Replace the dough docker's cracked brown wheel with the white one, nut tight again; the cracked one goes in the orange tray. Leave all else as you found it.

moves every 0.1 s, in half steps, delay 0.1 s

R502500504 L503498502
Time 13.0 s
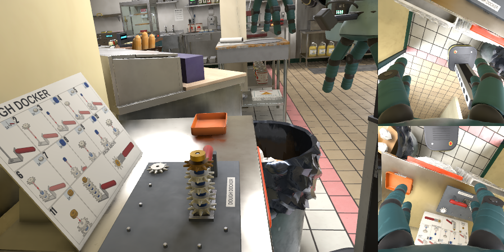C520 R553512453500600500523500403112t519434631i519566631m481566631r481434631e574428521 L568533366500600500477500597112t519566631i519434631m481434631r481566631e640474342

R502502504
R502508504e498510499 Le499504502
R503516502e498520499 L502496504e499510502
R503528502e498530499 L500496503e500518503
R502536501e498540499 Le500524503
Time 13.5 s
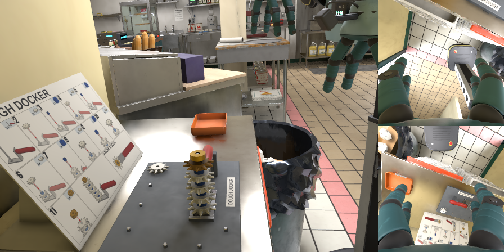C520 R553513453500600500523500403112t519434631i519566631m481566631r481434631e574429521 L568533366500600500477500597112t519566631i519434631m481434631r481566631e641475343

R500544503e498546499 Le499528504
R500548503e500552500 Le501530506
R502550504e500554500 Le501530506
R502550504e500552500 Le499528507
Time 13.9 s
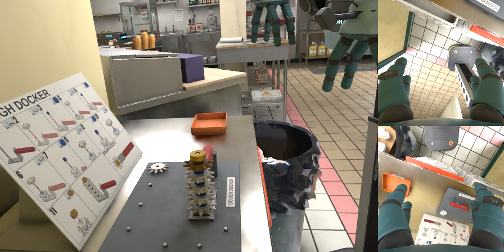C520 R553519453500600500523500403112t519434631i519566631m481566631r481434631e574435521 L568533366500600500477500597112t519566631i519434631m481434631r481566631e641479343

R503546502e498548499 Le499524507
R503540502e498542499 L503500502e498520506
R502532501e498532499 Le499516504
R500522503e498522499
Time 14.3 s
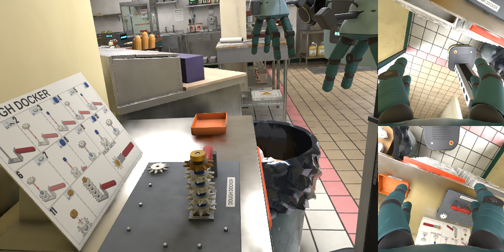C520 R553527453500600500523500403112t519434631i519566631m481566631r481434631e574443521 L568533366500600500477500597112t519566631i519434631m481434631r481566631e641483344

hold
R502504504
hold
hold
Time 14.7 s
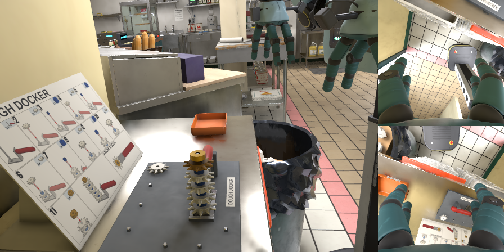C520 R553529453500600500523500403112t519434631i519566631m481566631r481434631e574446521 L568533366500600500477500597112t519566631i519434631m481434631r481566631e641485344

B501502499
B505509495
B510519488
B516531481
B522540475
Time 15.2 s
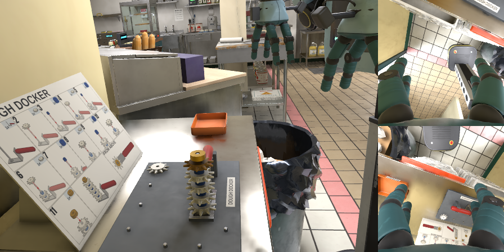C520 R552529452500600500522500402112t519434631i519566631m481566631r481434631e574446518 L565532364500600500478500598112t519566631i519434631m481434631r481566631e638485340

B527548470
B530553467
B531557465
B532557464
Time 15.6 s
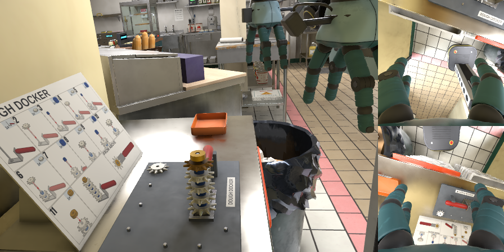C520 R544529437500600500514500401112t519434631i519566631m481566631r481434631e572446502 L551533349500600500486500599112t519566631i519434631m481434631r481566631e621485320

B531556465
B529552467
B526547471
L504498506 B521539476
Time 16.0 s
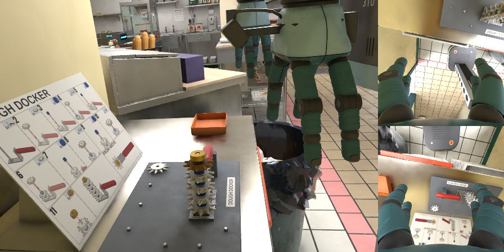C520 R534529421500600500504500400112t519434631i519566631m481566631r481434631e568446484 L531533332500600500496500600112t519566631i519434631m481434631r481566631e599485298

B516529482
B510518488
hold
hold
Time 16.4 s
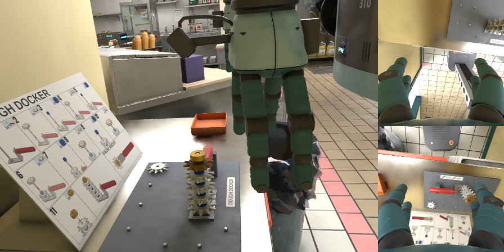C520 R527530412500600500498500400112t519434631i519566631m481566631r481434631e565445474 L519533324500600500502500600112t519566631i519434631m481434631r481566631e585485286

hold
hold
hold
hold
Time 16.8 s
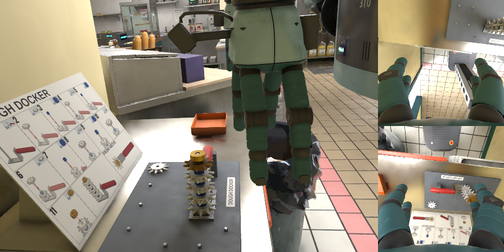C520 R527529414500600500498500400112t519434631i519566631m481566631r481434631e565446474 L520532326500600500502500600112t519566631i519434631m481434631r481566631e585485286

hold
hold
hold
hold
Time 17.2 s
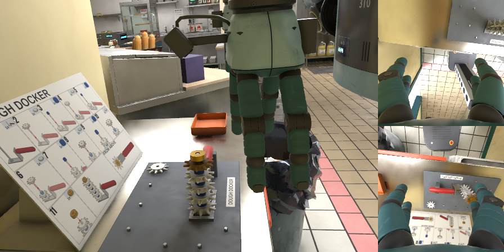C520 R527529413500600500498500400112t519434631i519566631m481566631r481434631e565446473 L519533325500600500502500600112t519566631i519434631m481434631r481566631e585485286

hold
hold
E497501
E479503
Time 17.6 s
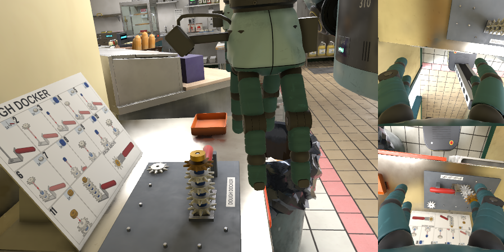C520 R527529413500600500498500400112t519434631i519566631m481566631r481434631e565446473 L519533325500600500502500600112t519566631i519434631m481434631r481566631e585485286

E448508
E414514
E389518
E383519
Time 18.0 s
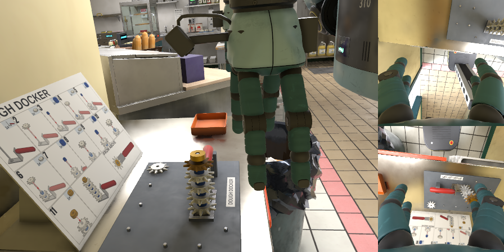C520 R527529413500600500498500400112t519434631i519566631m481566631r481434631e565446473 L519533325500600500502500600112t519566631i519434631m481434631r481566631e585485286

E398517
E431511
hold
hold
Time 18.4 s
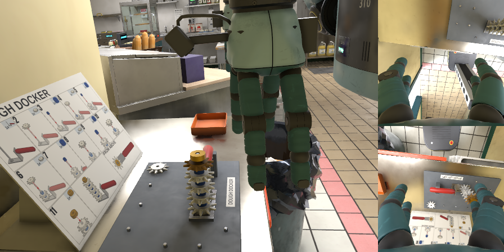C520 R527529413500600500498500400112t519434631i519566631m481566631r481434631e565446473 L519533325500600500502500600112t519566631i519434631m481434631r481566631e585485286

hold
hold
hold
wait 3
L504498499502500501500
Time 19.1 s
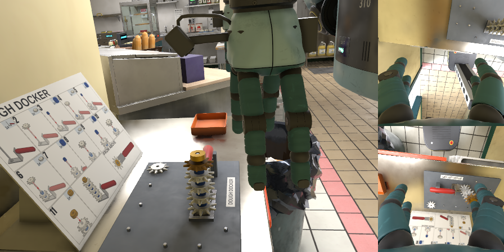C520 R527529413500600500498500400112t519434631i519566631m481566631r481434631e565446473 L519533325500600500502500600112t519566631i519434631m481434631r481566631e585485286

L502500493504498501500e511512493
L503502489509496502500e515518492
L502506485513496503500e518528489
L501510485519498503500e519542487
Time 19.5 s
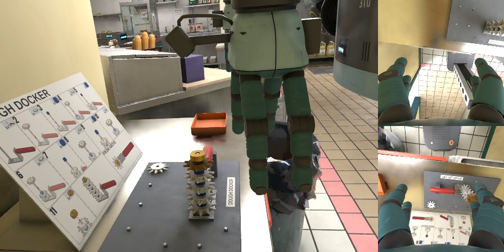C520 R527529413500600500498500400112t519434631i519566631m481566631r481434631e565446473 L519533324500600503501497600112t519566631i519434631m481434631r481566631e586487285

L497514488524500504500e519556485
L495520495528504504500e511564487
L490524509530508505500e500570490
L483526525532516504500e488578495
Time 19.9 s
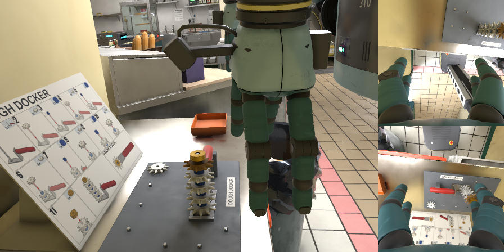C520 R527529413500600500498500400112t519434631i519566631m481566631r481434631e565446473 L519536322497599516501484599112t519566631i519434631m481434631r481566631e589495283

Re498502499 L477526547532524506500e469582499
L471524567531532507500e448584507
L464518587529540507500e428574516
L460508605523548509500e411556524
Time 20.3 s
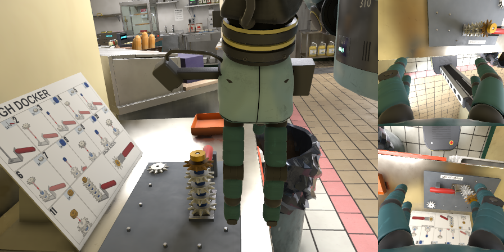C520 R527529413500600500498500400112t519434631i519566631m481566631r481434631e565446473 L515540329498594534514467593112t519566631i519434631m481434631r481566631e585507282

L459500617515554511500e397536534
L462490623507560513500e394512538
L467482624498562515500e392490545
L473476618489562515500e393466551
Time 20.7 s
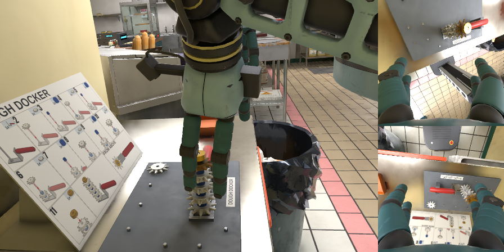C520 R527529413500600500498500400112t519434631i519566631m481566631r481434631e565446473 L508540346505591541541461582112t519566631i519434631m481434631r481566631e571515287

L479474606482558517500e402446553
Re498502499 L481474591473554517500e413430556
L485472572469548518500e426422557
L485472555465542517500e441416554
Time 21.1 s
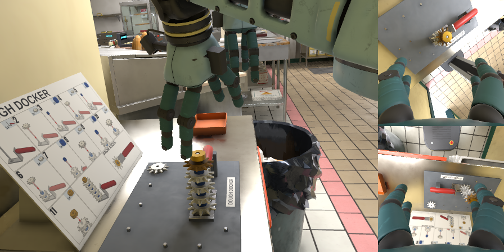C520 R527529413500600500498500400112t519434631i519566631m481566631r481434631e565446473 L504537362509595530568473568112t519566631i519434631m481434631r481566631e555508295

L487472538465534517500e458418547
L487474524467528516500e468424545
L489478513470522513500e479434538
L491480506476516510500e487446530
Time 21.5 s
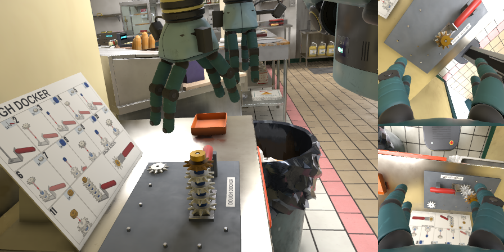C520 R527529413500600500498500400112t519434631i519566631m481566631r481434631e565446473 L502533368504599510582491557112t519566631i519434631m481434631r481566631e547496303

L493486504482510509500e492456525
L497490503e496474516
hold
hold
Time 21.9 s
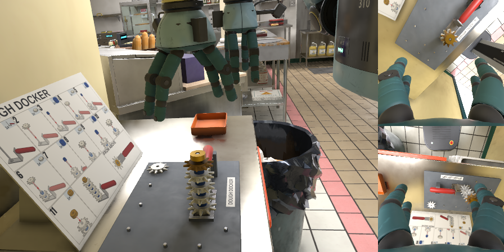C520 R527529413500600500498500400112t519434631i519566631m481566631r481434631e565446473 L500531368500600501585499553112t519566631i519434631m481434631r481566631e545488307

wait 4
L505498503
hold
hold
hold
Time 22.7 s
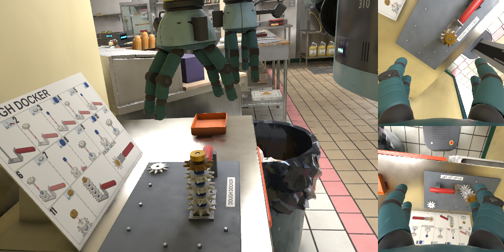C520 R527529413500600500498500400112t519434631i519566631m481566631r481434631e565446473 L501531368500600500585500553112t519566631i519434631m481434631r481566631e545488307

R498504500502494501500t500504500i500496500m500496500r500504500 L503502505498524500500t500495500i500505500m500505500r500495500
R494510499505488503500t500512500i500488500m500488500r500512500 L504506507498548500500t500488500i500512500m500512500r500488500
R489516499506480507500t500512500 L502508510498568500500t500488500i500512500m500512500r500488500
R485518498508476508500t500511500i500489500m500489500r500511500 L503510512500576498500t500489500i500511500m500511500r500489500
R484522496509472510500t500511500i500490500m500490500r500510500 L503510512500580498500t500489500i500511500m500511500r500489500
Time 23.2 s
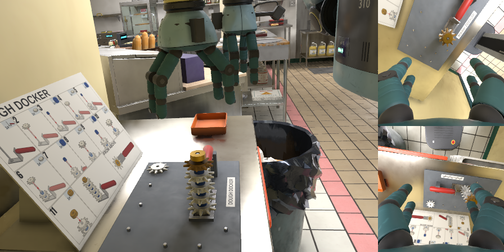C520 R526531413499600502503502400096t519445631i519556632m481556632r481444632e564446472 L501532369500600500593500536095t519555631i519444631m481444631r481556631e545488307

R482524494511470510500t500511500i500489500m500489500r500511500 L503512512500580500500t500489500i500511500m500511500r500489500
R482526494511468510500t500509500i500489500m500489500r500511500 L503512512500580500500t500489500i500511500m500511500r500489500e493506506
R480526495511466512500t500504500i500497500m500497500r500503500 L503512512500580500500t500489500i500511500m500511500r500489500
R480526495511466512500t500503500i500496500m500496500r500504500 L503512514500580500500t500489500i500511500m500511500r500489500
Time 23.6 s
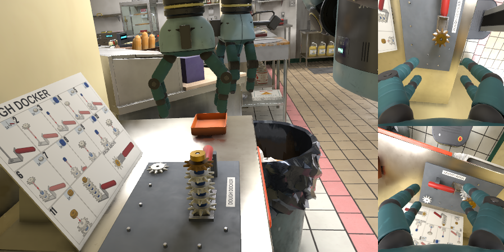C520 R523534412494600507518508402071t519457631i519544632m481544632r481456632e562447468 L501533370500600500600500494070t519542631i519456631m481456631r481544631e543490308

R483528496511466512500t500503500i500495500m500495500r500505500 L504514516500580500500t500495500i500510500m500510500r500490500
R483528496511466512500t500514498i500478497m500478497r500522497 L504516517500580500500t500496500i500505500m500505500r500495500
R484530496511466512500t500504499i500494499m500494499r500506499 L504520517500580500500
R484530496511468512500t500496500i500504500m500504500r500496500 L505520519500580500500t500492498i500509498m500509498r500491498e490506511
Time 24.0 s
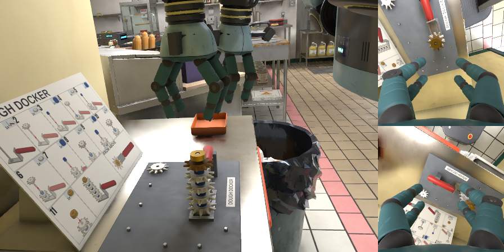C520 R519539411486598511535515408056t519464631i519536631m481536631r481464631e560449464 L501536372500600500588500452050t519533631i519467632m481467632r481533632e542492309

R486532495513468511500 L505520519500580500500t500499500i500502500m500502500r500498500
R488532495511468510500 L503520522500578500500
R490532494511466510500 L503520520500578500500
R491532496511466510500 L503522520500578500500
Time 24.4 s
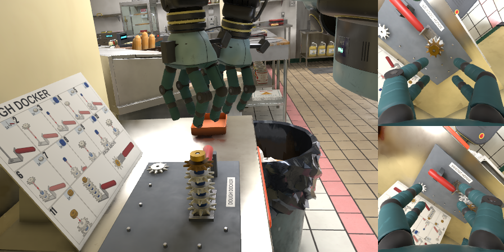C520 R516544410479597514550523416062t519460631i519539631m481539631r481461631e559450460 L501539375500600500560500420043t519530631i519470631m481470631r481530631e541493311

R493534496511466512500 L503522520500580500500i500499500m500499500r500501500
R493534498511466512500e490512478 L505518519500580500500
R495534497511466512500e484516483 L504516517500580500500
R495534497511468512500e482518486 L504514517500580500500
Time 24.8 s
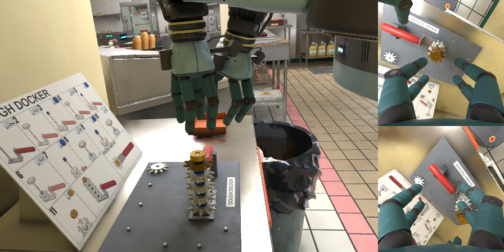C520 R514549409471594516563531428064t519460631i519540631m481540631r481460631e558451456 L501543378500600500521499402045t519531631i519469631m481469631r481531631e539495312

R497534497511468512500e478520487 L504514517500580500500
R497534497511468512500e479522489 L504516516500580500500
R497534495511466510500e480520486 L504514516500580500500
R497534495511466510500e480522486 L504514516500580500500
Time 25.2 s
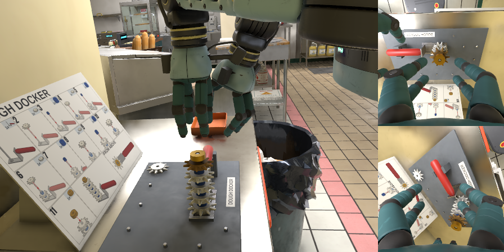C520 R513554408463591516572539442064t519460631i519540631m481540631r481460631e555454454 L502545380500600500478500402045t519531631i519469631m481469631r481531631e538497314

R499536496511466510500e477524489 L504514516500580500500
R499536496511466512500e472528495 L503514514500578500500
R497536497511466512500e468532497 L503512514500578500500
R497534497511466512500e467534500 L503510512500578500500
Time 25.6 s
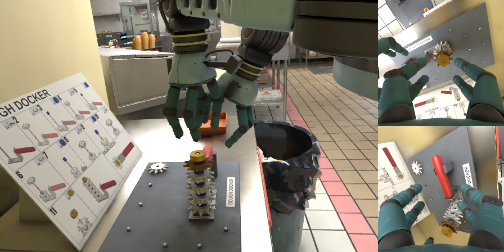C520 R512560407455588514579546459064t519460631i519540631m481540631r481460631e552457452 L502547382500600500440500420045t519531631i519469631m481469631r481531631e537499315

R497534497511468510500e466536502 L502508510500580500500
R497532497511470510500e466538504 L502506510500580500500
R499530496510472508500e467538508 L502506508500580500500
R500526498508476508500e471534507 L502506508500580500500
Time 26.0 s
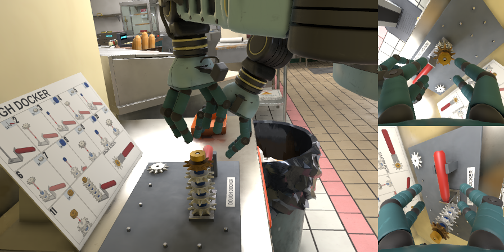C520 R511566406449585511582552476064t519460631i519540631m481540631r481460631e547462452 L502549384500600500412500452045t519531631i519469631m481469631r481531631e536500316

R500522498506480507500e475530508 L504506507500580500500
R500518500e479526507 L504506509500580500500
R500514500e482524509 L504504509500576500500
R500508500e487518505 L502502508500556500500
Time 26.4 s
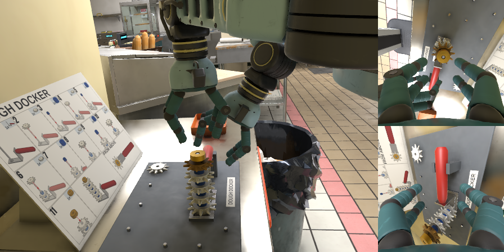C520 R511569406444583508582556488064t519460631i519540631m481540631r481460631e543467453 L502550385500600500400500494045t519531631i519469631m481469631r481531631e536501317

Re491512504
L502500501
R502500501
hold
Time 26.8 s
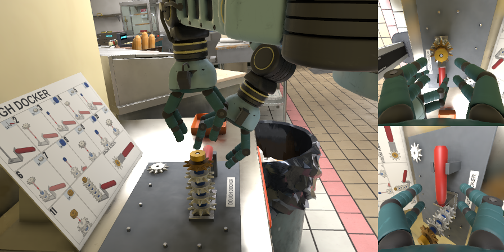C520 R510571406444583507582556489064t519460631i519540631m481540631r481460631e541469454 L502551385501600500402501518045t519531631i519469631m481469631r481531631e535501317

hold
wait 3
R505498503
hold
hold
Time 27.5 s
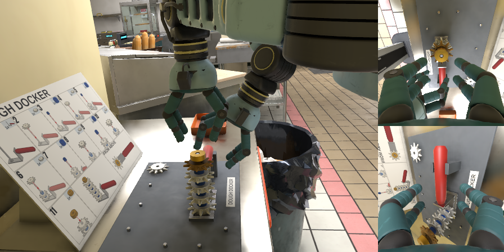C520 R511571406444583507582556489064t519460631i519540631m481540631r481460631e541469454 L502551385501600500402501518045t519531631i519469631m481469631r481531631e535501317

hold
hold
R493512504t500512500i500489500m500489500r500511500 L504502501500510500500t500497499i500504499m500504499r500496499
R484524504e483528504 L508506500500522500500t500492498i500512497m500512497r500488497
R477536506t500512500i500488500m500488500r500512500e472544511 L510512500500536500500t500496499i500505499m500505499r500495499
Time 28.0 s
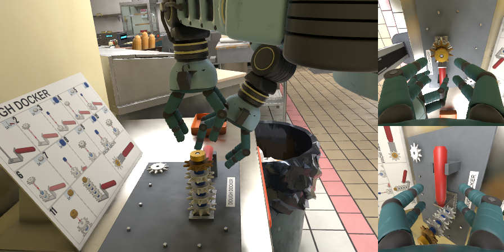C520 R510571406444583507582556489053t519466631i519535632m481535632r481465632e541469454 L502551385501600500402501520042t519529631i519471631m481471631r481529631e535501317

R475538508t500512500i500488500m500488500r500512500e472546511 L512516499500544500500t500501501i500499501m500499501r500501501
R477534508t500512500i500487500m500487500r500513500 L512518499500548500500t500503501
R485528506t500506500i500493500m500493500r500507500 L510520500500550500500i500497501m500497501r500503501
R493518504t500506498i500491497m500491497r500509497 L508520498500550500500
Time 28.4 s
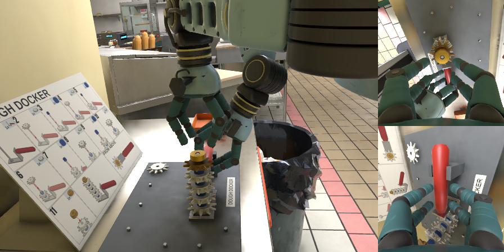C520 R506577407444583507582556489024t519481631i519521632m481521632r481479632e537476455 L503553385500600500409501542038t519528631i519473631m481473631r481527631e536502316

Rt500510496i500484494m500484494r500516494 L506520499500548500500
Rt500516494i500477490m500477490r500523490 L504522499500536500500
Rt500516494r500523490 L502522501
R500502502r500523490 L500520502
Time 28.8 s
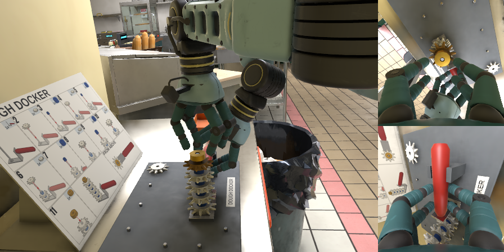C520 R505578407444582507582557489020t519482631i519518630m481518630r481481631e536477455 L504557384500600500422501562039t519528631i519472631m481472631r481528631e536504316

L500518502
Rt500516494 L500514502
L502510501
hold
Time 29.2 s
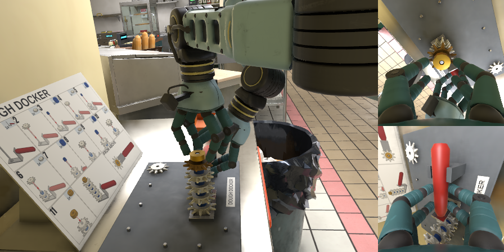C520 R505578407444582507582557489020t519482630i519518630m481518630r481482631e536477455 L504560384500600500423501564039t519528631i519472631m481472631r481528631e536505315

L502502501
hold
hold
Lt500488500i500512500m500512500r500488500
L500498502500502500500
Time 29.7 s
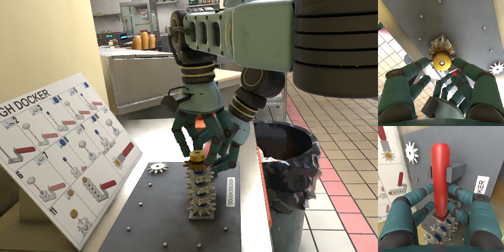C520 R505578407444582507582557489020t519482630i519518630m481518630r481482631e536477455 L504560384500600500423501564039t519528631i519473631m481473631r481527631e536506315

Lt500488500i500513500m500513500r500487500
Lt500493497i500512495m500512495r500489495
Lt500480490i500531483m500527484r500473484
Lt500469481i500545466m500537470r500462470
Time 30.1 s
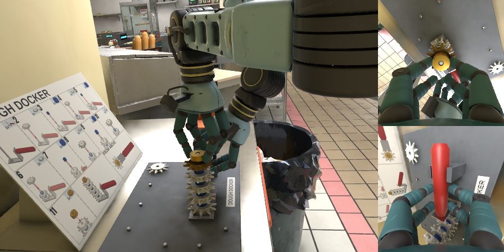C520 R505578407444582507582557489020t519482630i519518630m481518630r481482630e536477455 L504560384501600500424501564023t519520631i519481632m481489629r481511629e536506315

L502498501t500469481i500544466m500530475r500469475
Lt500465480i500547464m500531475r500468475
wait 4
L502496501
hold
hold
L500496502499492502500e499492504
L499496502499482502500
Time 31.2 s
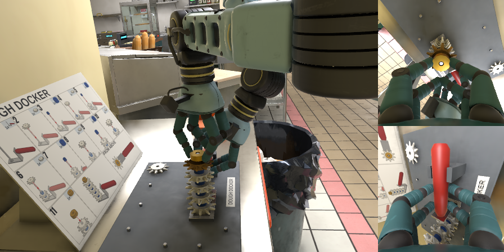C520 R505578407444582507582557489020t519482630i519518630m481518630r481482630e536477455 L504560384501600500423501564021t519519630i519482631m481495625r481504626e536506315

L497496503499472502500
L497496505500466500500
L495496505500460500500
L495496505500454500500
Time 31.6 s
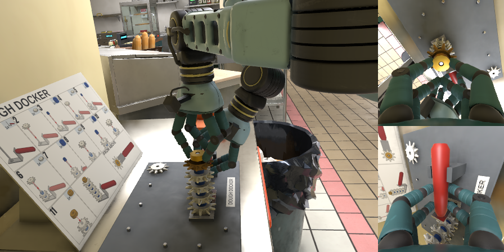C520 R505578407444582507582557489020t519482630i519518630m481518630r481482630e537477456 L504560385500600499417501555020t518519630i519482631m481495625r481504626e536505316

L493496506500446502500
L493496504500442502500
L495496503500454502500
hold
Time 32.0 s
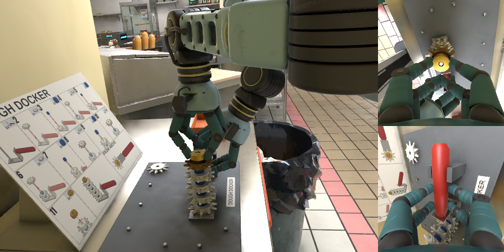C520 R505578407444582507582557489020t519482630i519518630m481518630r481482630e537477456 L502560385500600500405500532020t518518630i519482631m481495625r481504626e535505317

hold
hold
L502496501498498500500
hold
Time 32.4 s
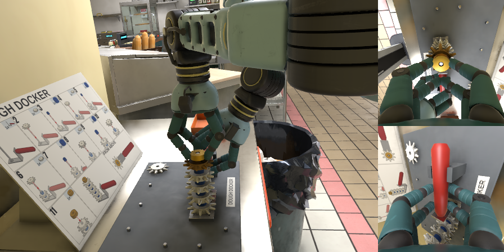C520 R505578407444582507582557489020t519482630i519518630m481518630r481482630e537477456 L502560385500600500402500520020t518518630i519482631m481495625r481504626e535506317

hold
L497496503500466500500e499492502
L490496502500430500500
L484496500500390500500
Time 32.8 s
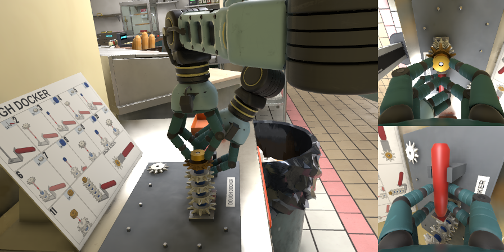C520 R505578407444582507582557489020t519482630i519518630m481518630r481482630e537477456 L502560385500600500401500513020t518518630i519482631m481495625r481504626e535505317

L481498497498366500500t500467481i500547463r500469474
L479496491498350500500e498496507
L483496488499344502500e500494500
L486496483499342502500e503494495
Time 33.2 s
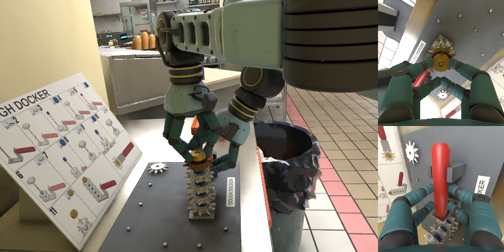C520 R505578407444582507582557489020t519482630i519518630m481518630r481482631e536477455 L498560385501600500416500446020t518518630i519482631m481495625r481504626e535505318

L489494480499340502500e504494493
L492496477500340500500
L498496476500340500500
L504496474500342500500
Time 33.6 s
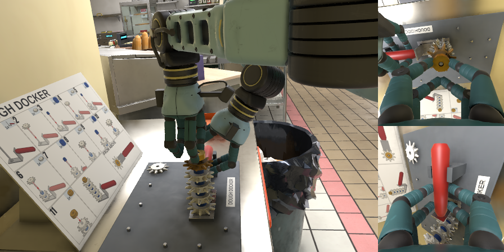C520 R505578407444582507582557489020t519482630i519518630m481518630r481482631e537477456 L496560382500600500485500401020t518518630i519482631m481495625r481504626e536504316

L508496475498342500500e510498483
L513496478498342500500e510496483
L518496481500340500500e512492483
L523496486500340500500
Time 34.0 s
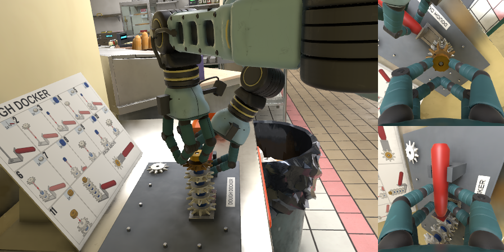C520 R505578407444583507582556489020t519482630i519518630m481518630r481482630e537477455 L497560378500600500564500424020t518518630i519482631m481495625r481504626e537505313

L526494489500340500500
L528494495500342500500
L527496502500342500500
L526496506500342500500e503498495
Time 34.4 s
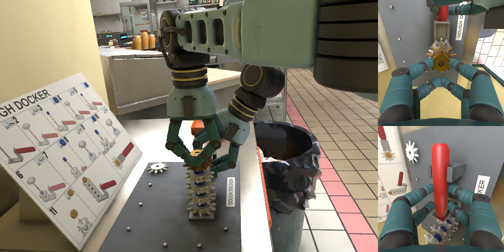C520 R505578407444583507582556489020t519482630i519518630m481518630r481482630e537477456 L501560376500600499600500498020t518518630i519482631m481495625r481504626e539504311

L525496510500340500500e500496500
L523496517500340500500e496492507
L519496520500340500500e495496505
L516494523500340502500e491496515
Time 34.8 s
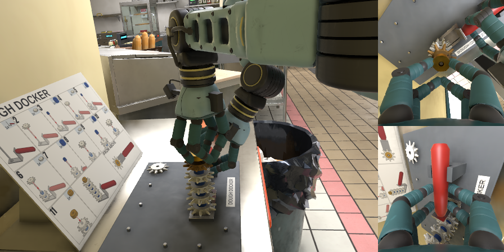C520 R505578407444582507582557489020t519482630i519518630m481518630r481482630e536477455 L504560378500600499567501574020t518518630i519482631m481495625r481504626e539504310

L512494524500348502500e492496510
L507496519500388502500
L505496513502434500500
hold
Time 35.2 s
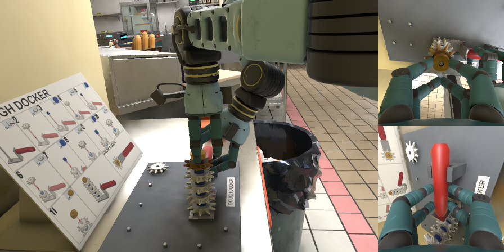C520 R505578407444582507582557489020t519482630i519518630m481518630r481482630e537477455 L505560381500600499499501600020t518518630i519482631m481495625r481504626e538503312

Lt501467482i499547462
L502496501
hold
Lt500474488i499539475m500525482r500475482
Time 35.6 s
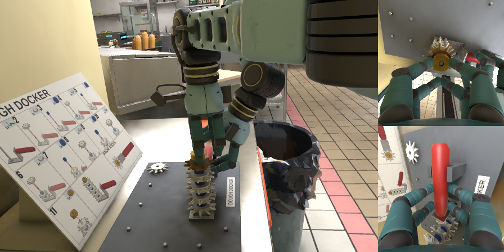C520 R505578407444582507582557489020t519482630i519518630m481518630r481482630e536477455 L506560381501600500492500600020t519519630i519482631m481495625r481504626e538504312

L502496501500502502500t500491497i500515494m500509495r500491495
L502496501500506502500t500501500i500499500m500499500r500501500
L502496500499516502500t500503500i500497500m500497500r500503500
L501496498498528500500t500504500i500495500m500496500r500504500
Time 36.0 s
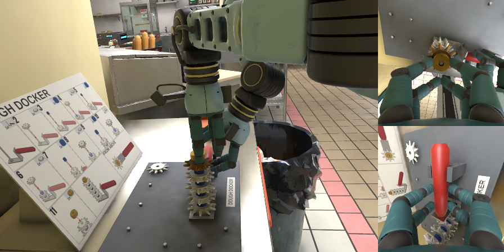C520 R505578407444582507582557489020t519482630i519518630m481518630r481482630e536477455 L506560381500600500493500600025t519521630i519480631m481493626r481506626e538504312

L501498494498554500500t500507500i500494500m500488503r500513503
L500500490500582500500m500486504r500515504
L496500484500614500500t500501501m500487504r500514504
L493498481500638500500i500499500m500491502r500509502e508500490
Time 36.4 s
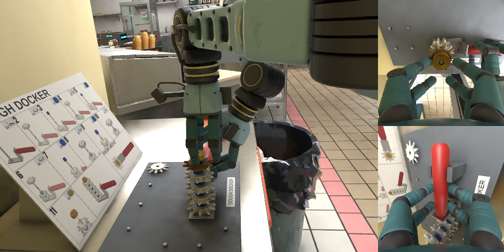C520 R505578407444582507582557489020t519482630i519518630m481518630r481482630e536477455 L505560380500600499523501597037t519527630i519474631m481482629r481518629e539504312

L487498482500652500500r500505501e506496492
L484498485500660498500m500497501
L479500491500662498500m500498501
L478498495500664498500
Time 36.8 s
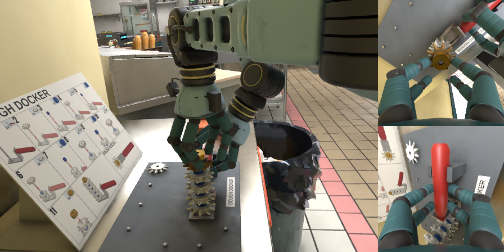C520 R505578407444582507582557489020t519482630i519518630m481518630r481482630e536477456 L503560377500600500586500551035t519526631i519474631m481475631r481525631e540504310

L475500500500664500500r500501500e492502510
L477500506500664500500e491500513
L478500512500664500500e488500517
L479500515500664500500e486502520
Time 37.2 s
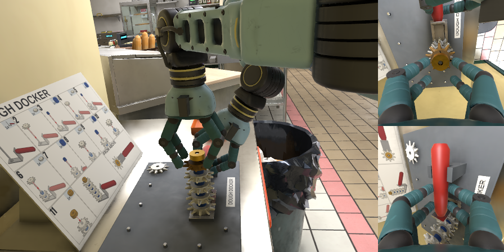C520 R505578407444582507582557489020t519482630i519518630m481518630r481482630e536477455 L499560376500600500594499466035t519526631i519474631m481474631r481526631e539504311

L484498520500666500500e487498522
L487498524500664500500
L494498526500664500500
L499498529500664500500
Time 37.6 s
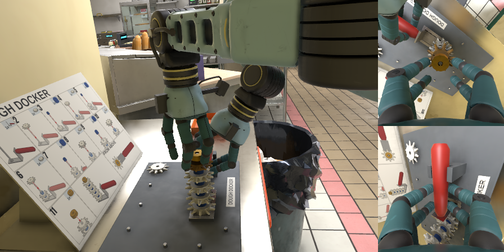C520 R505578407444582507582557489020t519482630i519518630m481518630r481482630e537477456 L497560379500600500534500406035t519526631i519474631m481474631r481526631e537504314

L505498528500664500500e488502519
L511500526500664500500e491500515
L516500523500664500500e493498512
L519500520500664500500e496498509
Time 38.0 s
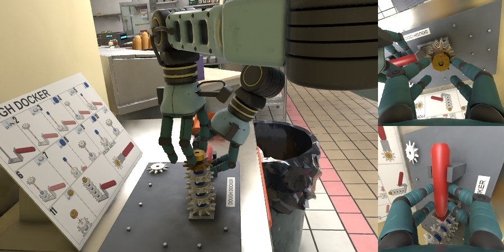C520 R505578407444582507582557489020t519482630i519518630m481518630r481482630e537477455 L497560383500600500449500414035t519526631i519474631m481474631r481526631e535505317

L525498517500664500500e497502505
L526498512500656500500e500502500
L518498508500616500500e501500498
L511500503500568500500
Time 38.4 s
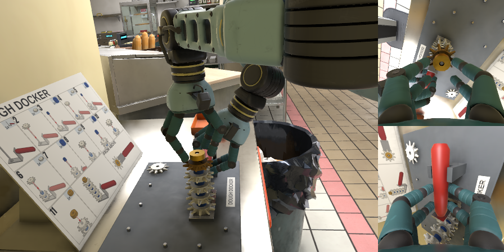C520 R505578407444582507582557489020t519482630i519518630m481518630r481482630e536477455 L500560385500600500402500482035t519526631i519474631m481474631r481526631e535505318

L507500502
hold
hold
hold
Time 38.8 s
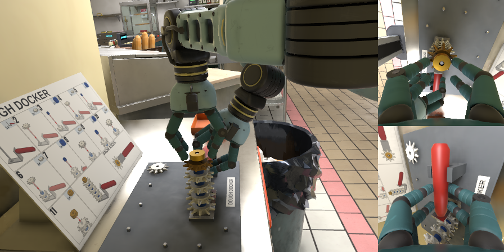C520 R505578407444582507582557489020t519482630i519518630m481518630r481482630e536477455 L501560385500600500400500502035t519526631i519474631m481474631r481526631e535504317

hold
hold
hold
L501500504
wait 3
L502500501
hold
hold
Lt500494500i500511500m500511500r500489501
hold
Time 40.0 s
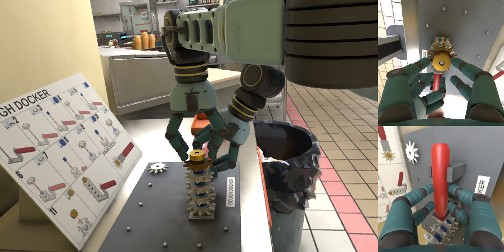C520 R505578407444582507582557489020t519482630i519518630m481518630r481482630e536477455 L501560385500600500400500502035t519525631i519474631m481474631r481525631e535505317

Lt500494500i500505500m500506500r500495500
Lt500498499i500502499m500502499r500498499
Lt500493498i500509497m500507497r500493497
Lt500489496i500517494m500514494r500485494
Lt500486495i500521492m500517493r500483493
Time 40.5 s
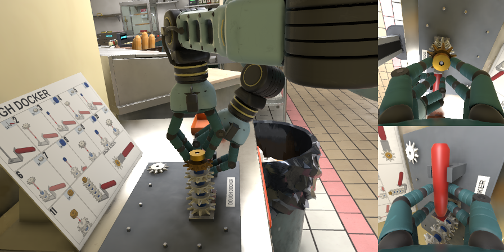C520 R505578407444582507582557489020t519482630i519518630m481518630r481482630e536477455 L501560385500600500400500502025t519521631i519480631m481484630r481516631e535505317

hold
L499498502500484500500t500486495i500521491
L494498501500456500500r500492497
L489498499500420500500
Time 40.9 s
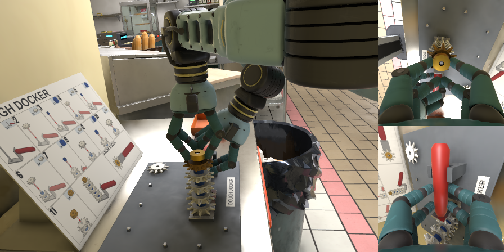C520 R505578407444582507582557489020t519482630i519518630m481518630r481482630e537477455 L501560385500600500400500501022t519520631i519481631m481494627r481506627e535505317

L484498496500386500500
L484498492498364500500e499500502
L483498488498352500500e500498500
L486498483498348500500e503496495
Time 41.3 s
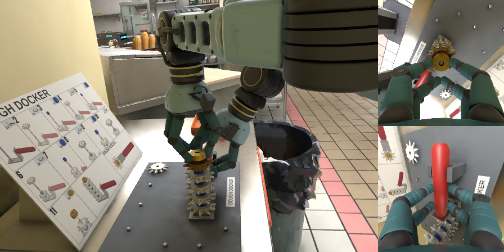C520 R505578407444582507582557489020t519482630i519518630m481518630r481482630e537477455 L499560385500600500412500452022t519520631i519481631m481494627r481506627e535505318

L489498480499346502500e506494490
L494498477500346502500
L499498478500346502500
L504498476500346500500
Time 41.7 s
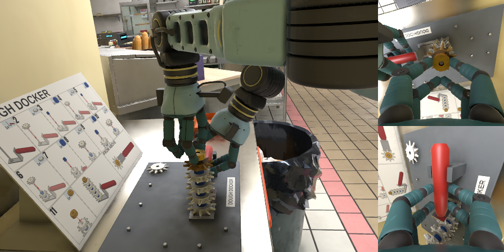C520 R505578407444582507582557489020t519482630i519518630m481518630r481482630e537477455 L496560382500600500475500403022t519520631i519481631m481494627r481506627e536504317

L509498477500346500500e510500483
L514498480500346500500e510498483
L517498484500346500500e512494483
Rt500517493i500479492m500479492 L521498487500346500500e511494485
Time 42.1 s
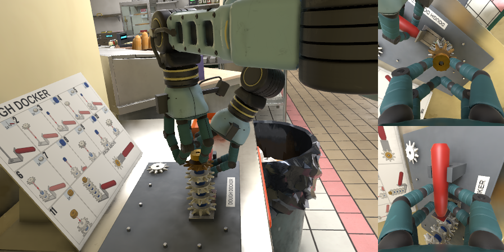C520 R505578407444582507582557489020t519482630i519518630m481518630r481482630e536477455 L497560378500600500554500416022t519520631i519481631m481494627r481506627e537505313

L524498490500346500500
L526498496500346500500
L527498502500346500500
L526498506500346500500
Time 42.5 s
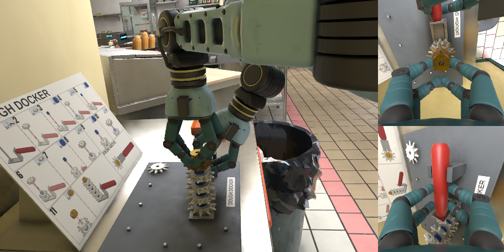C520 R505578407444582507582557489020t519482630i519518631m481518631r481482630e537477456 L500560376500600500598500483022t519520631i519481631m481494627r481506627e539504311

L525498510500344500500e500496500
L522498515500344500500e497492505
L519498520500346500500
L516498523500346500500
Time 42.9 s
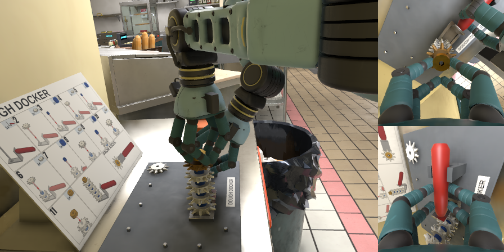C520 R505578407444583507582556489020t519482630i519518631m481518631r481482630e537477456 L504560377500600499579501561022t519520631i519481631m481494627r481506627e540504310

L513496526500346500500
L508498523500370500500
L504498516500414500500
L502498510
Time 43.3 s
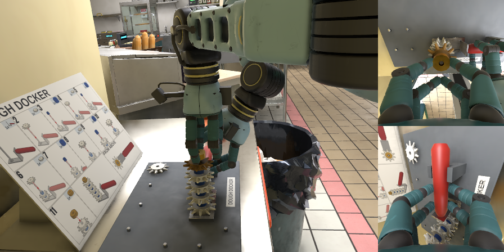C520 R505578407444583507582556489020t519482630i519518631m481518631r481482630e537477456 L506560380500600499511501599022t519520631i519481631m481494627r481506627e538504312

hold
hold
hold
hold
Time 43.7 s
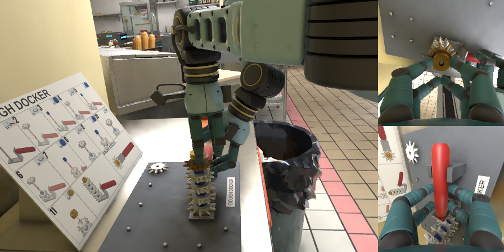C520 R505578407444583507582556489020t519482630i519518631m481518631r481482630e537477456 L506560381500600499492501600022t519520631i519481631m481494627r481506627e538504313

L502498501500508502500t500493498i500511496m500504498r500496498
L502498500500518502500t500501500i500501500m500499500r500499500
L501498496500542500500t500502500i500498500m500498500r500502500e503496495
L500498492500566500500t500504500i500496500m500496500r500504500
L499498486500598500500t500507500i500494500m500489502r500514502
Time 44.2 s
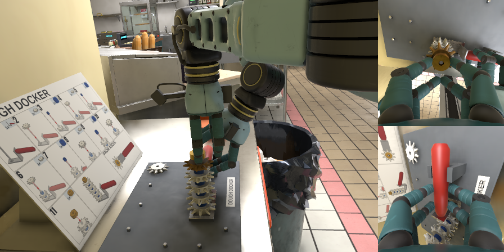C520 R505578407444583507582556489020t519482630i519518631m481518631r481482630e537477456 L506560381500600499500501600026t519521631i519479631m481492627r481506628e538504312

L496500483500624500500t500507500i500494500m500486503r500515503
L491500482500642500500t500502500i500497500m500487503r500513503e506498492
L486500483500650498500t500499500m500491502r500509502
L482498486500654500500t500498500
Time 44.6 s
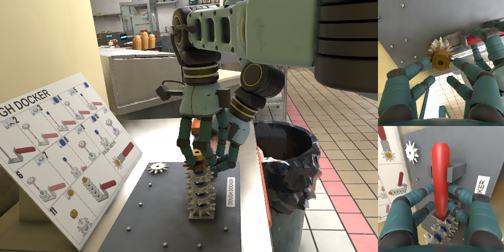C520 R505578407444583507582556489020t519482630i519518631m481518631r481482630e536477455 L505560378500600500555500583039t519528631i519473631m481480630r481520630e539504310

L479498491500654500500
L478498495500654500500m500498500r500502500
L478500501500654500500i500501500e491502513
L479500507500654500500e489500515
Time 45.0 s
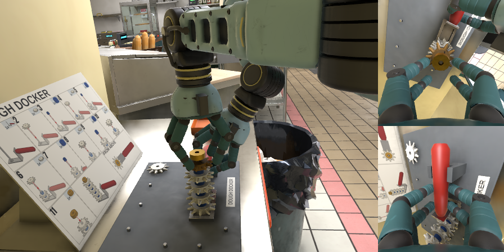C520 R505578407444583507582556489020t519482630i519518631m481518631r481482630e537477456 L502560376500600500599500516037t519526631i519473631m481475631r481525631e540504310

L480500511500654500500e488498517
L481500515500654500500e486500520
L484498518500656500500e487498522
L489498521500654500500
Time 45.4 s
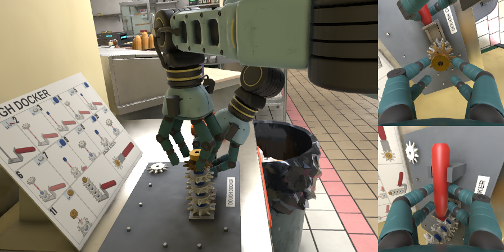C520 R505578407444583507582556489020t519482630i519518631m481518631r481482630e536477455 L498560377500600500579500438036t519526631i519474631m481474631r481526631e538504312

L494498524500654500500
L498498527500654500500
L502498526500654500500e488502519
L509500527500654500500e490500517
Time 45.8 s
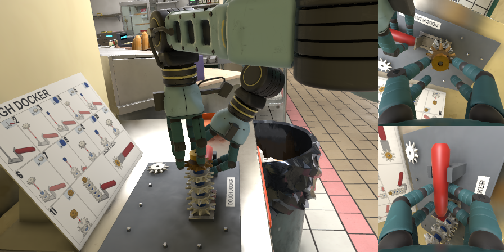C520 R505578407444583507582556489020t519482630i519518631m481518631r481482630e537477456 L496560380501600500508500400036t519526631i519474631m481474631r481526631e536505315

L512498524500654500500e492496516
L517500520500654500500e494500510
L519500518500654500500e497502505
L522498513500654500500
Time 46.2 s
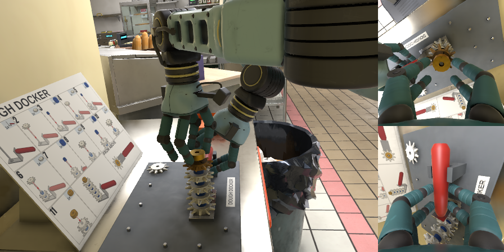C520 R505578407444583507582557489020t519482630i519518631m481518631r481482630e537477456 L498560384501600500432500427036t519526631i519474631m481474631r481526631e535505318

L525500508500654500500
L528500504500654500500e504500493
L527500500500646500500e506500492
L518498500500608500500e503496495
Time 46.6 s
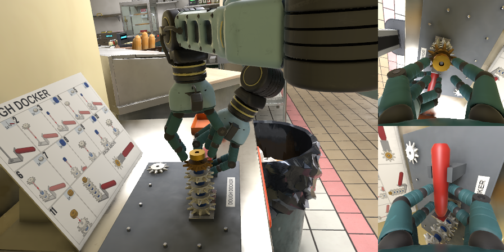C520 R505578407444583507582556489020t519482630i519518631m481518631r481482630e536477455 L501560385500600499400500501036t519526631i519474631m481474631r481526631e535505317

L512498499500564500500
hold
hold
hold
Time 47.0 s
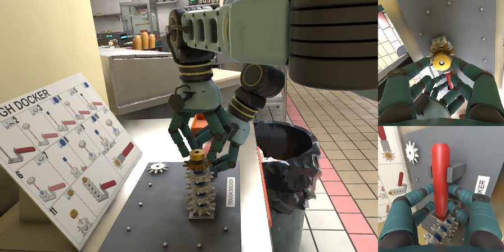C520 R505578407444583507582556489020t519482630i519518631m481518631r481482630e537477456 L503560385500600500411500546036t519526631i519474631m481474631r481526631e536505316

hold
Lt500494500i500506499m500505500r500494500
Lt500489500m500511500r500489500
Li500506500r500493500
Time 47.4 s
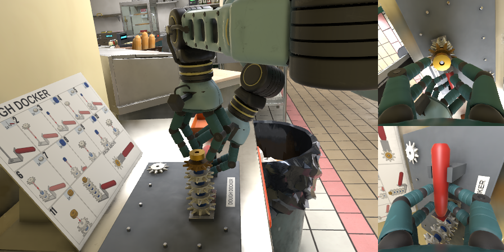C520 R505578407444583507582556489020t519482630i519518631m481518631r481482630e537477456 L503560385500600500412500547030t519523631i519477631m481476631r481523631e536505316

Lt500501500i500505500m500504500r500495500
Lt500498499i500503499m500501499r500497499
Lt500492497i500510496m500508497r500490496
Lt500485495i500516494m500515494r500484493
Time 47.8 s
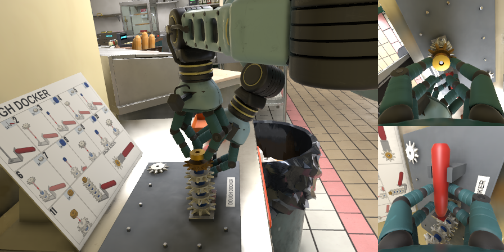C520 R505578407444583507582556489020t519482630i519518631m481518631r481482630e537477456 L503560385500600500412500547025t519521631i519480631m481483630r481516631e536504316

Lt500485495i500519493m500516494r500484493
L500500502500496500500
L497500503500470500500m500507497r500493497
L491500504500438500500
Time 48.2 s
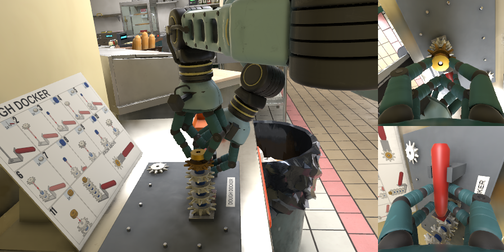C520 R505578407444583507582556489020t519482630i519518631m481518631r481482630e537477456 L503560385500600500411500546022t519518631i519480631m481494627r481506626e536505316

L487498505500400500500
L482498502500374500500
L479498499500356500500e496498507
Rt500516494i500478491m500478491 L478500495500348500500e496494509
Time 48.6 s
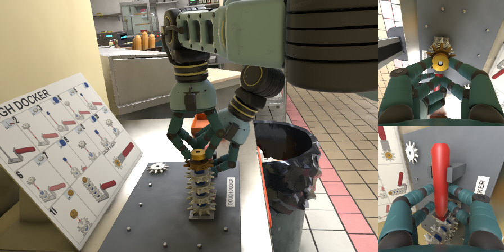C520 R505578407444583507582556489020t519482630i519518631m481518631r481482630e537477456 L501560385500600500400500496022t519518631i519480631m481493627r481505627e535505317

L481500490500346500500
L483500488499346502500
L486498483499344502500
L489498482499344502500e506496490
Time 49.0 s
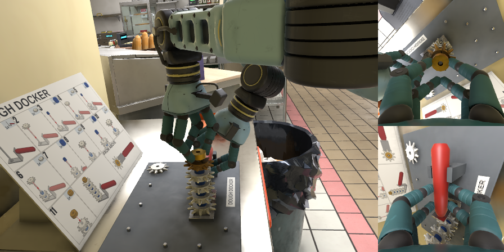C520 R505578407444582507582557489020t519482630i519518631m481518631r481482630e537477456 L497560384500600500435500424022t519518631i519480631m481493627r481505627e535505318

L495498479500344500500
L501498477500344500500
L505498478500344500500
L511498479500344500500e512500481
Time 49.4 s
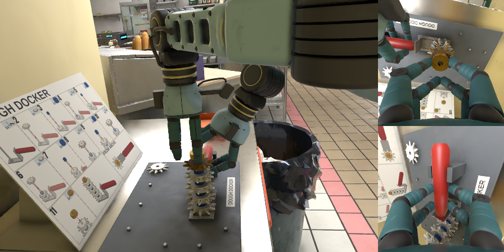C520 R505578407444583507582556489020t519482630i519518631m481518631r481482630e537477456 L496560380500600500512500401022t519518631i519480631m481493627r481505627e536504316

L516498482500346500500e512498481
L519498485500346502500e512492483
L522498488498346500500
L525498492500344500500
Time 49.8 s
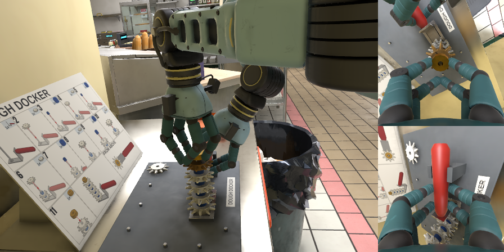C520 R505578407444583507582556489020t519482630i519518631m481518631r481482630e536477455 L498560377500600500581500442022t519518631i519480631m481493627r481505627e538504312

L526498498500344500500
L525498502500344500500
L525498508500344500500i500520492e501500498
L523498511500344500500e500496500
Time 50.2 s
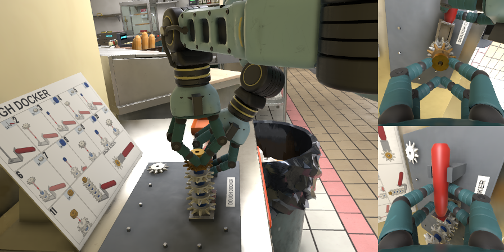C520 R505578407444583507582556489020t519482630i519518631m481518631r481482630e537477456 L502560376500600500598500521022t519518631i519480631m481493627r481505627e540504310

L520498516500344500500e497492505
L517498518500344500500
L514498523500344500500
L510498522500352500500
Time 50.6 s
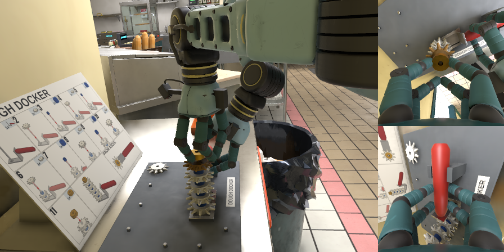C520 R505578407444583507582556489020t519482630i519518631m481518631r481482630e536477455 L505559379500600500550500587022t519518631i519480631m481493627r481505627e539504310

L506500517500390500500
hold
L503500505500472500500
hold
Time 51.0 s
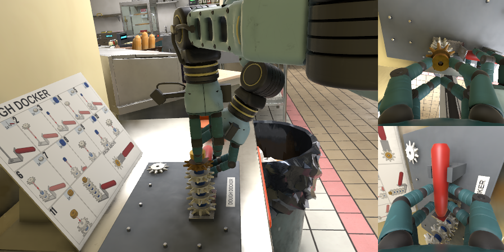C520 R505578407444583507582556489020t518482630i519518631m481518631r481482630e536477455 L506560381500600500496500600022t519518631i519480631m481493627r481505627e538504312

hold
hold
L502498500500508500500t500490497i500515495m500505498r500495498
L501498498500520500500t500497499i500505498m500502499r500498499
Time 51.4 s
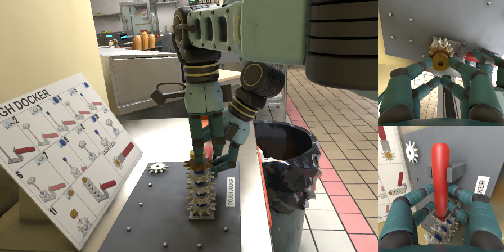C520 R505578407444583507582556489020t518482630i519518631m481518631r481482630e536477455 L506560381500600500494500600022t519518631i519480631m481493627r481505627e538504312

L502498493500542500500t500501500i500499500m500499500r500501500e504494493
L500500490500568500500t500503500i500497500m500497500r500503500
L498500484500602500500t500504500i500495500m500495500r500505500
L493500481500632500500t500507499i500492500m500487502r500514502
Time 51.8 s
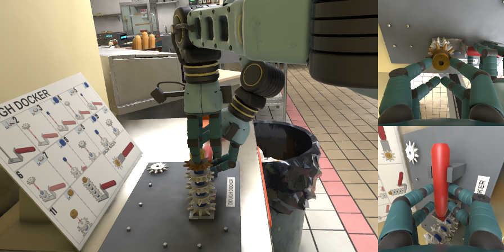C520 R505578407444583507582556489020t518482630i519518631m481518631r481482630e536477455 L506559380500600500517500599027t519522631i519478631m481491627r481508627e539504312

L489498482500652500500t500506500i500496500m500486503r500515503
L484498483500662500500t500502500i500499500m500488503r500513503e505502495
L481500488500666500500e500500500
L478500493500666500500m500496501r500504501e497498505
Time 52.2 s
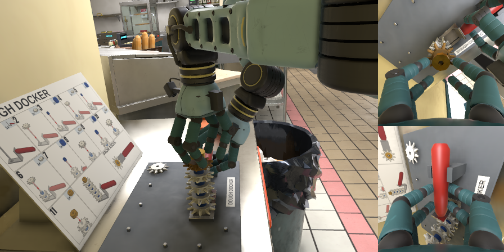C520 R505578407444583507582556489020t518482630i519518631m481518631r481482630e536477455 L504559377500600500582500557038t519527631i519473631m481478630r481522630e540504310

L475498498500666500500r500503501e492500510
Re500502498 L476498504500666500500m500498500e491500515
L476498510500666500500e488502517
L479500515500668500500e486502520
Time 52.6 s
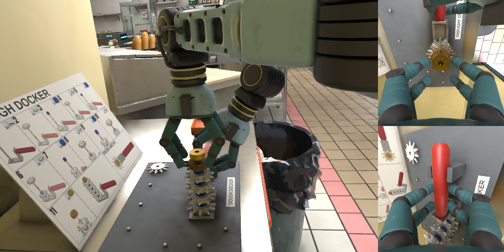C520 R505578407444583507582556489020t518482630i519518631m481518631r481482630e536477455 L500559376501600500596499472036t519526631i519474631m481475631r481526631e539504311

L482500521500668500500e485504522
L487500524500666500500e485502524
L494500526500666500500e487500522
L498500527500666500500e487502522
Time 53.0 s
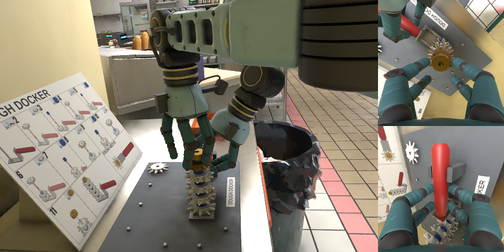C520 R505578407444583507582556489020t518482630i519518631m481518631r481482630e536477455 L497560379501600500538500408036t519526631i519474631m481474631r481526631e537504314

L503498528500668500500e488502519
L509498527500668500500e490498519
L514498523500666500500
L520500522500666500500
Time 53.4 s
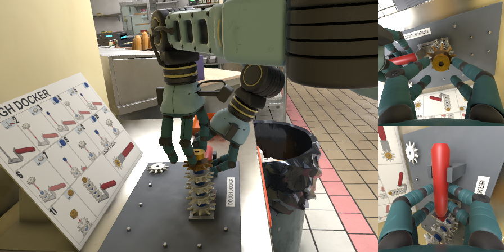C520 R505578407444583507582556489020t518482630i519518631m481518631r481482630e536477455 L497560383501600500452500413036t519526631i519474631m481474631r481526631e535504317

L523498517500666500500
L526500512500666500500e500500500
L528500505500666500500
L527498500500658500500
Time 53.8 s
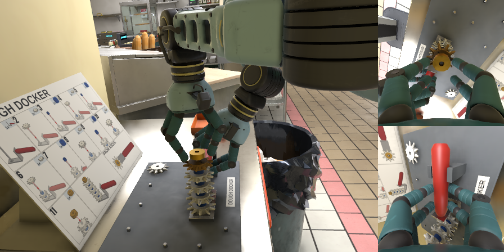C520 R505578407444583507582556489020t518482630i519518631m481518631r481482630e537477456 L500560385500600499402500483036t519526631i519474631m481474631r481526631e535505318

L520498499500618500500
hold
L506500501
hold
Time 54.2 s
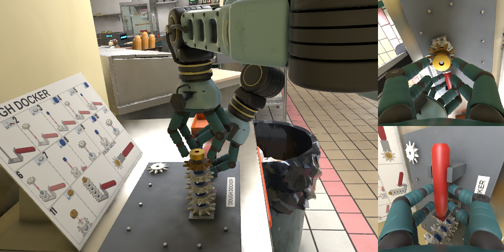C520 R505578407444583507582556489020t518482630i519518631m481518631r481482630e537477455 L503559385500600500409500542036t519526631i519474631m481474631r481526631e536505316

hold
hold
Lt500494500i500505500m500505500r500494500
Lt500496500i500504500m500503500r500497500
Lt500496499i500507499m500507499r500493499
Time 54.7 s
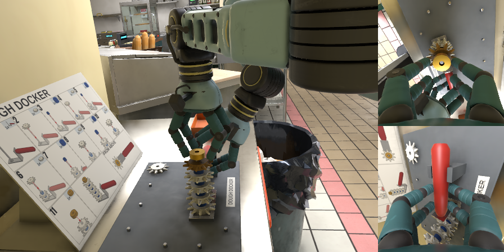C520 R505578407444583507582556489020t518482630i519518631m481518631r481482630e537477455 L503560385500600500410500544031t519523631i519476631m481476631r481524631e536505316

Lt500493497i500513496m500513496r500487496
Lt500488496i500518494m500518494r500481493
Lr500485494
L500498502500496500500t500487496i500518494m500510496r500490496
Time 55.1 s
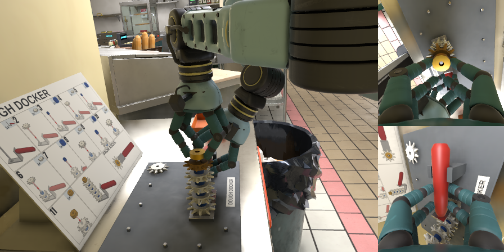C520 R505578407444583507582556489020t518482630i519518631m481518631r481482630e537477455 L503560385500600500410500544025t519521630i519480630m481490627r481509627e536505316

L497498503500472500500m500505499r500495499
L493498504500440500500
L487498505500402500500e494498510
Ri499478490m499478490r499522491 L482498502500374500500e495494512
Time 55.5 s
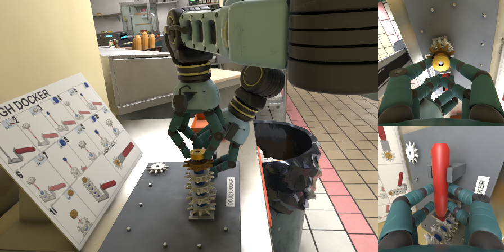C520 R505578407444583507582556489020t518482630i519518631m481518631r481482630e537477455 L502560385500600500404500528024t519520630i519480630m481493627r481506626e535505317

L479498499500356500500e494496510
L478498495498350500500e497498505
L481498490498346500500e499500502
L482498486499346502500e501498498
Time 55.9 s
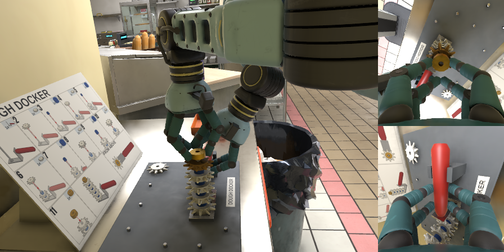C520 R505578407444583507582556489020t518482630i519518631m481518631r481482631e537477455 L499560385501600500411500455023t519520630i519480630m481493627r481506626e535505318

L487498482500346502500e504498493
L491498480500346502500e506496490
L497498478500346500500t500489497i500519493e507496488
L501498477500346500500
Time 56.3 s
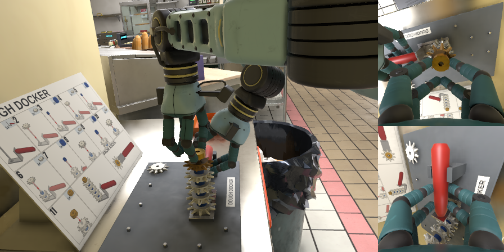C520 R505578407444582507582557489020t518482630i519518631m481518631r481482631e536477455 L497560382500600500473500404023t519520630i519480630m481493627r481506626e535504317

L505498478500346500500
L509498479500346500500
L516498482500346500500
L519498483498346500500e510498483
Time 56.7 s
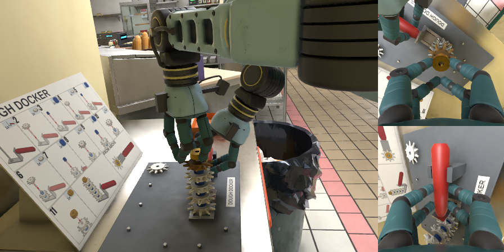C520 R505578407444583507582556489020t518482630i519518631m481518631r481482631e537477456 L497560378500600500552500415023t519520630i519480630m481493627r481506626e537504314

L522498488498346500500e511494485
L525498492500344500500e511492485
L526498498500344500500e508494490
L527498502500346500500
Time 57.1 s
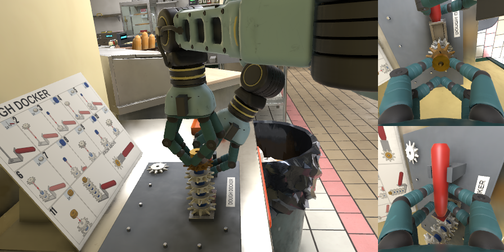C520 R505578407444582507582557489020t518482630i519518630m481518631r481482631e537477455 L500559376500600500598500481023t519520630i519480630m481493627r481506626e539504311

L524498506500346500500
L523498511500346500500
L520498516500346500500
L519498520500346500500e495496505
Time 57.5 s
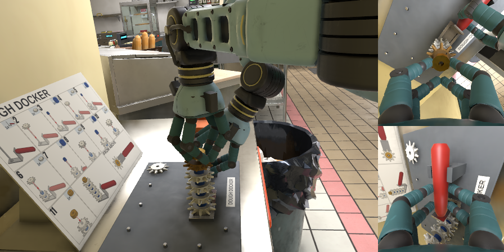C520 R505578407444583507582556489020t518482630i519518630m481518631r481482631e537477456 L504559377500600500581500559023t519520630i519480630m481493627r481506626e540504310

L514498523500346500500e491496513
L510498524500352500500e491494513
L507500519500390500500
hold
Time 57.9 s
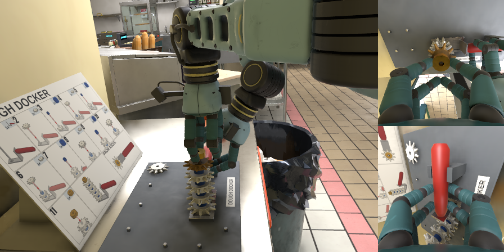C520 R505578407444582507582557489020t518482630i519518630m481518631r481482631e536477455 L505559380500600500513500599023t519520630i519480630m481493627r481506626e539503311

hold
hold
hold
hold
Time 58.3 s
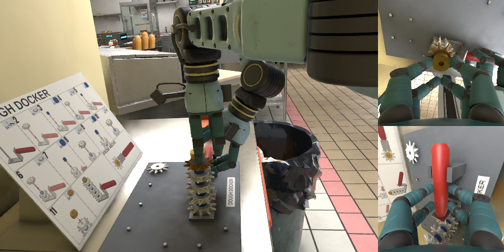C520 R505578407444582507582557489020t518482630i519518630m481518631r481482631e536477455 L506559381500600500494500600023t519520630i519480630m481493627r481506626e538503312

L502498501498506500500t500491497i499514495m500503498r500497498
L502498500500518500500t500497499i500505498m500501499r500499499
L501498496500542500500t500501500i500499500m500499500r500501500
L500500490500568500500t500503500i500497500m500497500r500503500
L497500486500600500500t500505500i500496500m500495501r500505501
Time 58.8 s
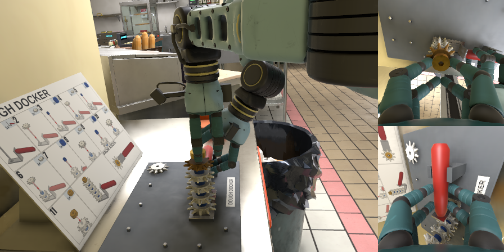C520 R505578407444582507582557489020t518482630i519518631m481518631r481482631e536477455 L506559381500600500502500600026t519521630i519479630m481492627r481507626e538503312

L494498483500628500500t500506500i500494500m500488503r500513503e508500490
L489498482500646500500t500503500i500497500m500487503r500514503e506496492
L486498483500654500500m500488503r500513503
L483498488500658500500m500492502
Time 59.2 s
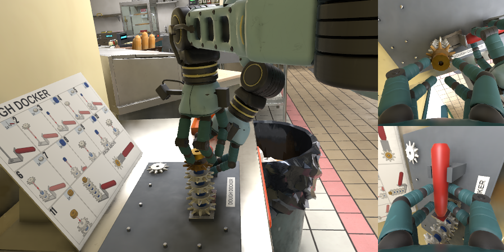C520 R505578407444582507582557489020t518482630i519518630m481518630r481482631e537477455 L505559378500600500558500581037t519527631i519474631m481483629r481517629e539504310

L479498491500658500500r500505501
L477500497500658500500r500503501e494504508
L476500502500658500500e491502513
L477500508500660500500m500499500e488500517
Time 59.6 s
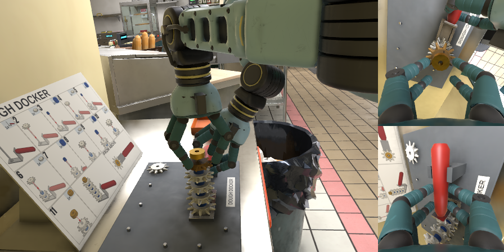C520 R505578407444583507582557489020t518482630i519518630m481518630r481482631e537477456 L501559376500600500599500510037t519527631i519474631m481475631r481525630e540504310

L481500513500660500500e486500520
L481498517500660500500e485502522
L487498522500658500500e487498522
L489500523500658500500e487498522
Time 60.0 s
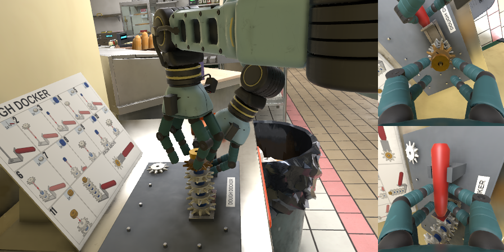C520 R505578407444582507582557489020t518482630i519518630m481518630r481482631e536477455 L498559377500600500573500432037t519527631i519474631m481474631r481526631e538504313

L496500526500658500500
L500498527500658500500
L505498528500660500500
L511498526500660500500e491502515
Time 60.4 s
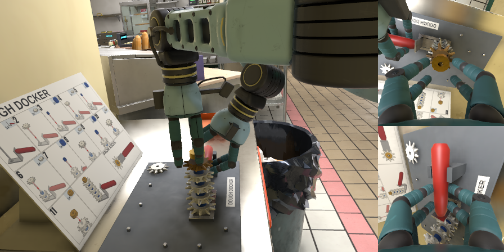C520 R505578407444583507582556489020t518482630i519518630m481518630r481482631e537477456 L496559381500600500497500400037t519527631i519474631m481474631r481526631e536504316

L516500523500660500500e493500512
L519500520500658500500e496500507
L522500515500658500500e499502502
L525500510500658500500e503500495
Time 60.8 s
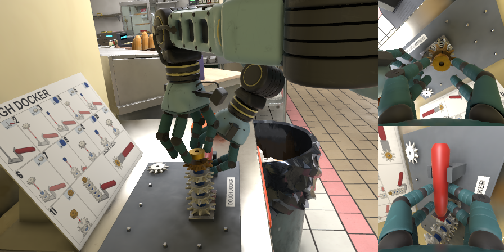C520 R505578407444583507582556489020t518482630i519518630m481518630r481482631e536477455 L498559384500600500423500437037t519527631i519474631m481474631r481526631e535504318

L526498506500658500500e503502495
L527498500500658500500e504500493
L526498496500652500500e506500490
L519498495500612500500
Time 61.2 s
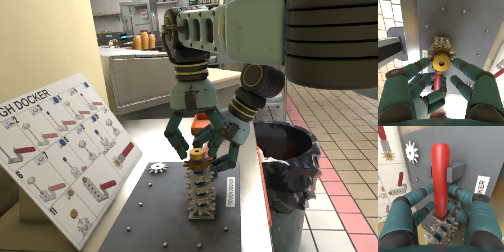C520 R505578407444582507582557489020t518482630i519518630m481518630r481482631e537477455 L502559385500600500401500516037t519527631i519474631m481474631r481526631e535505317

L512500497500566500500
hold
hold
hold
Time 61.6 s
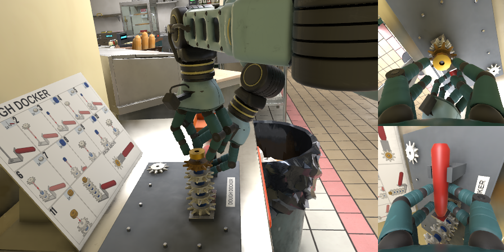C520 R505578407444582507582557489020t518482630i519518630m481518630r481482631e537477455 L504559385500600500420500560037t519527631i519474631m481474631r481526631e536505316

hold
Lt500495500i500505500m500506500r500494500
Lt500489500i500511500m500511500r500489500
Lt500492500i500508500m500507500r500493500
Lt500498499i500504499m500505498r500495498
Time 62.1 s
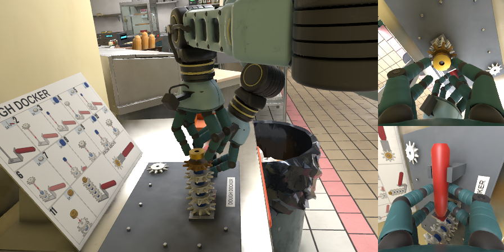C520 R505578407444582507582557489020t518482630i519518630m481518630r481482631e537477455 L504559385500600500421500561028t519522631i519478631m481479631r481521631e536505316

Lt500495497i500510496m500509496r500491496
Lt500490496i500517493m500515493r500485493
L500498502500494500500
L497498505500470500500t500487496i500517493m500510496r500490496
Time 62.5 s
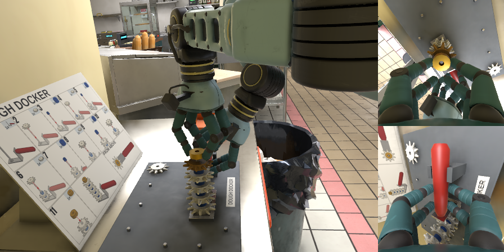C520 R505578407444582507582557489020t519482630i519518630m481518630r481482631e537477455 L504560385500600500421500561023t519520630i519481630m481490628r481511628e536505316

L493498506500438500500i500517494m500506498r500494498
L487498507500400500500i500518494
L483498506498370500500e493500512
L478498503498352500500e493494514
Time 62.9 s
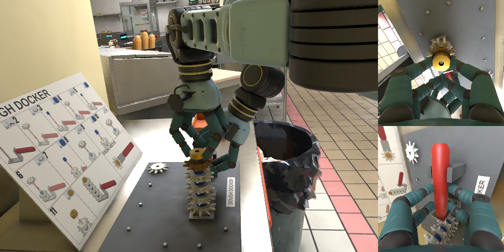C520 R505578407444582507582557489020t518482630i519518630m481518630r481482631e537477455 L503559385500600500408500539022t518520630i519481630m481494626r481506626e536505316

L477498497498344500500
L478498493500340502500
L481498488500340502500
L484498483500340502500e503496495
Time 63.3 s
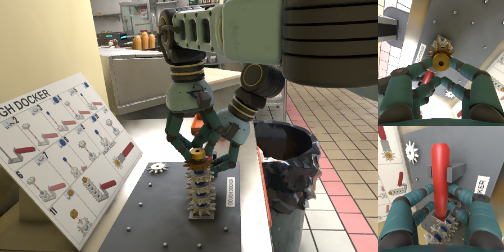C520 R505578407444582507582557489020t518482630i519518630m481518630r481482631e537477455 L499559385501600500408500461022t518519630i519481631m481494626r481506626e535505318

L487498481500340500500
L492498477498340500500
L496498476498340500500
L503498477498340500500e510498483
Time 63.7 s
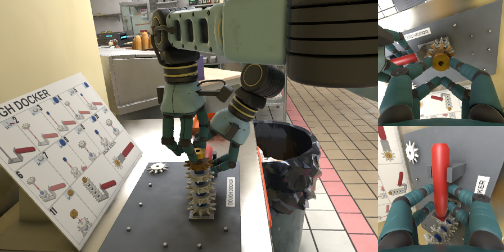C520 R505578407444582507582557489020t518482630i519518630m481518631r481482631e537477455 L497559382500600500470500405022t518519630i519481631m481494626r481506626e535504317

L509498477500340500500e512496481
L513498478500338502500e512498481
L518498481500338500500e514496480
L521498487500338500500
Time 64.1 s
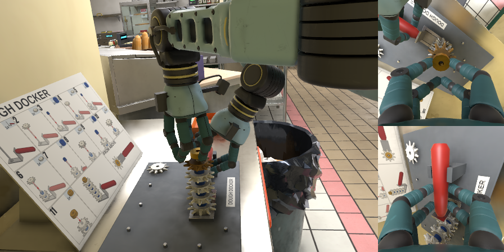C520 R505578407444582507582557489020t518482630i519518630m481518631r481482631e537477455 L497559378500600500552500415022t518519630i519481631m481494626r481506626e537504314

L525498492500340500500
L526498498500340500500
L527498502500340500500t500489497i500519492
L527498508500340500500e503498495
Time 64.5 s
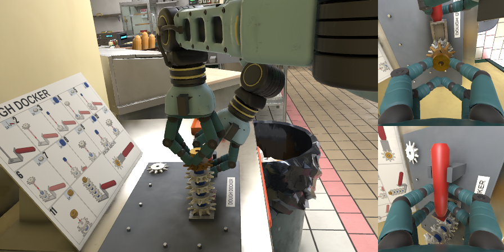C520 R505578407444582507582557489020t519482630i519518630m481518630r481482631e537477456 L500559376500600500599500484022t518519630i519481631m481494626r481506626e539504311

L526498512500340500500e501494498
L523498517500340500500e497490505
L519498520500340500500
L514492525500338500500
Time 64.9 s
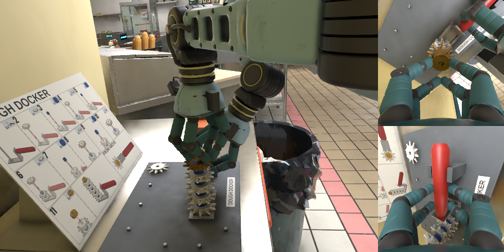C520 R505578407444582507582557489020t519482630i519518630m481518630r481482631e537477455 L504559377500600500577500564022t518519630i519481631m481494626r481506626e540503310

L510488524500346500500
L507488519500386500500
L505492511500434500500
hold
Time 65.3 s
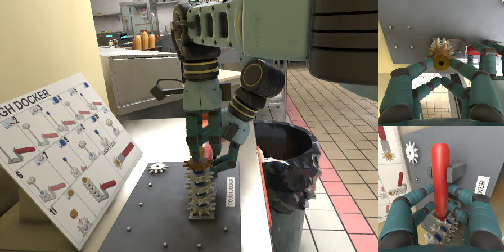C520 R505578407444583507582557489020t519482630i519518630m481518630r481482631e537477455 L505558380500600500506500600022t518520630i519481630m481494626r481506626e538503312

hold
hold
hold
hold
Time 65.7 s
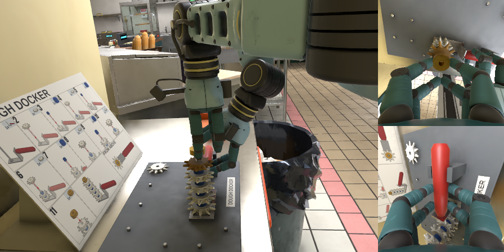C520 R505578407444583507582556489020t519482630i519518630m481518630r481482631e537477455 L506558381500600500494500600022t518520630i519481630m481494626r481506626e538503312

R502500501
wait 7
Rt500511496i499485494m499485494r499516494 L503486503
R502502501t500503499i500495499m500495499r500505499 L502476501
R504500501t500499500i500501500m500501500r500499500 L498462490
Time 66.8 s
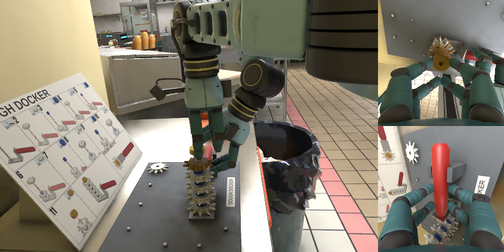C520 R505578407444583507582556489020t519482630i519518631m481518631r481481631e537477455 L506557381500600500494500600022t518520630i519481630m481494626r481506626e538503312

R507494502t500497500i500503500m500503500r500497500 L489456474
R515482501t500495500i500506500m500506500r500495500 L477464442
R522468499500502498500t500481500i500520500m500519500r500482500 L464478412
R527446493496512491500t500483500i500517500m500517500 L456492389
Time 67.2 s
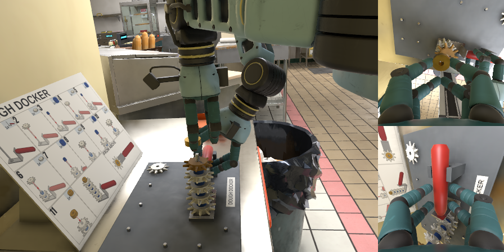C520 R506577407444583507582556489030t519476631i519523631m481523631r481477631e537477456 L503551376500600500494500600022t518520630i519481630m481494626r481506626e540501310

R526428489491522480500t500489500i500512500r500488500 L454500380
R517416486487532470500 L453502376
R506410484484536467500 L453502376e540500461
R498408482483538465500 L455502383
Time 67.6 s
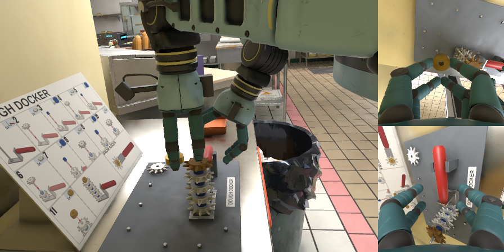C520 R510567405453588509585547477059t518462631i519537631m481537631r481463631e538472460 L496551357500600500494500600022t518520630i519481630m481494626r481506626e546502302

R491408480483538465500 L460502395
R485416471483538465500 L467500415i499519493
R479428458483538465500 L476500434i499519493
R472456443483538463500 L486500458i499519493
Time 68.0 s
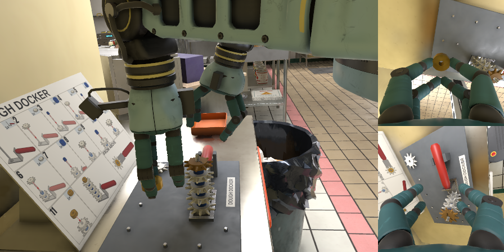C520 R508553401472596509585529456060t518462631i519538631m481538631r481462631e538471466 L489552341501600500494500600022t518520630i519481630m481494626r481506626e551502298

R467482432483538465500 Li499519492
R465506424483536465500 Li499519492
R464516422482534469500 Li499519492
R468520430487524479500 Li499519493
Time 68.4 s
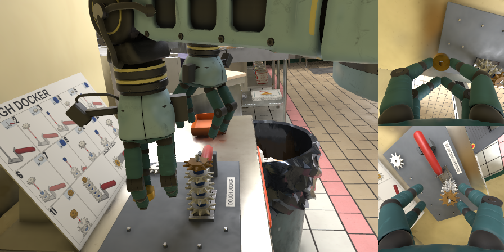C520 R503550390493600504578508438060t518462631i519538631m481538631r481462631e536478460 L488552337500600500494500600022t518520630i519481630m481494626r481506626e552503297

R472520437 Li499519493
R479516449 L503496503i499519492
R485512463 Li498519492
R490506478 Li498519492
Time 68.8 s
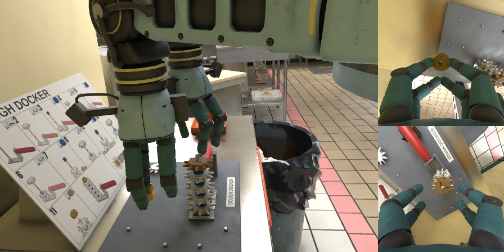C520 R499553380501600500573499431060t518462631i519538631m481538631r481462631e535487448 L487552337500600500494500600022t518520630i519481630m481494626r481506626e552503297

Li498519492
Li498519492
R502500501 Li498519493
Li498519493
Li498519492
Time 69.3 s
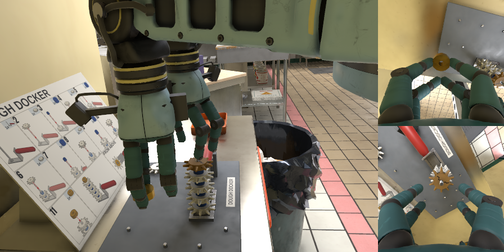C520 R498554378500600500573500431060t518462631i519538631m481538631r481462631e535489445 L487552337500600500494500600022t518520630i519481630m481494626r481506626e552503297

R502502501 Li498519492
R500512502500502500500 Li498519492
R500526500 Li498519492
R500538502 Li498519492
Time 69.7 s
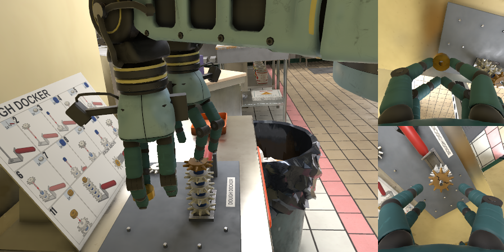C520 R498554378500600500573500431060t518462631i519538631m481538631r481462631e535489445 L487552337500600500494500600022t518520630i519481630m481494626r481506626e552503297

R502544501 Li498519492
R502540501 Li498519492
R502532501 Li498519492
Li498519492
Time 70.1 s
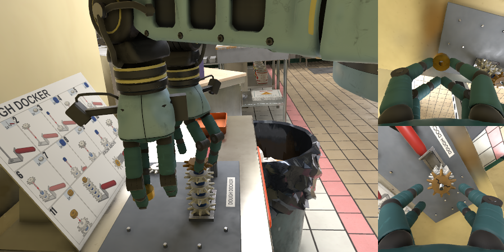C520 R497561378500600500572500431060t518462631i519538631m481538631r481462631e535492444 L487552337500600500494500600022t518520630i519481630m481494626r481506626e552503297

R503510503 Li498519492
Li498519492
Li498519492
Li498519492
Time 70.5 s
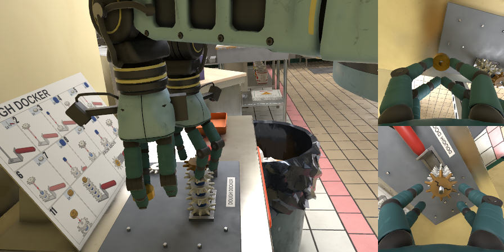C520 R497563377500600500572500431060t518462631i519538631m481538631r481462631e535494443 L487552337500600500494500600022t518520630i519481630m481494626r481506626e552503297

Li498519492
Rt500506500i500494500m500494500r500506500 Li498519492
Rt500512500i500488500m500488500r500512500 Li498519492
Rt500512500i500488500m500488500r500512500 Li498519492
Rt500512500i500488500m500488500r500512500 Li498519492
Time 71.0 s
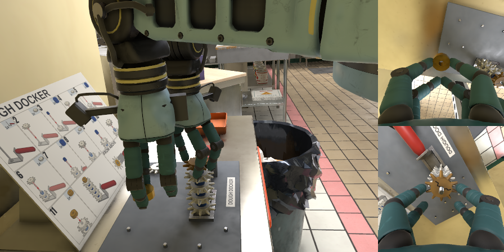C520 R497563377500600500572500431044t519470631i519531631m481531631r481469631e535494444 L487552337500600500494500600022t518520630i519481630m481494626r481506626e552503297

Rt500512500i500488500m500488500r500513500 Li498519492
Rt500512500i500487500m500488500r500512500 Li498519492
Rt500506499m500495500r500506499 Li498519492
Rt500508499i500491499m500495500r500504500 Li498519492
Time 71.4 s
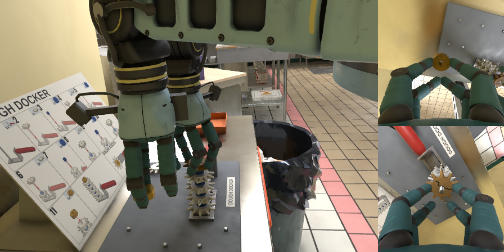C520 R497563378500600500572500431033t518477632i519527633m481517631r481483631e535494444 L488552337500600500494500600022t518520630i519481630m481494626r481506626e552503297

Rt500509499i500489498 Li498519492
Rt500509499i500488498 Li498519492
Li498519492
Li498519492
Li498519492
Li498519492
Rt500511496i500485495m500493497r500508497 Li498519492
Rt500519492i500472489m500481491r500520490 Li497519492
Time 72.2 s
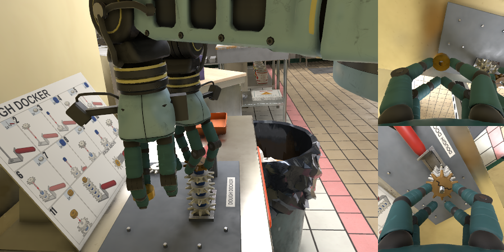C520 R497563378500600500572500431033t518478633i519527634m481514631r481486631e535494443 L488552337500600500494500600022t518520630i519481630m481494626r481506626e552503297

Rt500527488i500461481m500471484r500530483 Li497519492
Rt500527487i500458478m500475484r500526483 Li497519492
Li497519492
Ri500459479 Li497519492
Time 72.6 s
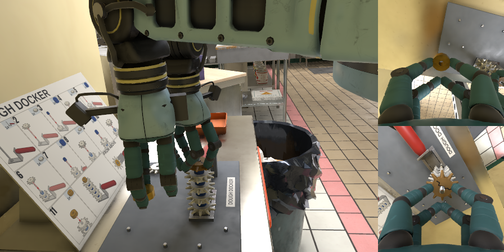C520 R497563378500600500572500431028t518480631i519525632m481505627r481495628e535494443 L487552337500600500494500600022t518520630i519481630m481494626r481506626e552503297

Li497519492
Li497519492
Li497519492
Li497519492
Li497519492
Li497519492
R502496501 Li497519492
R502490501 Li497519492
R502480501 Li497519492
R503470503 Li497519492
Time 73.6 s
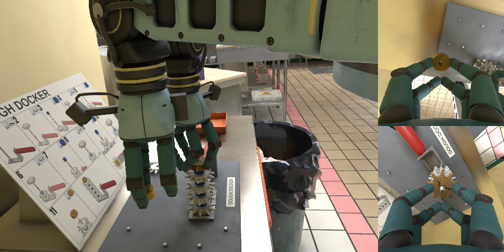C520 R497563378500600500572500431028t518481631i519525632m481505627r481495628e535494443 L487552337500600500494500600022t518520630i519481630m481494626r481506626e552503297

R505460503 Li497519492
R505454505 Li497519492
R505448513500504500500 Li497519492
R506448532500508500500 Li497519492
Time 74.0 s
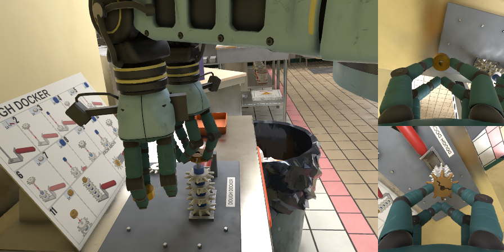C520 R497558378500600500572500431028t518481631i519525632m481505627r481495628e535491444 L487552337500600500494500600022t518520630i519481630m481494626r481506626e552503297

R508464568500514500500 Li497519492
R511484604500518500500 Li497519492
R514506631500520500500e489460624 Li497519492
R517518644500522498500e497466629 Li497519492
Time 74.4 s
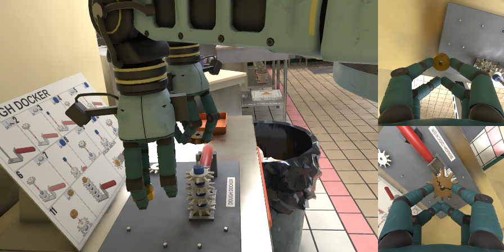C520 R498551385499600500568500427028t518481631i519525632m481505627r481495628e534485453 L487552337500600500494500600022t518520630i519481630m481494626r481506626e552503297

R518524648500522498500 Li497519492
R518526648501522498500 Li497519492
R517528646501522498500 Li497519492
R517528646501522498500 Li497519492
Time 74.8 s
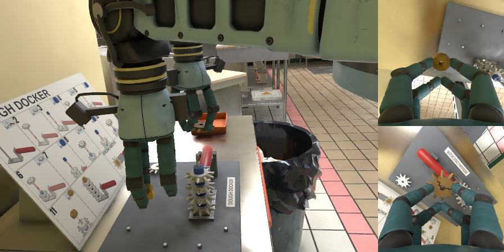C520 R500555407499600499559500419028t518481631i519525632m481505627r481495628e535480474 L487552337500600500494500600022t518520630i519481630m481494626r481506626e552503297

R516528648501522498500 Li497519492
R518528648501522498500 Li497519492
R518528648501522498500 Li497519492
R518528648502522500500 Li497519492
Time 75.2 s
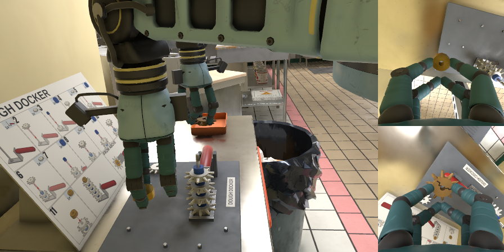C520 R502559429499600499549500413028t518481631i519525632m481505627r481495628e539479493 L487552337500600500494500600022t518520630i519481630m481494626r481506626e552503297

R517530646502520500500 Lt501488496i497519492
R517530646502520500500e564542608 Li497519492
R515530647501522498500e570560608 Li497519492
R516530648501522498500e577574605 Li497519492
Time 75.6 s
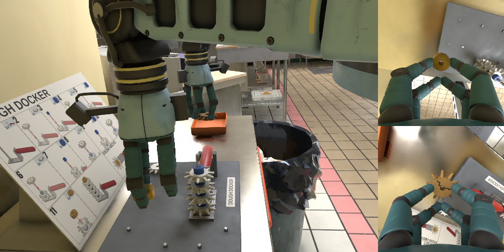C520 R504563451499600499539500408028t518481631i519525632m481505627r481495628e548482510 L487552337500600500494500600022t519520630i519481630m481494626r481506626e552503297

R516530648501522498500e582570591 Li497519492
R516530648502522500500 Li497519492
R517532646502522500500 Li497519492
R517534646502522500500t500525489i500458478e583556554 Li497519492
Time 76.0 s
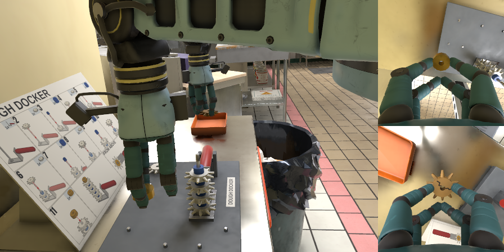C520 R506567474500600498528499404028t518481631i519525632m481505627r481495628e561492525 L487552338500600500494500600022t519520630i519481630m481494626r481506626e552503297

R517536646502522500500e581548544 Li497519492
R517540644504522499500 Li497519492
R516538632504520499500 Li497519492
R514536616504518499500 Li497519492
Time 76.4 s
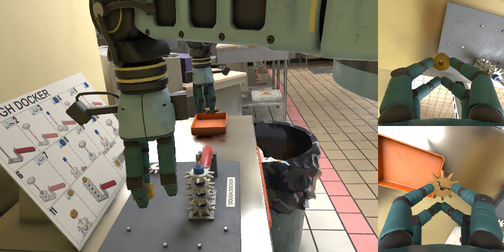C520 R508573496500600498517498401028t518481631i519525632m481505627r481495628e574500533 L488552338500600500494500600022t519520630i519481630m481494626r481506626e552502297

R512530592502514500500 Li497519492
R509524570502510500500 Li497519492
R507514544 Li497519492
R506506523502504500500 Li497519492
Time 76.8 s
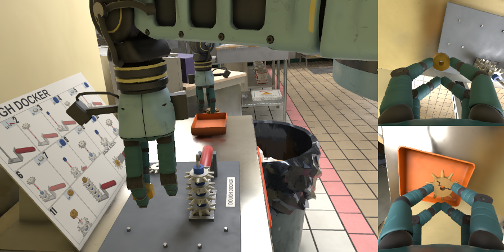C520 R510578512500600499509499400028t518481631i519525632m481505627r481495628e581504535 L488552338500600500494500600022t519520630i519481630m481494626r481506626e552502297

Li498519492
Li498519492
Li498519492
Li498519492
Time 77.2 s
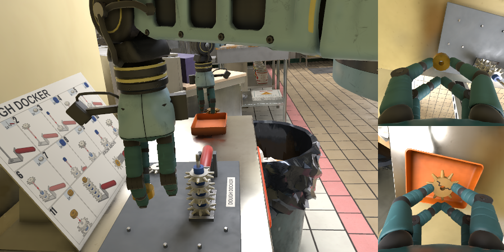C520 R510579515500600500507500400028t518481631i519525632m481505627r481495628e582504535 L487552338500600500494500600022t519520630i519481630m481494626r481506626e552502297

Li498519492
Li498519492
R501498498 Li498519492
Li498519492
Li498519492
Li498519492
Li498519492
Li498519492
Li498519492
Li498519492
R501506498 Lt499488496i498519492
R501518498 Li499519492
R503534497 Li499519492
R504546499 Li499519492
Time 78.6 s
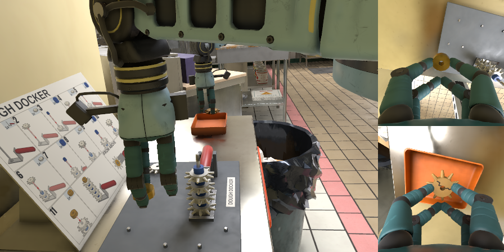C520 R510580515500600500507500400028t518481631i519525632m481505627r481495628e581504535 L488552338500600500494500600022t519520630i519481630m481494626r481506626e552502297

R504552499 Li499519492
R502550500 Li499519492
R502544500 Li499519492
R502534500 Li499519492
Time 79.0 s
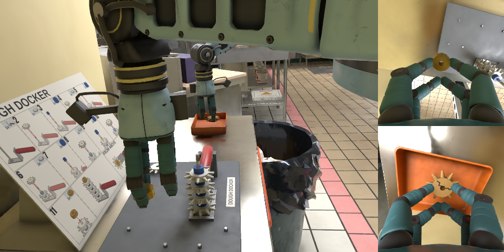C520 R510587514501600500507500400028t518481631i519525632m481505627r481495628e579505535 L487552338500600500494500600022t518520630i519481630m481494626r481506626e552502297

R502524500 Li499519492
Li498519492
Li498519492
Li498519492
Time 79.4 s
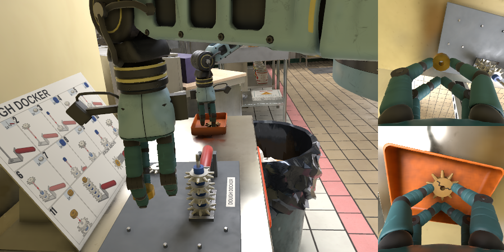C520 R510592515500600500507500400028t518481631i519525632m481505627r481495628e578506534 L487552338500600500494500600022t518520630i519481630m481494626r481506626e552502297

Li498519492
Li498519492
Li498519492
Rt500513496i500477492m500488493r500513493 Li498519492
Rt500499500i500500501m500501500r500501500 Li498519492
Rt500498500i500502500m500502500r500498500 Li498519492
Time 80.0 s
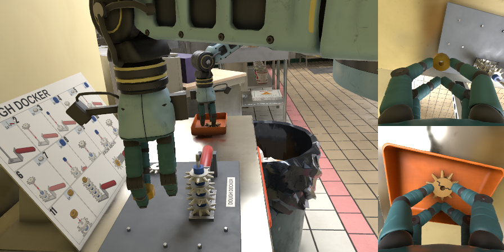C520 R510592514500600500507500400028t518481631i519525632m481505628r481495628e578506534 L487552338500600500494500600022t518520630i519481630m481494626r481506626e552502297

Rt500497500i500504500m500503500r500496500 Li498519492
Rt500491499i500509498m500515501r500484501 Li498519492
Rt500479499i500520498m500527503r500472503 Li498519492
Rt500481499i500520497m500525502r500474502 Li498519492
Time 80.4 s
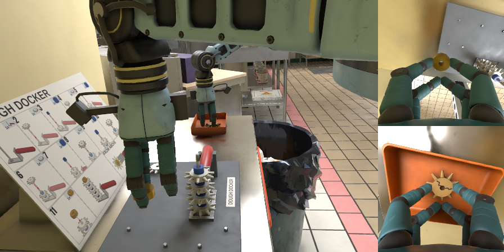C520 R510592514500600500507500400038t518476631i519529632m481511628r481489628e578506534 L487552338500600500494500600022t518520630i519481630m481494626r481506626e552502297

Rt500492500i500507499m500517501r500482501 Li498519492
Rt500501500i500497500m500509500 Li498519492
Ri500493500 Li498519492
R502496500i500495500 Li498519492
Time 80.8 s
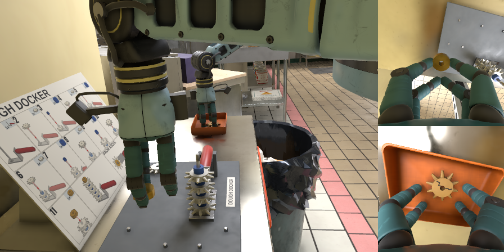C520 R510592514500600500507500400067t518460631i519543631m481535631r481464631e578506534 L487552338500600500494500600022t518520630i519481630m481494626r481506626e552502297

Rr500499500 Li498519492
R502492500 Li498519492
R504488499 Li498519492
R504480499 Li498519492
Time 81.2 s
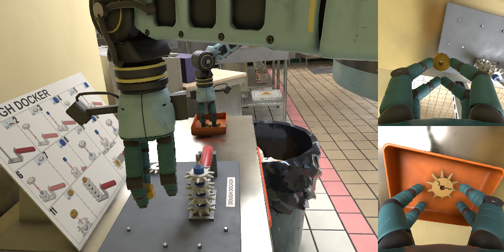C520 R510592515500600500507500400061t518462631i519539631m481537631r481463631e578506534 L487552338500600500494500600022t518520630i519481630m481494626r481506626e552502297

R502470500 Li498519492
R501452498 Li498519492
R501434498 Li498519492
R492426477 Li498519492
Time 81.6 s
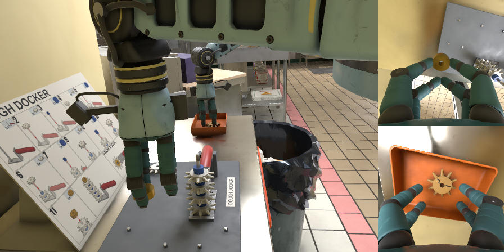C520 R510588514500600500507500400061t518462631i519539631m481537631r481463631e579505535 L487552338500600500494500600022t518520630i519481630m481494626r481506626e552502297

R475428442 Li498519492
R457444408500498500500 Li498519492
R444464380500496500500 Li498519492
R438484367500494500500 Li498519492
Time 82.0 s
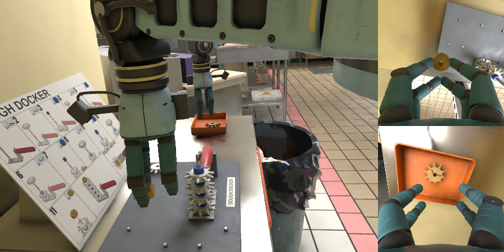C520 R507577508500600500507500400061t518462631i519539631m481537631r481463631e577503534 L488551338500600500494501600022t518520630i519481630m481494626r481506626e552502297

R437494361500494500500 Li498519492
R437498359498494500500 Li498519492
R437496359498494500500e392484420 Li498519492
R437498359499494502500 Li498519492
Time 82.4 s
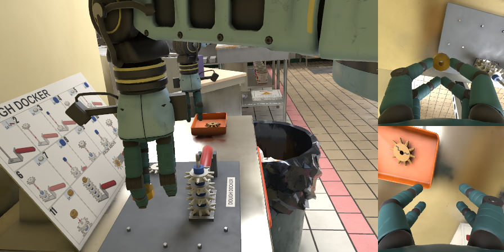C520 R497575488501600501510501401061t518462631i519539631m481537631r481463631e560500526 L487552338500600500494501600022t518520630i519481630m481494626r481506626e552502297

R437498359499494502500 Li497519492
R437498359499494502500 Li497519492
R437498359 Li497519492
R437500359499494502500 Li497519492
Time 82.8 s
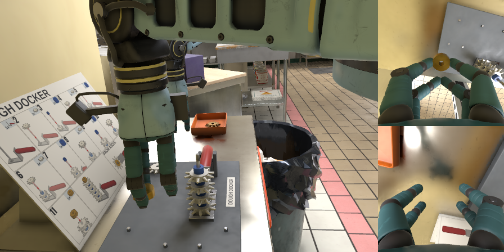C520 R487575466501600500513500401061t518462631i519539631m481537631r481463631e545499512 L487552337500600500494500600022t518520630i519481630m481494626r481506626e552502297

R437506359499494502500 Li497519492
R440514366499494502500 Li497519492
R446520381 Li497519492
R457522401499496502500 Li497519492
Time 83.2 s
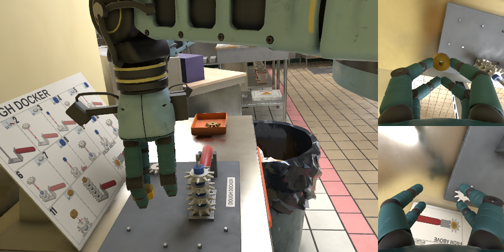C520 R476576444501600500516500401061t518462631i519539631m481537631r481463631e533501492 L487552337500600500494500600022t518520630i519481630m481494626r481506626e552502297

R467522426 Li497519492
R477516450 Li497519492
R487510472 Li497519492
Li497519492
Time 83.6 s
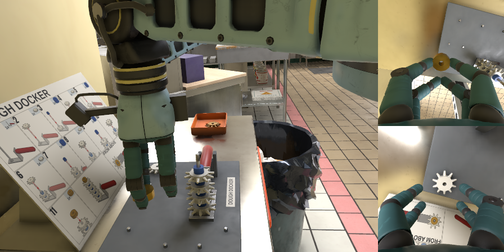C520 R470579431501600500518500402061t518462631i519539631m481537631r481463631e529506476 L487552337500600500494500600022t518520630i519481630m481494626r481506626e552502297

Li497519492
Li497519492
Li497519492
Li497519492
Li497519492
R503498503 Li497519492
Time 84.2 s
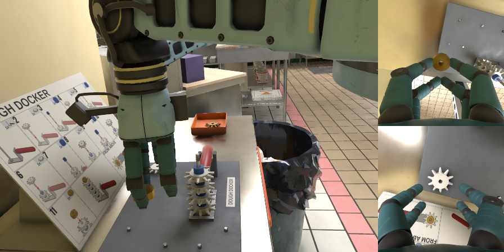C520 R469580429500600500518500402061t518462631i519539631m481537631r481463631e529507474 L487552337500600500494500600022t518520630i519481630m481494626r481506626e552502297

R504498507 Li497519492
Li497519492
Li497519492
Li497519492
Li497519492
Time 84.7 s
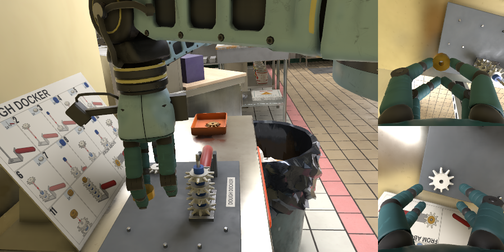C520 R469580429500600500518500402061t518462631i519539631m481537631r481463631e529507475 L487552337500600500494500600022t518520630i519481630m481494626r481506626e552502297

Li497519492
Li497519492
R503502503 Li497519492
R503514503 Li497519492
R502530501 Li497519492
R502540501 Li497519492
R502546501 Li497519492
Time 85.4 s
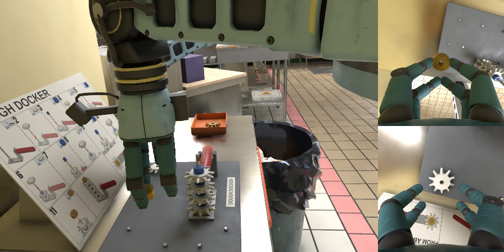C520 R469582430500600500518500402061t518462631i519539631m481537631r481463631e529508475 L487552337500600500494500600022t518520630i519481630m481494626r481506626e552502297

R502540501 Li497519492
R502532501 Li497519492
R502520501 Li497519492
Li497519492
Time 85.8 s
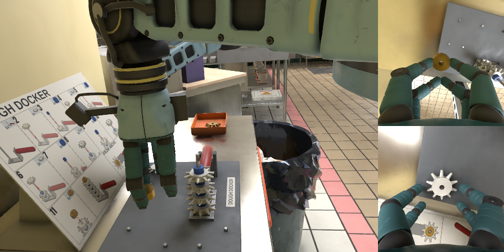C520 R469588429500600500518500402061t518462631i519539631m481537631r481463631e529511473 L487552337500600500494500600022t518520630i519481630m481494626r481506626e552502297

Li496519492
Li496519492
Lt501489496i496519492
Li496519492
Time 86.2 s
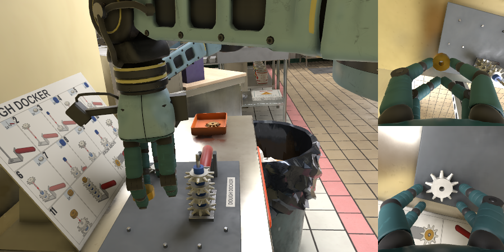C520 R469590429500600500518500402061t518462631i519539631m481537631r481463631e529512472 L487552337500600500494500600022t518520630i519481630m481494626r481506626e552502297

Rt500506500i500494500m500494500r500506500 Li496519492
Rt500512500i500488500m500488500r500512500 Li496519492
Rt500512500i500488500m500488500r500512500 Li496519492
Rt500512500i500488500m500488500r500512500 Li497519492
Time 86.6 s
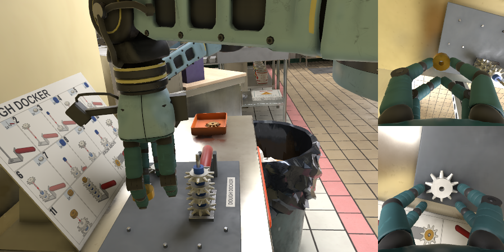C520 R469590429500600500518500402050t518467631i519534631m481533631r481467631e529512472 L487552337500600500494500600022t519520630i519481630m481494626r481506626e552502297

Rt500512500i500488500m500489500r500512500 Li497519492
Rt500512500i500488500m500489500r500511500 Li497519492
Rt500509499i500487499m500496500r500505500 Li497519492
Rt500508499i500486499m500496500r500504500 Li497519492
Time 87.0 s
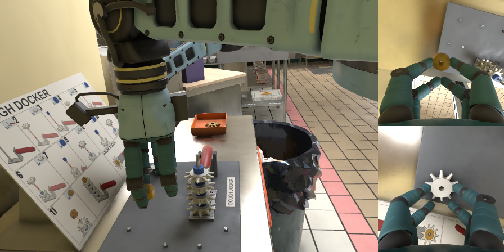C520 R469589430500600500518500402036t518476632i519528632m481519631r481482631e529512472 L488552337500600500494500600022t519520630i519481630m481494626r481506626e552502297

Rt500509498i500491498m500497500 Li497519492
Ri500490498 Li497519492
Ri500489498 Li497519492
Ri500490498 Li497519492
Li497519492
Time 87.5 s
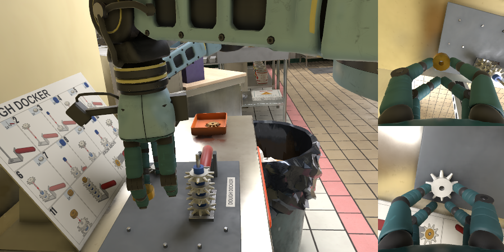C520 R469589430500600500518500402035t518476632i519527633m481514631r481485631e529512472 L488552337500600500494500600022t519520630i519481630m481494626r481506626e552502297

Li497519492
Rt500504498 Li497519492
Ri500495498 Li497519492
Rt500513496i500481494m500488495r500513495 Li497519492
Rt500522492i500468487m500476488r500525487 Li497519492
Rt500528488i500460480m500470481r500531481 Li498519492
Ri500463482m500477485r500523485 Li498519492
Li498519492
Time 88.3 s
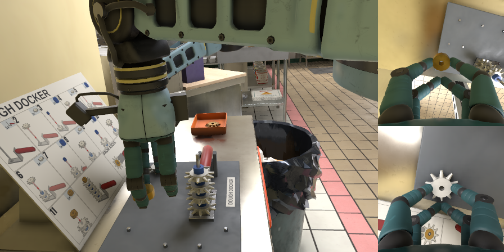C520 R469589430500600500518500402028t518480630i519524631m481505627r481495627e529512472 L488552337500600500494500600022t519520630i519481630m481494626r481506626e552502297

Li498519492
Li498519492
Li498519492
Li498519492
Li498519492
R504498501 Li498519492
R504492501 Li498519492
R502482501 Li498519492
R502470501 Li498519492
R503450503 Li498519492
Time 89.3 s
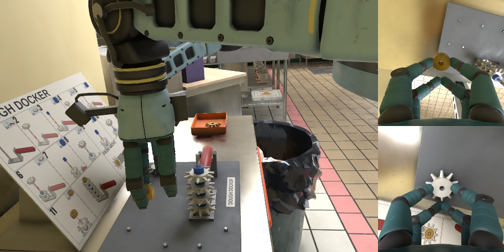C520 R469588429500600500518500402028t518480630i519524631m481505627r481495627e529512473 L487552337500600500494500600022t519520630i519481630m481494626r481506626e552502297

R506430499500498500500 Li498519492
R518410479500488500500 Li499519492
R530398454502474500500 Li499519492
R544402427502464500500 Li499519492
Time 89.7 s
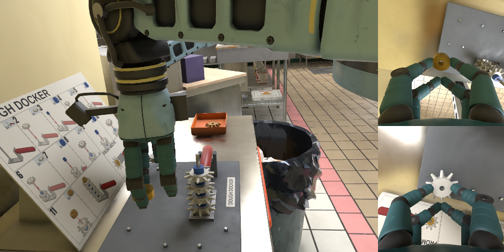C520 R469579429500600500519500402027t518480630i519524631m481505627r481495627e529507475 L487552337500600500494500600022t519520630i519481630m481494626r481506626e552502297

R555412406502456500500
R563422394501454498500
R567428389501454498500
R569430388501454498500
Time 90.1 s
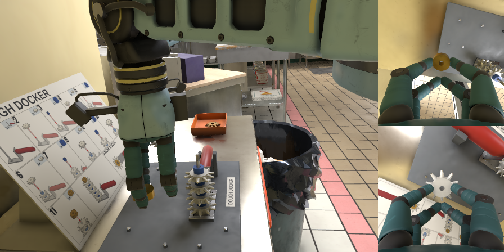C520 R476565416500600501539501408027t518480630i519524631m481505627r481495627e529499471 L488552337500600500494500600022t519520630i519481630m481494626r481506626e552502297

R569434386502454500500
R568444384502452500500
R570458382502454500500
R566480391501458498500
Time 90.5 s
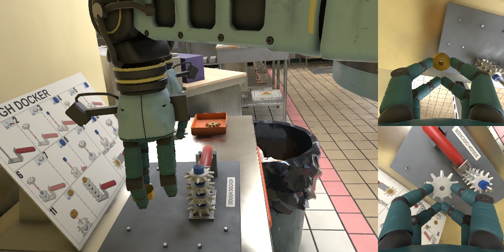C520 R486555398500600502561502421027t518480630i519524631m481505627r481495627e530494460 L487552337500600500494500600022t519520630i519481630m481494626r481506626e552502297

R557498406501466498500
R546508427500476500500
R535512448
R521508470
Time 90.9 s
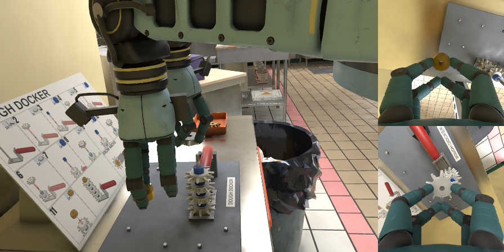C520 R495553382501600504575502434027t518480630i519524631m481505627r481495627e533495447 L488552337500600500494500600022t519520630i519481630m481494626r481506626e552502297

R513504486
hold
hold
hold
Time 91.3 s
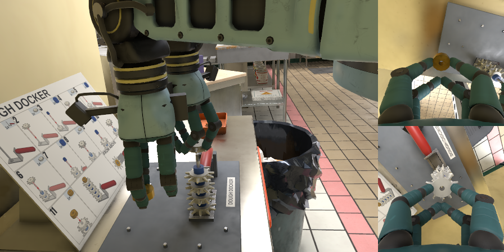C520 R498554378500600503577502436027t518480630i519524631m481505627r481495627e534495444 L487552337500600500494500600022t519520630i519481630m481494626r481506626e552502297

hold
R502502501t500523491i500463482
R502506501
R502510501
R502512501
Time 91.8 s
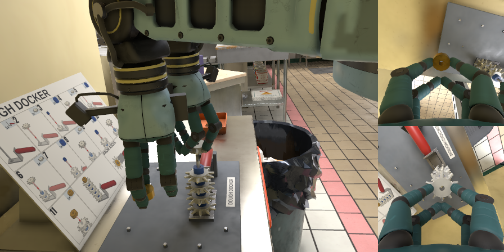C520 R498555377500600503577502436027t518480630i519524631m481505627r481495627e534496443 L487552337500600500494500600022t519520630i519481630m481494626r481506626e552502297

R502514501
R502514501
R502514501500500498500
R502514501
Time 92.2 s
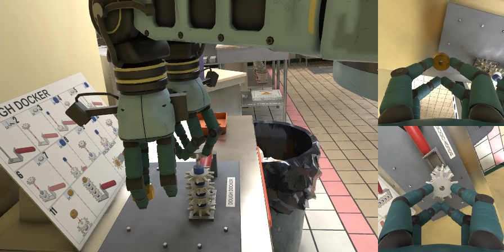C520 R497557377500600503577502436027t518480630i519524631m481505627r481495627e534497443 L487552337500600500494500600022t519520630i519481630m481494626r481506626e552502297

R502514501499500496500
R502514501
R502512501
R502512501
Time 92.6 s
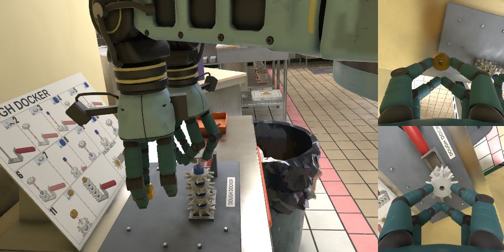C520 R497559377502600503577500436027t518480630i519524631m481505627r481495627e535498442 L487552337500600500494500600022t519520630i519481630m481494626r481506626e552502297

R502514501498500500500
R503514503496500499500
R503514505492500500500
R503514505
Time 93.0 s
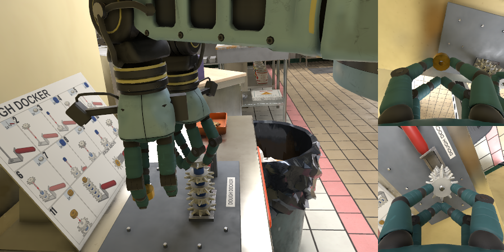C520 R497562377502600502577499436027t518480631i519524631m481505627r481495627e534500442 L487552337500600500494500600022t519520630i519481630m481494626r481506626e552502297

R503510505492500502500
R503506505
hold
hold
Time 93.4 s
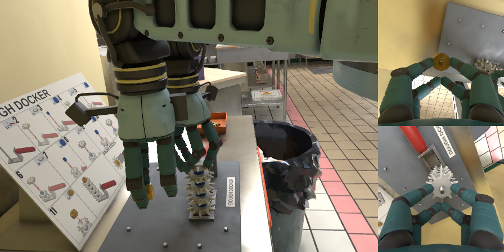C520 R497563377502600498577498436027t518480630i519524631m481505627r481495627e533500446 L487552337500600500494500600022t519520630i519481630m481494626r481506626e552502297

hold
Rt500522491i500465483m500479487r500521487 Lt499489497i501519492
R503500503502500501500t500511496i500482494m500489494r500511494 Li501519492
R503500503503500503500t500499500i500501500m500501500r500499500 Li501519492
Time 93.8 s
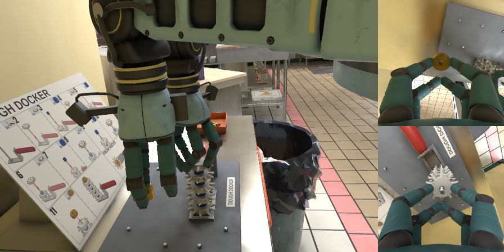C520 R497563377502600498577497436027t518480630i519524631m481505627r481495627e533500446 L488552337500600500494500600022t519520631i519481630m481494626r481506626e552502297

R502498501t500498500i500502500m500502500r500498500 Lt500488496i502519492
R502496501503500503500t500496500i500504500m500504500r500496500 Li501519492
R502492501t500488500i500511500m500518502r500482502 Li501519492
R503488503t500476500i500522499m500529503r500471503 Li501519492
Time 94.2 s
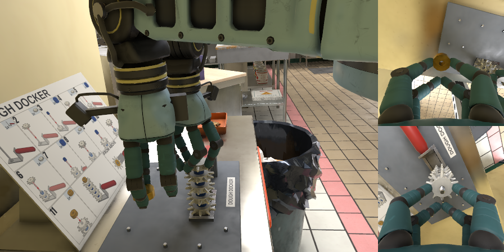C520 R497563377500600500577500436035t518477631i519527631m481509628r481491628e533500445 L487552337500600500494500600022t518520631i519482630m481494626r481506626e552502297

R503476503t500482500i500520499m500526503r500473503 Li501519492
R503464503t500493500i500507500m500518501r500482501 Li501519492
R503450503t500501500i500497500r500491500 Li501519492
R505444505 Li501519492
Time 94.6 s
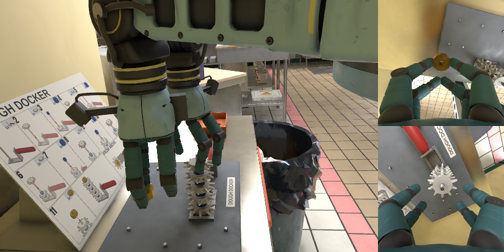C520 R497559377500600500577500436071t518458631i519545631m481537631r481463631e533498445 L487552337500600500494500600022t518520631i519482630m481494626r481506626e552502297

R513456518501496506500m500502500e498468517 Li501519492
R523474536505488511500e494464541 L503498503i501519492
R535488557509480520500r500499500e491456566 L509498518i501519492
R543492576513474526500 L517498537i501518492
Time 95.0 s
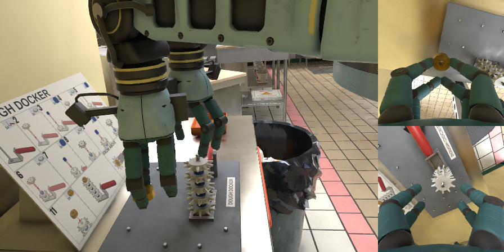C520 R499553380496600501579504439065t518459631i519541631m481539631r481461631e533493448 L487552337500600500494500600022t518520631i519482630m481494626r481506626e552502297

R552494586513472528500m500501500 L527496561i501518492
R553496590513470530500 L534496578i501518492
R555496589513470530500 L539496593500502500500i501518493
R553500590516470531500 L543498601i501518493
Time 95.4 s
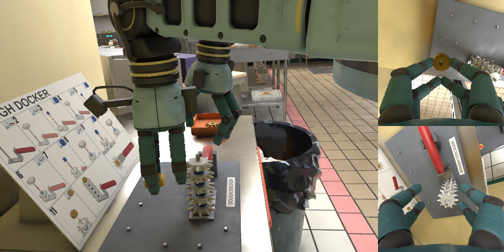C520 R506552392480598506585520452065t518459631i519540631m481540631r481461631e532485462 L491551346500600499494501600022t518520631i519482630m481494626r481506626e551503298

R550510587516468531500 L546498604i501518493e468492530
R544526580516468531500 L547500606i501518493
R528552557516468531500 L547504606500502500500i501518493
R512572532515470529500 L546510604i501518493
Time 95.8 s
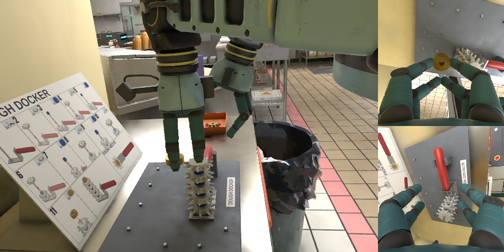C520 R512554405462592508587539469065t518459631i519540631m481540631r481461631e535479472 L498551362500600499495501600022t518520631i519482630m481494626r481506626e546502302

R500578508515472527500 L542514595i501518493
R492574494512476524500 L536516580i501518493
R491560490509482518500 L528514563i501518493
R494546491505488513500 L522510546i501518493
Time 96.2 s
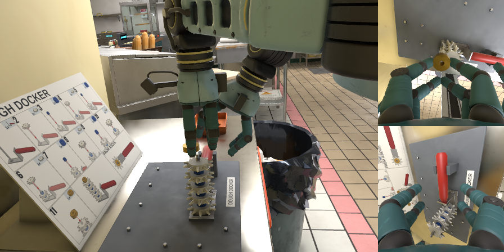C520 R512566407448585508584553485065t518459631i519540631m481540631r481460631e534480469 L504554376500600499496501600022t518520631i519482630m481494626r481506626e541502309

R499528494 L515506529
hold
hold
hold
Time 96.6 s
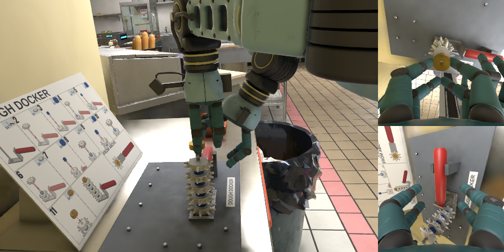C520 R511570406444582508582557489065t518459631i519540631m481540631r481460631e533483465 L506555380500600499496501600022t518520631i519482630m481494626r481506626e538503312

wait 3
L500500502
L500504502
L500508502
L502510501
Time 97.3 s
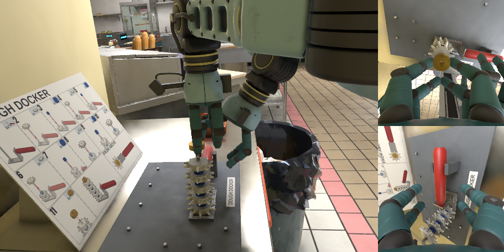C520 R511570406444582508582557489065t518459631i519540631m481540631r481460631e533483465 L506555381500600499496501600022t518520631i519482630m481494626r481506626e538503312

L502510501
L502510501
L502512501
L503512503
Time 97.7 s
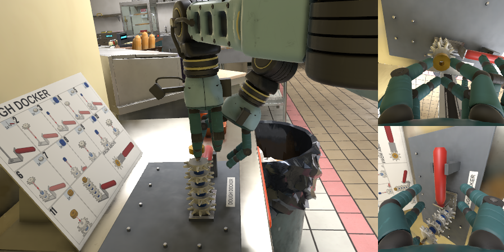C520 R511570406444582508582557489065t518459631i519540631m481540631r481460631e533483465 L505557380500600499496501600022t518520631i519482630m481494626r481506626e538504312

L502512501
L502510501
hold
L502504501
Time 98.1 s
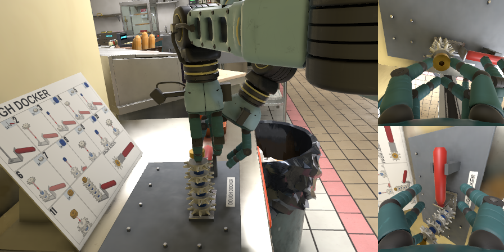C520 R511570406444582508582557489065t518459631i519540631m481540631r481460631e533483465 L505559381500600499496501600022t518520631i519482630m481494626r481506626e538505312

Le500496500
hold
L502498501
hold
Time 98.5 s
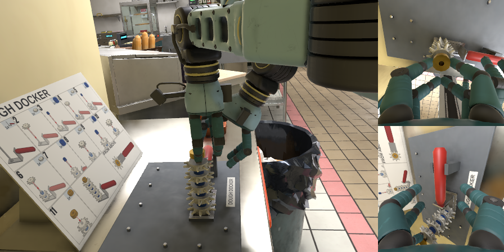C520 R511570406444582508582557489065t518459631i519540631m481540631r481460631e533483465 L506559381500600499496501600022t519520630i519481630m481494626r481506626e538504312

hold
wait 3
R492512502t500506500i500494500m500494500r500506500 L501500498500524500500
R482526502t500512500i500488500m500488500r500512500 L501500494502550500500
R476538504t500512500i500488500m500488500r500512500 L499500488502588500500
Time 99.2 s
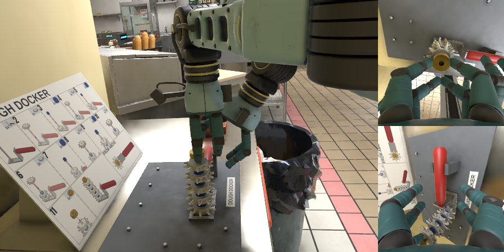C520 R510571406444582508582557489059t518463631i519538631m481537631r481463631e533484465 L506559380500600499501501600022t519520630i519481630m481494626r481506626e538504312

R474540504t500512500i500488500m500488500r500512500 L496500483500620500500
R476534504t500512500i500488500m500488500r500512500 L491500482500642500500
R481528505500498500500t500512500i500488500m500488500r500512500 L487500482500652500500
R488516503t500502500i500497500m500497500r500503500 L484500485500656500500e503502497
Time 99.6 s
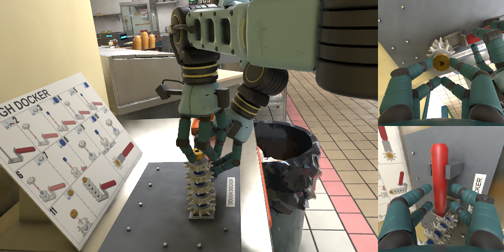C520 R506577406444583508582556489028t518479631i519523631m481523631r481478631e532488464 L504559378500600500559500581022t519520630i519481630m481494626r481506626e540505310

Rt500504498i500492497m500492497r500508497 L481500490500658500500
Rt500509496i500486494m500486494r500515494 L478500495500660500500
Rt500512495i500482493m500483493r500519492 L477500499500660502500
Rt500511496r500518493 L479500505500660502500e489500513
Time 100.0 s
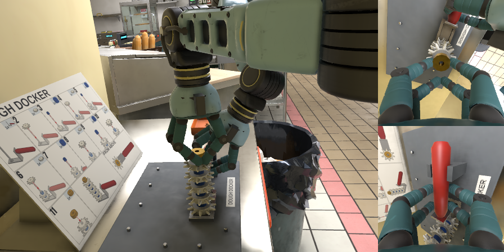C520 R505579406444583508582556490021t518482630i519519630m481518630r481481630e531489464 L501559376500600500599499510022t519520630i519481630m481494626r481506626e540506310

L480500509500658502500e490496519
Rr500517494 L483500514499658502500e486496520
L484500518499658502500e485500522
L489500523498658500500e483502525
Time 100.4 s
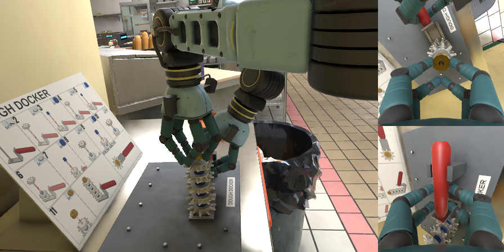C520 R505579406444583507582556489020t518482630i519518630m481518630r481482630e531489464 L498559377500600501573500432022t519520630i519481630m481494626r481506626e538505312

L492500525498658500500e485500524
L498500525500660500500e487500522
L504500526500660500500e488502519
L510500524500660502500e491502515
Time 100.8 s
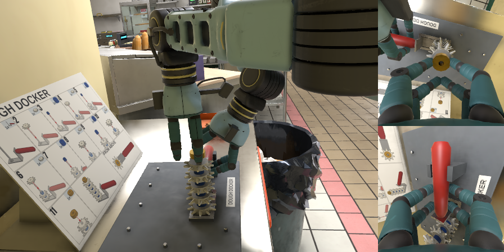C520 R505579406444583507582556489020t518482630i519518630m481518630r481482630e531489464 L496559381500600500497500400022t519520630i519481630m481494626r481506626e536505315

L514500523500658502500e493504512
L517500520500658502500e495500512
L522500515500658500500e497500505
L525500510500658500500
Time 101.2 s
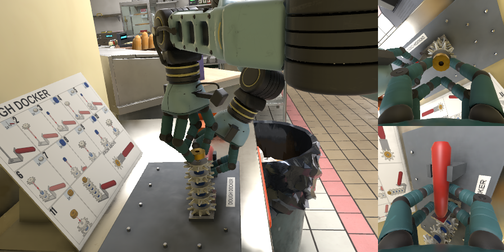C520 R505579406444583507582556489020t518482630i519518630m481518630r481482630e531489464 L498560384500600500423500436022t519519630i519481630m481494626r481506626e535506317

L526500506500658500500
L527500502500658500500
L528500495500660500500e505502488
L524500490500660500500e509498485
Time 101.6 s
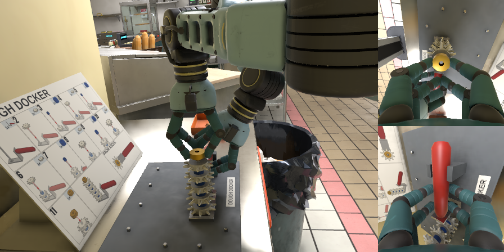C520 R505579406444583507582556489020t518482630i519518630m481518630r481482630e531489464 L502560385500600500401500515022t519520630i519481630m481494626r481506626e535506317

L521500487500652500500e510496483
L516500490500610500500
L511500493500564500500
hold
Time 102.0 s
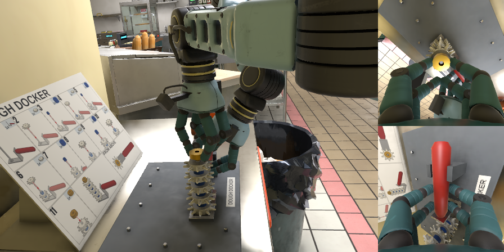C520 R505579406444583507582556489020t518482630i519518630m481518630r481482630e531489464 L504560384500600500437500578022t519520630i519481630m481494626r481506626e537506315

hold
hold
hold
L500500502500492500500t500491498i501514495m500504499r500496499
L499500504500482500500t500497499i500505498m500501499r500499499
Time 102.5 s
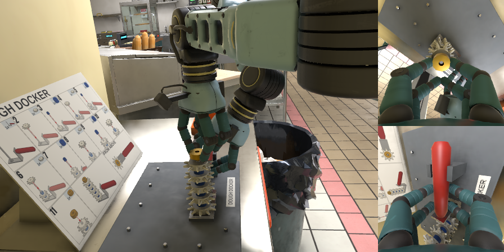C520 R505579406444583507582556489020t518482630i519518630m481518630r481482630e531489464 L505560383500600500443500582022t519520630i519481630m481494626r481506626e537506314

L498500507500458500500t500501500i500499500m500499500r500501500
L494500508500432500500t500503500i500497500m500497500r500503500
L488500511500398500500t500505500i500495500m500495500r500505500
L484498510500370500500t500506500i500493500m500487503r500513503e489500515
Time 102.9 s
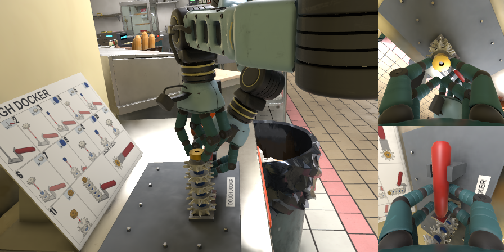C520 R505579406444583507582556489020t518482630i519518630m481518630r481482630e531489464 L504560384500600500430500571026t518522631i519479630m481492627r481508627e537506315

L480498509500350500500t500504500i500496500m500486503r500514503e493496514
L479498505500340500500t500501500m500488503r500512503e493496512
L477498499500336500500m500492502r500508502e494498510
L478498495500334500500e496500507
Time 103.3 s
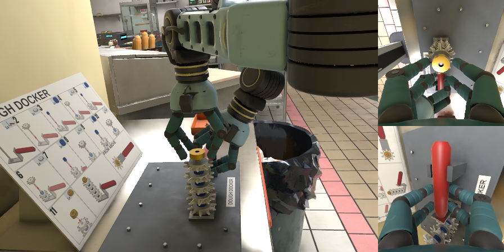C520 R505579406444583507582556489020t518482630i519518630m481518630r481482630e531489464 L501560385500600500400500505037t518527631i519474631m481479629r481521629e535506317

L479498489498334500500m500497501e499500502
L484498485498336500500e501500498
L487498481500336500500e504500493
L492498477500336500500r500501500e507500488
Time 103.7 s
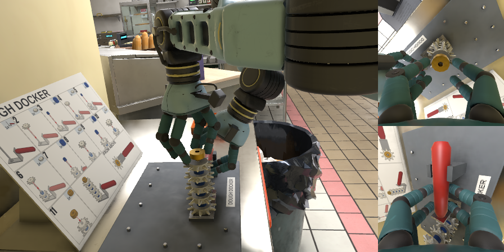C520 R505579406444583507582556489020t518482630i519518630m481518630r481482630e531489464 L497560383500600500433500426036t518526631i519474631m481475631r481525631e535505317

L498498476500334500500e509500485
L504498474500334500500e510500483
L511498477500334500500e512500481
L516500480500336500500e512502481
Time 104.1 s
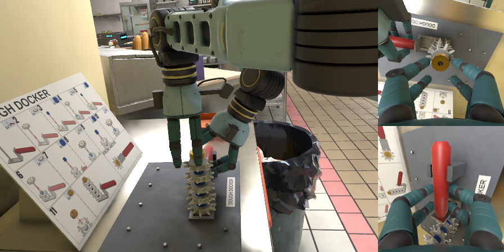C520 R505579406444583507582556489020t518482630i519518630m481518630r481482630e531489464 L496559380500600500515500401036t518526631i519474631m481474631r481526631e537505315

L518500483500336500500e512500483
L523500486500336500500e512500483
L525498492500334500500e511500485
L528498497500334500500e507502488
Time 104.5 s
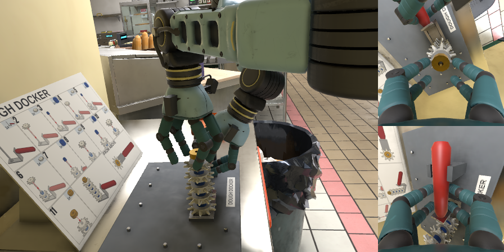C520 R505579406444583507582556489020t518482630i519518630m481518630r481482630e531489464 L498560376500600500586500448036t518526631i519474631m481474631r481526631e539505311

L527498502500334500500e506502492
L527498508500336500500e503502495
L526500512502336500500e500500500
L523500517502344500500e497500505
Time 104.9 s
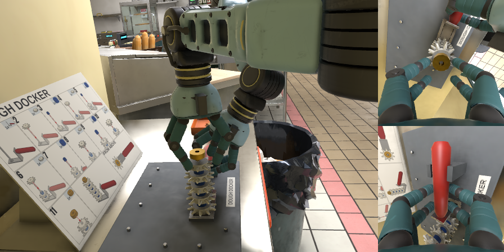C520 R505579406444583507582556489020t518482630i519518630m481518630r481482630e531489464 L502559376500600500594500534036t518526631i519474631m481474631r481526631e540505310

L516500515500384500500e496496507
Rt500509497r500518493 L511498510500432500500e495500505
L505498505500470500500e497502505
hold
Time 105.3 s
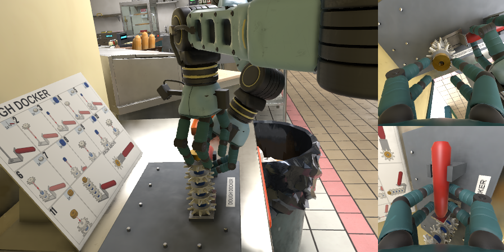C520 R505579406444583507582556489020t518482630i519518630m481518630r481482630e531489464 L505560378500600500551500586036t518526631i519474631m481474631r481526631e540505310

hold
hold
Lt500495500i500505500m500506500r500495500
Lt500498500i500501500m500502500r500499500
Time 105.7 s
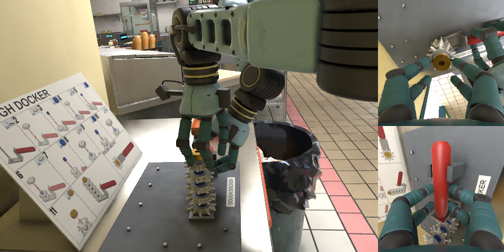C520 R505579406444583507582556489020t518482630i519518630m481518630r481482630e531489464 L505560378500600500547500588036t518526631i519474631m481474631r481526631e540505310

Lt500495499i500508498m500508498r500492498
Lt500496500i500504500m500505500r500496500
Li500503501
Lt500502501i500497501m500503501r500498501
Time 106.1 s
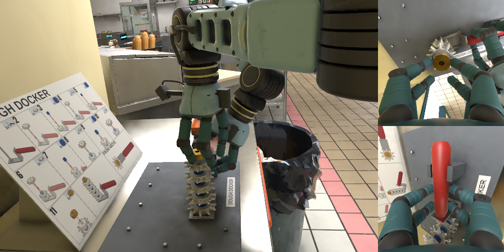C520 R505579406444583507582556489020t518482630i519518630m481518630r481482630e531489464 L505560378500600500547500588027t518522631i519479630m481481630r481520630e540505310

Lt500502500m500503501r500497501
Lm500503500r500496501
Lt500497499i500504499m500503499r500498499
Lt500491498i500512497m500510496r500491496
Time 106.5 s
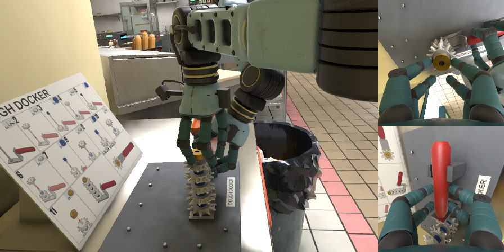C520 R505579406444583507582556489020t518482630i519518630m481518630r481482630e531489464 L505560378500600500547500588031t518524631i519476631m481484631r481517631e540505310

Lt500487496i500519494m500516493r500485493
Lt500487496i500519494m500516493r500485494
L502498501500504500500t500486496i500519493r500489496
L500498498500530500500r500492497
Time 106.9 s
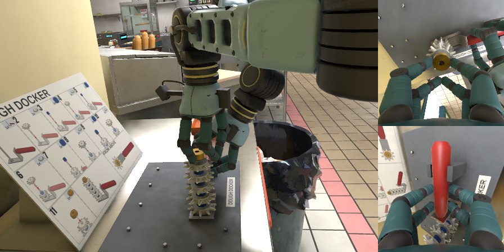C520 R505579406444583507582556489020t518482630i519518630m481518630r481482630e531489464 L505560378500600500547500588024t518521630i519480630m481495627r481507627e540505310

L495498495500562500500i500519493
L489498490500602500500
L485498489500632500500e500500498
L481498490500652500500e501496504
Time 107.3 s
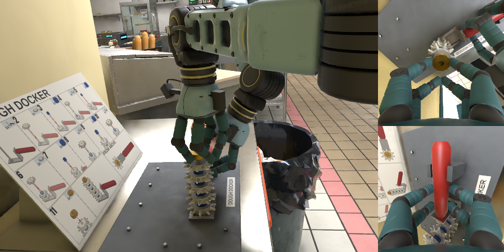C520 R505579406444583507582556489020t518482630i519518630m481518630r481482630e531489464 L504560377500600500574500567023t519520631i519480631m481495627r481507627e540506310

L478498493500662500500e495498505
L477498499500666502500e492500510
L477498506500666502500e489502515
L478500512500666502500e488498519
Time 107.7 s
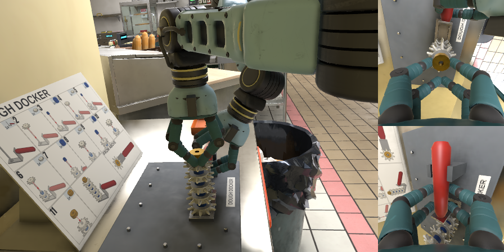C520 R505579406444583507582556489020t518482630i519518630m481518630r481482630e531489464 L500560376500600500599500488023t519520631i519480631m481495627r481507627e540505310

L481498515500666500500
L484498520498666500500
L489498523500666502500
L494498526500666502500e485502522
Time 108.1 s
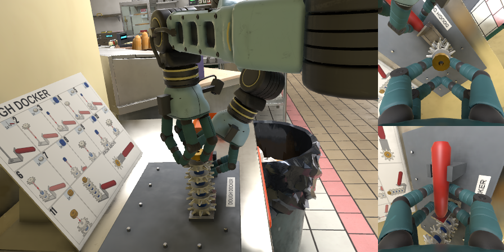C520 R505579406444583507582556489020t518482630i519518630m481518630r481482630e531489464 L497560378500600500554500416023t519520631i519480631m481495627r481507627e538505313

L500498527500666502500e487496524
L507498527500666500500
L513498526498666500500
L516500523500666500500
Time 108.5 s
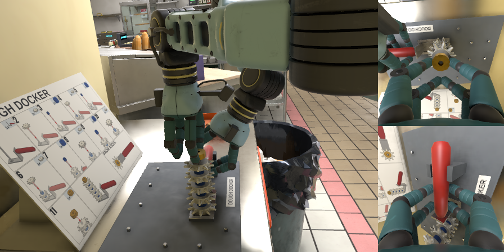C520 R505579406444583507582556490020t518482630i519518630m481518630r481482630e531489464 L496560382500600500468500405023t519519631i519480631m481495627r481507627e536505316

L521500519500666502500e494502508
L524498515500666502500e499500502
L527498510500666502500e503498497
L528498504500666500500e503498495
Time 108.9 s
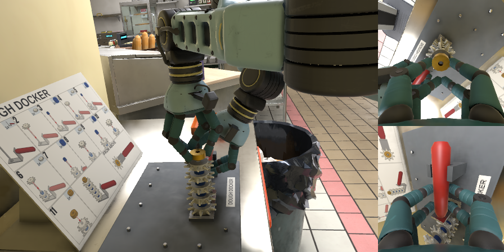C520 R505579406444583507582556490020t518482630i519518630m481518630r481482630e531489464 L499560385500600500406500465023t519519631i519480631m481495627r481507627e535506317

L528500497498666500500e506500490
L527500491498666500500e507500488
L524498488500658500500e508502484
L518498489500616500500
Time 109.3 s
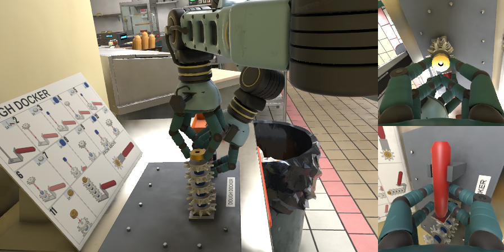C520 R505579406444583507582556489020t518482630i519518630m481518630r481482630e531489464 L503560385500600500414500550023t518519631i519480631m481495627r481507627e536506316

L511498493500568500500
hold
hold
Lt500492498i500514495m500502499r500498499
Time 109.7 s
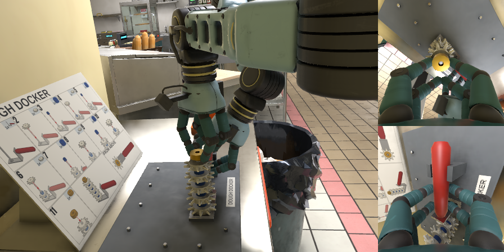C520 R505579406444583507582556489020t518482630i519518630m481518630r481482630e531489464 L505560383500600500440500580023t518519631i519480631m481495627r481507627e537506314

Lt500496499i500509497m500498501r500503501
Lt500497499i500507498r500502501
L500498502500492500500t500498499i500502499m500501500r500499500
L501500504500482500500t500500499i500499500m500500499r500499499
L498500507500458500500t500502500i500497500m500498500r500502500
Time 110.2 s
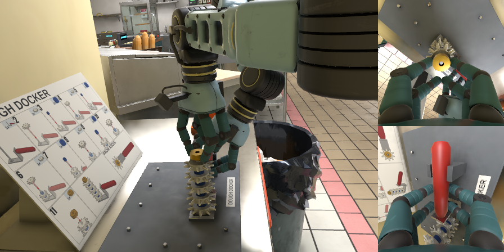C520 R505579406444583507582556489020t518482630i519518630m481518630r481482630e531489464 L505560383500600500439500579025t519521631i519479631m481494628r481508628e537506314

L494500510500434500500t500504500i500495500m500496500r500504500
L488498511500402500500t500507500i500493500m500486502r500513502
L484498510500376500500t500505500i500496500m500485503r500514503e489498515
L482498509500358500500t500501500i500499500m500487502r500512502e493494514
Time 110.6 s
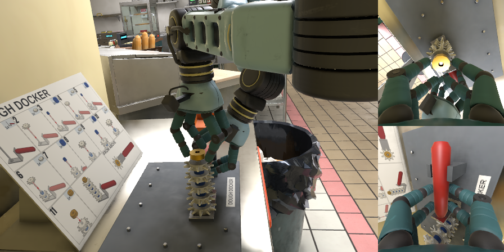C520 R505579406444583507582556489020t518482630i519518630m481518630r481482630e531489464 L503560384500600500415500552037t518527631i519474631m481486629r481516629e536506315

L479498505500350500500i500501500m500492501
L480498501500348500500m500495501r500504501
L479498497500346500500
L481498490500346500500e498502500
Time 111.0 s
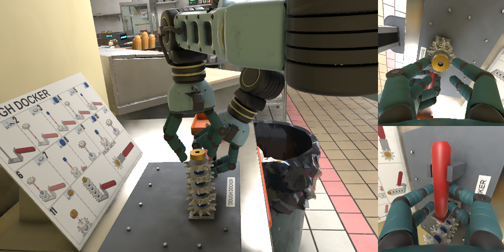C520 R505579406444583507582556489020t518482630i519518630m481518630r481482630e531489464 L500560385500600500403500476037t518527631i519474631m481475630r481525631e535506317

L484498485500346500500e501498498
L487500482500346500500e505496495
Rt500509498r500518492 L491500480500346500500e504496493
L497498478500348500500
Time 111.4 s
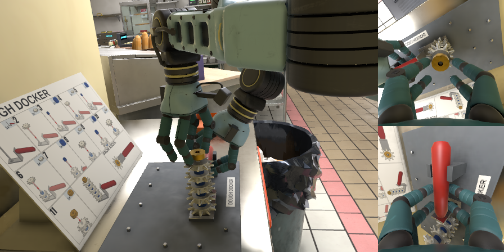C520 R505579406444583507582556489020t518482630i519518630m481518630r481482630e531489464 L497560383500600500452500412036t518527631i519474631m481475631r481526631e535506317

L501498477500348500500
L505498478500348500500
L509498479500346500500e508502484
L514498480500346500500e510500483
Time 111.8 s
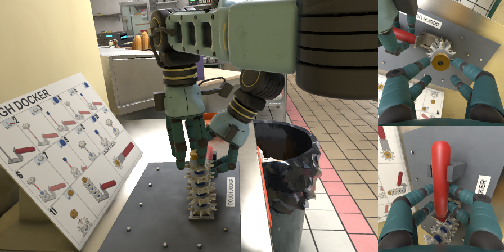C520 R505579406444583508582556490020t518482630i519518630m481518630r481482630e531489464 L496560379500600500531500405036t518527631i519474631m481474631r481526631e537506314

L518498483500346500500e514498482
L524500488500346500500e511498485
L525500492500346498500e509496487
L526498498500346498500
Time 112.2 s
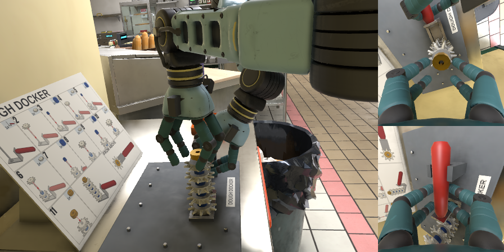C520 R505579406444583508582557490020t518482630i519518630m481518630r481482630e531489464 L499560376499600500591501459036t518527631i519474631m481474631r481526631e539506311

L527498502502346500500
L527498508500346500500
L523500511500354500500
L517500510500392500500
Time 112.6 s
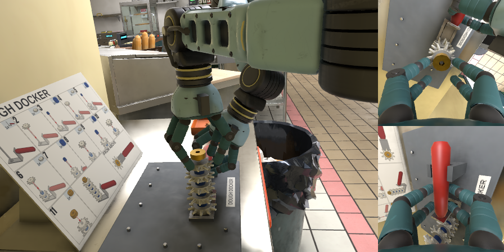C520 R505579406444583508582556490020t518482630i519518630m481518630r481482630e531489464 L503560376500600500592500539036t518527631i519474631m481474631r481526631e540505309

hold
L507498504500474500500
hold
hold
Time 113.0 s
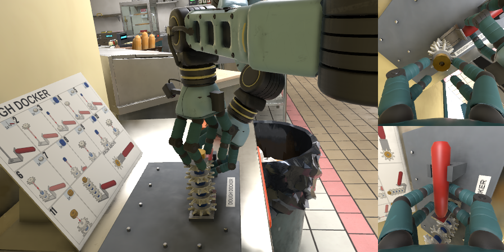C520 R505579406444583508582556490020t518482630i519518630m481518630r481482630e531489464 L504560377500600500572500570036t518527631i519474631m481474631r481526631e540506310

L502498501
Lt500495500i500506500m500505500r500494500
Lt500498500i500502500m500502500r500498500
Lt500495499i500508498m500508498r500491498
Lt500496500i500505500m500504500r500495500
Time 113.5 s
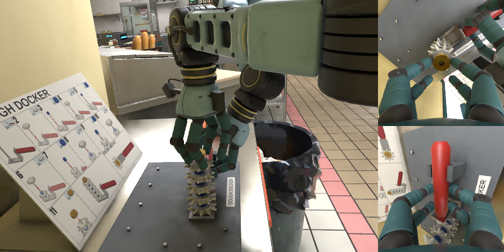C520 R505579406444583508582557490020t518482630i519518630m481518630r481482630e531489464 L504560377500600500572500570030t518524631i519477631m481477631r481523631e540506310

Lm500504500
Lt500501501i500498501m500503501r500497501
Lt500502500m500503501r500497500
Lt500497499i500505499m500502500r500497499
Lt500491497i500513496m500509496r500490496
Lt500486496i500520493m500515493r500484493
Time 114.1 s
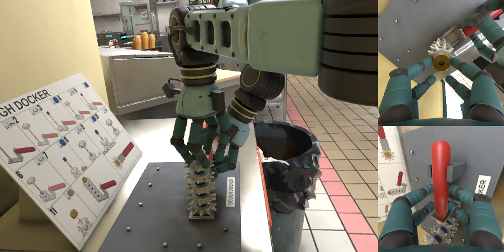C520 R505579406444583508582556490020t518482630i519518630m481518630r481482630e531489464 L504560377500600500572500570028t518523631i519478631m481483631r481516631e540506310

L502498501500504500500t500486495i500520492m500515493r500484493
L500498498500530500500i500520492e498496500
L495498495500562500500t500487496m500507497r500493497
L490498494500598500500i500521492
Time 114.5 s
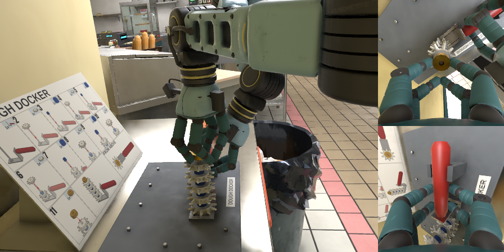C520 R505579406444583508582556490020t518482630i519518630m481518630r481482630e531489464 L504560377500600500574500567024t518520630i519480631m481493627r481505626e540506310

L484498494500626500500e497498503
L481498497500642500500e494498508
L478498501500650502500e493498512
L479498507500654502500e491500513
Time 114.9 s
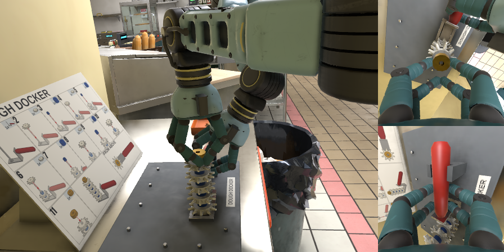C520 R505579406444583508582556490020t518482630i519518630m481518630r481482630e531489464 L502560376500600500599500515023t519520630i519481631m481493627r481505627e540506310

L480498511500656502500e488502517
L483498514500656500500e488500519
L486498518500654500500e485500522
L489498521500654500500e485500522
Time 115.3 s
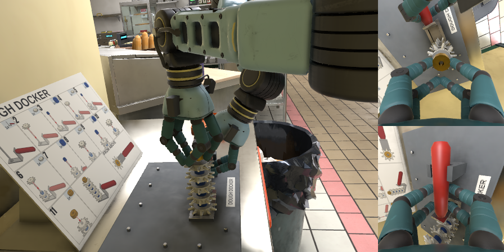C520 R505579406444583508582556490020t518482630i519518630m481518630r481482630e531489464 L498560377500600500578500438023t519520630i519481631m481493627r481505627e538506312

L494498524500654502500e487500522
L500498525500656502500e487500522
L504498526500656502500e488500519
L508498525500656500500e490502517
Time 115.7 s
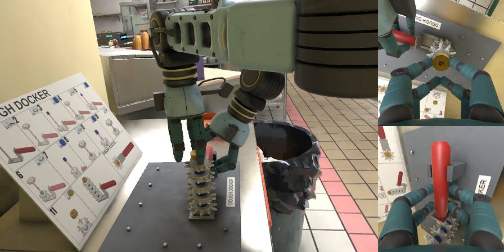C520 R505579406444583508582557490020t518482630i519518630m481518630r481482630e531489464 L496560380500600500507500400023t519520630i519480631m481493627r481505627e536506315

L514498523498656500500e491502515
L517498520498654500500e494502510
L521498518500654502500e497500505
L524498513500654500500
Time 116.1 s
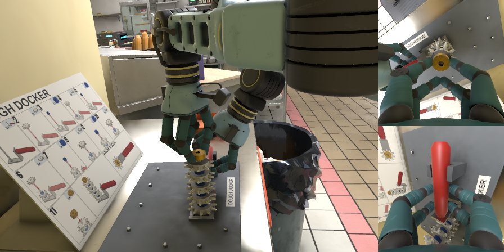C520 R505579406444583508582556490020t518482630i519518630m481518630r481482630e531489464 L498560384500600500431500428023t519520630i519480631m481493627r481505627e535506317

L527498508500656500500
L527498502500656500500
L526500498500656500500e504500491
L525500492500654500500e507498486
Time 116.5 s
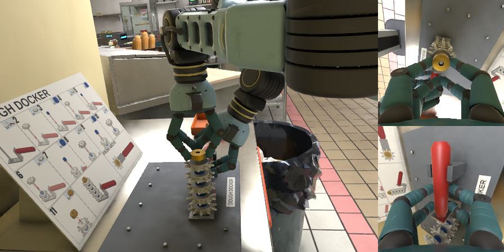C520 R505579406444583508582556490020t518482630i519518630m481518630r481482630e531489464 L501560385500600500400500502023t519520630i519480631m481493627r481505627e535506317

L522498488500646502500e509496485
L516498490500608500500
L511498495500564500500
L506498499
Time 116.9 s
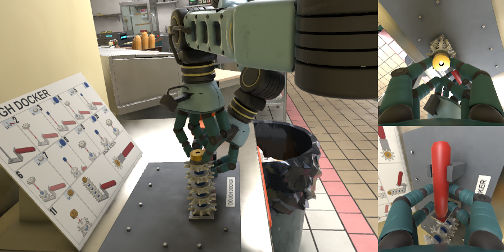C520 R505579406444583508582556489020t518482630i519518630m481518630r481482630e531489464 L504560384500600500430500572023t519520630i519481631m481493627r481505627e537506314

hold
hold
hold
L500498502500492500500t500491497i500516494m500505498r500495498
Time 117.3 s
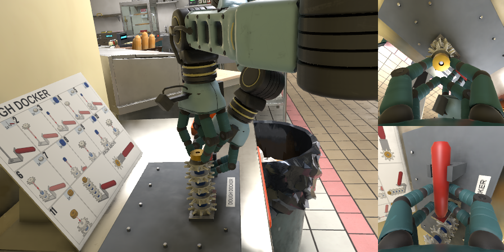C520 R505579406444583508582556489020t518482630i519518630m481518630r481482630e531489464 L505560383500600500439500579023t519520630i519481631m481493627r481505627e537506314

L501498504500482500500t500497499i500505498m500502499r500498499
L498498507500458500500t500501500i500499500m500499500r500501500
L494500510500432502500t500503500i500497500m500497500r500503500
L488500511498400500500t500505500i500496500m500495500r500505500
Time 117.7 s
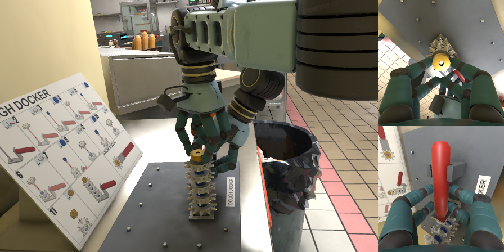C520 R505579406444583508582556490020t518482630i519518630m481518630r481482630e531489464 L504560384501600500430500571027t519522631i519479631m481492627r481506627e537506314

L484500510498374500500t500506500i500494500m500488502r500514502e489498515
L479498507500356500500t500503500i500496500m500487503r500515503e491496515
L479498505500348500500t500500501i500498500m500488503r500513503e493496512
L479498499500344500500t500499500r500508502e494500510
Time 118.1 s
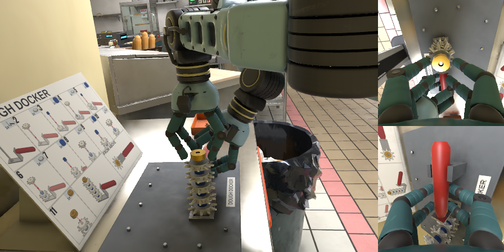C520 R505579406444583508582556490020t518482630i519518630m481518630r481482630e531489464 L502560385500600500401500514037t519527631i519473631m481480629r481519629e536506316

L480498495500344500500t500499500r500505501e498500507
L481498490500344500500m500497501r500503501e499500502
L484498485500344500500e501498498
Rt500510496m500485495 L487500482500344500500e504498493
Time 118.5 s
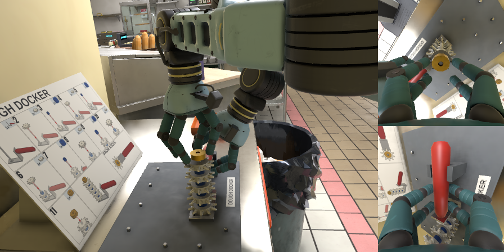C520 R505579406444583507582556490020t518482630i519518630m481518630r481482630e531489464 L498560384500600500423500436036t519526631i519473631m481475631r481525631e535506317

L493500479500344500500
L497500478500344500500
L503498477500344500500
L507498478500344500500
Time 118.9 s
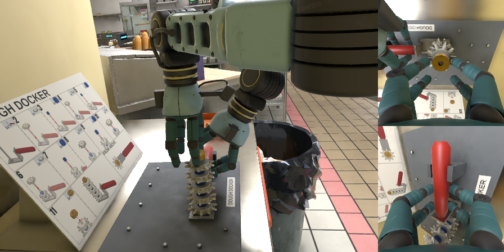C520 R505579406444583507582556490020t518482630i519519630m481518630r481482630e531489464 L496560381500600500497500400036t519526631i519473631m481474631r481526631e536506315

L511498479500344500500e512500481
L516498480500344500500e510498483
L521500485500344498500e510496483
L524500488500344498500e513496485
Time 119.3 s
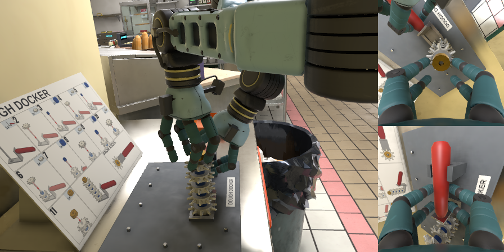C520 R505579406444583507582556489020t518482630i519519630m481519630r481482630e531489464 L498560377500600500572501431036t519526631i519473631m481474631r481526631e538506312

L525498494500344500500
L527498500500344500500
L526498504500344500500
L525500508500344500500e500502498
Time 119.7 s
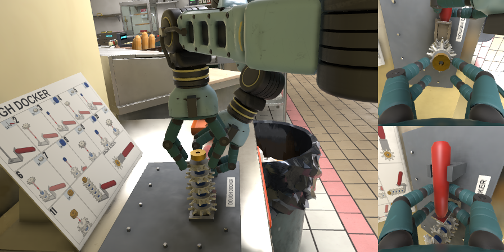C520 R505579406444583507582556489020t518482630i519519630m481519630r481482630e531489464 L501560376500600500600500507036t519526631i519473631m481474631r481526631e540505310

L524500513500344500500e499496504
L521498518500344500500
L517498520500350500500
L513498518500390500500
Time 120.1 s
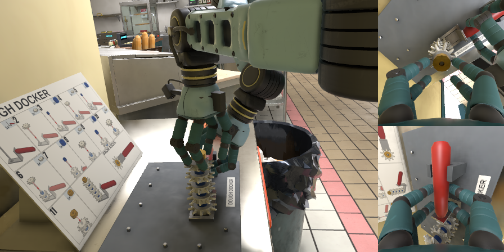C520 R505579406444583507582556489020t518482630i519519630m481519630r481482630e531489464 L505560378500600500562500579036t519526631i519473631m481474631r481526631e540505310

L509500510500434500500
hold
hold
L502498501
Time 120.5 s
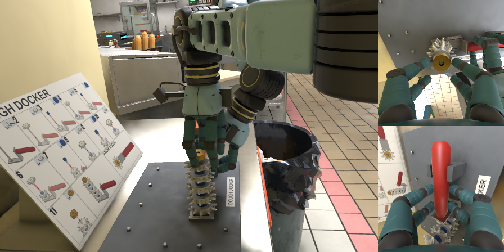C520 R505579406444583507582556489020t518482630i519519630m481519630r481482630e531489464 L506560379500600500528500596036t519526631i519473631m481474631r481526631e539506311

hold
Lt500494500i500506500m500506500r500494500
Lt500498500i500502500m500502500r500498500
Lt500495499i500509498m500509498r500491498
Lt500495500i500505500m500505500r500495500
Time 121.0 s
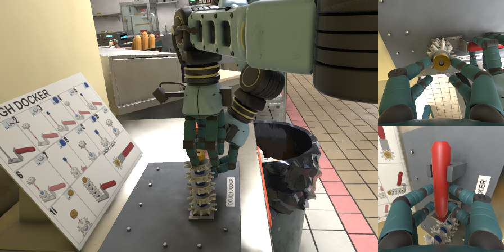C520 R505579406444583507582556489020t518482630i519519630m481519630r481482630e531489464 L506560379500600500527500596030t519523631i519476631m481477631r481523631e539506311

Lt500496500
Lt500502501i500499501m500503501r500497501
Lt500498499i500504499m500502499r500498499
Lt500492497i500512496m500509496r500491496
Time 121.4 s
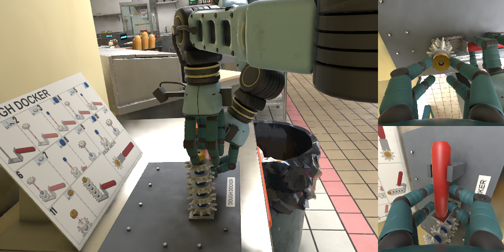C520 R505579406444583507582556489020t518482630i519519630m481519630r481482630e531489464 L506560379500600500528500596026t519521631i519479631m481482631r481518631e539506311

Lt500487495i500518493m500516493r500484493
Lt500487495i500519492m500515493r500485493
L502498501500506500500t500487496i500519493m500510496r500490496
L500498498500530500500
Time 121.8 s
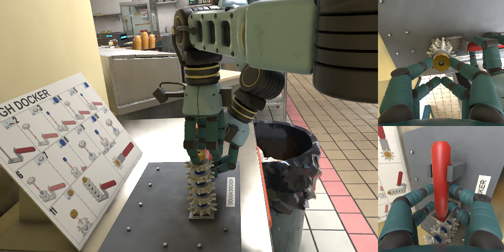C520 R505579406444583507582556489020t518482630i519519630m481519630r481482630e531489464 L506560379500600500528500596022t519520630i519481631m481494626r481506626e539506311

L498498492500562500500
L493498487500600500500i500519492e502500493
L490498484500628500500e504498493
L484498485500646500500e501498498
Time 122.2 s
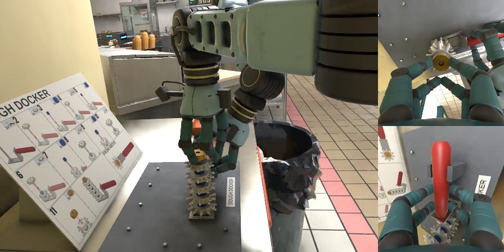C520 R505579406444583507582556489020t518483630i519519630m481519630r481482630e531489464 L505560378500600500551500586022t519519630i519481631m481494626r481506627e540506310

L481498488500656500500e500500500
L478498495500658500500e499496504
L477498499500660500500
L479498505500660502500
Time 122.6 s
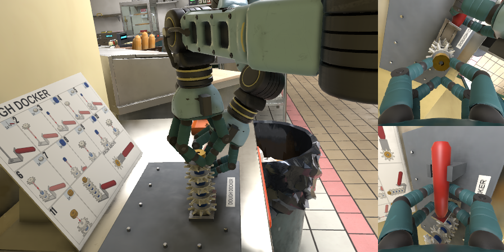C520 R505579406444583507582556489020t518483630i519519630m481518630r481482630e531489464 L502560376500600500597500524022t519519630i519481631m481494626r481506627e540506310

L480498509500660502500
L481498513500660502500
L484498518500658500500e483500523
L489498521500658500500e483498525
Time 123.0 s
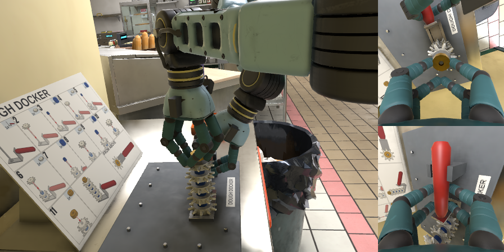C520 R505579406444583507582556489020t518483630i519519630m481519630r481482630e531489464 L498560377500600500582500442022t519519630i519481631m481494626r481506627e539506311

L492498525500658500500e485496524
L498498525500660502500e487498522
Rm499484494 L502498526500660502500e488500519
L508498525500660502500e490500517
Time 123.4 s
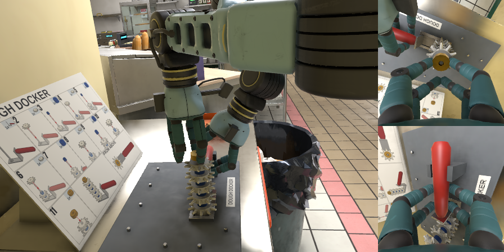C520 R505579406444583507582556489020t518483630i519519630m481519630r481482630e531489464 L496560380501600500511500401022t519519630i519481631m481494626r481506627e536506315

L514498523500660502500e491500515
L517498520500660500500e494502510
L521498518498660500500e496500507
L524498513498660500500e499500502
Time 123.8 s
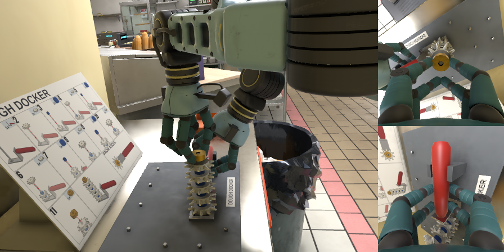C520 R505579406444583507582556489020t518483630i519519630m481519630r481482630e531489464 L498560384500600501432501427022t519519630i519481631m481494626r481506627e535506317

L527498508500658502500e501500498
L527498502500658500500e504500493
L528498497500658500500e505500488
L527498491500660500500e508502484
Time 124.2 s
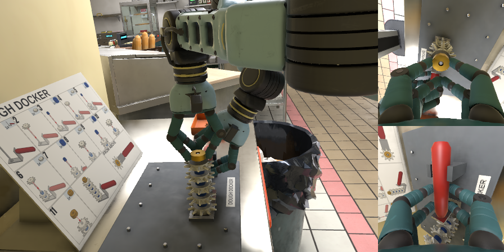C520 R505579406444583507582556489020t518483630i519519630m481519630r481482630e531489464 L501560385500600500400500503022t519519630i519481631m481494626r481506627e535506317

L524500488500652500500e508502484
L516498490500612500500
L511498493500566500500
hold
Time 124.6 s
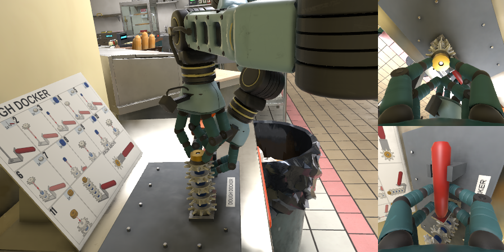C520 R505579406444583507582556489020t518483630i519519630m481519630r481482630e531489464 L505560384500600500433500574022t519519630i519481631m481494626r481506627e537506314

hold
hold
hold
L500498502498492500500t500491497i500515494m500505498r500495498
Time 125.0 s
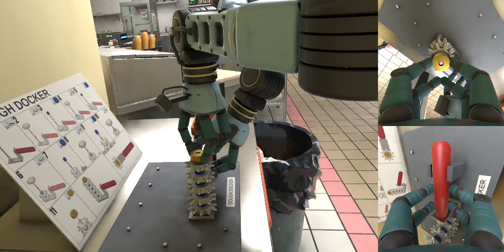C520 R505579406444583507582556489020t518483630i519519630m481519630r481482630e531489464 L505560383500600501442500582022t519519630i519481631m481494626r481506627e537506314

L499498504498480500500t500497499i500505498m500502499r500498499
L498498507500458500500t500501500i500499500m500499500r500501500
L494498510500432500500t500503500i500497500m500497500r500503500
L490498511500402500500t500505500i500495500m500495500r500505500
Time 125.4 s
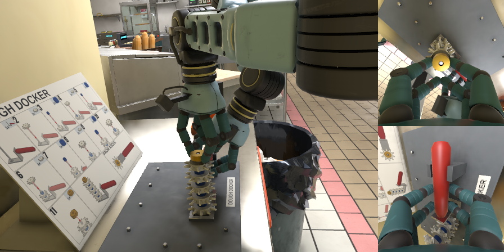C520 R505579406444583507582556489020t518483630i519519630m481519630r481482630e531489464 L505560384500600500436500577024t518520631i519480631m481493627r481507627e537506314

L484500510500376500500t500507500i500493500m500487502r500513502e489498515
L482500509500358500500t500505500i500495500m500486503r500514503e491496515
L479500505500350500500t500501500i500499500m500488503r500512503e493496512
L478498501498346500500m500492502r500508502e494498510
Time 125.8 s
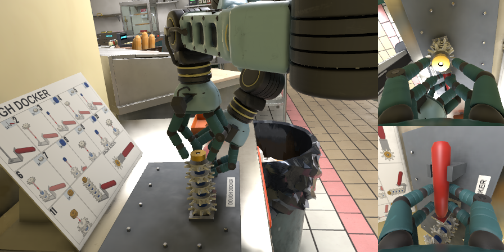C520 R505579406444583507582556489020t518483630i519519630m481519630r481482630e531489464 L502560385501600500404500528037t518527631i519473631m481483628r481517628e536506316

L479498497498346500500e496500507
L482498492498346500500m500497501r500503501e499500502
L485498487500346500500e501502498
L487498482500346500500e506498492
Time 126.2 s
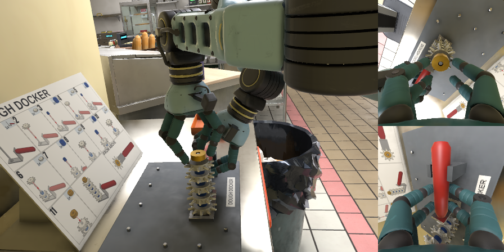C520 R505579406444583507582556489020t518483630i519519630m481519630r481482630e531489464 L499560384500600500414500449036t518526631i519474631m481475630r481525630e535506317

L491500480500346500500
L495500479500346500500
L499500478500346500500
L505498478500346500500
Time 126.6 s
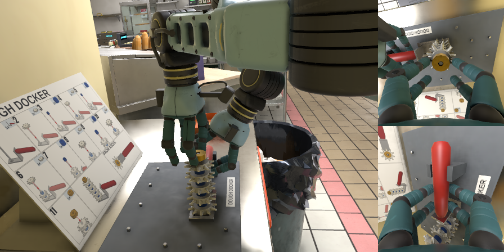C520 R505579406444583507582556489020t518483630i519519630m481519630r481482630e531489464 L497560381500600500480500402036t518526631i519474631m481474631r481526631e536506316

L511498479500346500500e512500481
L516498480500346500500e512498481
L518498483500346500500e512496483
L521498487500346500500e511498485
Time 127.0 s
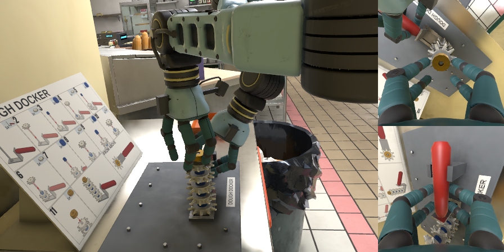C520 R505579406444583507582556489020t518483630i519519630m481519630r481482630e531489464 L497560378500600500558500419036t518526631i519474631m481474631r481526631e538506313

L523498492500346500500e509498487
L526500498500346500500e508500490
L527500502500346500500e506500492
L526500506500346498500e503500495
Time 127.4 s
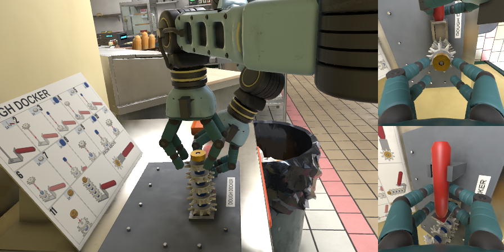C520 R505579406444583507582556489020t518483630i519519630m481519630r481482630e531489464 L500560376500600500599500488036t518526631i519474631m481474631r481526631e540506310

L525498510500346498500
L522498515500346500500
L519498518500354500500
L514498515500392500500
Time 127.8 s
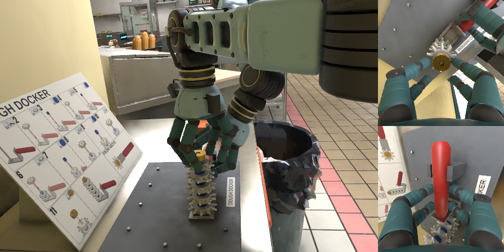C520 R505579406444583507582556489020t518483630i519519630m481519630r481482630e531489464 L504560377500600500576500565036t518526631i519474631m481474631r481526631e540506310

L509498510500436500500
hold
hold
hold
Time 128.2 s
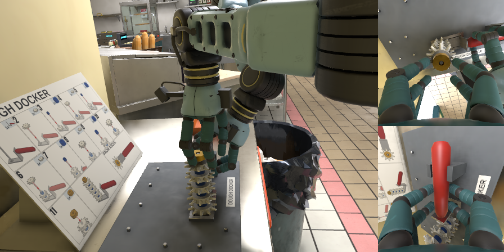C520 R505579406444583507582556489020t518483630i519519630m481519630r481482630e531489464 L505560379500600500539500592036t518526631i519474631m481474631r481526631e540506310

hold
Rt501509497i499483494m499483494r499517493 Lt500495500i500505500m500506500r500494500
Lt500489500i500511500m500512500r500488500
Lt500489500i500511500m500512500
Lt500498500i500504499m500504499r500496499
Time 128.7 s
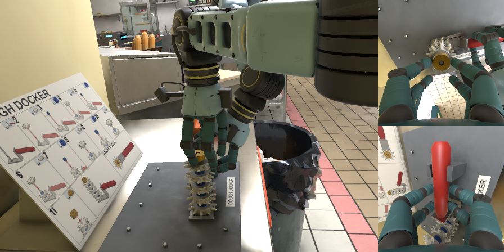C520 R505579406444583507582556490020t519482630i519519630m481518630r481482630e531489464 L506560379500600500538500593027t518522631i519478631m481479631r481521631e539506310

Lt500486493i500523489m500519490r500480490
Lt500474485i500539474m500534476r500465476
Lt500468481i500545467m500537470r500463470
Lt500473486i500538475m500524483r500476483
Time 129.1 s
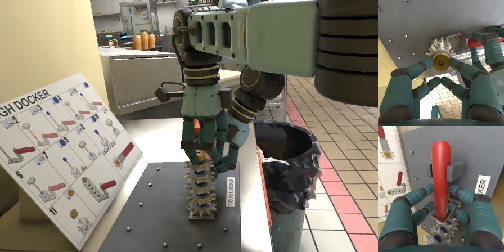C520 R505579406444583507582556490020t519483630i519519630m481518630r481482630e531489464 L505560379500600500538500593022t519520630i519482630m481495626r481505626e539506310

Lt500480491i500531483m500516490r500484490
Lt500486494i500523489m500509495r500491495
Lt500487496i500520491m500506497r500494497
Lm500507497
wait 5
Lt500493498i500511496m500504498r500496498
Lt500500499i500499500m500499500r500499500
Lt500502500i500498500m500498500r500502500
Lt500504500i500496500m500496500r500504500
Lt500507500i500493500m500488502r500513502
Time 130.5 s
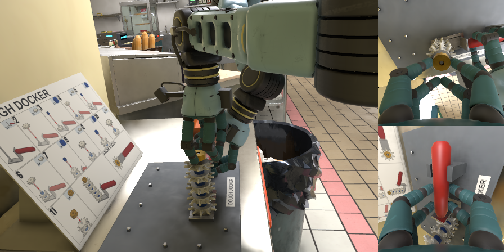C520 R505579406444583507582556490020t519483630i519519630m481518630r481482630e531489464 L505560379500600500538500593026t519522630i519480630m481492626r481507626e539506310

Lt500507501m500485504r500516504
Lt500503501m500486504r500515504
Li500498501m500490503r500510503
Lm500494501r500506501
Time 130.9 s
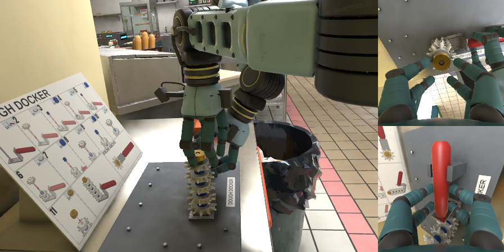C520 R505579406444583507582556490020t519483630i519519630m481518630r481482630e531489464 L505560379500600500538500593039t519529631i519473630m481479629r481521630e539506310

Lm500496501r500504501
hold
hold
Lt500488500i500512500m500512500r500488500
hold
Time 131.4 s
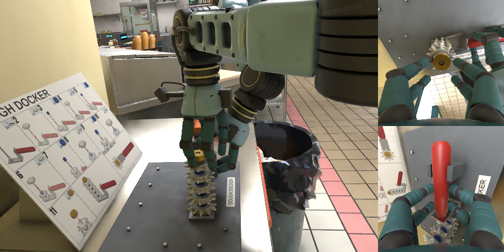C520 R505579406444583507582556490020t519483630i519519630m481518630r481482630e531489464 L505560379500600500538500593039t519528631i519472631m481473631r481527631e539506310

Lt500488500i500512500m500512500r500488500
Lt500492497i500513495m500512495r500488495
Lt500480490i500532482m500528484r500472484
Lt500469480i500545465m500538469r500462469
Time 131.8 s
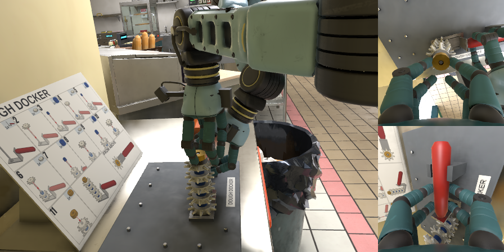C520 R505579406444583507582556490020t519483630i519519630m481518630r481482630e531489464 L506560379500600500538500593023t519520632i519480632m481486630r481514630e539506310

Lt500468480i500545465m500531474r500469474
Lt500465480i500547464m500532474r500468474
hold
hold
hold
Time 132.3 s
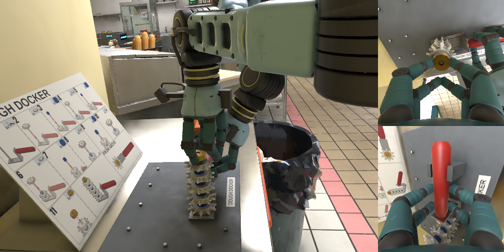C520 R505579406444583507582556490020t519483630i519519630m481518630r481482630e531489464 L505560379500600500538500593020t519519630i519482631m481495626r481505626e539506310

hold
L502496501
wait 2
L501496498502522500500
L499496494502548500500e501496496
L493496489500586500500
L489496488500616502500
L485496489500636502500
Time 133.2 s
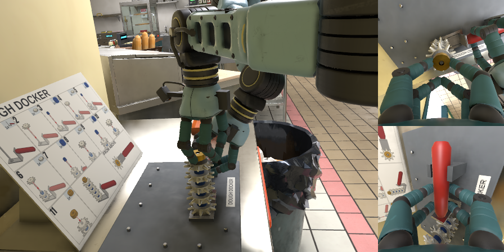C520 R505579406444583507582556490020t519483630i519519630m481518630r481482630e531489464 L505560378500600500555500583020t519519630i519482631m481495626r481505626e540506310

L483496490500646500500e498498500
L482496494500650500500e497498503
L479498499500650500500e496494509
L478498503500650500500
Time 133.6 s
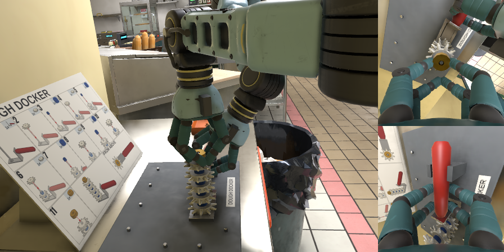C520 R505579406444583507582556490020t519482630i519519630m481518630r481482630e531489464 L502560376500600500597500524020t519519630i519482631m481495626r481505626e540506310

L479496507500650500500
L482496513500652500500
L485496516500652500500
L488496519500652500500e486500518
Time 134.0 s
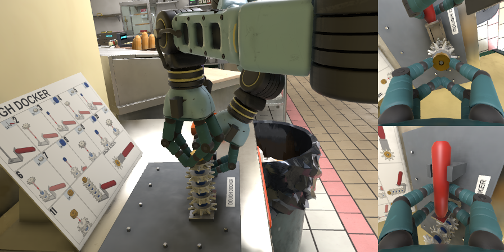C520 R505579406444583507582556490020t519482630i519519630m481518630r481482630e531489464 L498560377500600500584500446020t519519630i519482631m481495626r481505626e539506311

L491498521500650500500e487498522
L496498524500650500500t500466481i500547462e485496522
Rt499508497i501483493m501483493r501517493 L502498524500650500500e486496520
L506496523500652500500e490498517
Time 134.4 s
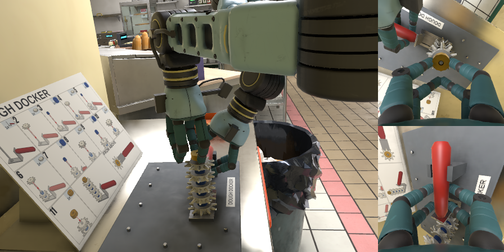C520 R505579406444583507582556490020t519482630i519519630m481518630r481482630e531489464 L496560380500600500520500402020t519519630i519482631m481495626r481505626e537506314

L510496522500650500500e491500515
L513496519498640500500e493500512
L514496517499626502500e494498510
L515496513499608502500
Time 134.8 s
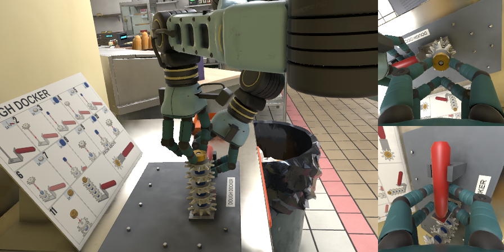C520 R505579406444583507582556489020t518482630i519518630m481518630r481482630e531489464 L497560383500600501444501417020t519518630i519482631m481495626r481505626e535506317

L515496509500592500500
L514496505500576500500
L513496503500566500500
L511496503498560500500
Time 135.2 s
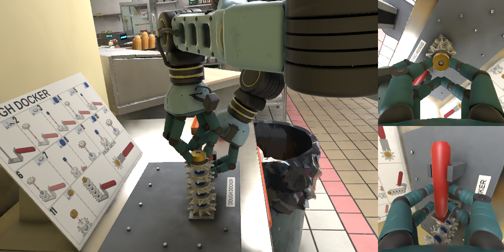C520 R505579406444582507582557489020t518482630i519518630m481518630r481482630e531489464 L499560385500600501409500458020t519519630i519482631m481495626r481505626e535506317

L511496501498558500500
L511496501498554500500
L510496500500550500500
L510496500500544500500
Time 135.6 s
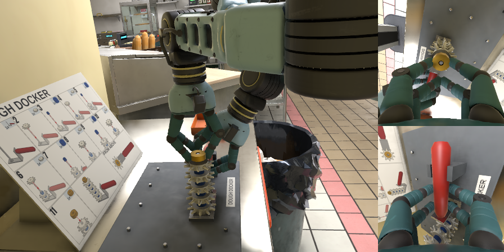C520 R505579406444583507582556489020t518482630i519518630m481518630r481482630e531489464 L500560385500600500401500488020t519519630i519482631m481495626r481505626e535506317

L510496500498538500500
L508496500499532502500
L508496498499526502500
L506496499e500492498
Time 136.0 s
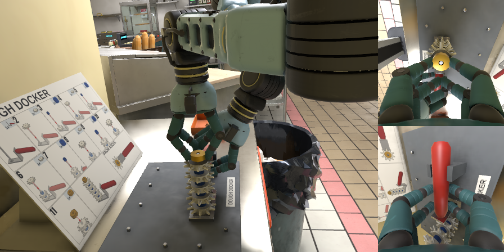C520 R505579406444583508582556489020t518482630i519518630m481518630r481482630e531489464 L501560385500600500400500509021t519519630i519482631m481495626r481505626e535507317

L504496499500510500500
hold
hold
hold
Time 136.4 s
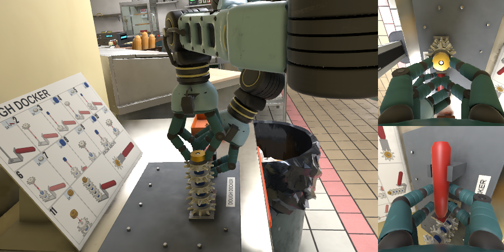C520 R505579406444583507582556489020t518482630i519518630m481518630r481482630e531489464 L502560385500600501401500516021t520519630i519482631m481495626r481505626e536506316

hold
L502498501500500500500
hold
Lt498466481i501548461
Li501548461
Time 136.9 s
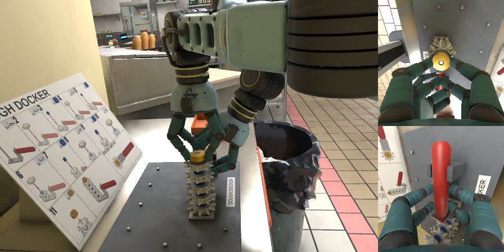C520 R505579406444583508582556489020t518482630i519518630m481518630r481482630e531489464 L502560385501600501401501515021t520519630i519482631m481495626r481505626e535506317

L502498501500500500500i501548461
Li501548461
Lt499466482m500531474
Lm500530474r500469474
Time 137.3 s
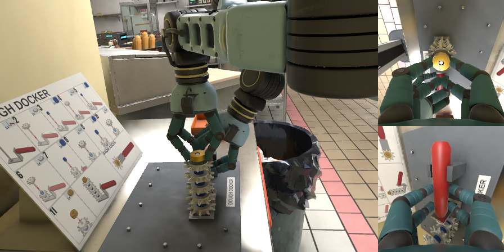C520 R505579406444583508582556489020t518482630i519518630m481518630r481482630e531489464 L502560386501600501401501514021t520519630i519482631m481495626r481505626e535506317

Rt500506499i500488496m500488496r500512496 Lt499475489i500538476m500522483r500478483
Rt500502500i500496499m500497499r500504499 L504496499499506502500t499492497i500512495m500505496r500495496
Rt500499500i500501500m500501500r500499500 Lt500501500i500499500m500495500r500505500
Rt500497500i500503500m500503500r500497500 L504496499499506502500t500503500i500497500m500493501r500507501
Rt500495500i500505500m500505500r500495500 L504496499t500505500i500494500m500490502r500510502
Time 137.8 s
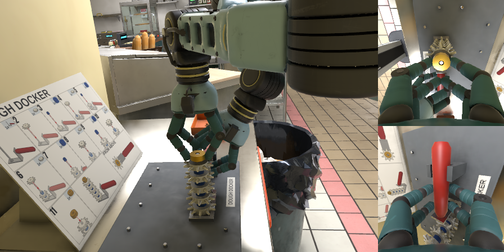C520 R505579406444583508582556489023t518481630i519520630m481520630r481480630e531489464 L502560385500600501401500515025t520521630i519480631m481493625r481508626e535506316

Rt500483500i500516500m500516500r500484500 Lt499517500i500483499m500476504r500524504
Rt500486501i500514501m500514501 Lt499516500i500485500m500476504r500523504
Rr500490500 Lt499508500i500490500m500481503r500519503
Li500497500
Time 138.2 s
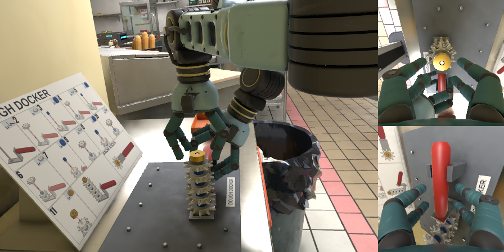C520 R505579406444583507582556490051t518466631i519533631m481533631r481467631e531489464 L502560385500600501401500517055t519537631i519466631m481471630r481529630e536506316

hold
R502498501
R504496501 L502496501
R508490500 L502490501
R518476500 L502472501
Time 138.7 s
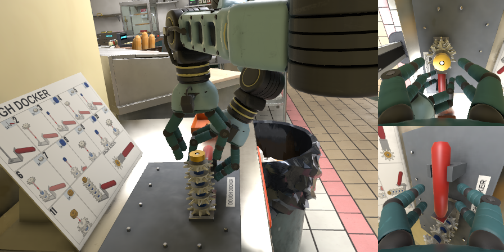C520 R505579406444583507582556490054t518465631i519535631m481535631r481465631e531489464 L502560385500600501401500517055t519536631i519465631m481464631r481536631e536506316

R531456501 L504450499r500499500
R545430506 L507426488
R554408518 L512410472
R551396541 L523412443
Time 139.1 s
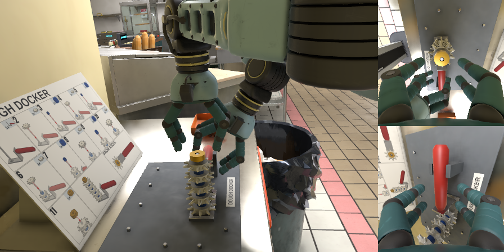C520 R508573406444583507582557489054t518465631i519535631m481535631r481465631e532486465 L502554385500600501401500516055t519536631i519465631m481464631r481536631e536504316

R546392563e534430580 L533424416
R537400573e538436589 L540440395
R530412571e540446587 L542450387
R521430561e537462573 L539460391
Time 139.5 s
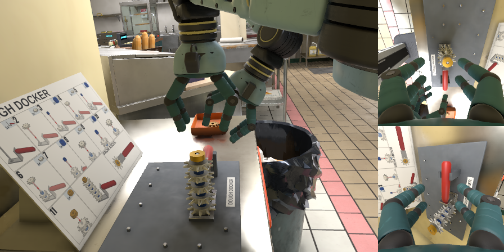C520 R516557413444582507582557489054t518465631i519535631m481535631r481465631e536475476 L506542374499600501401499516055t519536631i519465631m481464631r481535631e542500307

R515448546 L536466403
R509470529 L528474423
R506484515 L521480443
R502494508 L514488466
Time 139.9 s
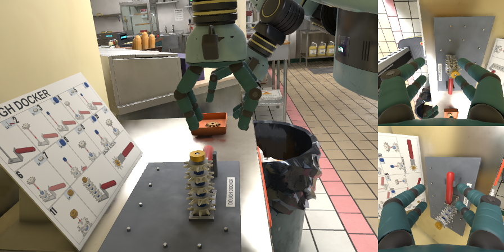C520 R518548421444582507582557490054t518465631i519535631m481535631r481465631e542470486 L511536358499600501401499516055t519536631i519465631m481464631r481535631e553499296

hold
L505496495498500499500
hold
hold
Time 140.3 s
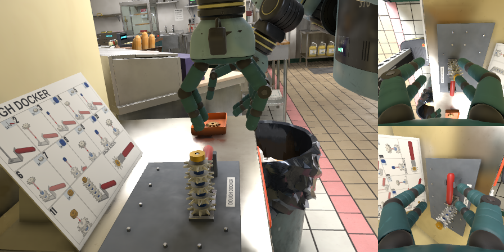C520 R518547422444583507582556490054t518465631i519535631m481535631r481465631e542470487 L512534354500600501401500517055t519536631i519465631m481464631r481535631e557499294

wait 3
L502500501
R502500500
hold
L502500501
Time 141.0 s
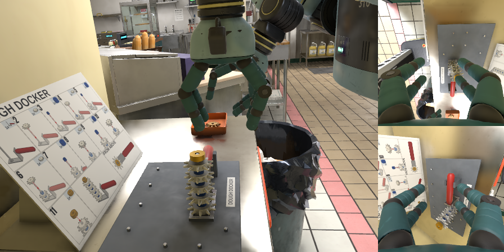C520 R518547422444583507582556490054t518465631i519535631m481535631r481465631e542470487 L513534353500600500401500517055t519536631i519465631m481464631r481535631e556499294

hold
hold
hold
hold
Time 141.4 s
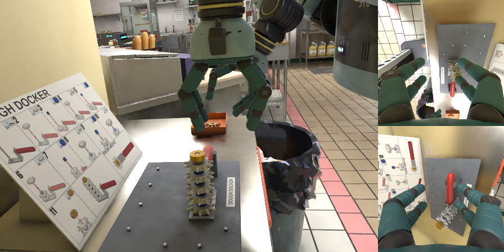C520 R518548422444583507582556490054t518465631i519535631m481535631r481465631e542470487 L513535353500600500401500517055t519536631i519465631m481464631r481535631e556499294

hold
hold
hold
hold
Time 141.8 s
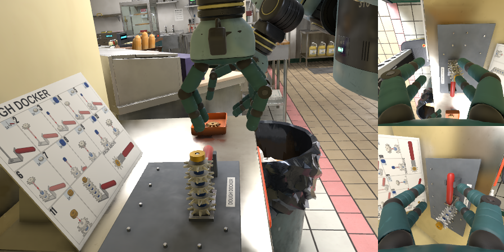C520 R518548422444583507582556490054t518465631i519535631m481535631r481465631e542470487 L513535353500600500401500517055t519536631i519465631m481464631r481535631e556499294

done
